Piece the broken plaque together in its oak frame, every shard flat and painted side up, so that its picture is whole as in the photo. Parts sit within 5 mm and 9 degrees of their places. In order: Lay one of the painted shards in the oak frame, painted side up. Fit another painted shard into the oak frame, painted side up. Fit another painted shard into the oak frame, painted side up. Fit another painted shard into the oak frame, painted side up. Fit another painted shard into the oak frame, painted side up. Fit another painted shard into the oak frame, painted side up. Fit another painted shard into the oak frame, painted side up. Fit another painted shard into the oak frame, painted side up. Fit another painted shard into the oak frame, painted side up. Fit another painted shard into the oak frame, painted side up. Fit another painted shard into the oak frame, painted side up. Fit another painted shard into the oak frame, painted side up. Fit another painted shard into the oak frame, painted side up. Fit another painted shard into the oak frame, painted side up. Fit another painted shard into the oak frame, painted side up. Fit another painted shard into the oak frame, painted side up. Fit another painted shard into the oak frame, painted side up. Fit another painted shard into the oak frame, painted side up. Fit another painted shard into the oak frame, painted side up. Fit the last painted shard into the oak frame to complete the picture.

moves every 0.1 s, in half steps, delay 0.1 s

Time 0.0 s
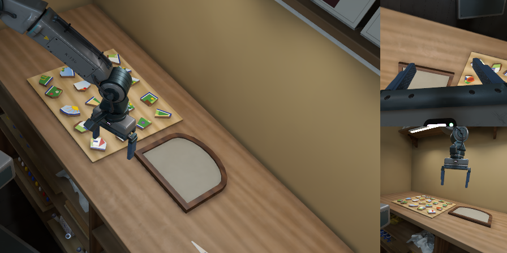C546 R480772481500600500415500553110e406667491

hold
B503500495
B510500481
B519499463
R503502499 B528499446
B533498437
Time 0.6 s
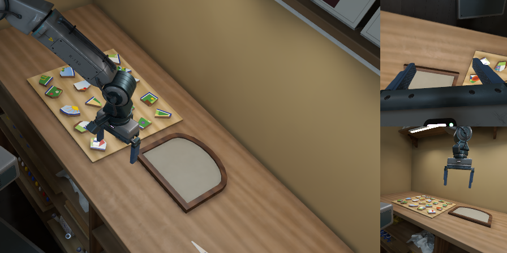C546 R484772477500600500419500559110e410667492

B535498434
B534498436
B530498445
B523499458
B513499477
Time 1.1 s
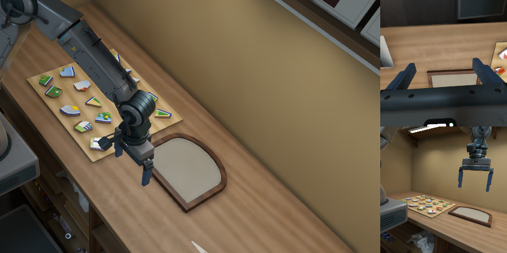C546 R496772462499600500435500576110e427667494

R498498500
R498498502
hold
hold
hold
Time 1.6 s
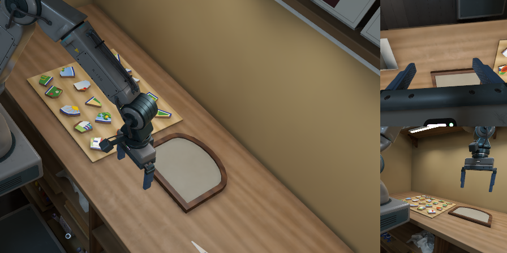C546 R497772461500600500436500577110e430667494

hold
R498504514500494500460 B500500500
R496510536500486500460
R490518573500474500460
R485528605500462500477
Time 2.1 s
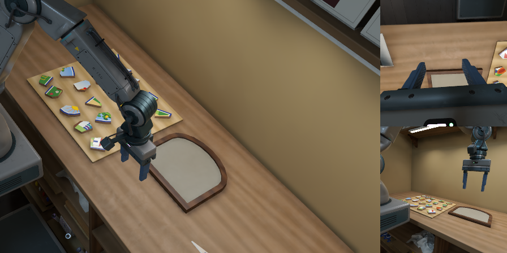C546 R496773466500600500431500572056e429666495

R484532623500454500500
R483534629500450500500
R482534631500450500500
R483534629500450500500
R485536629502452500500
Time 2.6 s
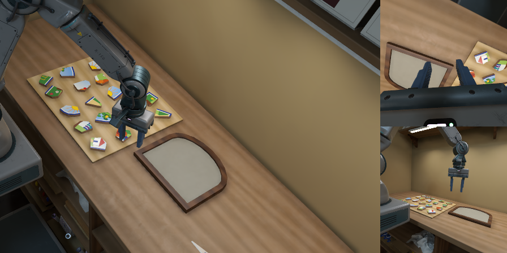C546 R491782500500600499407500535047e425665502

R485536629502452500500
R483534629500452500500
R482534631500450500500
R482534631502450500500
R483534629502452500500e515528559
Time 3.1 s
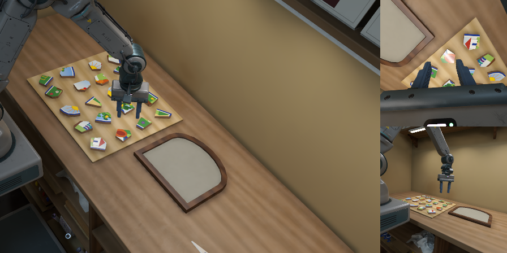C546 R487792535499600499401499490047e428669514

R483534629502452498500
R482534631500452498500
R485534627500452500500
R485534627500450500500
R483534629502450500500
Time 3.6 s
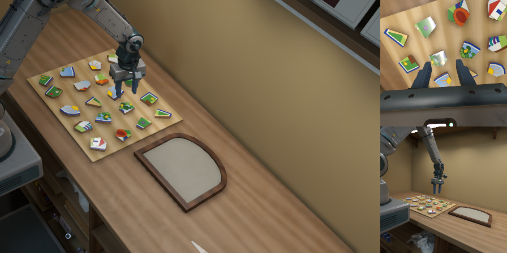C546 R482802570500600499415499447047e433679531

R480534631502452500500
R483534629502452498500
R483534627500452498500
R484532623500454500500e505570566
R487530613502458500500e502570559
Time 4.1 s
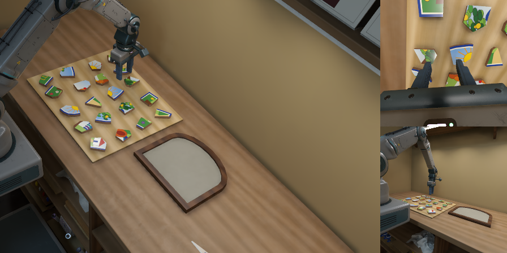C546 R477811605500600499448499415047e437694548

R489524589502466498500
R492516563502474498500
R496508538502486500500
R499504518500494500500
hold
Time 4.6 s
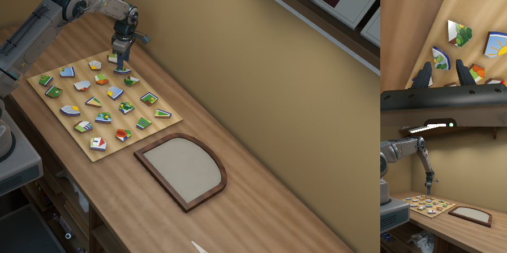C546 R475816624500600500470500404047e437709559

R500500500
hold
hold
R500514502
R497530504
R497540504
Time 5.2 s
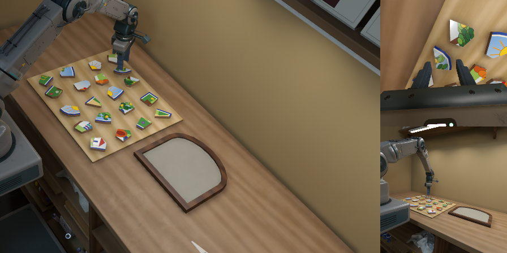C546 R475817624500600500471500404047e437710560

R500540502
R500526500
R500514500
hold
R500500500500500500480
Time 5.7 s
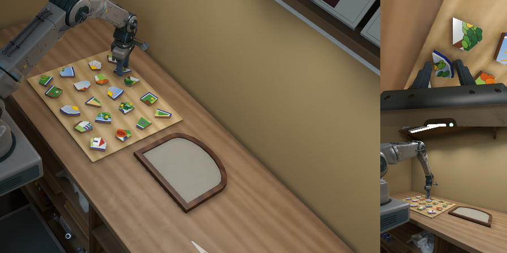C546 R474825625500600500471500404047e438715562

hold
hold
hold
R500498500
R500486500
R500472498500502500500
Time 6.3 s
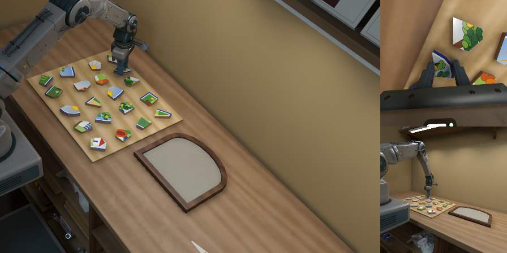C546 R474825625500600500471500404035e438715562

R506464489500510500500
R516464474500524500500
R534470451500550500500
R549478427500576500500
R557488414502588500500
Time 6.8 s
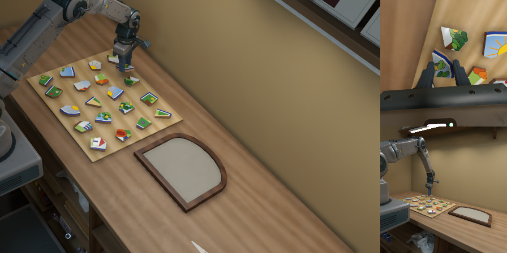C546 R478817619500600500452500412035e438708558

R561496411500592500500
R562500409500594500500e510484479
R559500410500594500500e511488482
R559500410500594500500e513492482
R562500409500594500500e515496482
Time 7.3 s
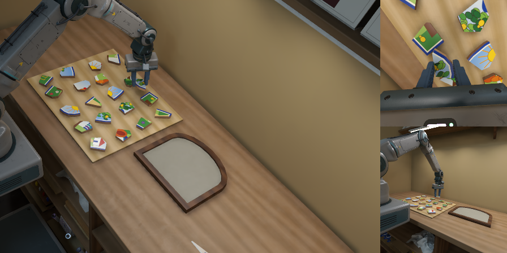C546 R494816595501600500402501480035e441702551

R561500411500594500500e519500483
R561498411500594500500e521502483
R559500410500592500500e523508485
R559500410500592500500e525512486
R561500411500594500500e527516484
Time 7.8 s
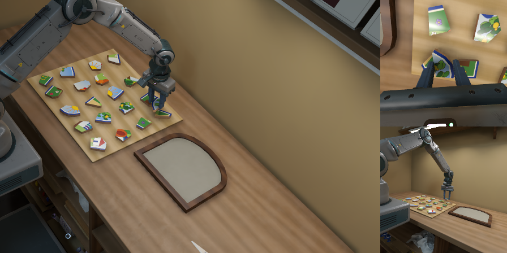C546 R511816571501600500422501563035e446702546

R561500411500594500500e531520485
R557506414500588500500e531524485
R552510421500580500500e533528485
R541514438500566500500e528528488
R532514455500548500500e522524491
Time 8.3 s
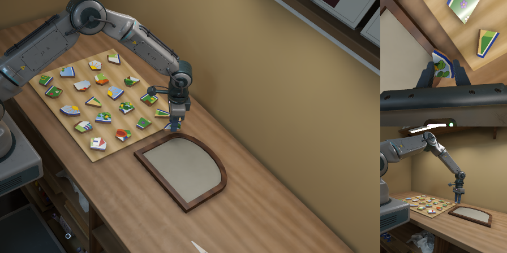C546 R527817548500600499495501600035e454708542

R518512475500528498500
R508510487500514498500
hold
hold
hold
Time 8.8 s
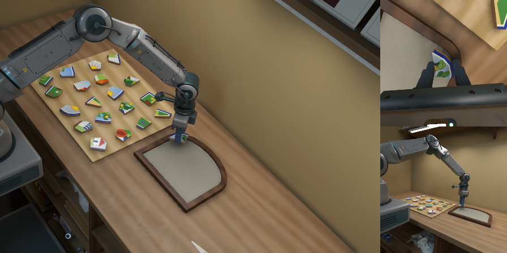C546 R531820541501600499521500598035e458711541

R500500500
hold
R498502500
R498506500
R498510500
R498512500
R498512500
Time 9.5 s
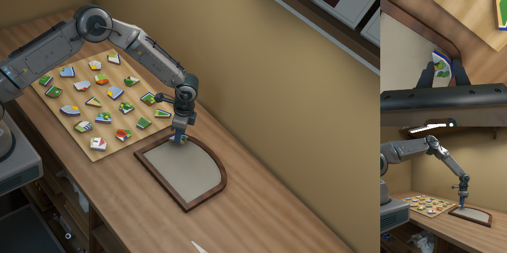C546 R531821541501600499520500598035e458712541

R500510500
R500510500
R500508500
R500504500
R500502500
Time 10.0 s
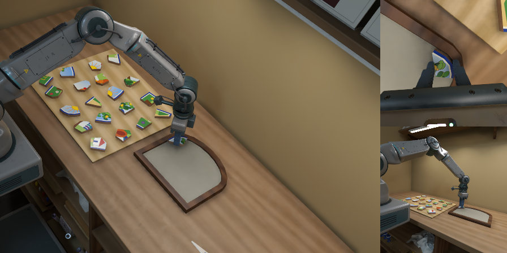C546 R531824541500600499520500598035e459713541

R500504500
R500504500
R500500500
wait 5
R502500502500502500500
R501500504
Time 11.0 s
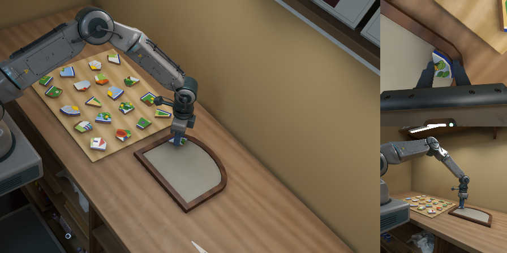C546 R531825541500600499520500598035e459714541

hold
R500500500500500500510
R500500500500500500505
hold
hold
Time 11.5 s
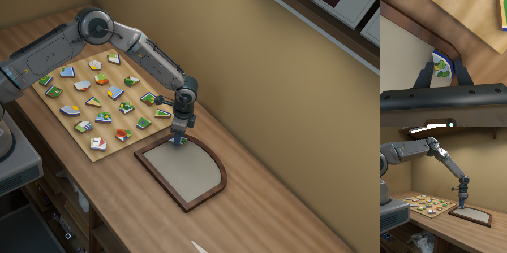C546 R531825541500600499521501598040e459714541

R500498500
R500488500
R498476500
R485466504500498500500
R466462509500494500500
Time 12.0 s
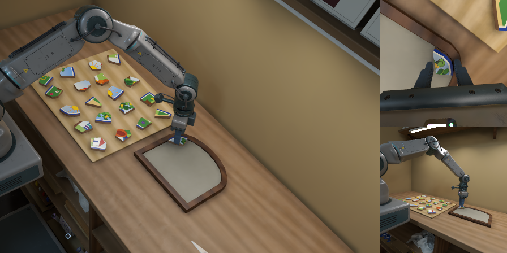C546 R531821541501600499521501598040e458713541

R430466519500488500500
R398474530500484502519
R378486537500482502500
R374496538500482500500
R372500536500482500500
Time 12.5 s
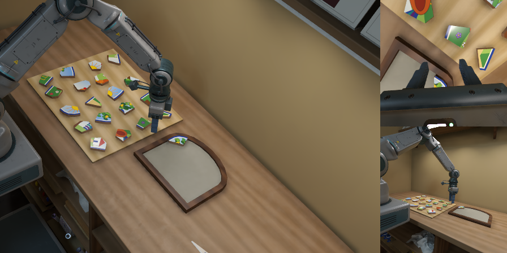C546 R507814548500600500508500600059e444697544

R372500536500480502500e429456511
R379502535500480502500e434464509
R391506533500484502500e442470507
R413508526500488502500e457480505
R436508518500490502500e471488505
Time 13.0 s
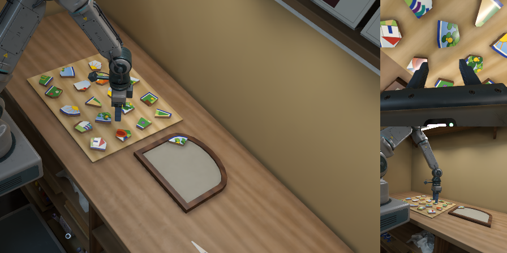C546 R475815557500600500492500600059e426685546

R462506510e483494503
R483504505500498500500e493498503
hold
hold
R500500500
hold
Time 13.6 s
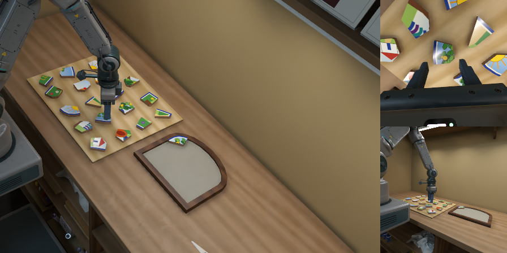C546 R468816559500600500488500599059e421683547

R500502500
R500514500
R498528500500498500500
R498538500
R498538500
R500526500
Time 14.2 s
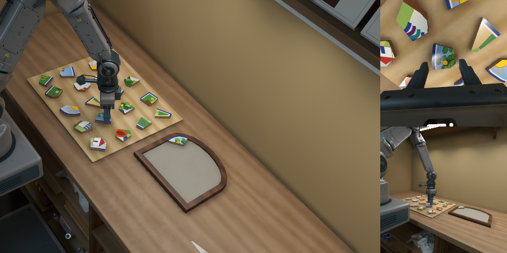C546 R467823559500600499487501599059e425686548

R500512502
hold
R500500498502500500481
hold
hold
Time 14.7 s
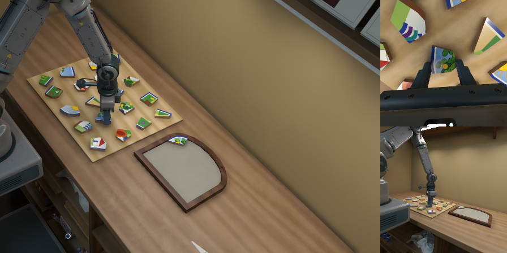C546 R467825559500600500487500599048e427688549

hold
R500498502
R500486500
R500474500
R509466495498490500500
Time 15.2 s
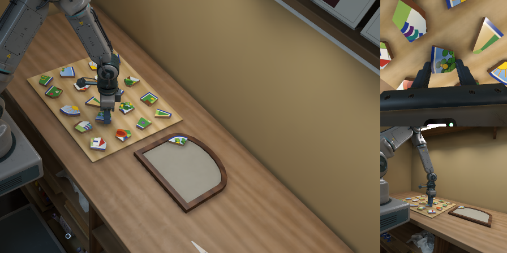C546 R467823560500600500487500599048e427688548

R524464492498476500500
R549472484500452500500
R573480476500428500500
R588488472500414500500
R588496470500410500500e563516462
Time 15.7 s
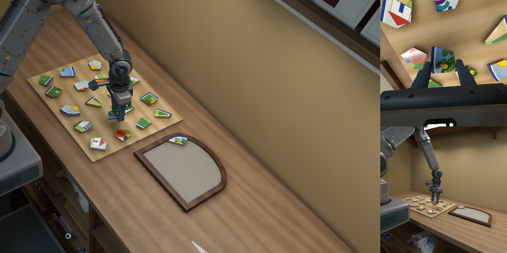C546 R479816556500600500447500585048e430684542

R588500470500410500500
R590500472500410500500
R590498470500408498500
R590498470500408498500
R588500470500410498500
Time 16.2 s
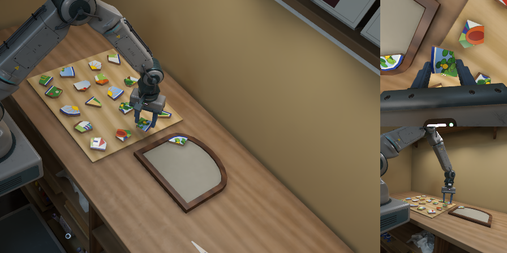C546 R504816548500600500401500515048e448690530

R588500472500410500500
R590500472500408500500
R588500470500410498500
R584504471500414498500e547546459
R577508474500420500500
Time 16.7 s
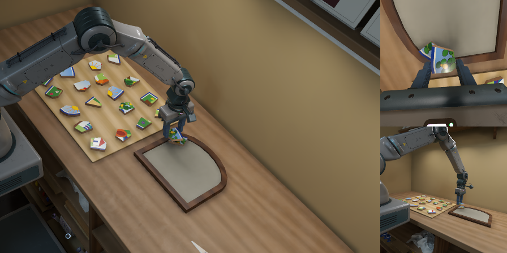C546 R528816540500600500423500436048e463700516

R562514482500436500500
R545516485500454498500
R526512492500472498500
R511508498500486500500
R502504500
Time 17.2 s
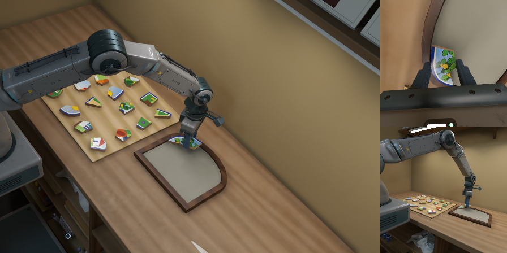C546 R541820536500600500460500409048e472711509

hold
hold
R500502500
R502506502500502500500
R502512502
R500516500
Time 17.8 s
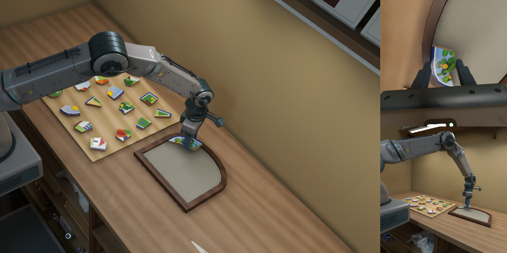C546 R541821536500600500460500408048e473712509

R498516500
R498514500
R499510504
R499504506
R499502504
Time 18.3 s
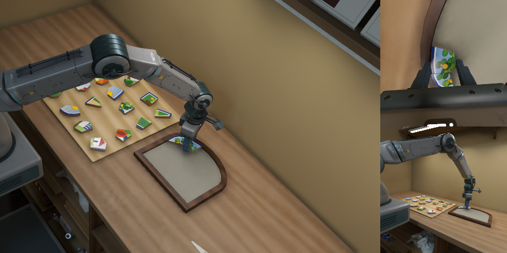C546 R541825537500600500460500408048e474715510

hold
hold
hold
R500500500500500500510
R500500500500500500504
hold
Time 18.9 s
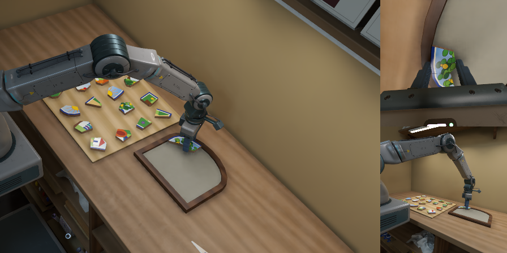C546 R541825537500600500460500408053e474715510

hold
R500498500
R500488500
R498476502
R487464508500502500500
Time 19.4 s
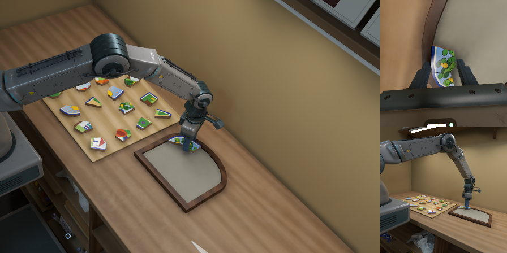C546 R541823537500600500460500408052e473714510

R470460519500506500500
R439462541500512500500
R409474560500518500513
R393486572500520500500
R388496575500520500500
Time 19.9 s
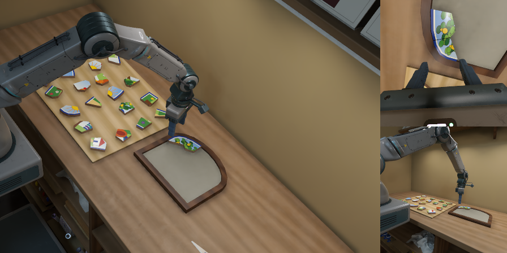C546 R525815547500600500450500413065e465702514

R387500573500520500500e442458557
R387500572500522500500e440464559
R386498574500522502500e440470555
R388500575500520502500e441476553
R389500573500520500500e439480553
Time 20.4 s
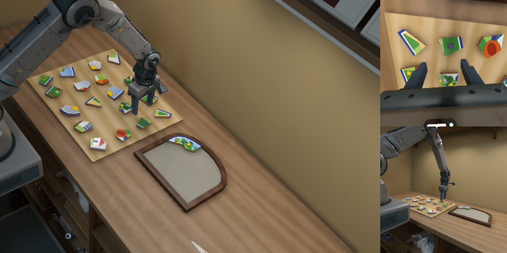C546 R494814567500600500434500425065e449690529

R386500574500522500500e437482550
R387500572500522502500e435486550
R389500573500520502500
R388500575500520500500
R388500575502522500500
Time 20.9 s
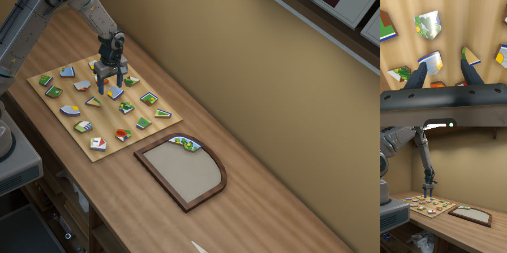C546 R464814587500600499421500439065e432686543

R387500573502522500500
R389500571500520502500
R393502570500520502500
R402504565500518500500
R421506550500514500500e444514531
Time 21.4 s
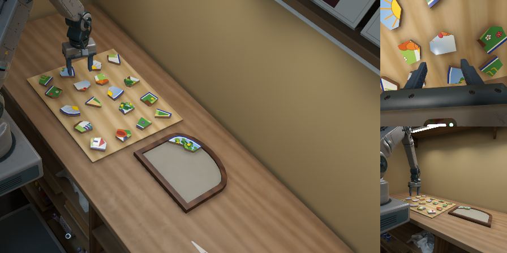C546 R434815606500600499410500456065e413687554

R443508537500510500500e458512523
R468508521502506500500e477510514
R486504510
hold
R500500502
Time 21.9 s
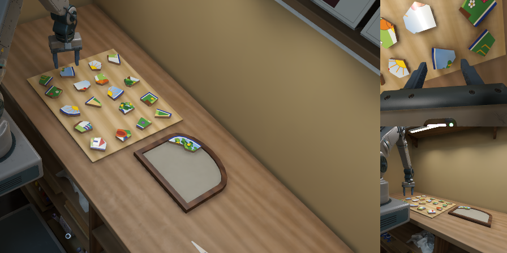C546 R423816613500600500408500462065e404690560

hold
R500500500
R500502498
R500514498500502500500
R500528500
R500538502
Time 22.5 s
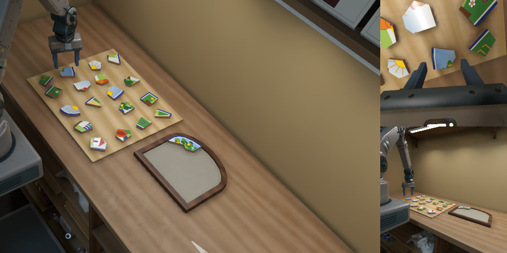C546 R423818613500600500407500462065e404690561

R500538500
R500526500
R500512500
R500504500
R500502498500500500481
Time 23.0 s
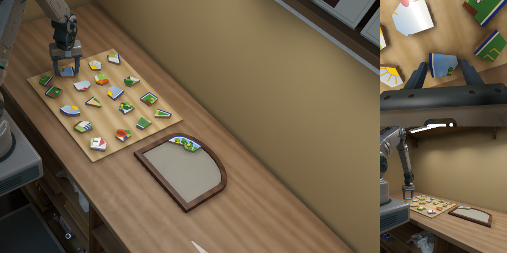C546 R423825614500600500407500463065e405695564

hold
hold
hold
R500496500
R500486500
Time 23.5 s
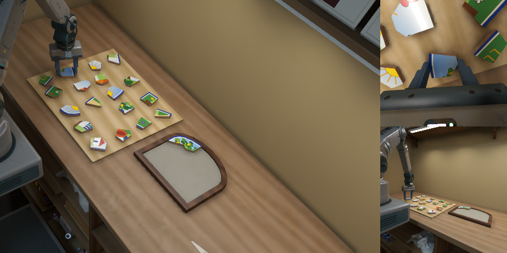C546 R423825613500600500407500463053e405695564

R502474498
R512466490
R530464481500498500500
R561470459500494500500
R589480438498492502500
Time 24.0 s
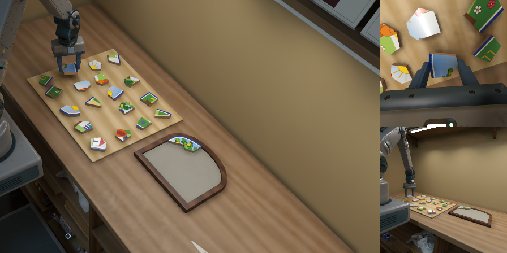C546 R428818611500600500408501461053e406691560

R607488427500490502500
R612496423500490500500
R612498423500490498500
R610500423498492500500e563498462
R612500423498492500500e561502459
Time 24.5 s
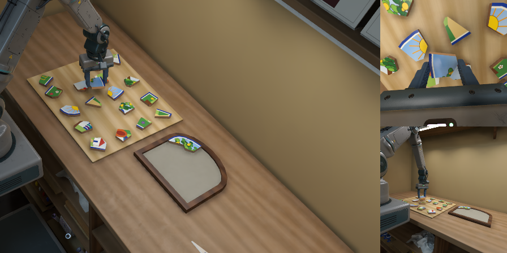C546 R457816591500600500412500453053e424686549

R612500423500490500500e564506456
R612500423500490500500
R612500423500490498500
R610500425500490498500
R610498425500490500500
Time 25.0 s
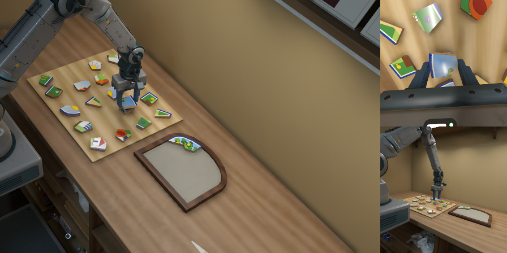C546 R487816570500600500416500445053e442688536

R612498423500492500500
R612500423500492498500
R610500423500490498500
R610500423500490500500
R612500423500490500500e552546458
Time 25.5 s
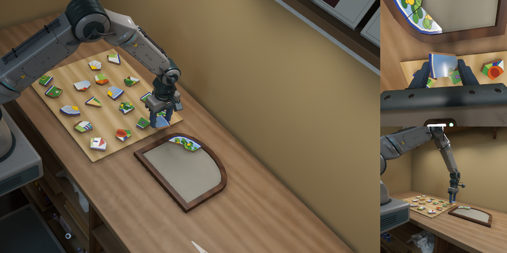C546 R517816549500600500421500438053e458696522

R612500425500490498500
R605504430498492498500
R596508435498492500500
R578514448500494500500
R555514460500496498500
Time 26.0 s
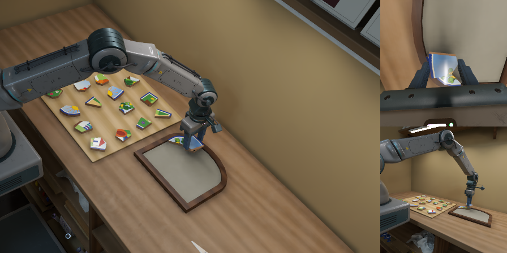C546 R545817530499600499427499432053e472711511

R532512477
R516508490500498498500
hold
hold
hold
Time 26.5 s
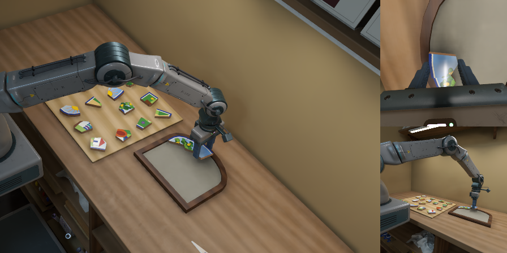C546 R551820526500600500428500430053e476719507

R500500500
hold
R500504500500500502500
R500508502
R500512502
R500514502
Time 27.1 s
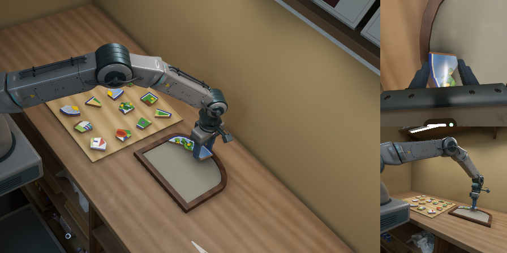C546 R551821526500600499428499430053e476720507

R500516500
R500516500
R500510502
R499504504
R501500504
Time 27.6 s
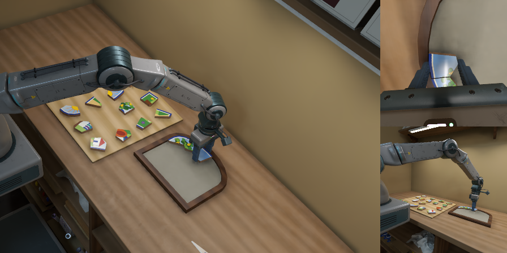C546 R551825526500600499428499430053e477722508

R500500502
hold
R500500500
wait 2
R500502500500500500510
R500502500500500500504
hold
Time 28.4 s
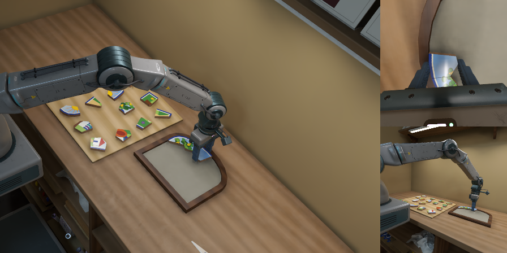C546 R551825527500600500428499430058e477723508

hold
R500492500
R500482500
R493470505500502500500
R481460515500508500500
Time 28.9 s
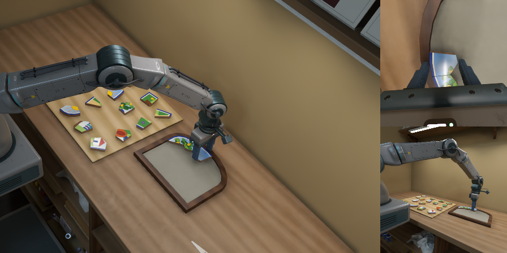C546 R551823527500600500428499430057e477722508

R455460537500520500500
R420468566500536500500
R397480586500548500509
R389490593500552500500
R387498593500554500500e435448574
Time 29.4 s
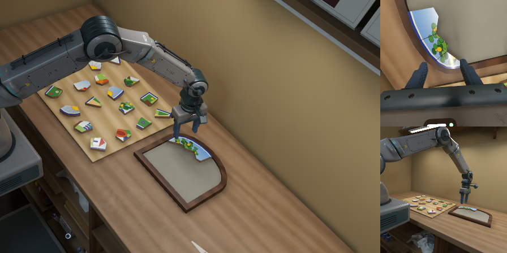C546 R533815542500600500411500455066e467706516

R387500593500554500500e433458576
R387500595500554502500e431466572
R387500593500552502500e430474567
R387500593500552500500e426478567
R387500595500554500500e424482565
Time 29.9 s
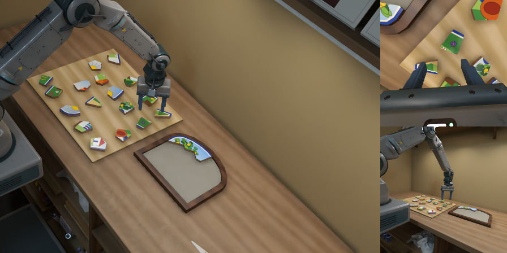C546 R502815568500600499400500503066e449694535

R390500591502552502500e425488563
R397504586502550502500e428496557
R411506572500542500500
R432508556500532500500
R455506537500522502500
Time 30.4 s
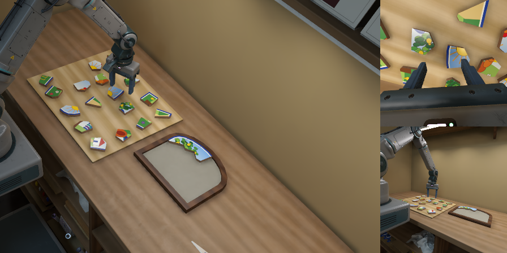C546 R475815590500600500411500546066e429692551

R479506519500512502500
R490504509
hold
hold
hold
R500514498
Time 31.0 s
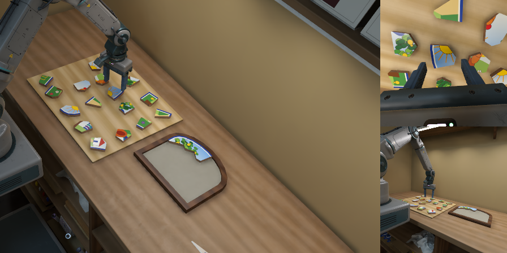C546 R470816594500600500415500553066e425693555

R498530498
R498538500
R500536500
R500526500
R502514500
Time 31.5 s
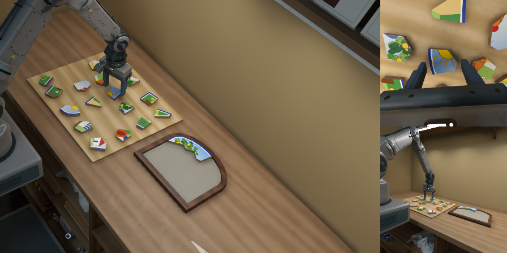C546 R470824594499600499415500552066e427697557

hold
R500500500500500498481
hold
hold
hold
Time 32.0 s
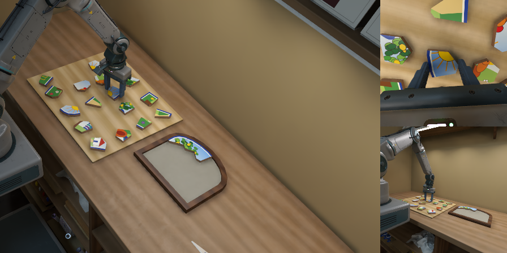C546 R470825594500600500415500552055e427698558

R500498498
R500486500
R502474498
R512466488500496502500
R527464474500492502500
R557470449500482500500
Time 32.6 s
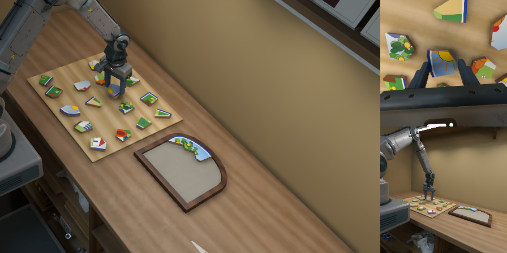C546 R471821593500600500414500551055e427695556

R585480425500472500500
R602490409500468500500
R607496406500466500500e568504444
R605498406500466498500e566512444
R605500406500466498500e567516440
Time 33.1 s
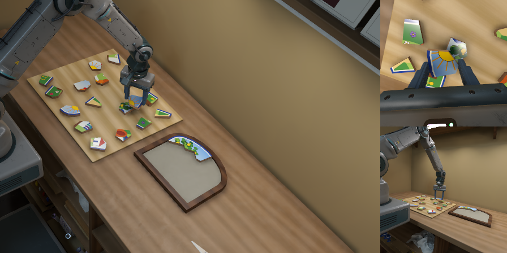C546 R493816573499600500404500529055e442693542

R607500406500466500500e567522438
R607498406500466500500e565526436
R605500406500464498500e561532435
R605500406500464498500e559538435
R605500406500466498500e557544434
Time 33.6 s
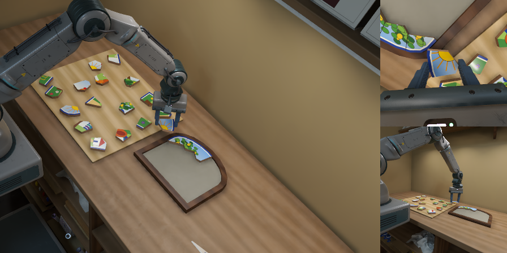C546 R522816548500600500400500496055e459699525

R605500406500466498500e557552436
R600504411500468500500
R590508420500470500500
R572514435500476498500
R553514452500482498500
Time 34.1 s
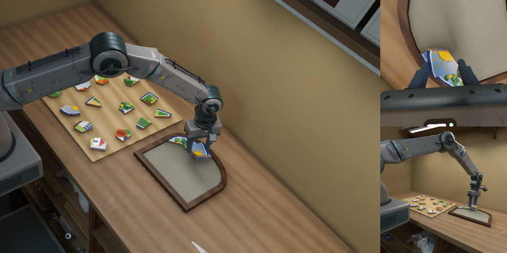C546 R549817524499600500406499466055e474715509

R531512475500490498500
R516510488498496498500
R505504497498498500500
hold
hold
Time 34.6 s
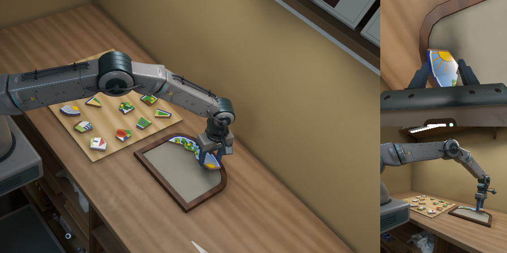C546 R557820516500600500410500457055e478724504

R500502502
R500506502500498500500
R500512502
R500514500
R500516500
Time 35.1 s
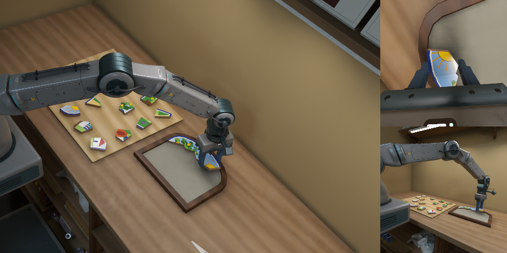C546 R557822517500600500410500456055e479725504

R500516500
R501510504
R503502507
R501500504
hold
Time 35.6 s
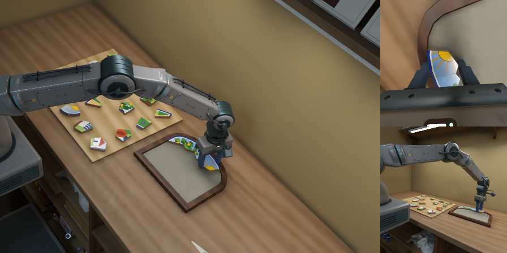C546 R558825518500600500410500457055e479727505

R500502500
hold
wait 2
R500500500500500500510
R500500500500500500505
hold
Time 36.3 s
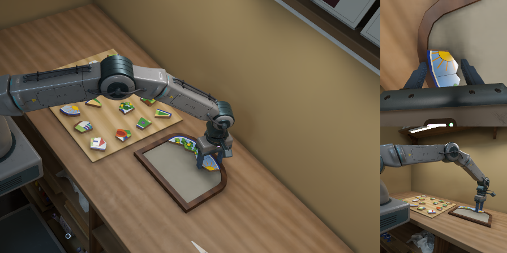C546 R558825518500600500410500456066e479728505

hold
R500494500
R500482500
R493470505
R482460513500504500500
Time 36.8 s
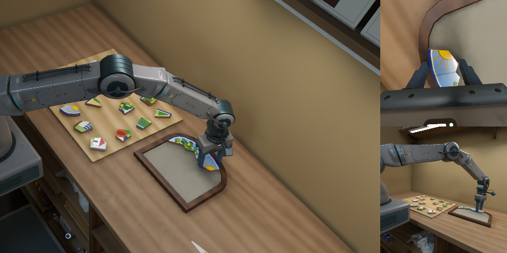C546 R558823518500600500410500456060e479727505

R460460534500510500500
R430468557500518500500
R407480574500522500504
R400490579500524500500
R398498580500526500500
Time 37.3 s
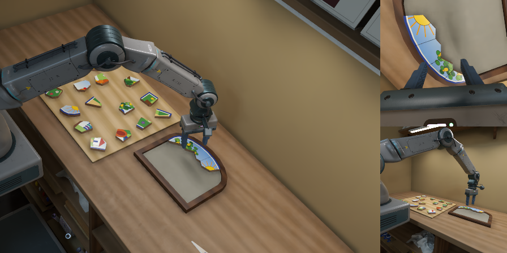C546 R541815531501600500405501470064e471709511

R397500582500526502500e445450560
R398500580500526502500e444458560
R397500582500526502500e444464558
R398500580500524502500e442468555
R398500580500524500500
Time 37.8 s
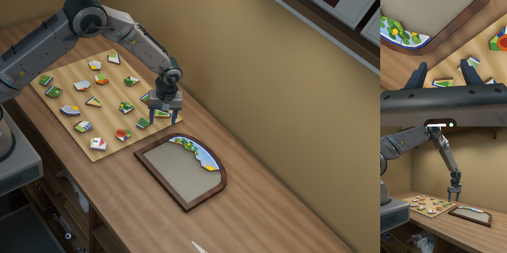C546 R513814553500600500400500494064e456696527

R400502579500524500500
R406502576500524500500
R421504564502520502500
R437508548502516502500
R460508532500510500500
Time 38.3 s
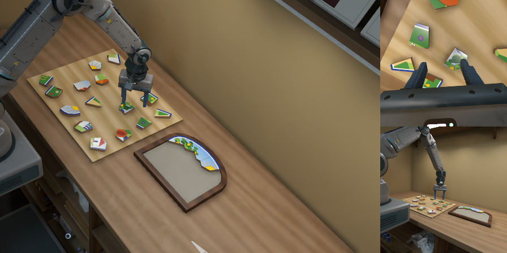C546 R488815572500600500401500515064e441690540

R479506519500504500500
R491504507
hold
hold
R498514500500502500500
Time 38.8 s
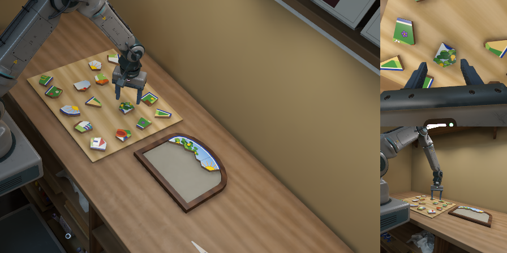C546 R484816575500600500402500518064e437690543

R498528500
R500538500
R500536500
R500526500
R500512500
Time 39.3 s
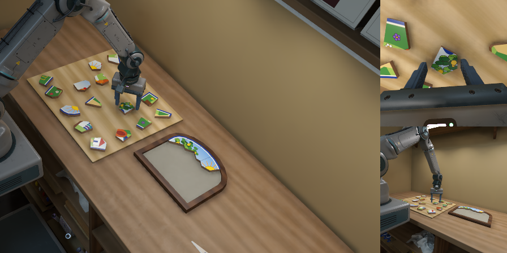C546 R484824575500600500402500519064e440694545

R500504500
R500500500500500500481
R500500500
hold
hold
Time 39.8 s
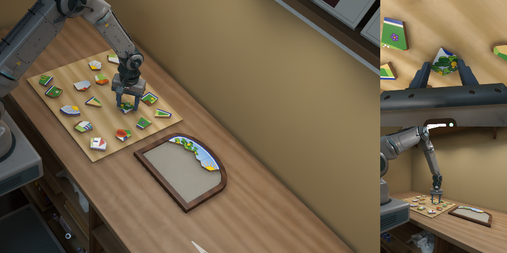C546 R484825576500600500402500519053e441695546

R500498500
R500486500
R503474496
R512466488500504500500
R529464472500508500500
R562470443500516500500e519492471
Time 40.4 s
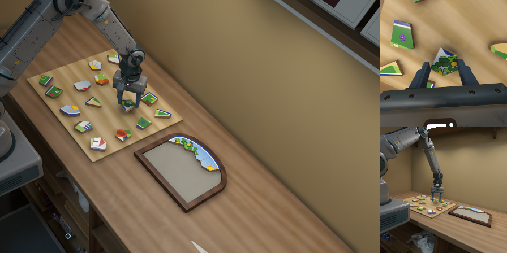C546 R486820574500600500402500521053e439692544

R593480418500522500500
R609490403500526502500
R614496397500526500500
R612498397500526498500
R610500399500528498500
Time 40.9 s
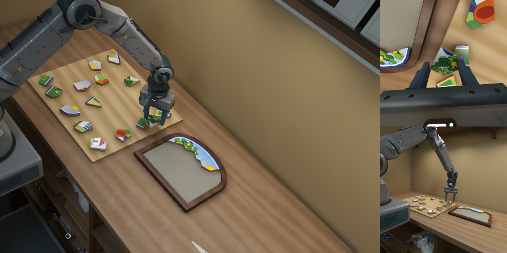C546 R512816550500600500409500541053e451694533

R607506404500526500500
R600510411500524500500
R579514428500518500500e543548471
R557514447500514498500
R533512471498508498500
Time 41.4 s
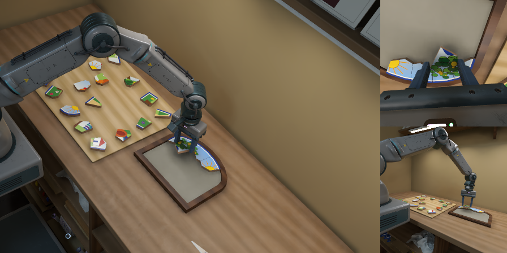C546 R537818527499600500420499559053e466706521

R516508486
R505504497500502500500
hold
R500500500
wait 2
R500502500
R498506500500498500500
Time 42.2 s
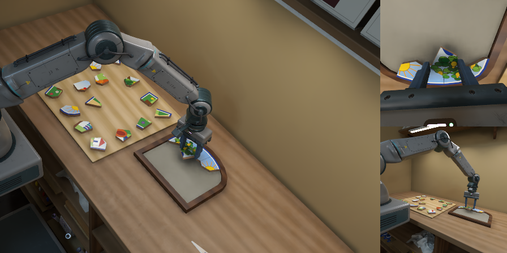C546 R541820525500600500422500562053e469710519

R498512500
R500514500
R500512500
R500510500
R500504502
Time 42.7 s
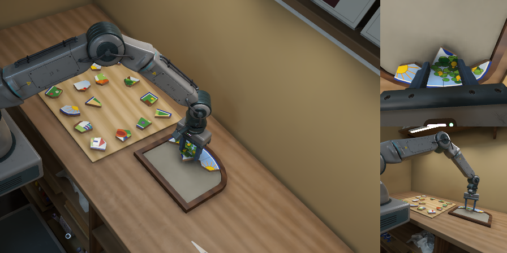C546 R540823525500600500421500561053e470712519

R501502504
hold
hold
hold
R500500500500500500510
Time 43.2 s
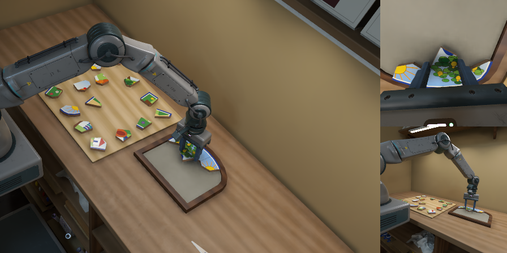C546 R541824525500600500421500561053e470712520

R500500500500500500504
hold
hold
R500494500
R500482500
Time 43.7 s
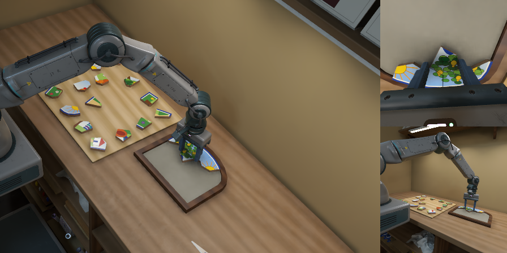C546 R541824525500600500421500561057e470712520

R495470507500504500500
R487466520500508500500
R468468547500518500500
R444474582500534500500
R427484610500544500503
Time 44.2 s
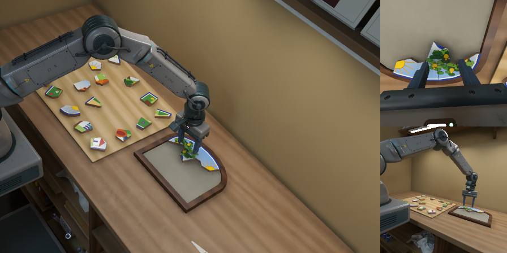C546 R537817530500600500426500567057e466707522

R420494619500548500500
R420498619500550500500
R418500618500550502500e434494580
R417500620500550502500e432500578
R419500620500550500500e431506572
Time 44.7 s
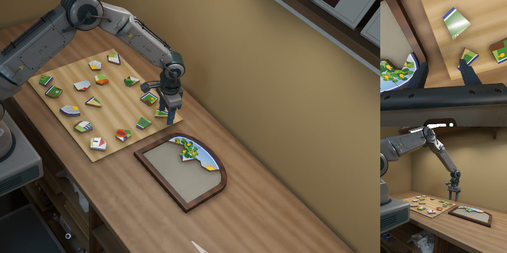C546 R516814561500600500462500592060e449701543

R420500618500550500500e430510567
R418500618502550500500e431514564
R420502616502548500500
R425504609500546500500
R438506593500540500500
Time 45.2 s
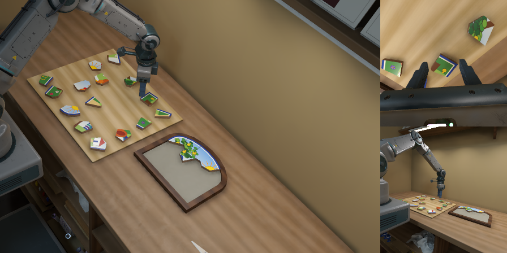C546 R494815593500600500507500600060e430704561

R451508573502530502500
R470506548502520500500
R484506524500510500500
R492504509500504500500
R498502502
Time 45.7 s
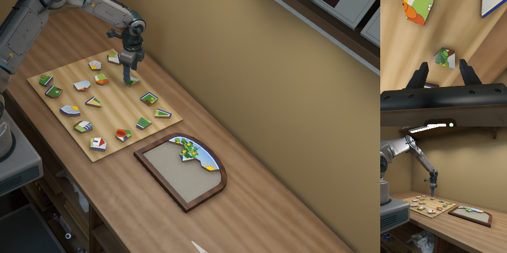C546 R483816610500600500532500595060e421710569

R500500500
hold
hold
R502514500
R502528500
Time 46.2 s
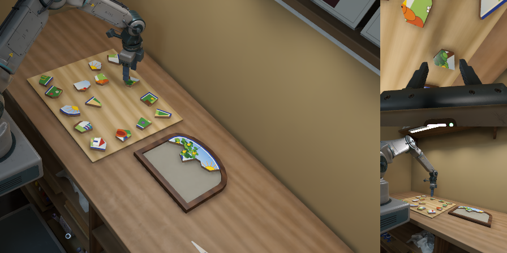C546 R482817611500600500532500595060e421710569

R500536500
R500534500
R500526500
R500512500
R500502500
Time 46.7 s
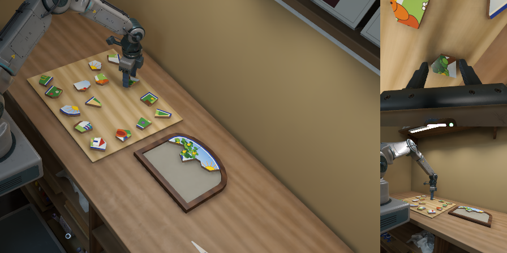C546 R483825611500600500532500595060e423715570

R500500500500500500480
hold
hold
hold
R500498500
R500486500
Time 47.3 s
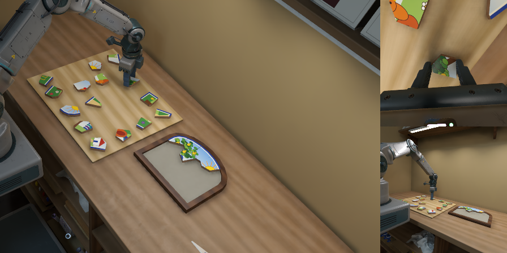C546 R483825611500600500532500595047e423715571

R501474496
R507466485500492500500
R517466470500478500500
R538472439500454500500e526464468
R555478410500434500500
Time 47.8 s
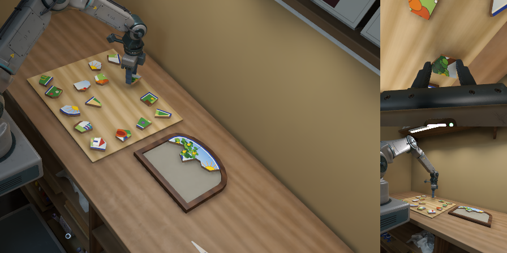C546 R485818606500600500520500598047e423710568

R565488391500422500500
R567496387498418500500
R567500387498416500500
R565500387498416500500
R567498387500416500500
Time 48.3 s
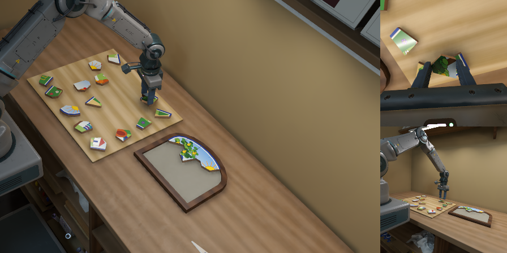C546 R503816577500600500449500586047e439701552

R567498387500416500500
R567498387500418500500
R565500389498418500500
R562506395498420500500e549508425
R557510402500428500500e544514430
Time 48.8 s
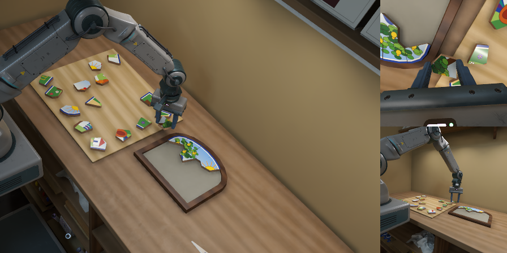C546 R521816547500600499403500526047e456698529

R545514422500442498500
R534514443500456498500
R520512467500474500500
R510508486500488500500
R503504494
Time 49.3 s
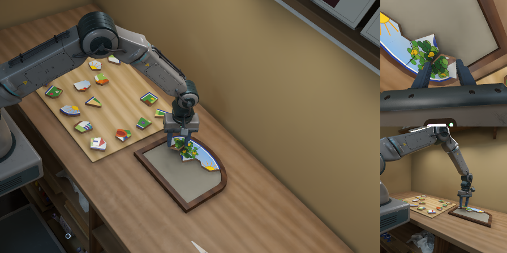C546 R530819531500600500401500484047e465702515

hold
hold
hold
R500502502500498500500
R500506502
R500512500
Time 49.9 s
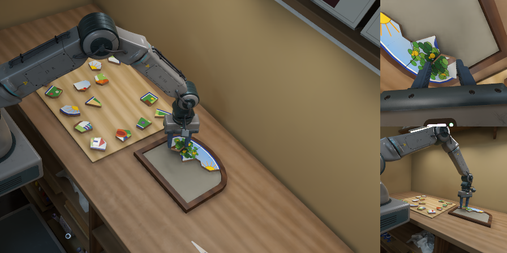C546 R530820530500600500401500483047e466703515

R500514500
R500514500
R500510502
R502506502
R504502503
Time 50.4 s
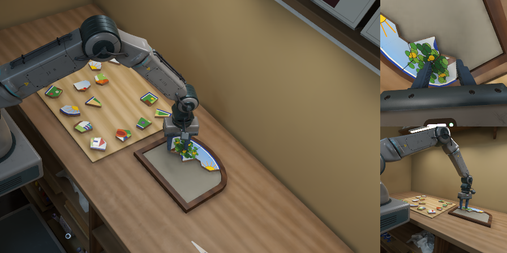C546 R530823531500600500402500482047e467705515

hold
hold
hold
R500500500500500500510
R500500500500500500504
hold
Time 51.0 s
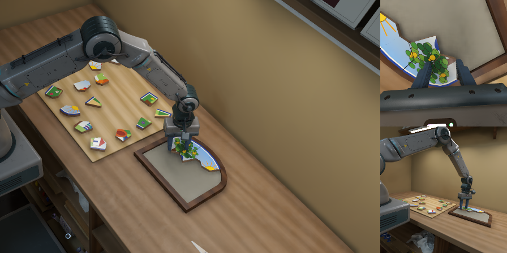C546 R531824531500600500402500482049e467705515

hold
R500494500
R500482500
R497472508500502500500
R492466523500504500500
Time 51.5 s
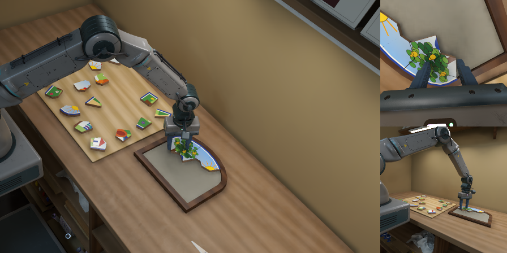C546 R531822531500600500402500482051e467704515

R480468558500512500500
R467474602500522500500
R458484629500526500517
R456494633500528502500
R463502613500526502500
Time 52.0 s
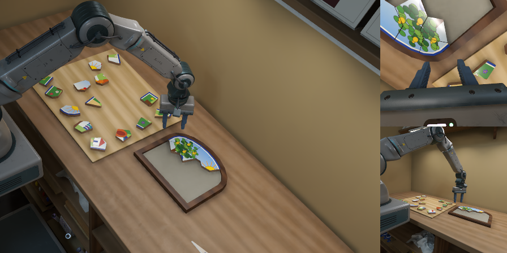C546 R524815551501600500400501497066e460701526

R471506587500520500500
R480508558502512500500
R491508531502506500500
R496506512
R499502504
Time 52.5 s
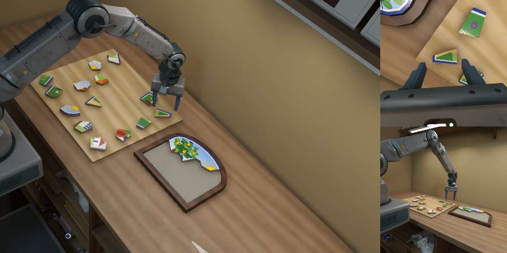C546 R517816572500600500401500513068e455704538

hold
hold
R500514498
R500530500
R500540500
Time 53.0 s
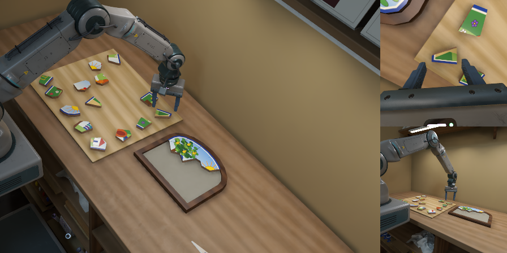C546 R517818572500600500401500513068e456705538

R500538500500502500500
R500526500e502516512
R498512500
R500502500
R500500500500500500481
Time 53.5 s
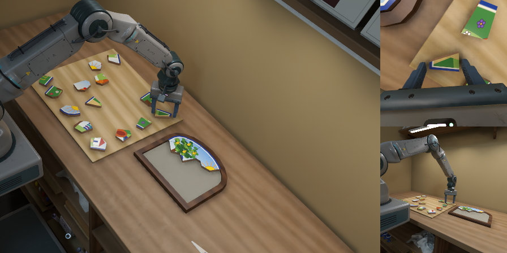C546 R517825572500600500401500514068e457710541

hold
hold
hold
R500498500
R500488500
R500474498
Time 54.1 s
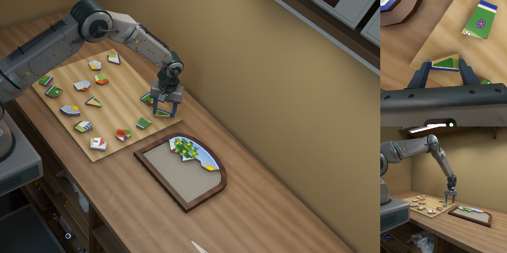C546 R517825572500600500401500514057e457710541

R502464486500508500500
R509464467500522500500
R522470431500546500500
R531480398500568500500
R536488380500580502500
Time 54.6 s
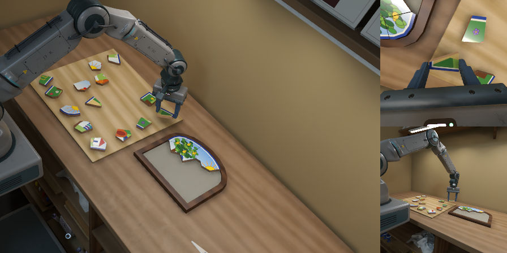C546 R520817562500600500407500538057e456704537

R536496378500584502500
R537500376500584500500
R537500376498584500500
R537500374498584500500
R539500377500584500500
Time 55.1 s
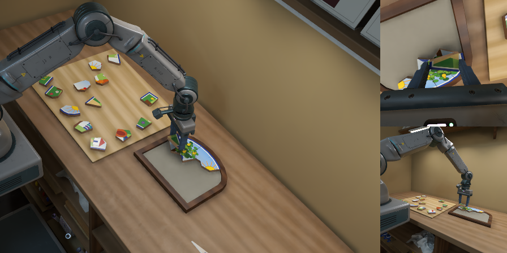C546 R530816528500600500462500592057e461702527

R537500376500584500500e528522466
R536500378500584500500
R535506384500580500500
R532510392500572500500
R525514413500558500500
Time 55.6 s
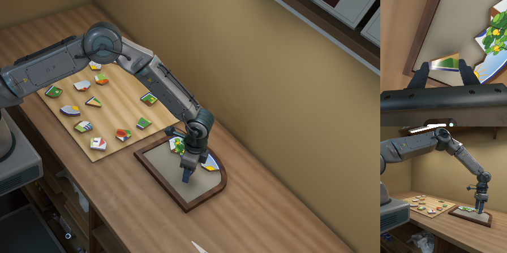C546 R540817496499600500537500593057e469708516

R518514438498544498500
R512512463498526498500
R505508483500512500500
R501504494
hold
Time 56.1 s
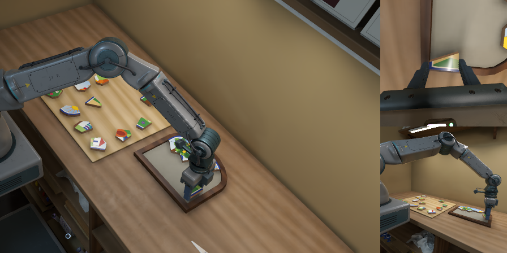C546 R544820483500600500563500578057e474715510

hold
hold
R500502502
R497506504
R498512502
R500516500
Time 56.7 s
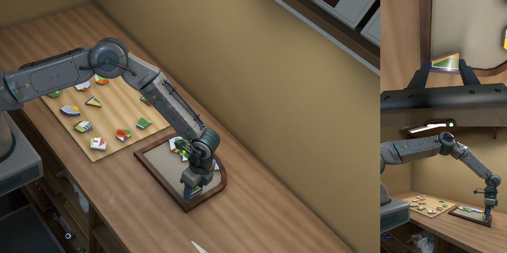C546 R544821484500600500562500578057e474715510

R500516500
R500514500
R500508498
R501504496
hold
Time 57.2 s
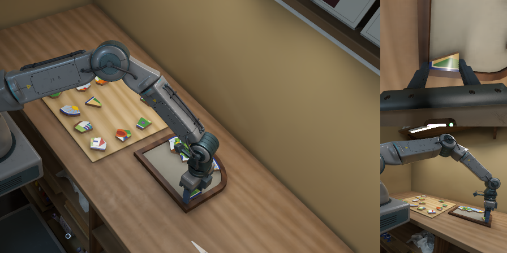C546 R544825483500600500562500578057e475717510

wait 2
R498502498
R496502497
hold
R498502498500500500510
R498502500500500500504
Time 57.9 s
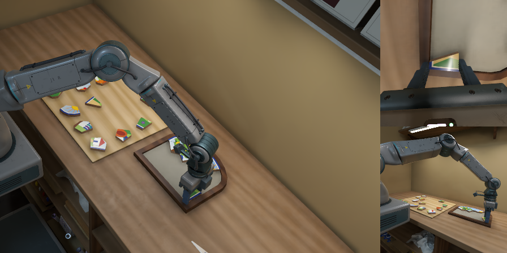C546 R544825483500600500562500578057e475717509

hold
hold
R500496500
R500488500
R498476502
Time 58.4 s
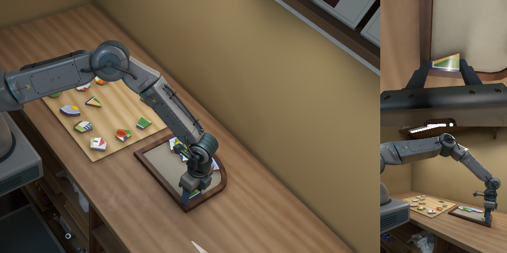C546 R543824483500600500562500578061e475717509

R490464513500498500500
R475460526500496500500
R448466554500492500500e460446544
R422474582500486500490
R406486600500484500500
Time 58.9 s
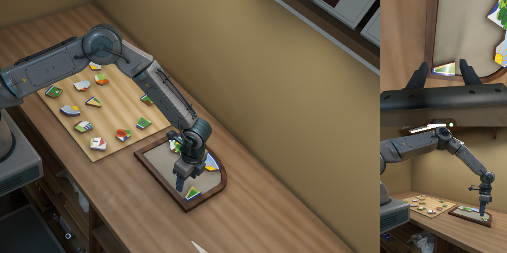C546 R535816491500600500559500581061e469708514

R402496603500484502500
R402500603500484502500
R404500604500484500500
R402500603500484500500
R402500601500484502500e433470550
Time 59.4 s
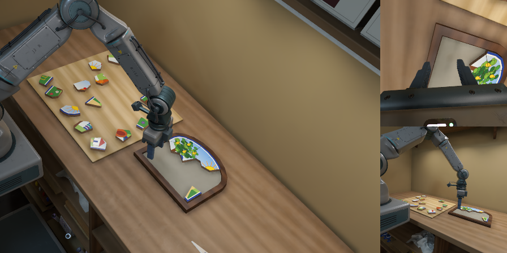C546 R509815519501600500546500589051e451692529

R404500602500484502500e431474547
R404500604500484500500e432478543
R404500604502484500500e430480541
R404500604502484502500e431486539
R402500603500484502500
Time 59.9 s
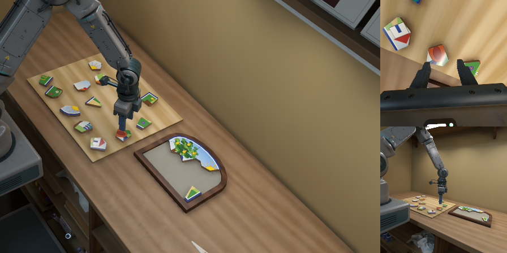C546 R482815547500600500532500595051e432685541

R404500602500484500500
R407502596500486500500
R416506590500486500500
R433508572500488500500
R451508553502492500500
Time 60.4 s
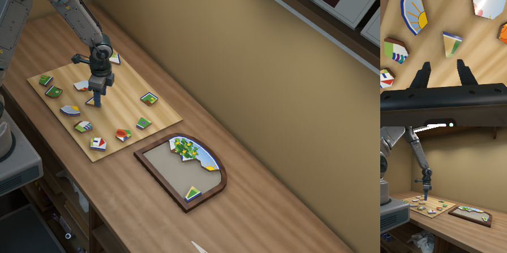C546 R460815571500600500519500598051e414684551

R473506530502496502500
R488504514
hold
hold
hold
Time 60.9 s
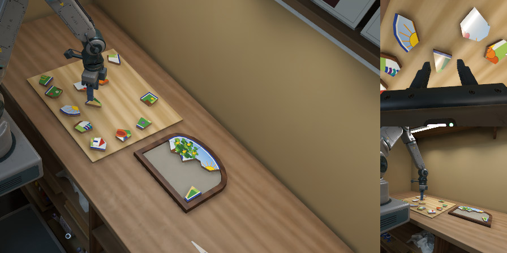C546 R453817579500600500515500599051e409685554

R500514500
R500528500
R502536500
R500534498
R500524498
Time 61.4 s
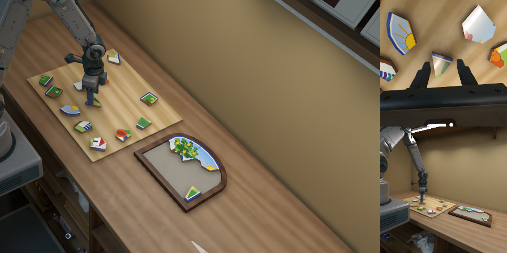C546 R453823579499600500515500599051e412688556

R500512500
hold
R500500500500500498481
hold
hold
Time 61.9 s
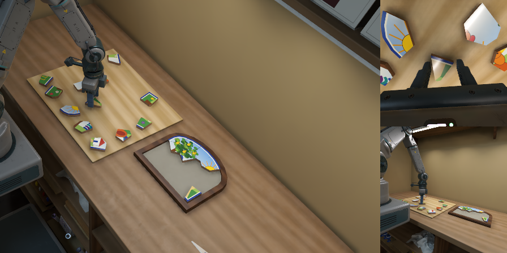C546 R453825579500600500515500599040e413690558

hold
R500498500
R500486500
R502474498500498500500
R510466487500494500500
R523466473500490502500
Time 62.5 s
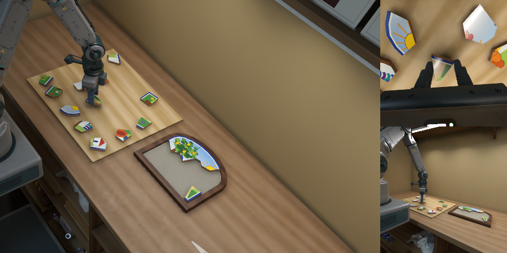C546 R453821579500600500514500599040e412688556

R547472447500480502500
R572480421500468500500
R585490405500462500500
R589496401498462498500e571496449
R589498403498462498500e569500449
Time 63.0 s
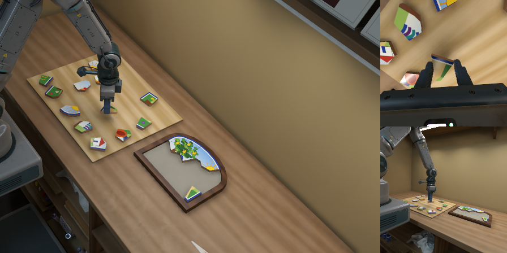C546 R467816563499600500492500600040e423683545

R589500403500460500500e570504445
R589500401500460500500
R589500401500460498500
R587498403498460498500
R587500403498460500500
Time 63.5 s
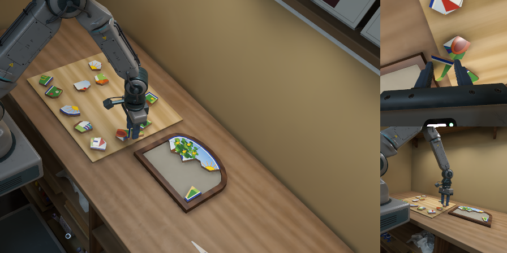C546 R494816534500600500453500588040e442684529

R589500403500462500500
R589500401500462500500
R587500401500460498500
R587500405500460498500
R584502408500462498500
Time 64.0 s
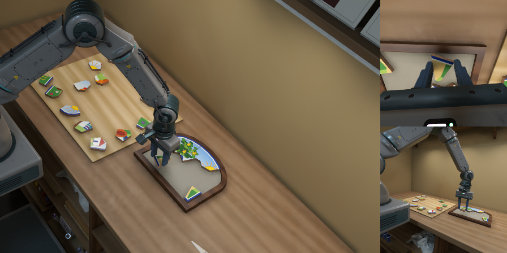C546 R518816507500600500424500565040e458690510

R577508415498466500500
R560514431498474500500
R545516451500480498500
R527512472500488498500
R512508488
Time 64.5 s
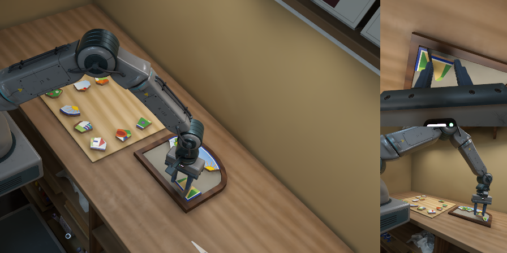C546 R534819489500600500410500544040e468700495

R502504498500498500500
hold
R500500500
R500500500
hold
R500502500
R500506502
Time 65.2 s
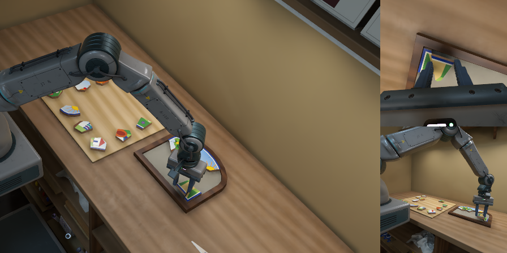C546 R535820488500600500409500542040e469702494

R500510502
R500514502
R500514500
R500512500
R501506496
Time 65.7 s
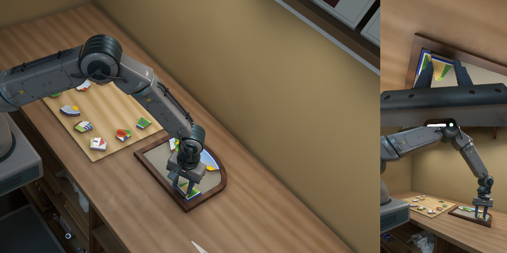C546 R535823488500600500409500542040e470704494

R501502494
hold
hold
hold
R500498500500500500510
R500498500500500500504
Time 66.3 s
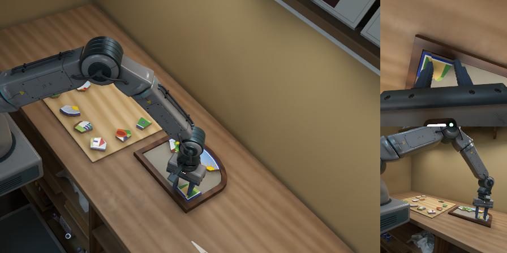C546 R535824487500600500409500542040e471705493

hold
hold
R500494500
R498484500
R491472503500504500500e488480512
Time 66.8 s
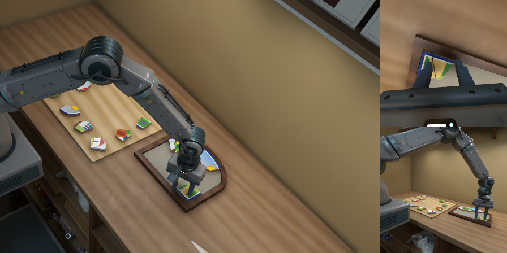C546 R535823487500600500409500542044e471704493

R480466511500510500500
R455468529500522500500
R421476548500540500500
R397484562500552500518
R386492566500556502500
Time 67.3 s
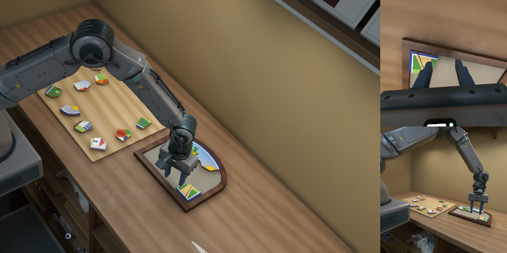C546 R526815493500600500418500558044e463694499

R386498566500558502500
R385500568500558502500
R383500570500556500500
R383500568500556500500
R388502565502556502500
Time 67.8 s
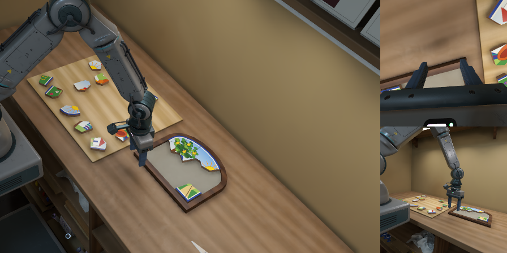C546 R494814512501600500459501591062e447681514

R394506564502554502500
R410508554500546502500
R430508541500534502500
R455506527502522502500
R477506514502512500500
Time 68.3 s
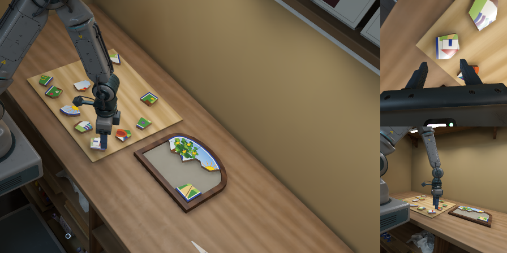C546 R468816527500600499503501600062e433676526

R489504506
hold
R500500500500500500500
hold
R502500500
hold
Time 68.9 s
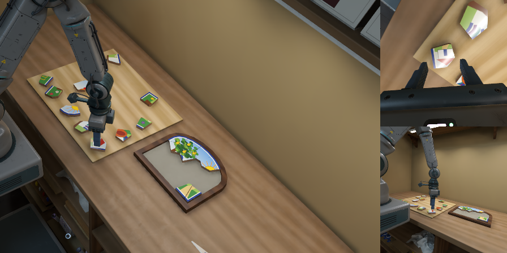C546 R465817528500600500508500600062e432676527

hold
hold
R502500500
hold
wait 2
R498514500
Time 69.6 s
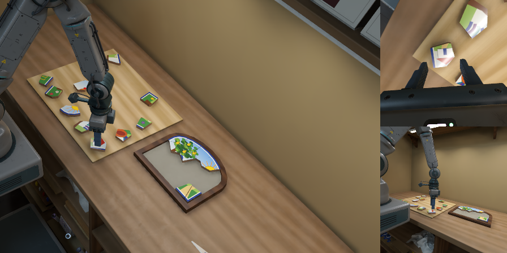C546 R465817529500600500508500600062e432676527

R496528499500502500500
R498536500
R500536500
R498526500
R498512500
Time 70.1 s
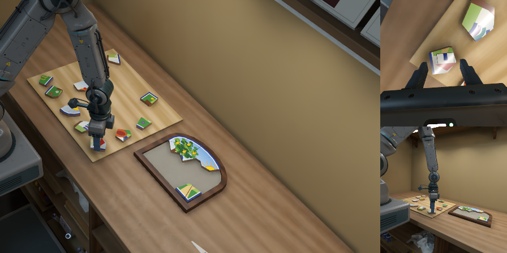C546 R465824529500600500509500600062e439680527

R500504500
R500500500500500500481
hold
hold
hold
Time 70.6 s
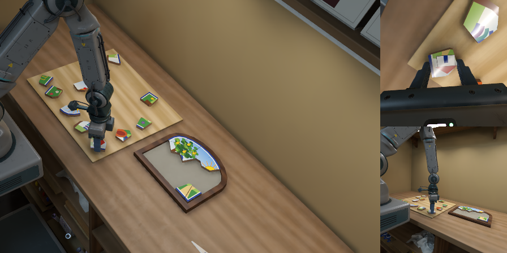C546 R465825529500600500509500600051e440682527

R500498500
R500486500
R502474498
R513466494500496500500e468482507
R531466487500492500500e477486502
R567472477500482500500e504498488
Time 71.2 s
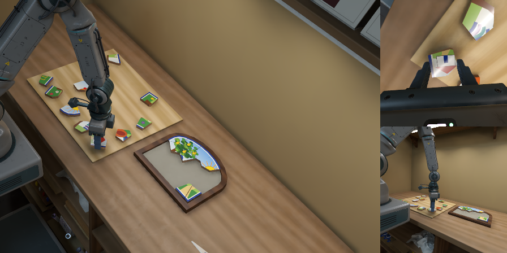C546 R466820528500600500508500600051e436679527

R600480462498474500500
R617490453498470500500
R621496453500470500500
R621498453500470500500
R621500453500468500500
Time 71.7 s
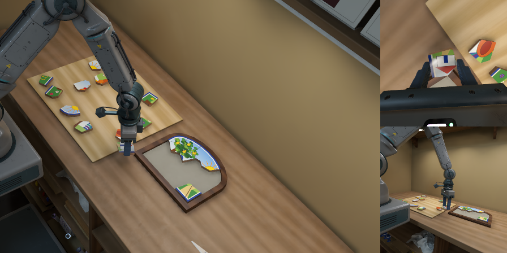C546 R491816518500600500485500599051e445682522

R621500453500468498500
R621500453500470498500
R621498455500470498500
R621500455498468498500
R615504456498470498500
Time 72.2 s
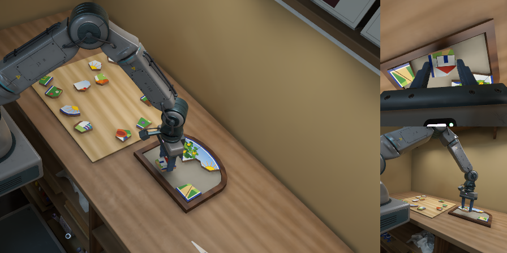C546 R524816506499600500457500590051e462696512

R606508461500474498500
R586512468500478498500
R563514476500484498500
R536512488500490498500
R517508495
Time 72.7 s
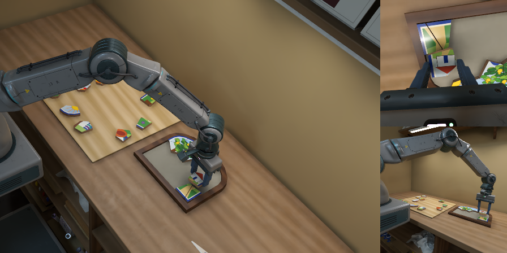C546 R548818497500600499439500579051e475714503

hold
hold
R500500502
hold
hold
R500504502
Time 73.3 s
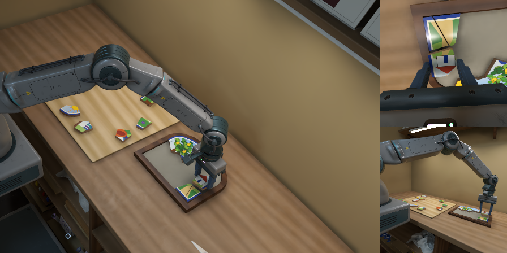C546 R552820496500600500436501577051e476716502

R502508502
R502512502
R500514500
R500516500
R500516500
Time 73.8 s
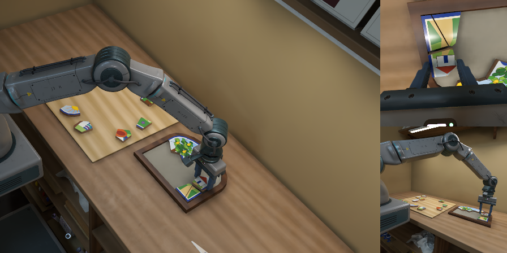C546 R552822496500600500436501577051e477718502

R498510498
R499504496
hold
hold
R500500500
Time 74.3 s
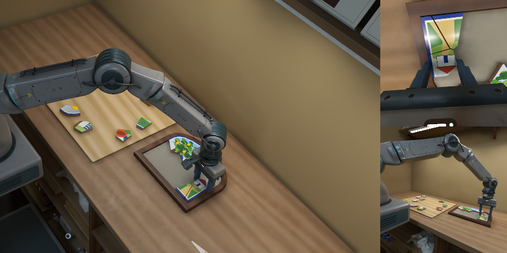C546 R552825495500600500436501577051e477719502

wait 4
R498500500
hold
R498500500
hold
hold
R500500500500500500510
R500500500500500500504
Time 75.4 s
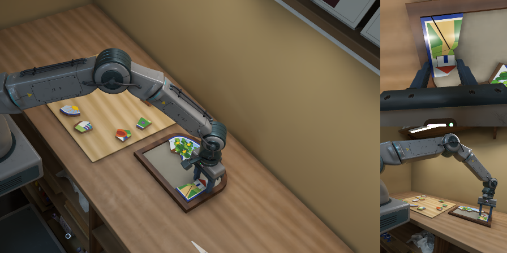C546 R552825495500600500436501577051e477719502

hold
hold
R500494500
R500482500
R491470505
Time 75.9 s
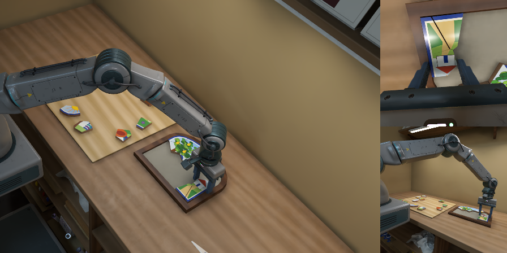C546 R552825495500600500436500577055e477719502

R478460513500504500500e481460519
R451460528500510500500
R415468551500516500500
R388478567500520500500
R378490573500524502500
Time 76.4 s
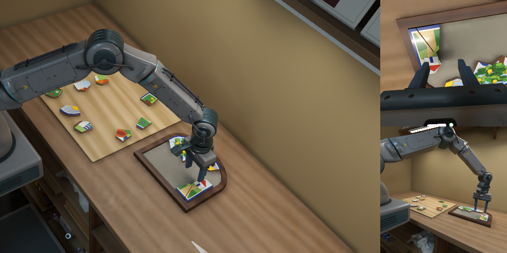C546 R541816501501600500442501581055e469705508

R376498573500524502500
R374502572500524502500
R372500574502524500500
R374500574502524500500
R374500572500524502500
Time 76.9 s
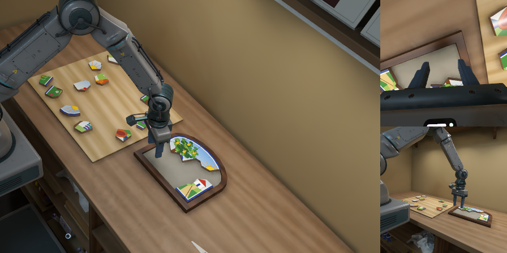C546 R507814521501600500461500592055e451687521

R374500572500522502500e426470553
R374500574500522502500e425472548
R374502574500524502500e426476543
R376502573502524502500e422480540
R376500573502524500500e419484539
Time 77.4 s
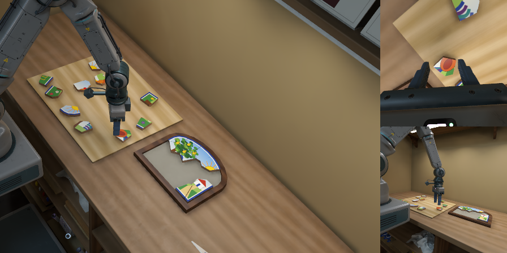C546 R473814541500600499482501598055e431679533

R379500571500522500500e419488537
R385502568500522502500e421494534
R401506559500518502500
R424508544500514502500
R450508530502510500500
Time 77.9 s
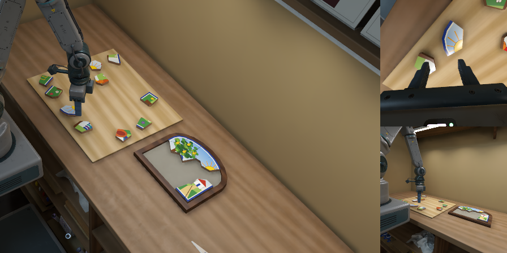C546 R442815559500600499503501600055e409676543

R473506516
R489504506
R498502502500500502500
hold
hold
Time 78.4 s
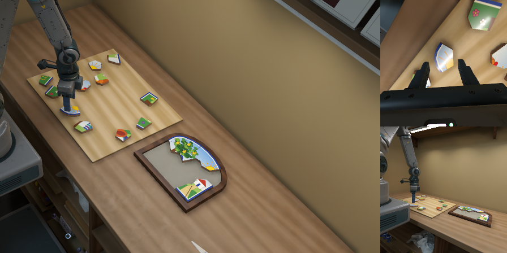C546 R435816564500600500507500600055e405677545

hold
R500514500
R500528498500502500500
R502536498
R502536500
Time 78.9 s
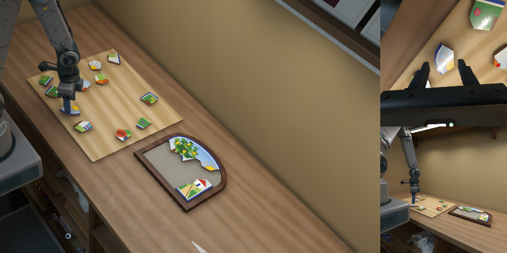C546 R435819563500600500508500600055e407679547

R500526500
R500512500
hold
R500500500500500500481
hold
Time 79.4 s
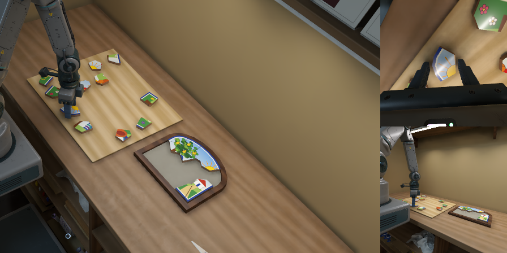C546 R435825563500600500508500600055e412682550

hold
hold
R500498500
R500486500
R502474498
R513468492500496500500
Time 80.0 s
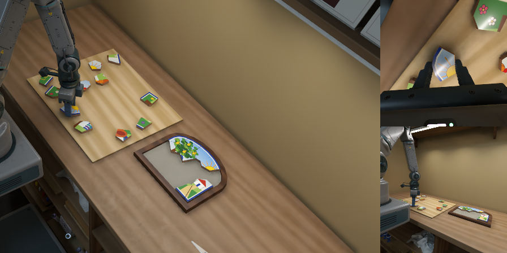C546 R435824563500600500508500600043e411681549

R533466485500490500500
R568472469500478500500
R599480454500468498500
R617490444500464500500
R621496441500462500500
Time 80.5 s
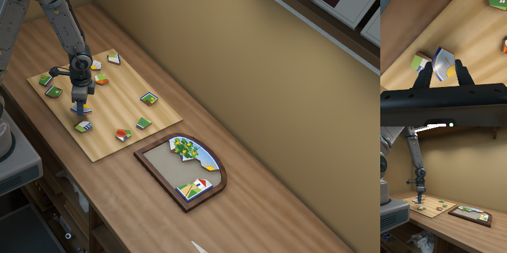C546 R449816557500600500493500600043e416677542

R621500441500462498500
R621500441500462498500
R623498443500460500500e570524467
R623500443498460500500e568528467
R621500443498462498500e569530461
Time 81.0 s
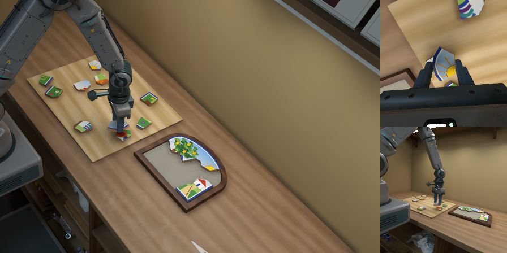C546 R482816541499600500458499591043e437682531

R621498441500462498500e568532455
R621498441500460498500e566538454
R621500443500460498500
R621500443500462500500
R621500441500462500500
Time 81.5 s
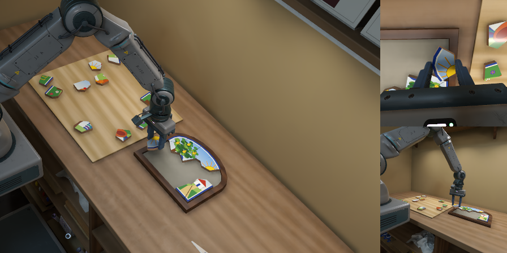C546 R515816526500600500428500569043e456692519

R621500443500462498500
R621500445500462498500
R616502446500464498500
R607508451500466498500
R586512459500472498500
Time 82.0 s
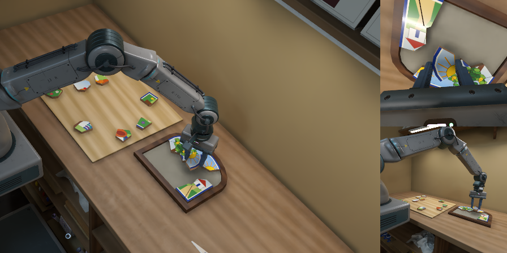C546 R547817511499600500408499540043e473711505

R561514472500480498500
R537512486500488498500
R517508495
R506504499
hold
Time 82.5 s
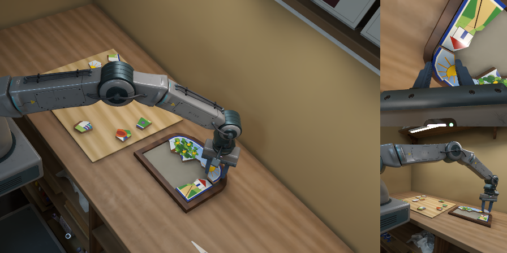C546 R562820504500600500403500524043e480728499

hold
hold
R500500502
R502504502500498500500
R502512502
R500516500
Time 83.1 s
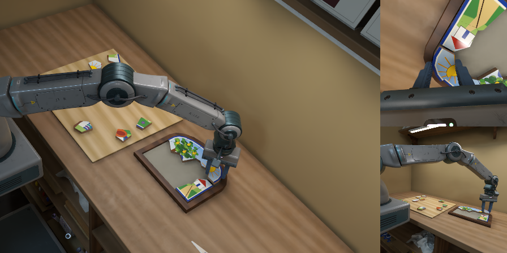C546 R562821504500600500403500523043e480729499

R498516500
R500514500
R502510500
hold
R500500500
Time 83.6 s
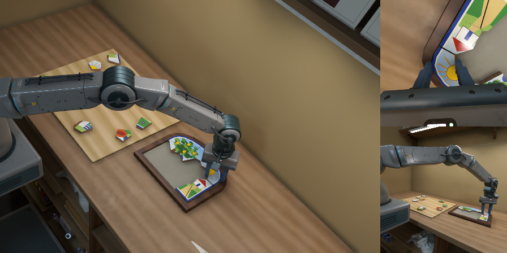C546 R562825504500600500403500523043e481732499

R500500500
hold
hold
R500500500500500500510
R500500500500500500505
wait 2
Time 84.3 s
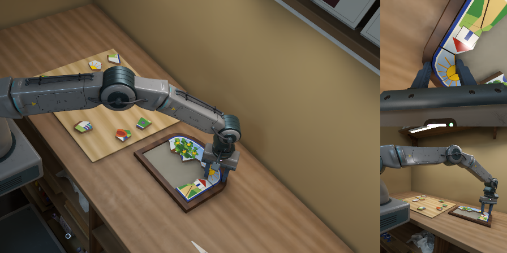C546 R562825504500600500403500523048e481732499

R500494500
R500482500
R495470507500502500500
R485462518500508500500
R463462539500516500500
R436468568500528500500
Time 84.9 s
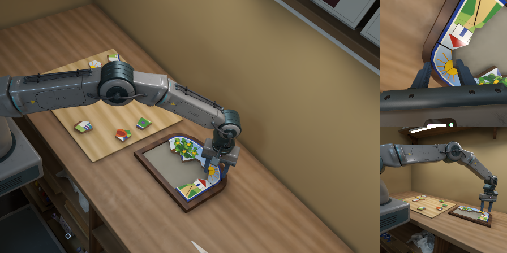C546 R561819506500600500403500526048e480727500

R418478590500536500513e452416569
R411490597500540500500
R409498598500540502500
R409500596500540502500
R409500598500540500500
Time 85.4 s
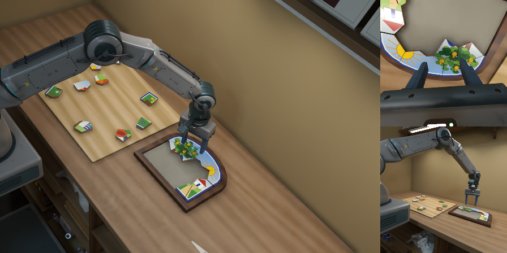C546 R540814528500600500417500555061e467706517

R409500598500540500500
R409500598500540502500
R411500597500542502500
R411500599502542500500
R409500598502540500500
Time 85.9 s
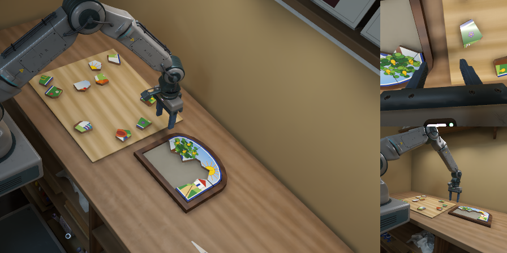C546 R516814555500600500443500582061e452697535

R409500598500540502500
R409500598500540502500e428498565
R409500598500540502500
R409500598500540500500
R411500597500542500500
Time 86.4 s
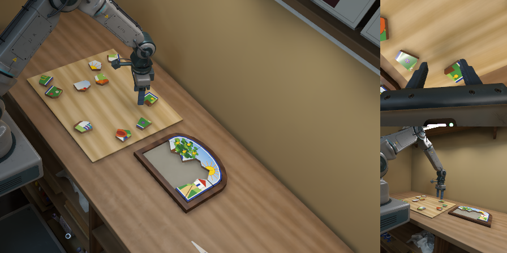C546 R491814581500600500478500598061e433695552

R411500597500542500500
R409500598502540500500
R409500598502540500500
R413500595500540500500
R416504590500538502500
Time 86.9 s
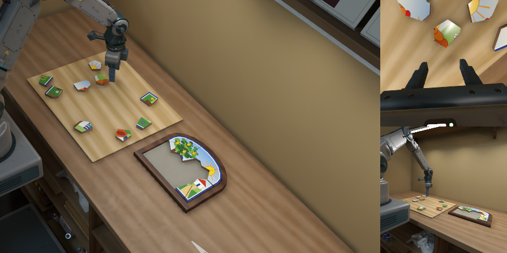C546 R466814608500600500516500599061e414699565

R429506575500532502500
R446508558500524500500
R465508539502516500500
R482506521502510500500
R492502509
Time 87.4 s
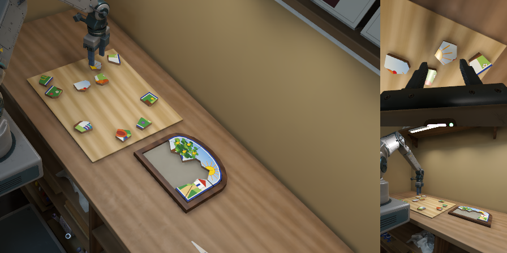C546 R449816626500600500542500591061e402706572

Re491504505
hold
hold
hold
hold
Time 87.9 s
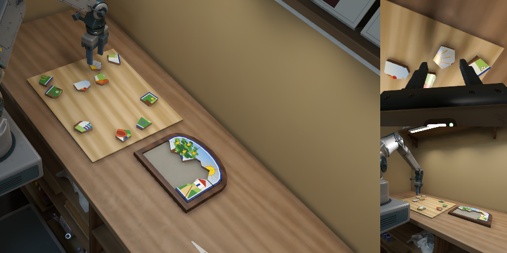C546 R448816627500600500543500590061e400707573

R502514498
R504530499
R504538501
R502536502
R500526500
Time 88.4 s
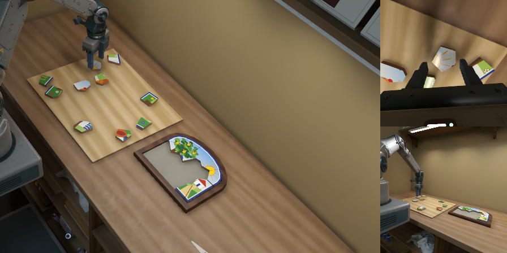C546 R449822627500600500544500590061e401710574

R500512498
R500504498
R500502500500500500481
R500500500
hold
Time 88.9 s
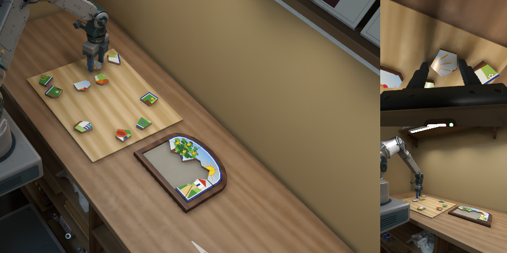C546 R449825627500600500543500590050e402712576

hold
R500496500
R500486500
R502474498
R510466487500494500500
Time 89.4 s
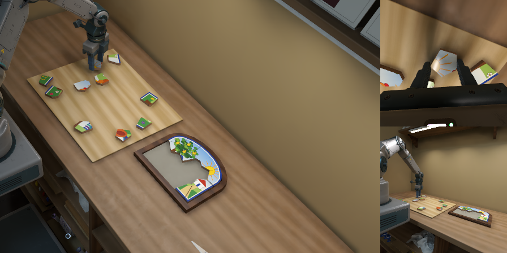C546 R449824627500600500543500590050e402712575

R523464471500484500500
R548470443500468500500
R573480415500452500500
R585490401500444500500
R590496395498442500500
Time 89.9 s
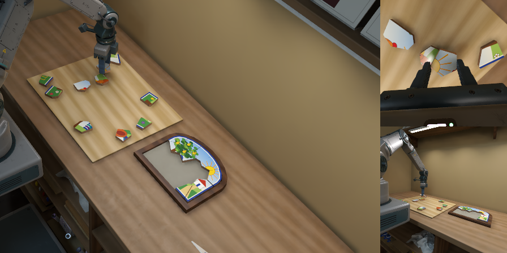C546 R461816613500600500516500599050e409702568

R590498395498440500500
R590500395500440500500
R590500395500440500500
R588498395500440498500
R588500395500440498500e569492438
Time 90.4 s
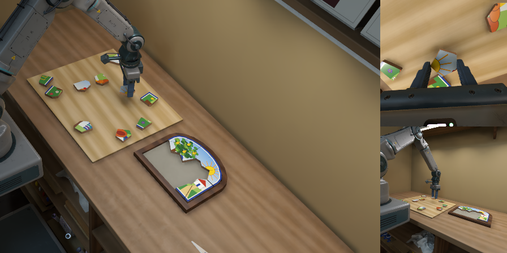C546 R485816585500600500461500592050e431695553

R590498395498440500500
R590500397498440500500
R590500397500440500500
R588498395500440500500
R588498395500440498500
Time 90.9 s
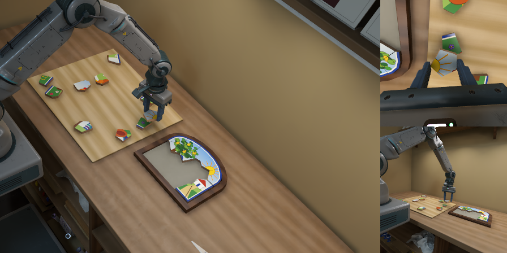C546 R510816557500600500418500557050e450695535

R588500395500438498500
R590500395500438500500
R590500395498440500500
R588502397498442498500
R583504402500444498500
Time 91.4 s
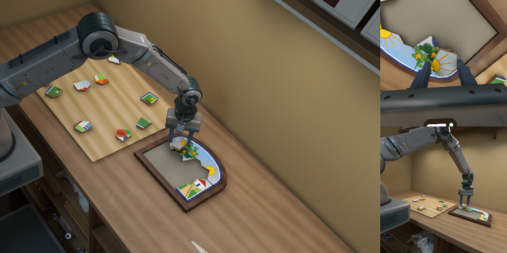C546 R534816528500600500400500504050e465701513

R576508409500448500500
R561512427500458500500
R545516447500468498500
R525512470500480498500
R512508486
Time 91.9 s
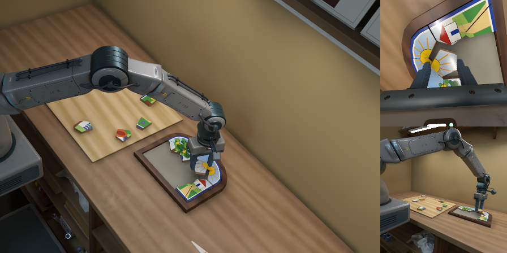C546 R551819508500600501406500465050e475714497

R505504497498498500500
hold
hold
hold
R500502502500498500500
R499506504
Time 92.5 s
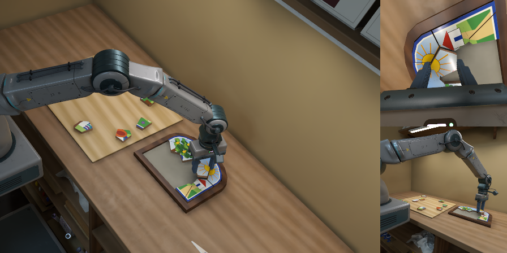C546 R551820508500600500407500463050e476716496

R500512502
R498516502
R500514500
R500508500
R502504498
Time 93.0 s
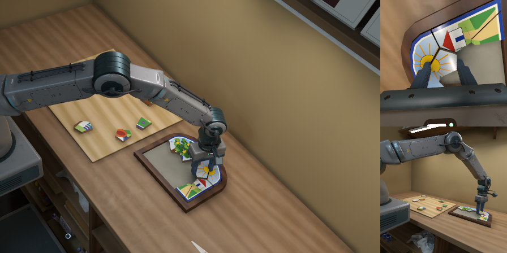C546 R551823508500600500407500462050e477718496

R504502499
hold
hold
hold
R500500500500500500510
R500500500500500500505
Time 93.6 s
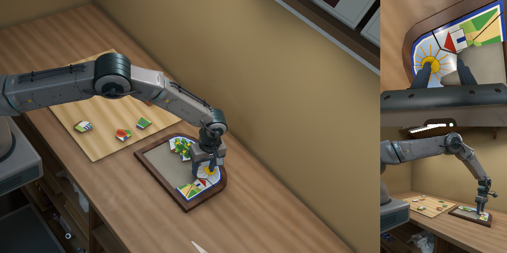C546 R552824508500600500407500462050e477719496

hold
hold
R500494500
R498482500
R493470505
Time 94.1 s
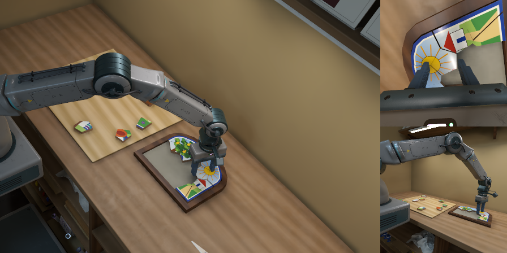C546 R552823508500600500407500462055e477718496

R482464513500498500500e484464512
R458468536e474448522
R427474561500496500500e462432532
R404482579500494500513e455428541
R395492586500494500500e452434545
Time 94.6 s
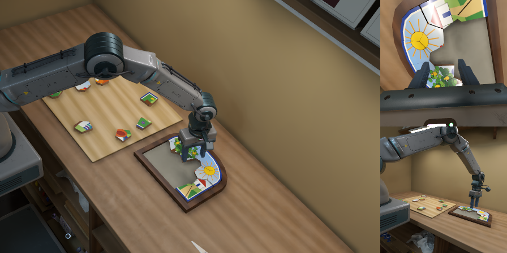C546 R540815517501600500408501460055e471706500

R392498588500494502500e454446547
R392500588500494502500e453454549
R394500588500492500500e453460549
R394500588502492500500e451466551
R394500588502494502500e451470551
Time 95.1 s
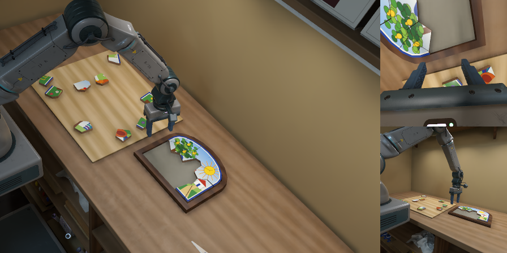C546 R511814541501600500411501454068e458692513

R392500588500494502500
R392500588500494500500
R394500588500494500500
R394500588500494502500
R394500588500494502500
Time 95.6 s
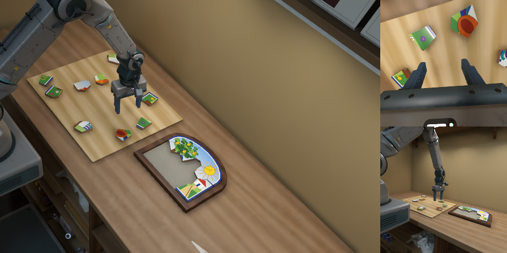C546 R482814565501600500414501449068e444685528

R392500588500494500500
R392500588500492500500
R397500584500492500500
R404504579500494500500
R416506569502496502500
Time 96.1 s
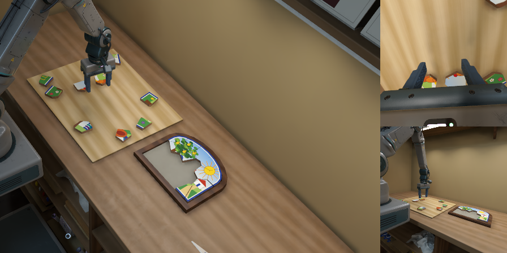C546 R453815588501600500417500444068e429684542

R434508554502496502500
R458506534
R479504517500498500500
R493504507
R500502502
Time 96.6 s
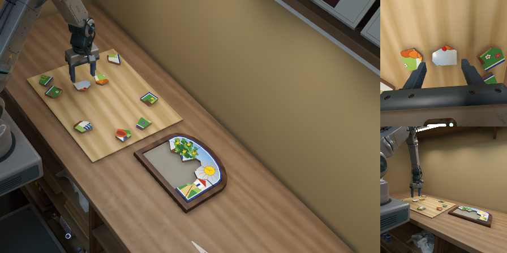C546 R440816599500600500419500442068e422686550

hold
hold
R498514498
R498530498
R498538500500502500500
R500536500
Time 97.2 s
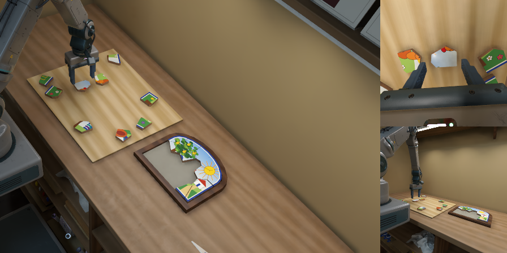C546 R440820599500600500419500442068e422688552

R500524500
R500512500
hold
R500500500500500500481
hold
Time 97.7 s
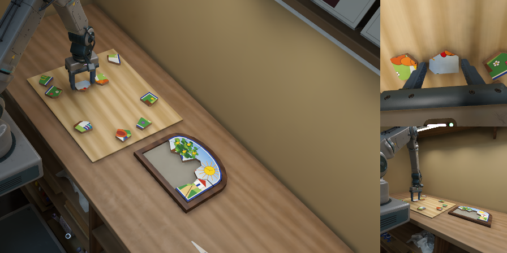C546 R440825599500600500418500443068e423692554

hold
hold
hold
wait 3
R500498500
R500486500
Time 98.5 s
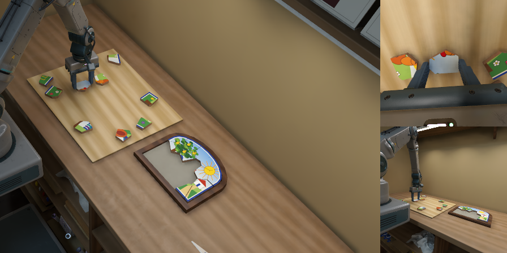C546 R440825599500600500418500443056e423692554

R502474498e488482488
R512466488
R528466476
R561472449500504500500
R589480426500508500500
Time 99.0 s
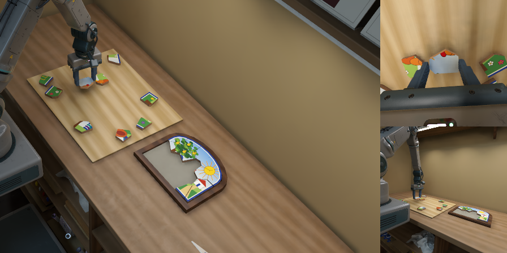C546 R445818595500600500418500443056e423687550

R605490414500508500500
R610496411500506500500
R610500411498508500500
R610500411498508500500
R610500411500508500500
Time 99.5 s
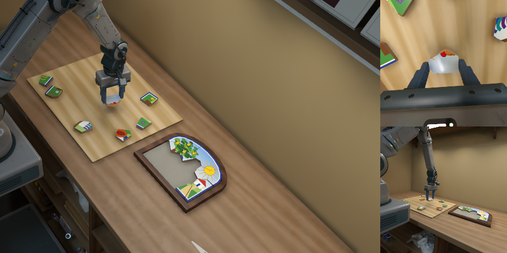C546 R473816572500600500414500449056e438685535

R610500409500508498500
R610498409500506498500
R610500411500506500500
R610500411500508500500e549526451
R610500411500508500500
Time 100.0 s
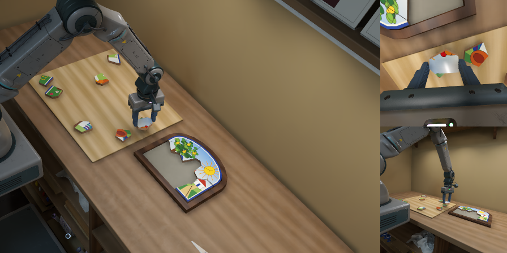C546 R503816547500600500411500455056e453689519

R610498413500508498500
R608500412500508498500
R603504416498508500500
R596510423498506500500
R577514438500504498500
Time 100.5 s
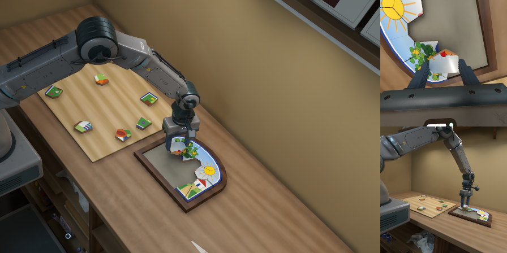C546 R532817524499600500408499461056e466700506

R554514454500504498500
R531512475
R516508488
R505504497
hold
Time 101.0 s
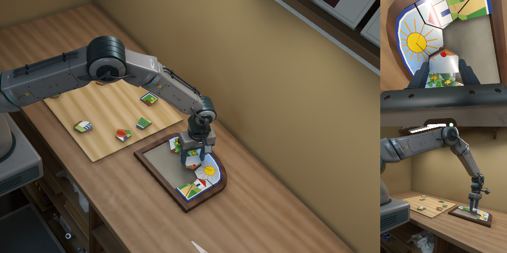C546 R543820515500600500407500463056e473709500

hold
hold
R500502500500502500500
R502506500
R502510500
R500514500
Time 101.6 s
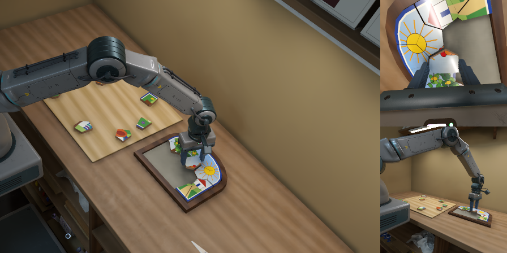C546 R543820515500600500407500464056e473710500

R498514500
R500510500
R502506502
R503502505
R503500505
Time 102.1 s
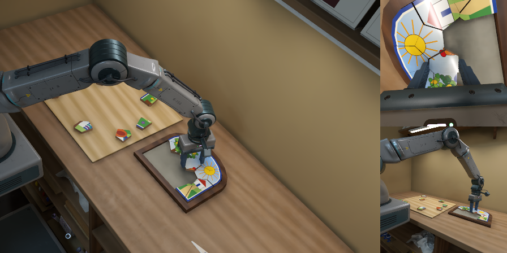C546 R543824516500600500407500464056e474712501

hold
hold
hold
R500500500500500500510
R500500500500500500505
hold
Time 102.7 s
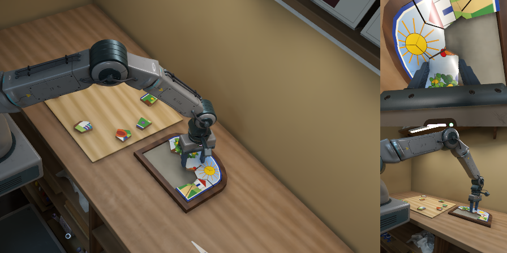C546 R544824516500600500407500464058e474712501

hold
R500494500
R500482500
R495470507500506500500
R487466520500514500500
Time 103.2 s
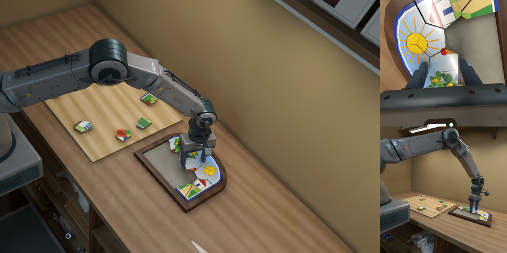C546 R544822516500600500407500464061e474711501

R469468550500534500500
R446474584500562500500
R429482610500580500495
R426492620502586500500
R425498621502590502500e447482601
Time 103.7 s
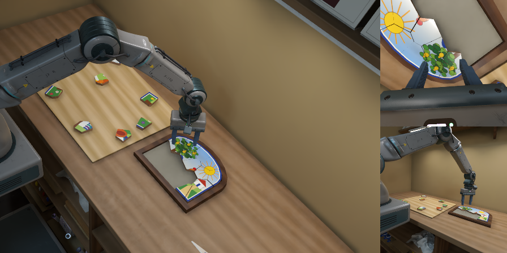C546 R533815533501600500400501506056e466702513

R423500621500592502500e443490602
R421500623500590500500e440494595
R423500621500590500500e436500591
R423500621502590500500e435506589
R423500623502590500500
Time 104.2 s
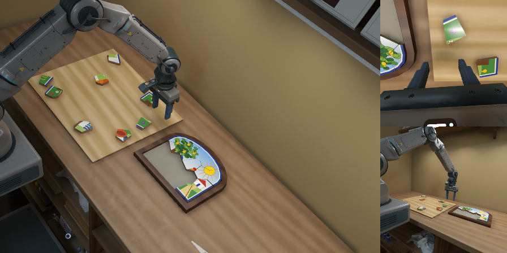C546 R512814566500600500438501579056e450699539

R423500621500590502500
R423500621500590502500
R423502621500590500500
R423500621502592500500
R423500621502592500500
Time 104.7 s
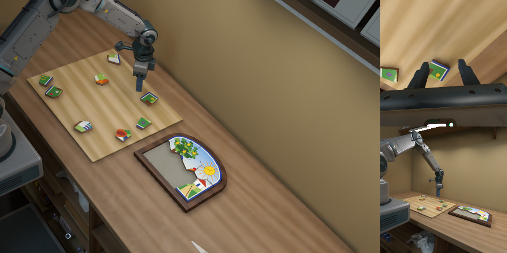C546 R491814599500600499518501598056e430704561

R424500619500590500500
R426502617500588500500
R431504612502584500500
R440506593502572500500
R454508571500556500500
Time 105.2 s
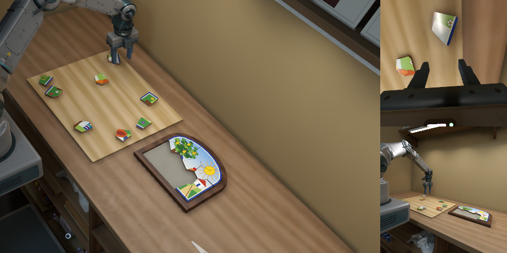C546 R473815628500600499580500560056e414718575

R470508548500536500500
R486506526502520500500
R494502509
hold
R500500500500500500500
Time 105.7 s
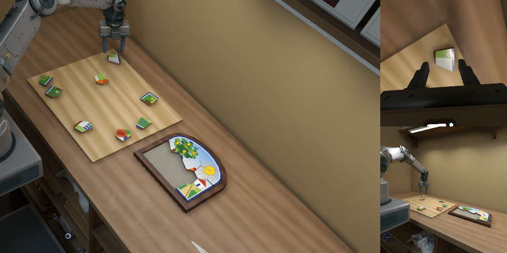C546 R464816642500600500597500526056e410727579

hold
hold
hold
R502514500
R504530501500502500500
R504540501
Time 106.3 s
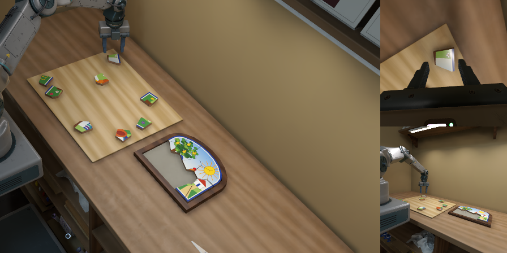C546 R464817642500600500597500526056e411727579

R502538500
R500526500
R500512500
hold
R500502498500500500481
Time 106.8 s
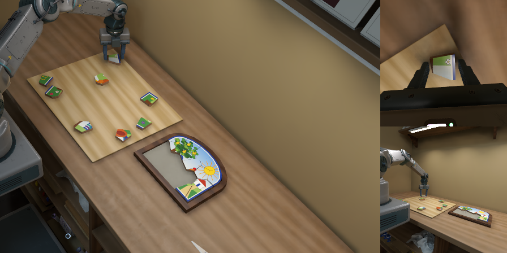C546 R464825643500600500597500525056e412732580

hold
hold
hold
R500498500
R500486500
R500472498500498500500
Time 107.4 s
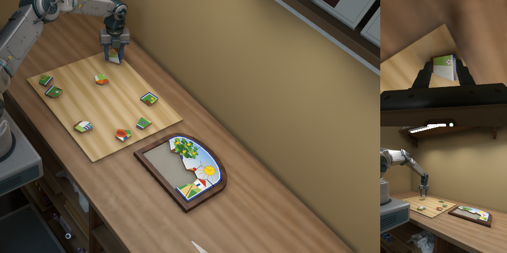C546 R464826642500600500597500525045e412732580

R504464487500492500500e490474496
R515464468500484500500
R533470433500468500500
R549478401500452500500
R556488384500442500500
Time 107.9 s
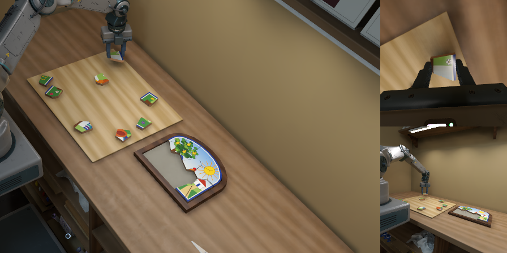C546 R468818635500600500593500538045e411722578

R557496378498438500500
R559500378498436500500
R559500378498438502500
R559498378498438502500
R559498378500438500500
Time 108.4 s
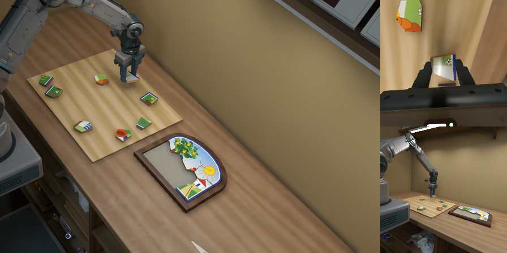C546 R483816603500600500558500581045e423705565

R559500378500436500500
R559500378500436500500
R559500378500438500500e557478434
R559498378498438500500
R559498378498438500500
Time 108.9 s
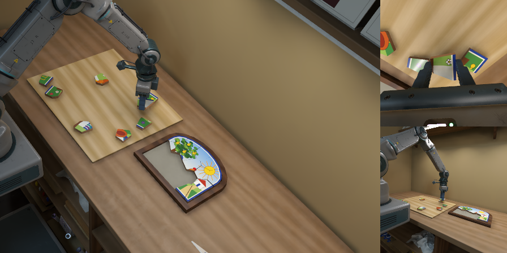C546 R499816569500600500503500600045e440696547

R558500380500438500500
R553504385500442500500
R550508395500446498500
R540514415500456498500
R530516438498468500500
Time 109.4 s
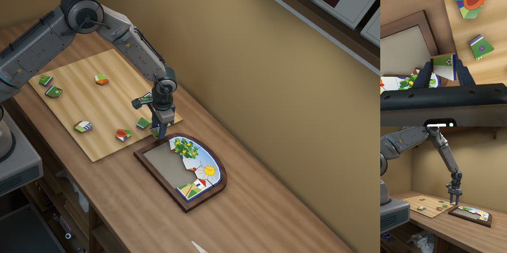C546 R514817538500600500450500587045e454694527

R518512464498480500500
R507508485
R501504494500498500500
R500502498
hold
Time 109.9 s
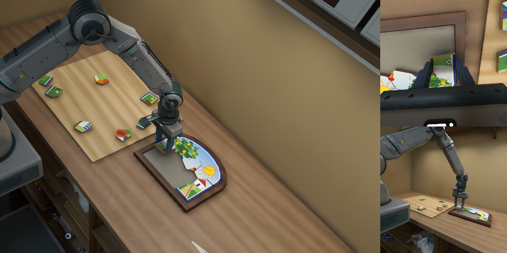C546 R518820529500600499436501577045e459696520

hold
R500502502
R500506502
R500510502
R500514500
R500516500
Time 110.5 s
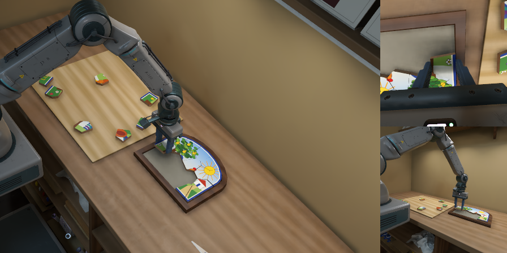C546 R518822529500600499436501577045e460697520

R500516500
R502510502
R501504506
hold
R500500502
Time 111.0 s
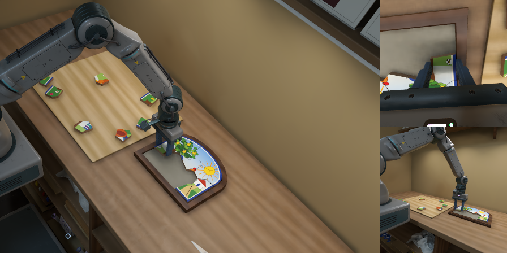C546 R519825530500600499436501577045e461699521

hold
hold
R502502500500500500510
R502502500500500500504
R500500500
hold
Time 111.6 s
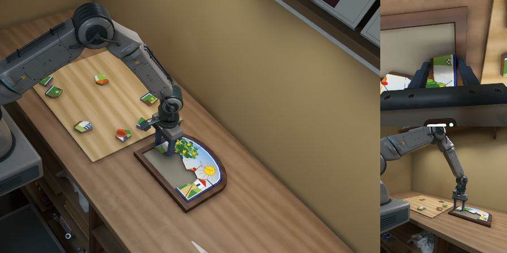C546 R519825530500600499436500577054e461700521

R500494500
R500482500
R497470506500504500500
R493460519500512500500
R486462548500530500500
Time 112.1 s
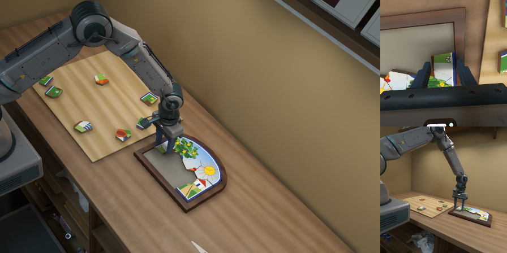C546 R519821530500600499437501578049e460697521

R478470584500554500500
R472482609500570500512
R468492620502576500500
R468498620502578500500
R470500621500578500500
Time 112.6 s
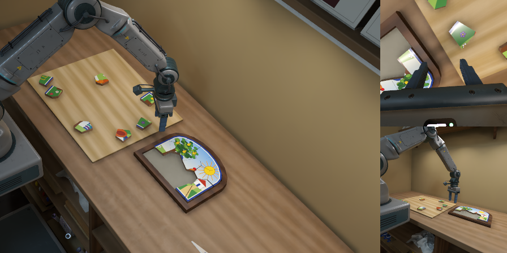C546 R513815553500600500483500598061e450696537

R469502616500576500500
R470504611500574500500
R474506593502564500500
R482508574502548500500
R488506547500532500500
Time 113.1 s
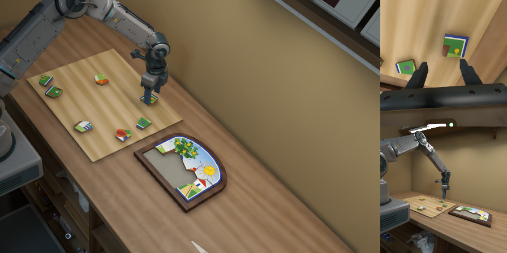C546 R505815583500600500549500587061e438705556

R494504525500516500500
R498504510500506500500
R500502502502502500500
hold
hold
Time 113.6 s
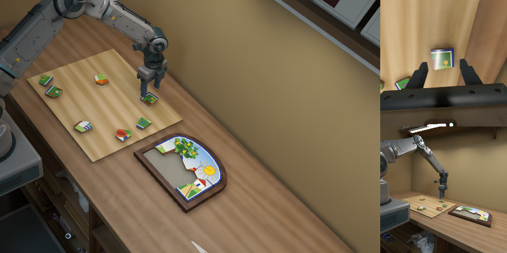C546 R503817590500600500562500579061e436709560

hold
R500514498
R500528498500502500500e500520512
R500538498e502524512
R500538500
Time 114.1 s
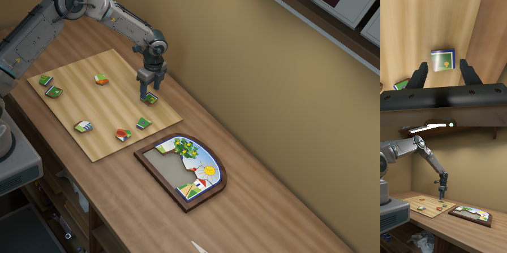C546 R503820590500600500562500578061e437710561

R500526500
R500512500
hold
R500500500500500500481
hold
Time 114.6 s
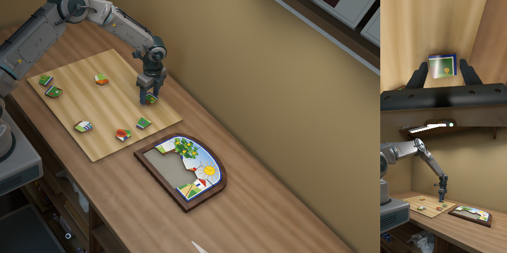C546 R503825590500600500563500578061e438714562

hold
hold
R500498500
R500486498
R501474496500498500500
R501466484500492500500
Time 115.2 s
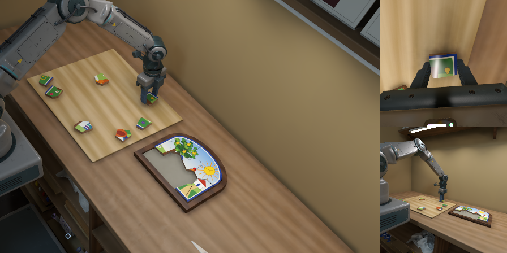C546 R503824590500600500563500578050e438713562

R502466464500480500500
R508470424500458500500
R515478387498436500500
R516488369500426500500
R516496365500422500500
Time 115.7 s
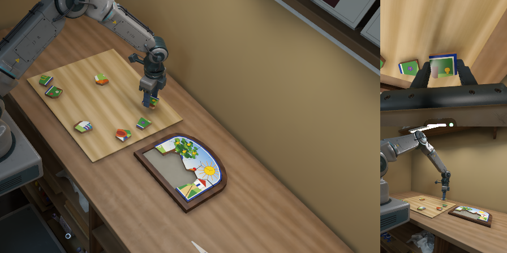C546 R505817574500600500536500593050e440702552

R515500363500420500500
R515500363498422500500
R516504369498426500500
R514508381500430500500
R512512405500444500500
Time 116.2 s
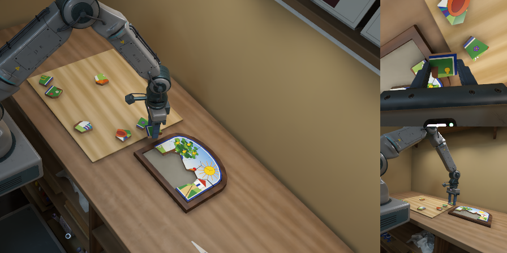C546 R509816538500600500466500594050e451691528

R507516430498460500500
R505514460498476500500
R501510480500488500500
hold
hold
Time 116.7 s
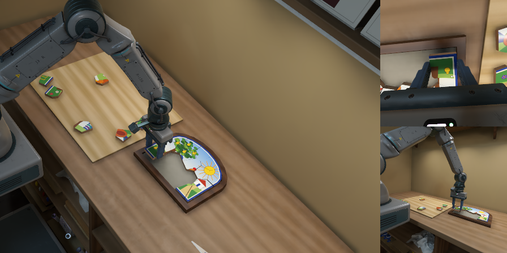C546 R511820521500600500436500577050e457691515

hold
hold
R500502500
R500506502
R500512502
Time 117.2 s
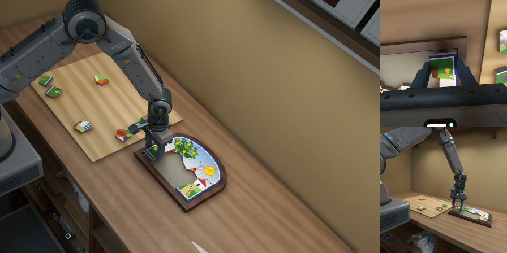C546 R511820521500600500436500577050e457691515

R500514500
R500516500
R500514500
R498510502
R495504503
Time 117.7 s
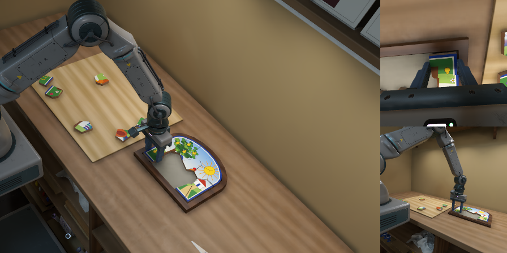C546 R511824521500600500436500577050e459694516

hold
R498502502
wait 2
R500502500500500500510
R500502500500500500505
hold
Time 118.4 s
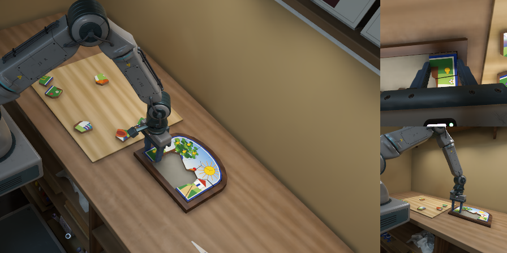C546 R510824522500600500436500577055e459694516

hold
R500494500
R500482500
R493470505
R480462513500498500500
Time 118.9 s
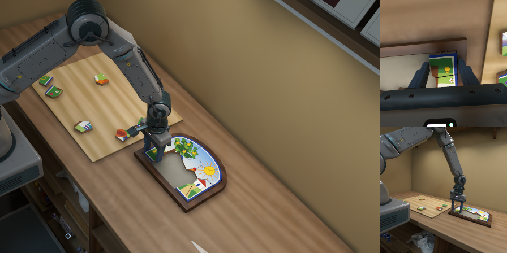C546 R510823522500600500436500577055e458693516

R455462529500492500500
R421470550500488500500
R398480568500484500503
R388492575500482500500
R388498575500482500500
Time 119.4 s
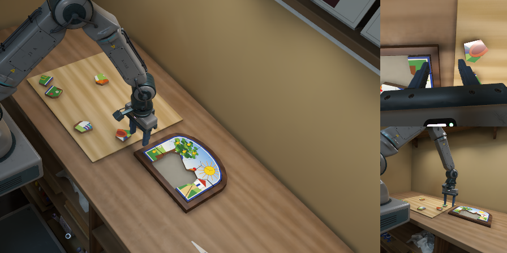C546 R494815532500600500430500571058e446683520

R386500574500482500500
R386500574500482502500
R386500574500482502500
R386500574500482500500
R386500574500482500500
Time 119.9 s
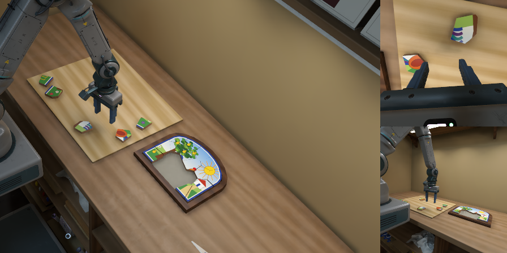C546 R464814552500600500419500559058e430677530

R386500574500482502500e428496545
R388500575500484502500
R391502573500484500500
R396504568500484500500
R411506558502486500500
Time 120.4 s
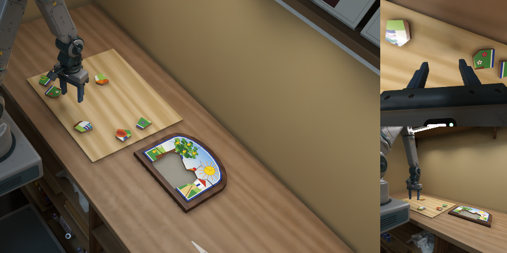C546 R433815572501600500411501545058e410676542

R432506545502488502500
R455506529500492502500
R477506516
R491504507
hold
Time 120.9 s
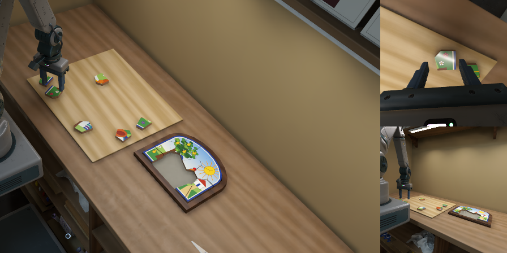C546 R417816583500600500407500536058e401678548

hold
R498514498
R498530498
R500538500500498500500
R500536500
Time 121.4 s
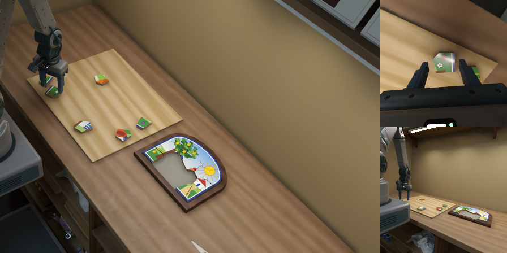C546 R416820583500600500407500537058e402680550

R500524500
R500512500
hold
R500500500500500500481
hold
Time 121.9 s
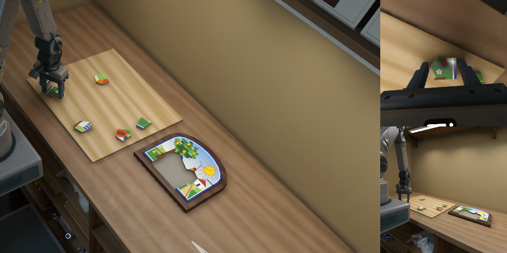C546 R416825583500600500407500536058e403684554

hold
hold
R500498500
R500486500
R502474498
R514466490500496500500
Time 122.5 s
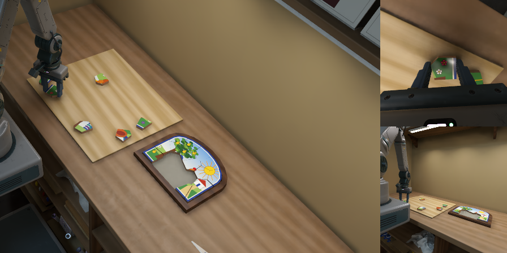C546 R416823583500600500407500536047e403683554

R530466479500492500500
R562470458500484500500
R590478436500474500500
R606490424500468500500
R612496421500468500500
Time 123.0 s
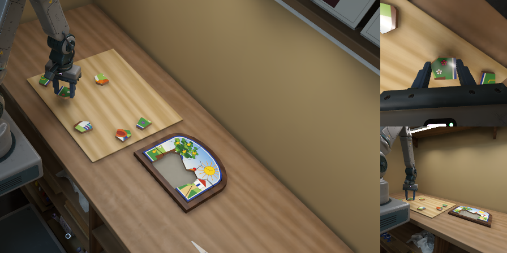C546 R431816572500600500402500521047e411677543

R612500421500468500500
R612500421500468500500
R612500421498468498500
R612500421498468498500
R610500423500466500500
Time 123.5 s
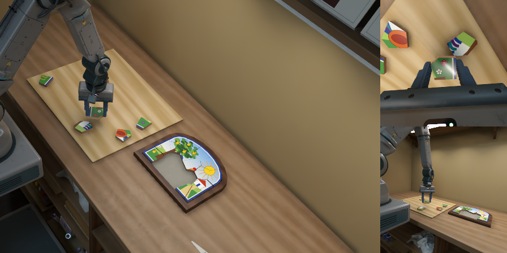C546 R462816551500600500400500490047e433677527

R612498421500466500500
R612498421500468498500
R610500423500468498500
R610500421500468500500e551528435
R610500421500468500500
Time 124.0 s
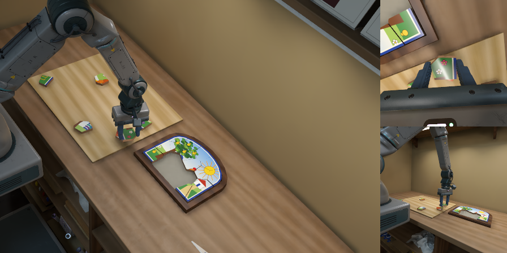C546 R492816530500600500408500460047e450682507

R605504426500468498500
R596508435500470498500
R578514446498478498500
R557516461498484500500
R532512477500490500500
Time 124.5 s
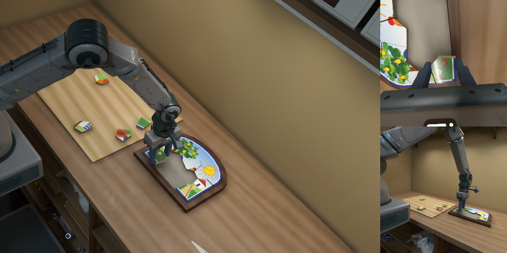C546 R517818513500600500421500438047e462692492

R514508490
R504504499500498498500
hold
hold
hold
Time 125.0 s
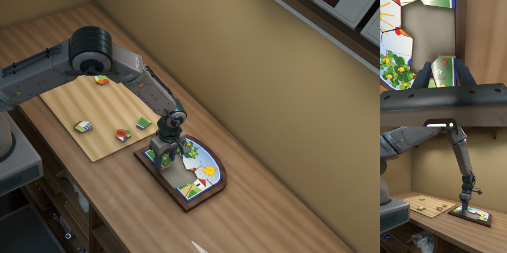C546 R520820511500600500424500436047e465695490

R500502500
R500506500
R500512500
R500514500
R500516500
R500514500
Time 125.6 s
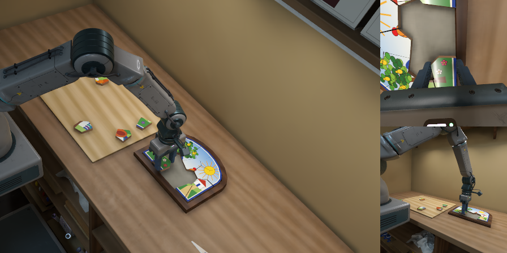C546 R520823511500600500424500436047e466697490

R498510500
R496504499
hold
R498500500
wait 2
R500500500
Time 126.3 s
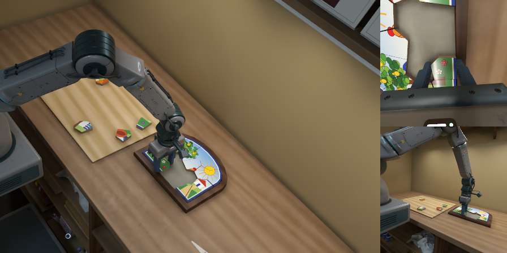C546 R519825511500600500424500436047e467698490

hold
R500500500500500500510
R500500500500500500505
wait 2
R500498500
R500488500
R498476502
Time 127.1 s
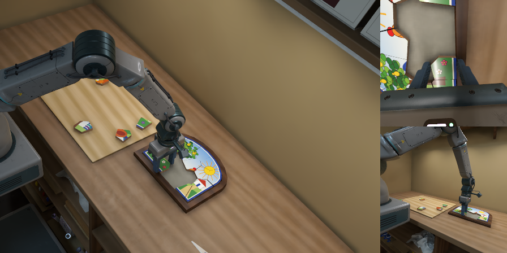C546 R520825511500600500424500436052e467698490

R488466510500504500500
R472460524500508500500
R439466549500514500500
R411474572500522500500
R397486586500528500500
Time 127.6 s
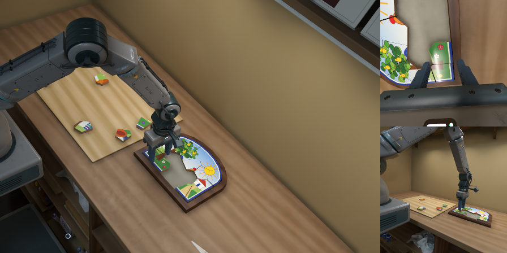C546 R513816516500600500420500440052e460690493

R394496588500528500500
R392500588500528502500
R390500587500528502500
R390500589500528500500
R392500590502528500500
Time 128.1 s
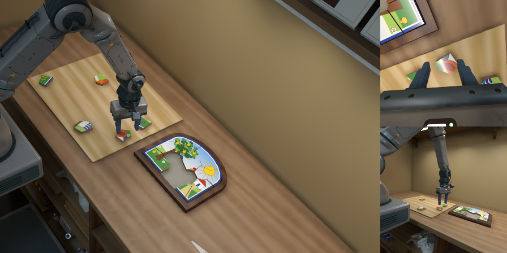C546 R484814540500600500407500463052e447680512

R392500590502530502500
R392500588500528502500
R392500588500528500500
R392500590500528500500
R390500589500528502500e422502564
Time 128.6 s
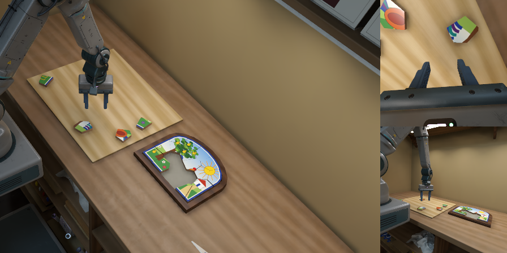C546 R455814563500600500401500489052e430677531

R392500590502528502500
R390500587502528500500
R392500588500528500500
R397502584500526500500
R406504576500524500500
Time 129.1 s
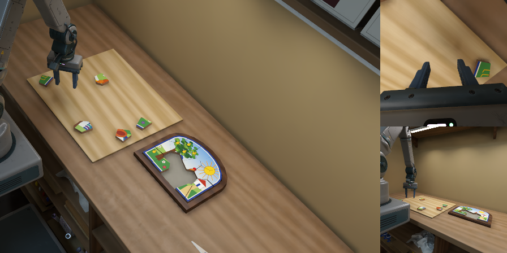C546 R425814587500600500401500516052e408679547

R423506560502520500500
R444508543502516502500
R469506527
R486504512500504500500
R495502503
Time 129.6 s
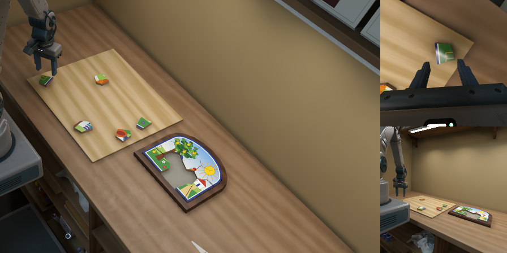C546 R407816602500600500405500532052e396683555

hold
R502500500
hold
R500502500
R500514500
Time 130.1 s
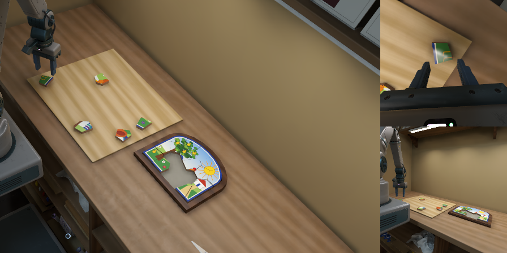C546 R406817603500600500405500533052e395684556

R500526498
R500536498
R500538500
R500526500
R500512500
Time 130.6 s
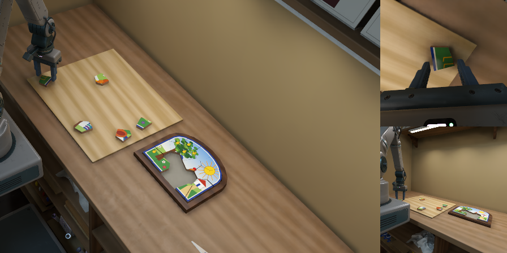C546 R406825602500600500405500533052e396688560

hold
R500500500500500500482
hold
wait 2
R500498500
R500486500
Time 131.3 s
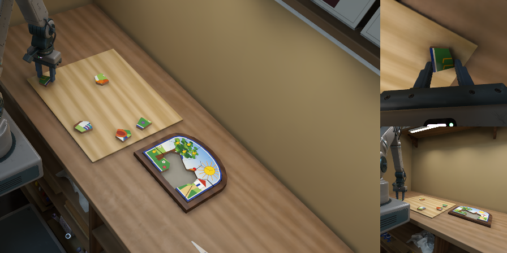C546 R406825602500600500405500533042e396689561

R502474498
R512466488500506500500
R528464476500514500500
R557472451500528500500
R585480427500542500500
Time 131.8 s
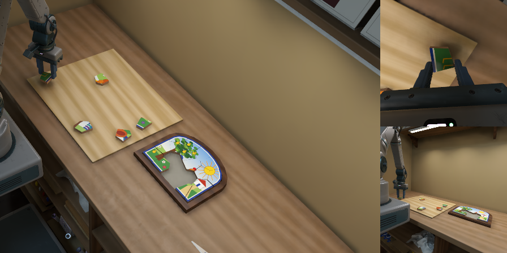C546 R409819600500600500407500537042e397684556

R602488413500550502500
R606496412500552502500
R608500410500552500500
R606500410498552500500
R606500410498554500500
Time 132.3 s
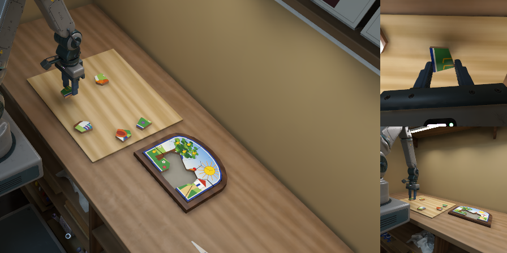C546 R435816578500600501433499574042e411678545

R606500412500554500500
R606500412500552500500e556502469
R606500410500552500500e553506472
R606500412500552500500e556510471
R606500410498552500500e556514469
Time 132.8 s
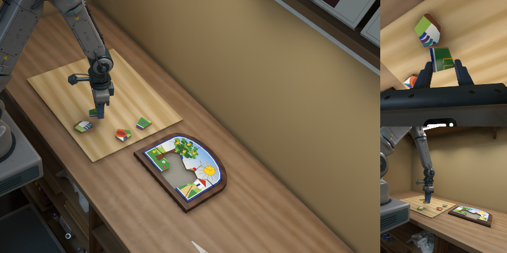C546 R464816554499600501476499597042e427679537

R606498410498552500500e556518471
R606500412500552498500e555522473
R606500412500552498500
R606500410500552500500
R606498410500552500500
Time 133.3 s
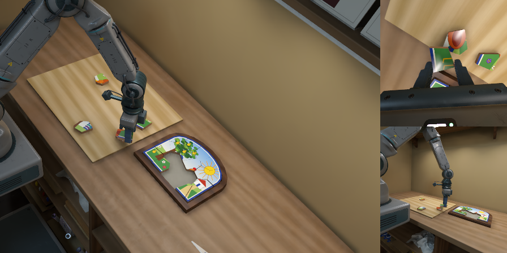C546 R493816530500600500526500597042e443684529

R604500412500552500500
R599504417500550500500
R592510424498546498500
R573514437498536498500
R552514456500526498500
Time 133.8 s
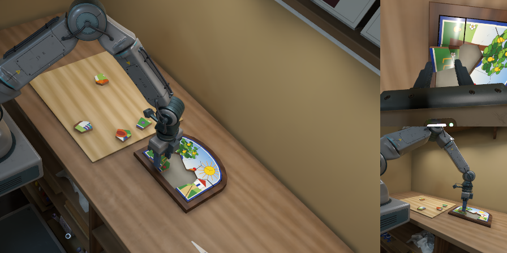C546 R520817507499600500567500574042e459697522

R533512475500516498500
R514508488
R505504497500502500500
hold
hold
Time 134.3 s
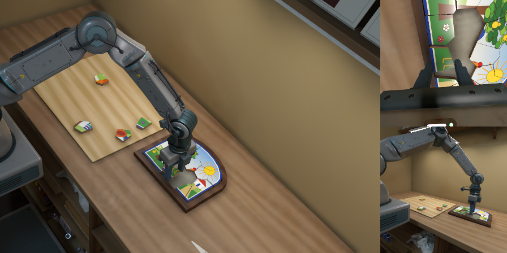C546 R528820500500600500577500564042e464703519

hold
R500502500
R500508498500498500500
R500512498
R500514500
R500516500
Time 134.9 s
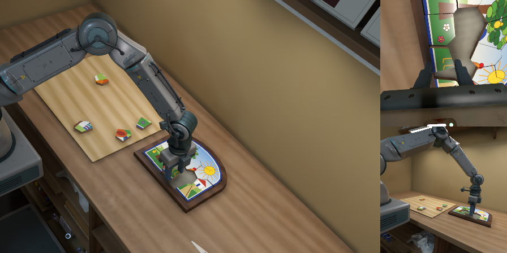C546 R528821500500600500576500565042e465704519

R500516500
R498510502
R496504501
R496502501
hold
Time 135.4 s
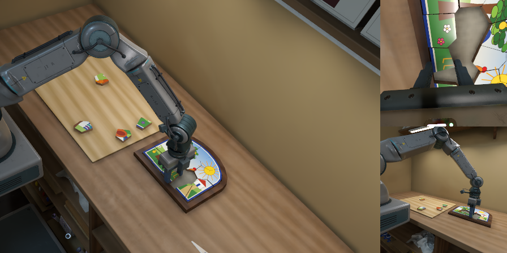C546 R528825500500600500576500565042e466705519

hold
R498500500
R496500499
hold
R500500500500500500510
R500500500500500500505
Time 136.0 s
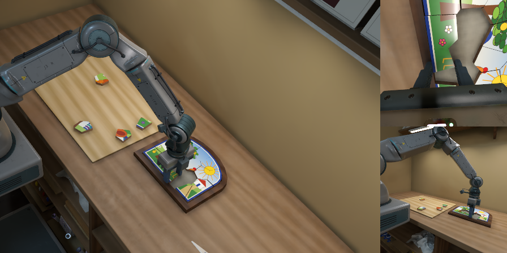C546 R527825500500600500576500565042e466705519

hold
hold
R500498500
R500488500
R498476502
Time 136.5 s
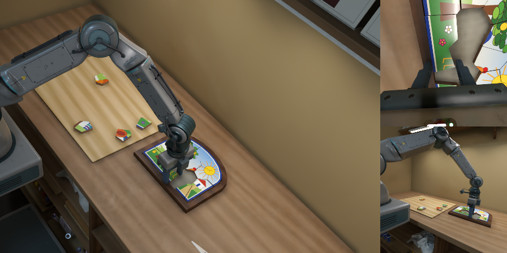C546 R527824500500600500576500565047e466705519

R494466513500498500500
R487460530500494500500
R470464562500488500500
R454474592500484500510
R445486611500482500500
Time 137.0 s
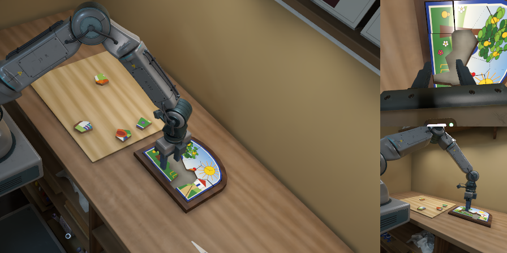C546 R523815510500600500572499570047e460698522

R443496614500480500500e449482561
R443500614500480502500e451490561
R445500613500480502500
R448502607500482500500
R451504599500484500500
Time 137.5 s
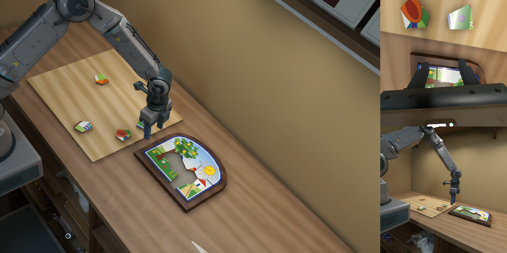C546 R507814540500600500558500582057e447693537

R460508581500486500500
R472510558500490500500
R484506534500494500500
R493504517
hold
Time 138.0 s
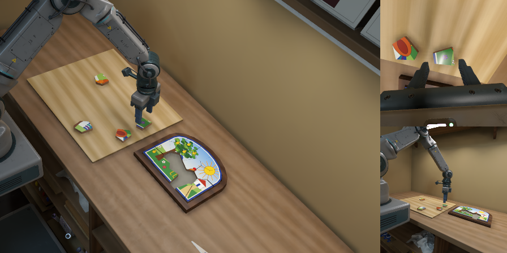C546 R499816557500600500550500587057e439694545

hold
hold
hold
R498514500500498500500
R498530500
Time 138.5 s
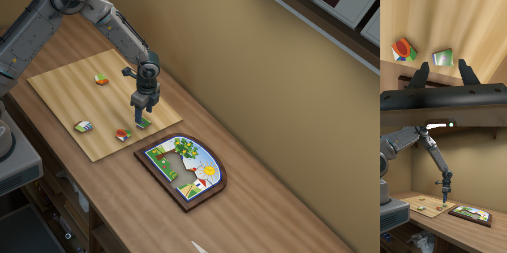C546 R499817557500600500550500587057e439694546

R498538500
R500538500
R500526500
R500512500
R500502500
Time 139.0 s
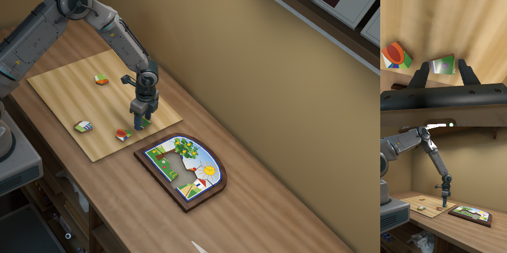C546 R499825557500600500549500587057e443699547

R500500498500500500481
hold
hold
hold
R500498500
R500486500
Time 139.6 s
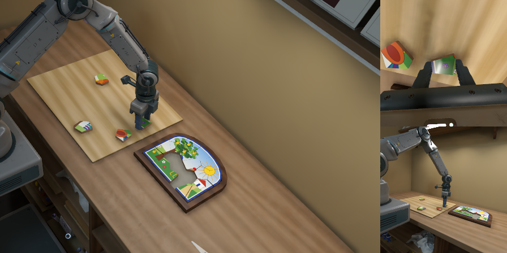C546 R499825557500600500549500587046e443699547

R500474498
R506466487500502500500
R517466468500506500500
R537470433500512500500
R555480400500516500500
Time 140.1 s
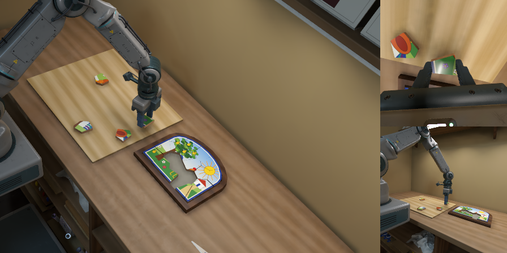C546 R502818552500600500552500586046e442695544

R564490383502520500500
R567496379502520500500
R567498377500520500500
R567500377498520500500
R564506385500520500500
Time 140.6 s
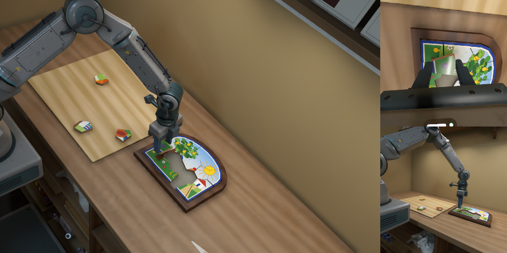C546 R519816520500600500566500575046e454696530

R558510394500518500500e548536455
R547512414500514500500
R534514439500510500500
R520514465498506500500
R509510483
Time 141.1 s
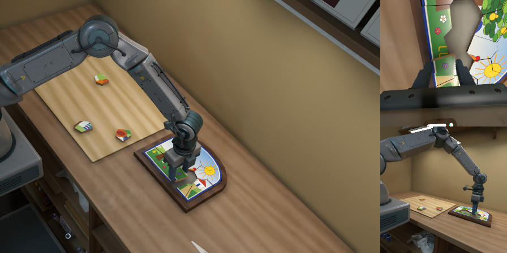C546 R532819497499600501576500565046e466704518

hold
R500500498500500498500
hold
hold
R500502502
R502504500
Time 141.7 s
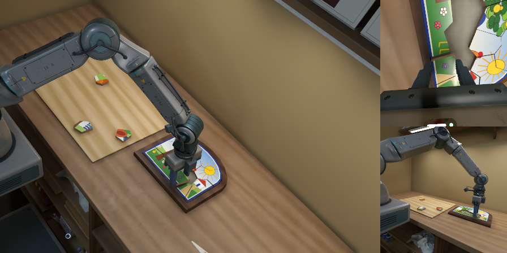C546 R533820496500600500576500565046e467706517

R502510500
R500514500500502500500
R500516500
R498516500
R498510498
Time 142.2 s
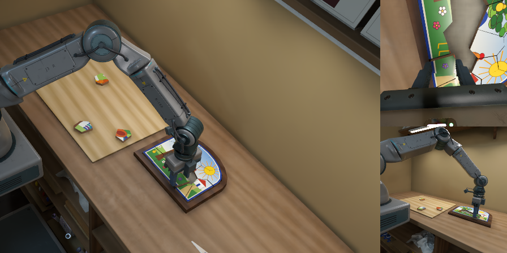C546 R533823496500600500577500564046e468708517

R497504495
hold
R498502500
hold
hold
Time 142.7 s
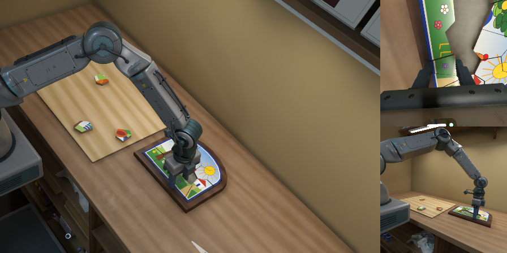C546 R532825495500600500577500564046e469708516

R498500500
R498500498500498500500
hold
R500500498500500500510
R500500500500500500505
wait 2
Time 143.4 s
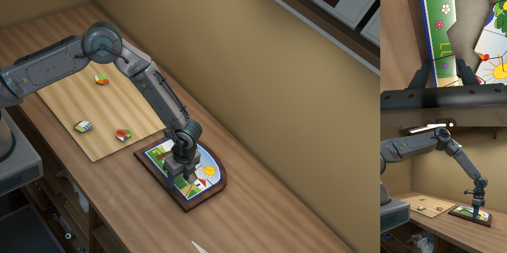C546 R532825495500600500576500565050e469708516

R500498500
R500488500
R498476502
R490466513
R479460531
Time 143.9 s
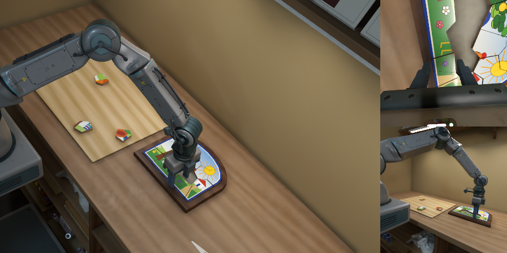C546 R532821496500600500576500565051e468706516

R456464568500502500500
R433474598500502500506
R422488617
R419496620
R419500620500502502500
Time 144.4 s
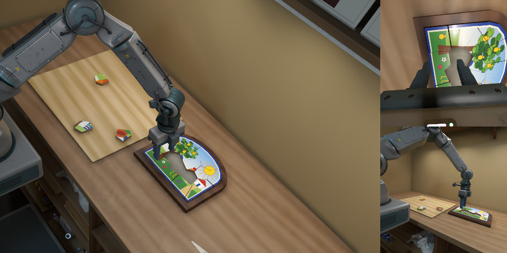C546 R516814518501600500577500564051e455695527

R417500620
R419500622500502500500
R419500622e429492561
R419500622502502500500e427496559
R417500620
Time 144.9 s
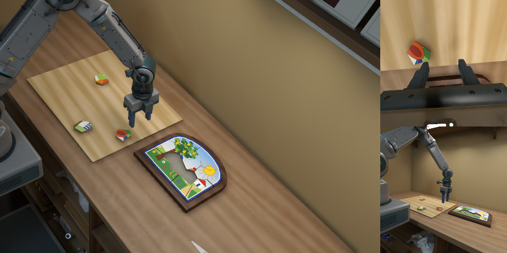C546 R494814551501600500578500563057e437691544

R417500620500502502500
R419500620
R419500622500502500500
R419500620
R423502613
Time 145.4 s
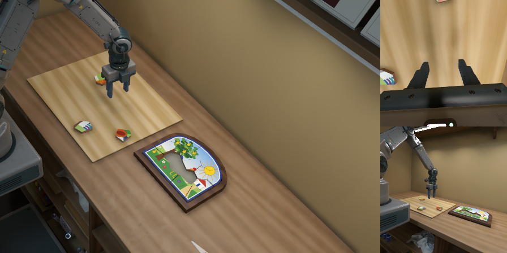C546 R472814584500600500579500561057e417692558

R430504604502502500500
R444506584
R460508560
R478508535
R489504516
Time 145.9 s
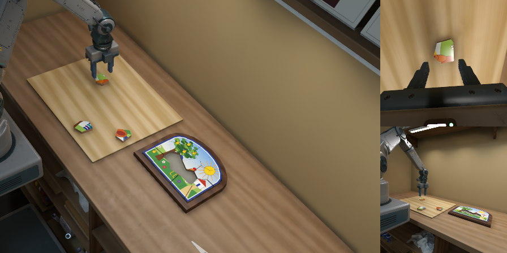C546 R457816607500600500580500560057e404698567

hold
R500500502
hold
hold
R500514498
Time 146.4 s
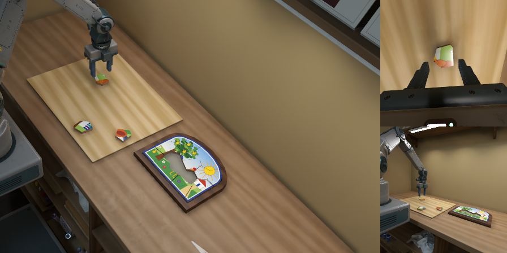C546 R456816608500600500580499560057e403699568

R500530498
R500540500
R502536500
R502524498
R500512498
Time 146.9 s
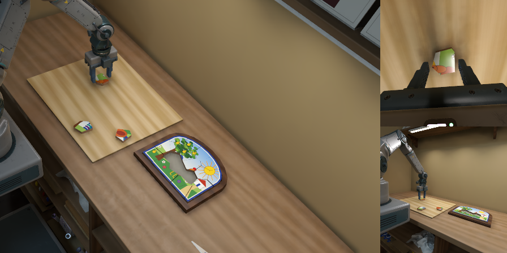C546 R456824608500600500580500560057e405703570

hold
R500502500500500500481
hold
R500500500
hold
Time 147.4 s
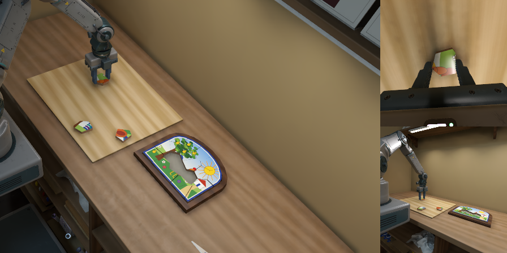C546 R456825608500600500580500560045e406704570

R500496500
R500486500
R500474498
R508466487500492500500
R521464473498478500500e509474481
R546470445498452500500e535468469
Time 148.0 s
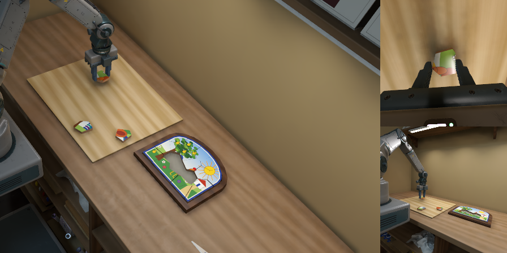C546 R457821607500600500578499562045e405701568

R568478418500428500500e562462454
R581488402500416500500e582466445
R582496398498412500500
R579500400498410500500
R582500398498410500500
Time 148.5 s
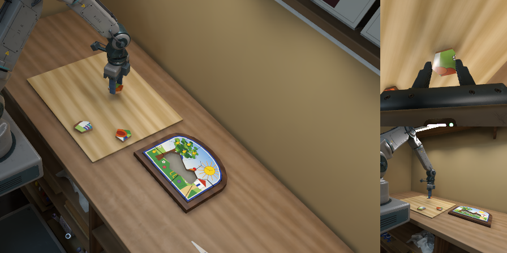C546 R474816586501600500525500597045e422692556

R584498398500410500500
R582498398500410500500
R582500398498410498500
R582500398498410498500
R581498400498410500500
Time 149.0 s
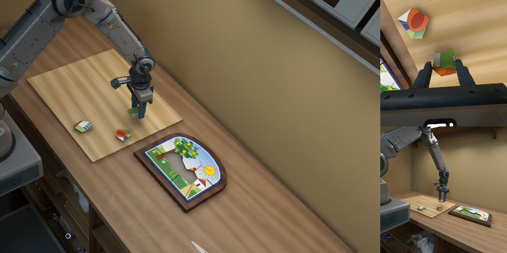C546 R496816559501600500444501583045e444689536

R582498398500410500500
R582500398500410500500
R582500398498410500500
R581500400498410500500
R579500400500412500500
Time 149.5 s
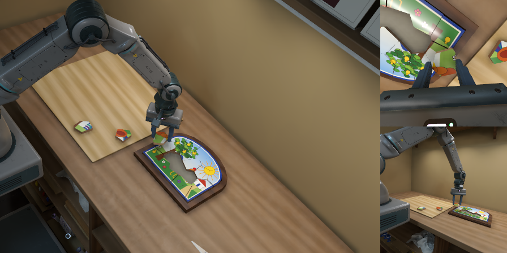C546 R518816531501600500401501513045e460693511

R577504403500416498500
R569510412500422498500
R556514430500436500500
R541514448500454500500
R523512471498472498500
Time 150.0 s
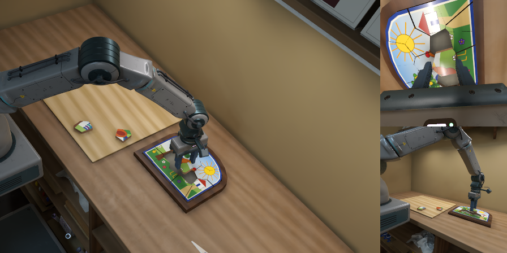C546 R538818507500600501418501443045e471704489

R510510487498488498500
R505504497500496500500
hold
hold
R498500502
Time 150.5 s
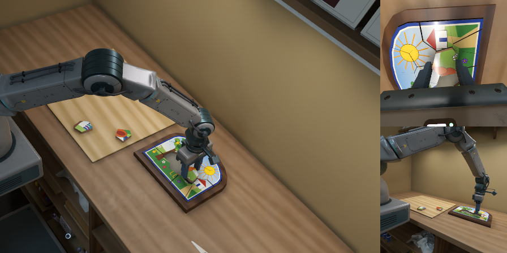C546 R541820503501600501426501433045e472708486

hold
R500504502
R497508504
R498512502
R500514500
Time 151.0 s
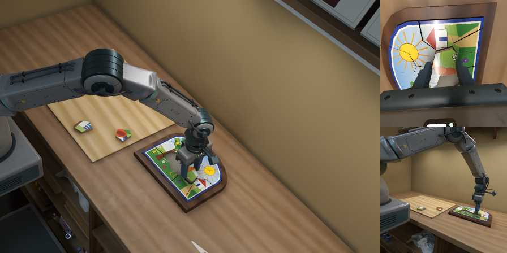C546 R541821503501600501426501433045e473708486

R500512500
R500508502
R500504500
hold
hold
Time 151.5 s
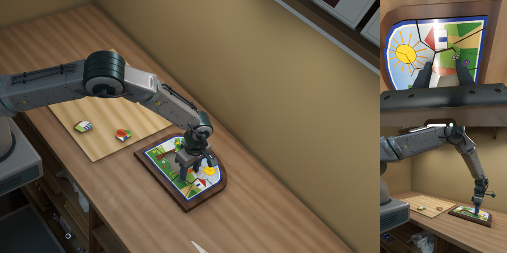C546 R541824504501600501426501433045e474710486

hold
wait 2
R500500500500500500510
R500500500500500500504
hold
hold
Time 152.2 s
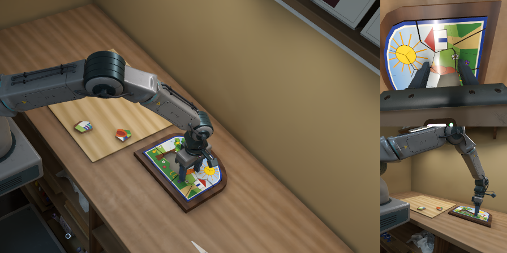C546 R541824503501600501426501433049e474710486

R500498500
R500488500
R498476502500502500500
R491466507500510500500
R477466515500526500500
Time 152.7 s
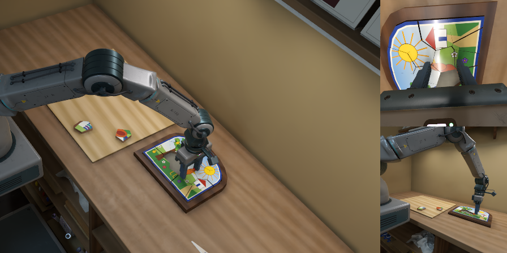C546 R541820504501600501425501434049e473708486

R454472531500554500500e471450540
R434480544500578502514e462444557
R422488552500590502500e459448562
R421496552502594500500e459454564
R420500552502594500500
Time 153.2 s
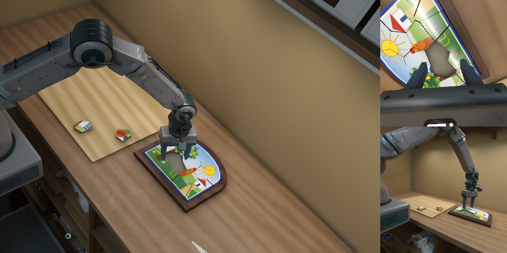C546 R525814514501600500400501491063e464695497

R420500552500594502500
R421500552500594502500
R420500552500594502500
R420500552502594502500
R420500552502594502500
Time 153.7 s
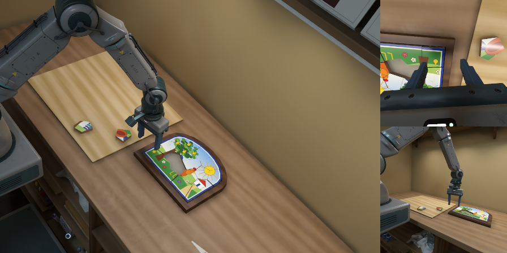C546 R504814528500600500430500571063e452686515

R425502548500590500500
R432506545500580500500
R445508536500564502500
R462508524500546502500
R479506515500526500500
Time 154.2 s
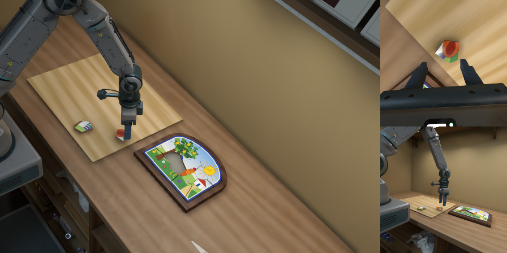C546 R486816539500600500495500600063e440682529

R489504506500512500500
hold
R500502500
R502500502502500500500
hold
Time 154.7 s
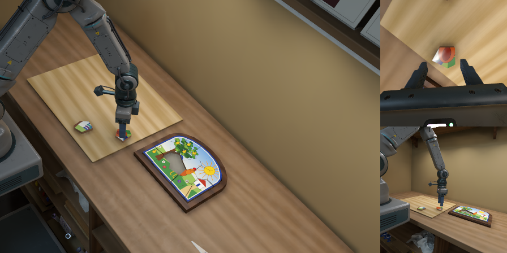C546 R484817540500600500504500600063e438682532

R500500500500500500500
hold
R500504500
R498514498
R498528498
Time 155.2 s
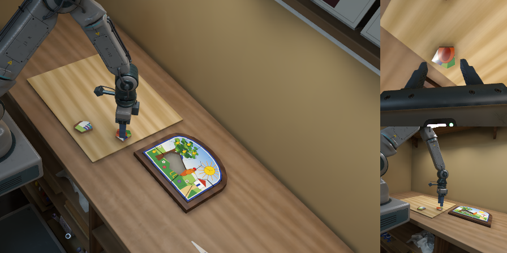C546 R484817540500600500504500600063e439683532

R498536500
R498536500
R498524500
R500510498
R500502500
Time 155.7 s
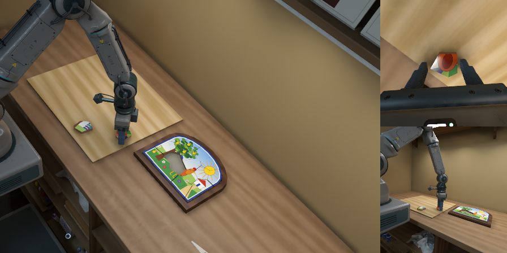C546 R483825540500600500504500600063e444687533

R500500500500502500481
hold
R500500500500500500500
hold
R500496500
R500486500
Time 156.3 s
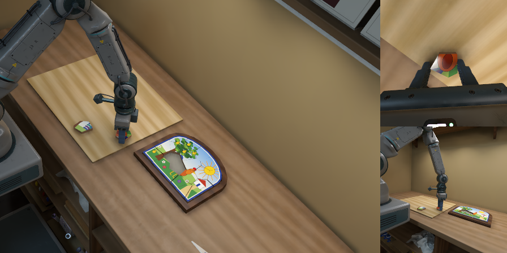C546 R483825540500600500504500600052e444688533

R500472500500498500500
R507466495500488500500
R516466488500474500500
R536472480500450500500
R549482472498426500500
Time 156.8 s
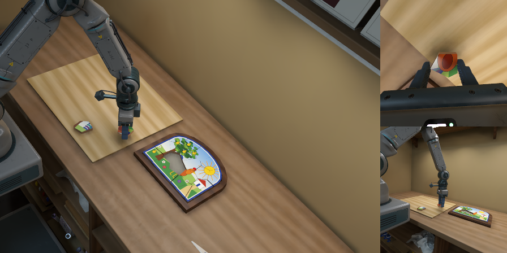C546 R486818539500600500490500599052e441683530

R558490465498414500500
R559496463500412500500
R559500463500410500500
R558500465500410498500e536516453
R560500465500410498500e534518453
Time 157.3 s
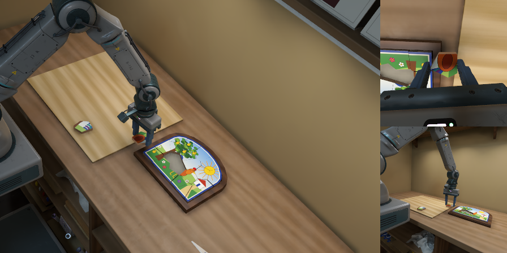C546 R501816529500600500421500561052e450685517

R558500465498410498500e537520447
R559500463498410500500e536522443
R558498465500410500500e534524443
R558500465500410500500
R558500465500410498500
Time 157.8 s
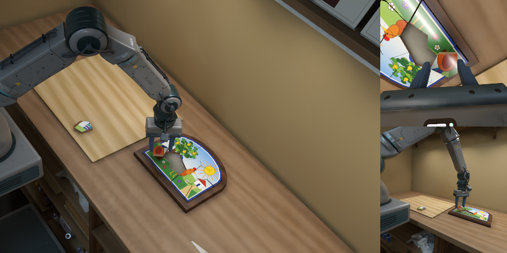C546 R518816520500600500402500481052e460691502

R556506467500414498500
R550510470498422498500
R538514476498438500500
R529514485500456500500
R518512491500474500500
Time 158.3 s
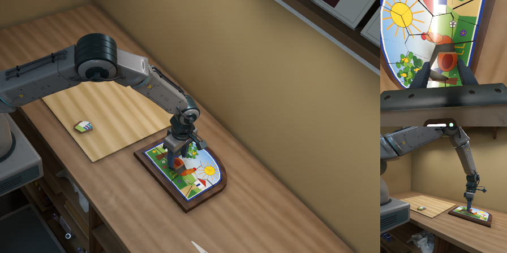C546 R531818512500600500437500422052e468700490

R507508495500488500500
hold
hold
R500502500
R500504502
R498506502
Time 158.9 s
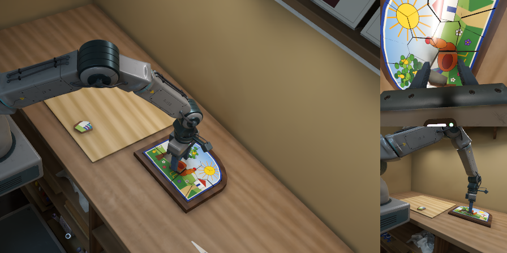C546 R532820511501600500444501417052e470703487

R498510502
R500514500
R502514500
R500510500
R500504498
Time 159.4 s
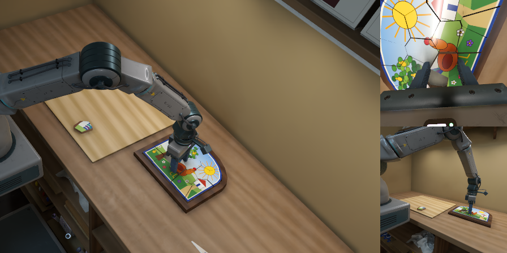C546 R532823512500600500444501417052e471705488

hold
R500500498
hold
hold
R500500500500500500510
R500500500500500500504
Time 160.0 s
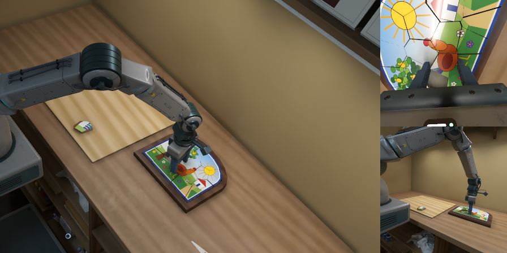C546 R532824511501600500444501417052e471705488

hold
hold
hold
R500494500
R500482500
R489470504
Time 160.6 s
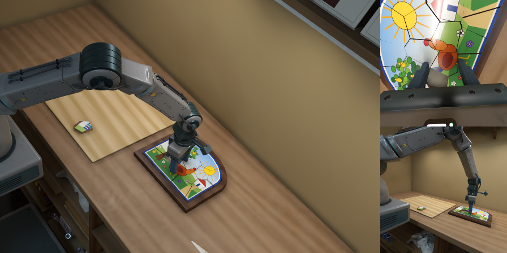C546 R532823511500600500444501417056e471705488

R474464510
R441468525500498500500
R403476545500498500507
R375484556500498500500
R365492559
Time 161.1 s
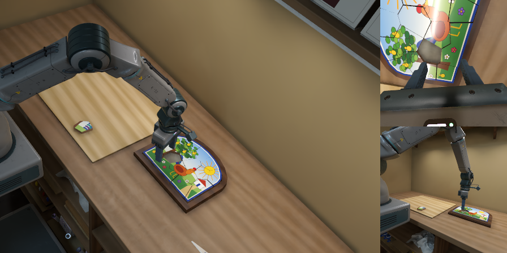C546 R516815518501600500445501417063e463693490

R363498558500498502500
R363500558
R362502560500498502500
R362502560500498502500
R367502557500496502500
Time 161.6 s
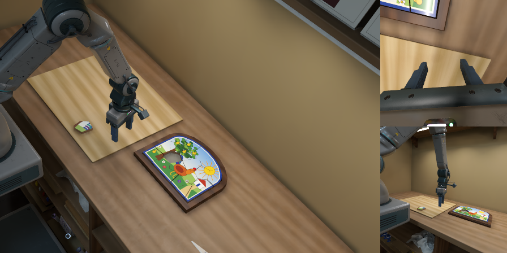C546 R479814534501600500446500416063e448679503

R375504554
R395506546
R419508535
R448508522
R474506512
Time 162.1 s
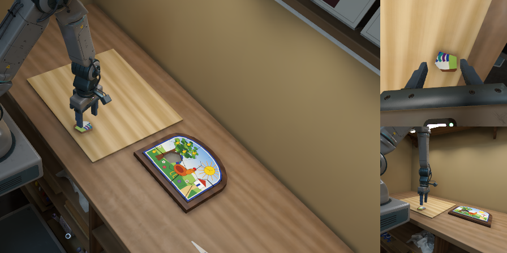C546 R451816546500600500447500415063e435674519

R489504504
hold
R500500500
hold
hold
R500508500
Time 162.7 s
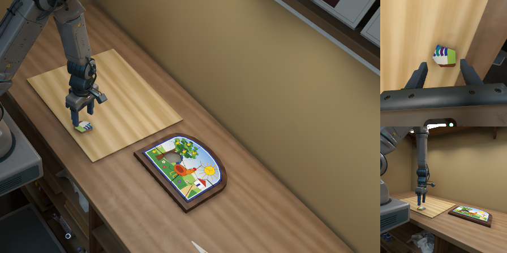C546 R448816547500600500447500415063e433675521

R500522500500498500500
R500532500
R500536500
R500530500
R500516500
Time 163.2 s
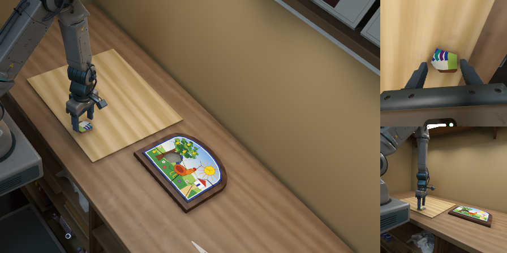C546 R448824547500600500448500415063e436679527

R500506500
R498502498500500500481
R500500500
hold
hold
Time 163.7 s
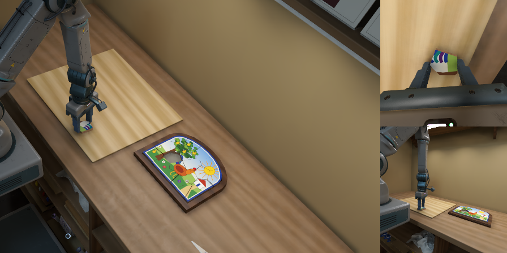C546 R448825547500600500448500415051e437680529

hold
R500492500
R500478500
R509468495500502500500
R524464492
R556470481500504500500e512488451
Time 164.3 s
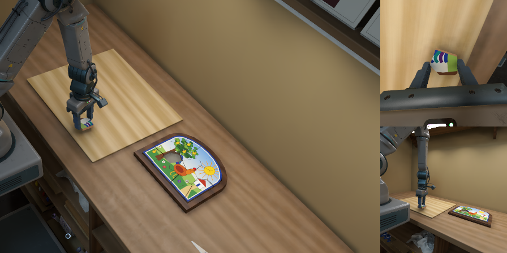C546 R450820547500600500447500415051e436678525

R592478469500508500500
R618486461500512500500
R629494458500512500500
R629498458500512500500
R628500458500512498500
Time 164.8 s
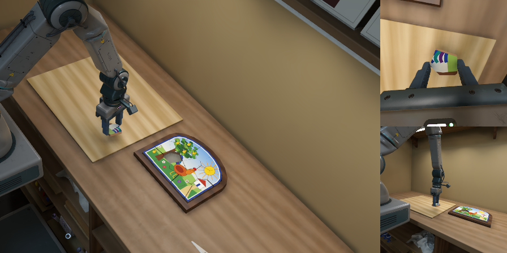C546 R477816538499600500440500420051e445679510

R631500457500512498500
R631500457500512498500
R624502460500510500500
R616506462500510500500
R598510470500510498500
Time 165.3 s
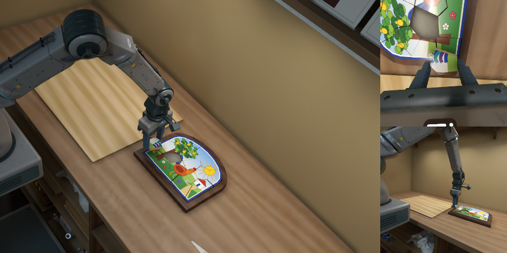C546 R512816527499600500432500427051e460690498

R577514476
R549514484500504498500
R526512492
R509506497
hold
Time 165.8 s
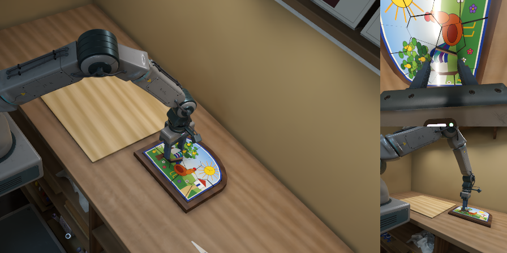C546 R527820522500600501429500430051e468700495

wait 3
R500502500
R500506500
R500512500
R500514500
R500512500
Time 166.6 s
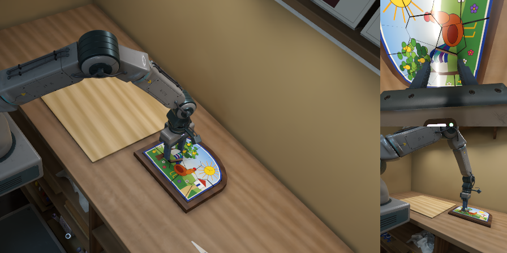C546 R527821522500600501429500430051e469701495

R500508500
R500506500
hold
R498500500
hold
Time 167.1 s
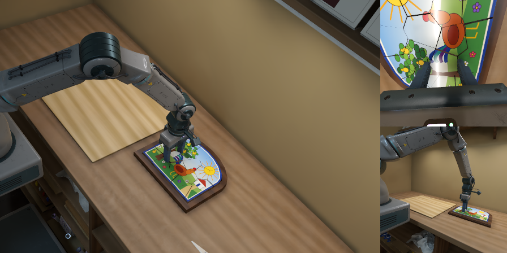C546 R527823522500600501429501430051e470703495

hold
hold
R500500500500500500510
R500500500500500500504
hold
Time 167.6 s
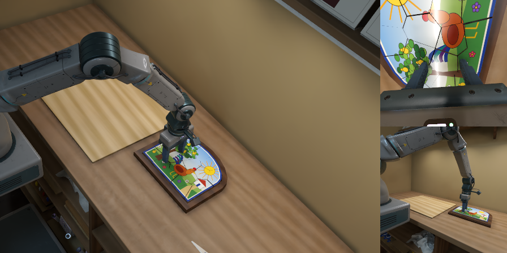C546 R527823522500600501429501430059e470703495

hold
R500494500
R500482500
R500470498
R503462496
R512442490500500500540
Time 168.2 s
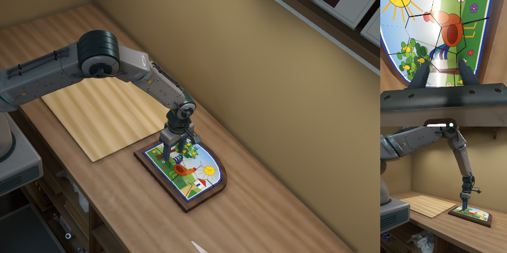C546 R527820522500600501429501430055e468701495

R526414480500500500540
R542396466500500500540
R556392455500500500516
R565394448
R570396447
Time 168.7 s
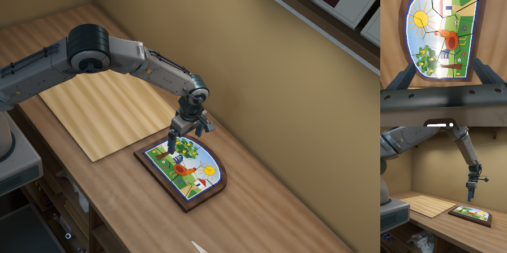C546 R536797515501600501429501430110e464694489

R561410451
R549430461
R533454475
R518476489
R507490495
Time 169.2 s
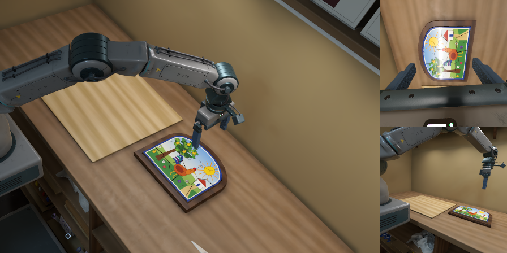C546 R550776503500600501429501430110e466697485

R502498498
hold
hold
hold
hold
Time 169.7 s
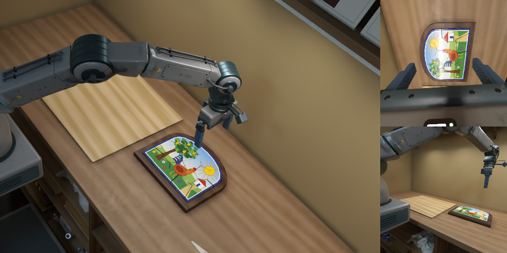C546 R551774503500600501429501430110e466698485

hold
hold
hold
hold
hold
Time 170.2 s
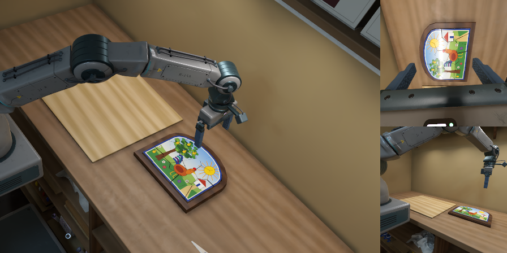C546 R551774503500600501429501430110e466698485

done
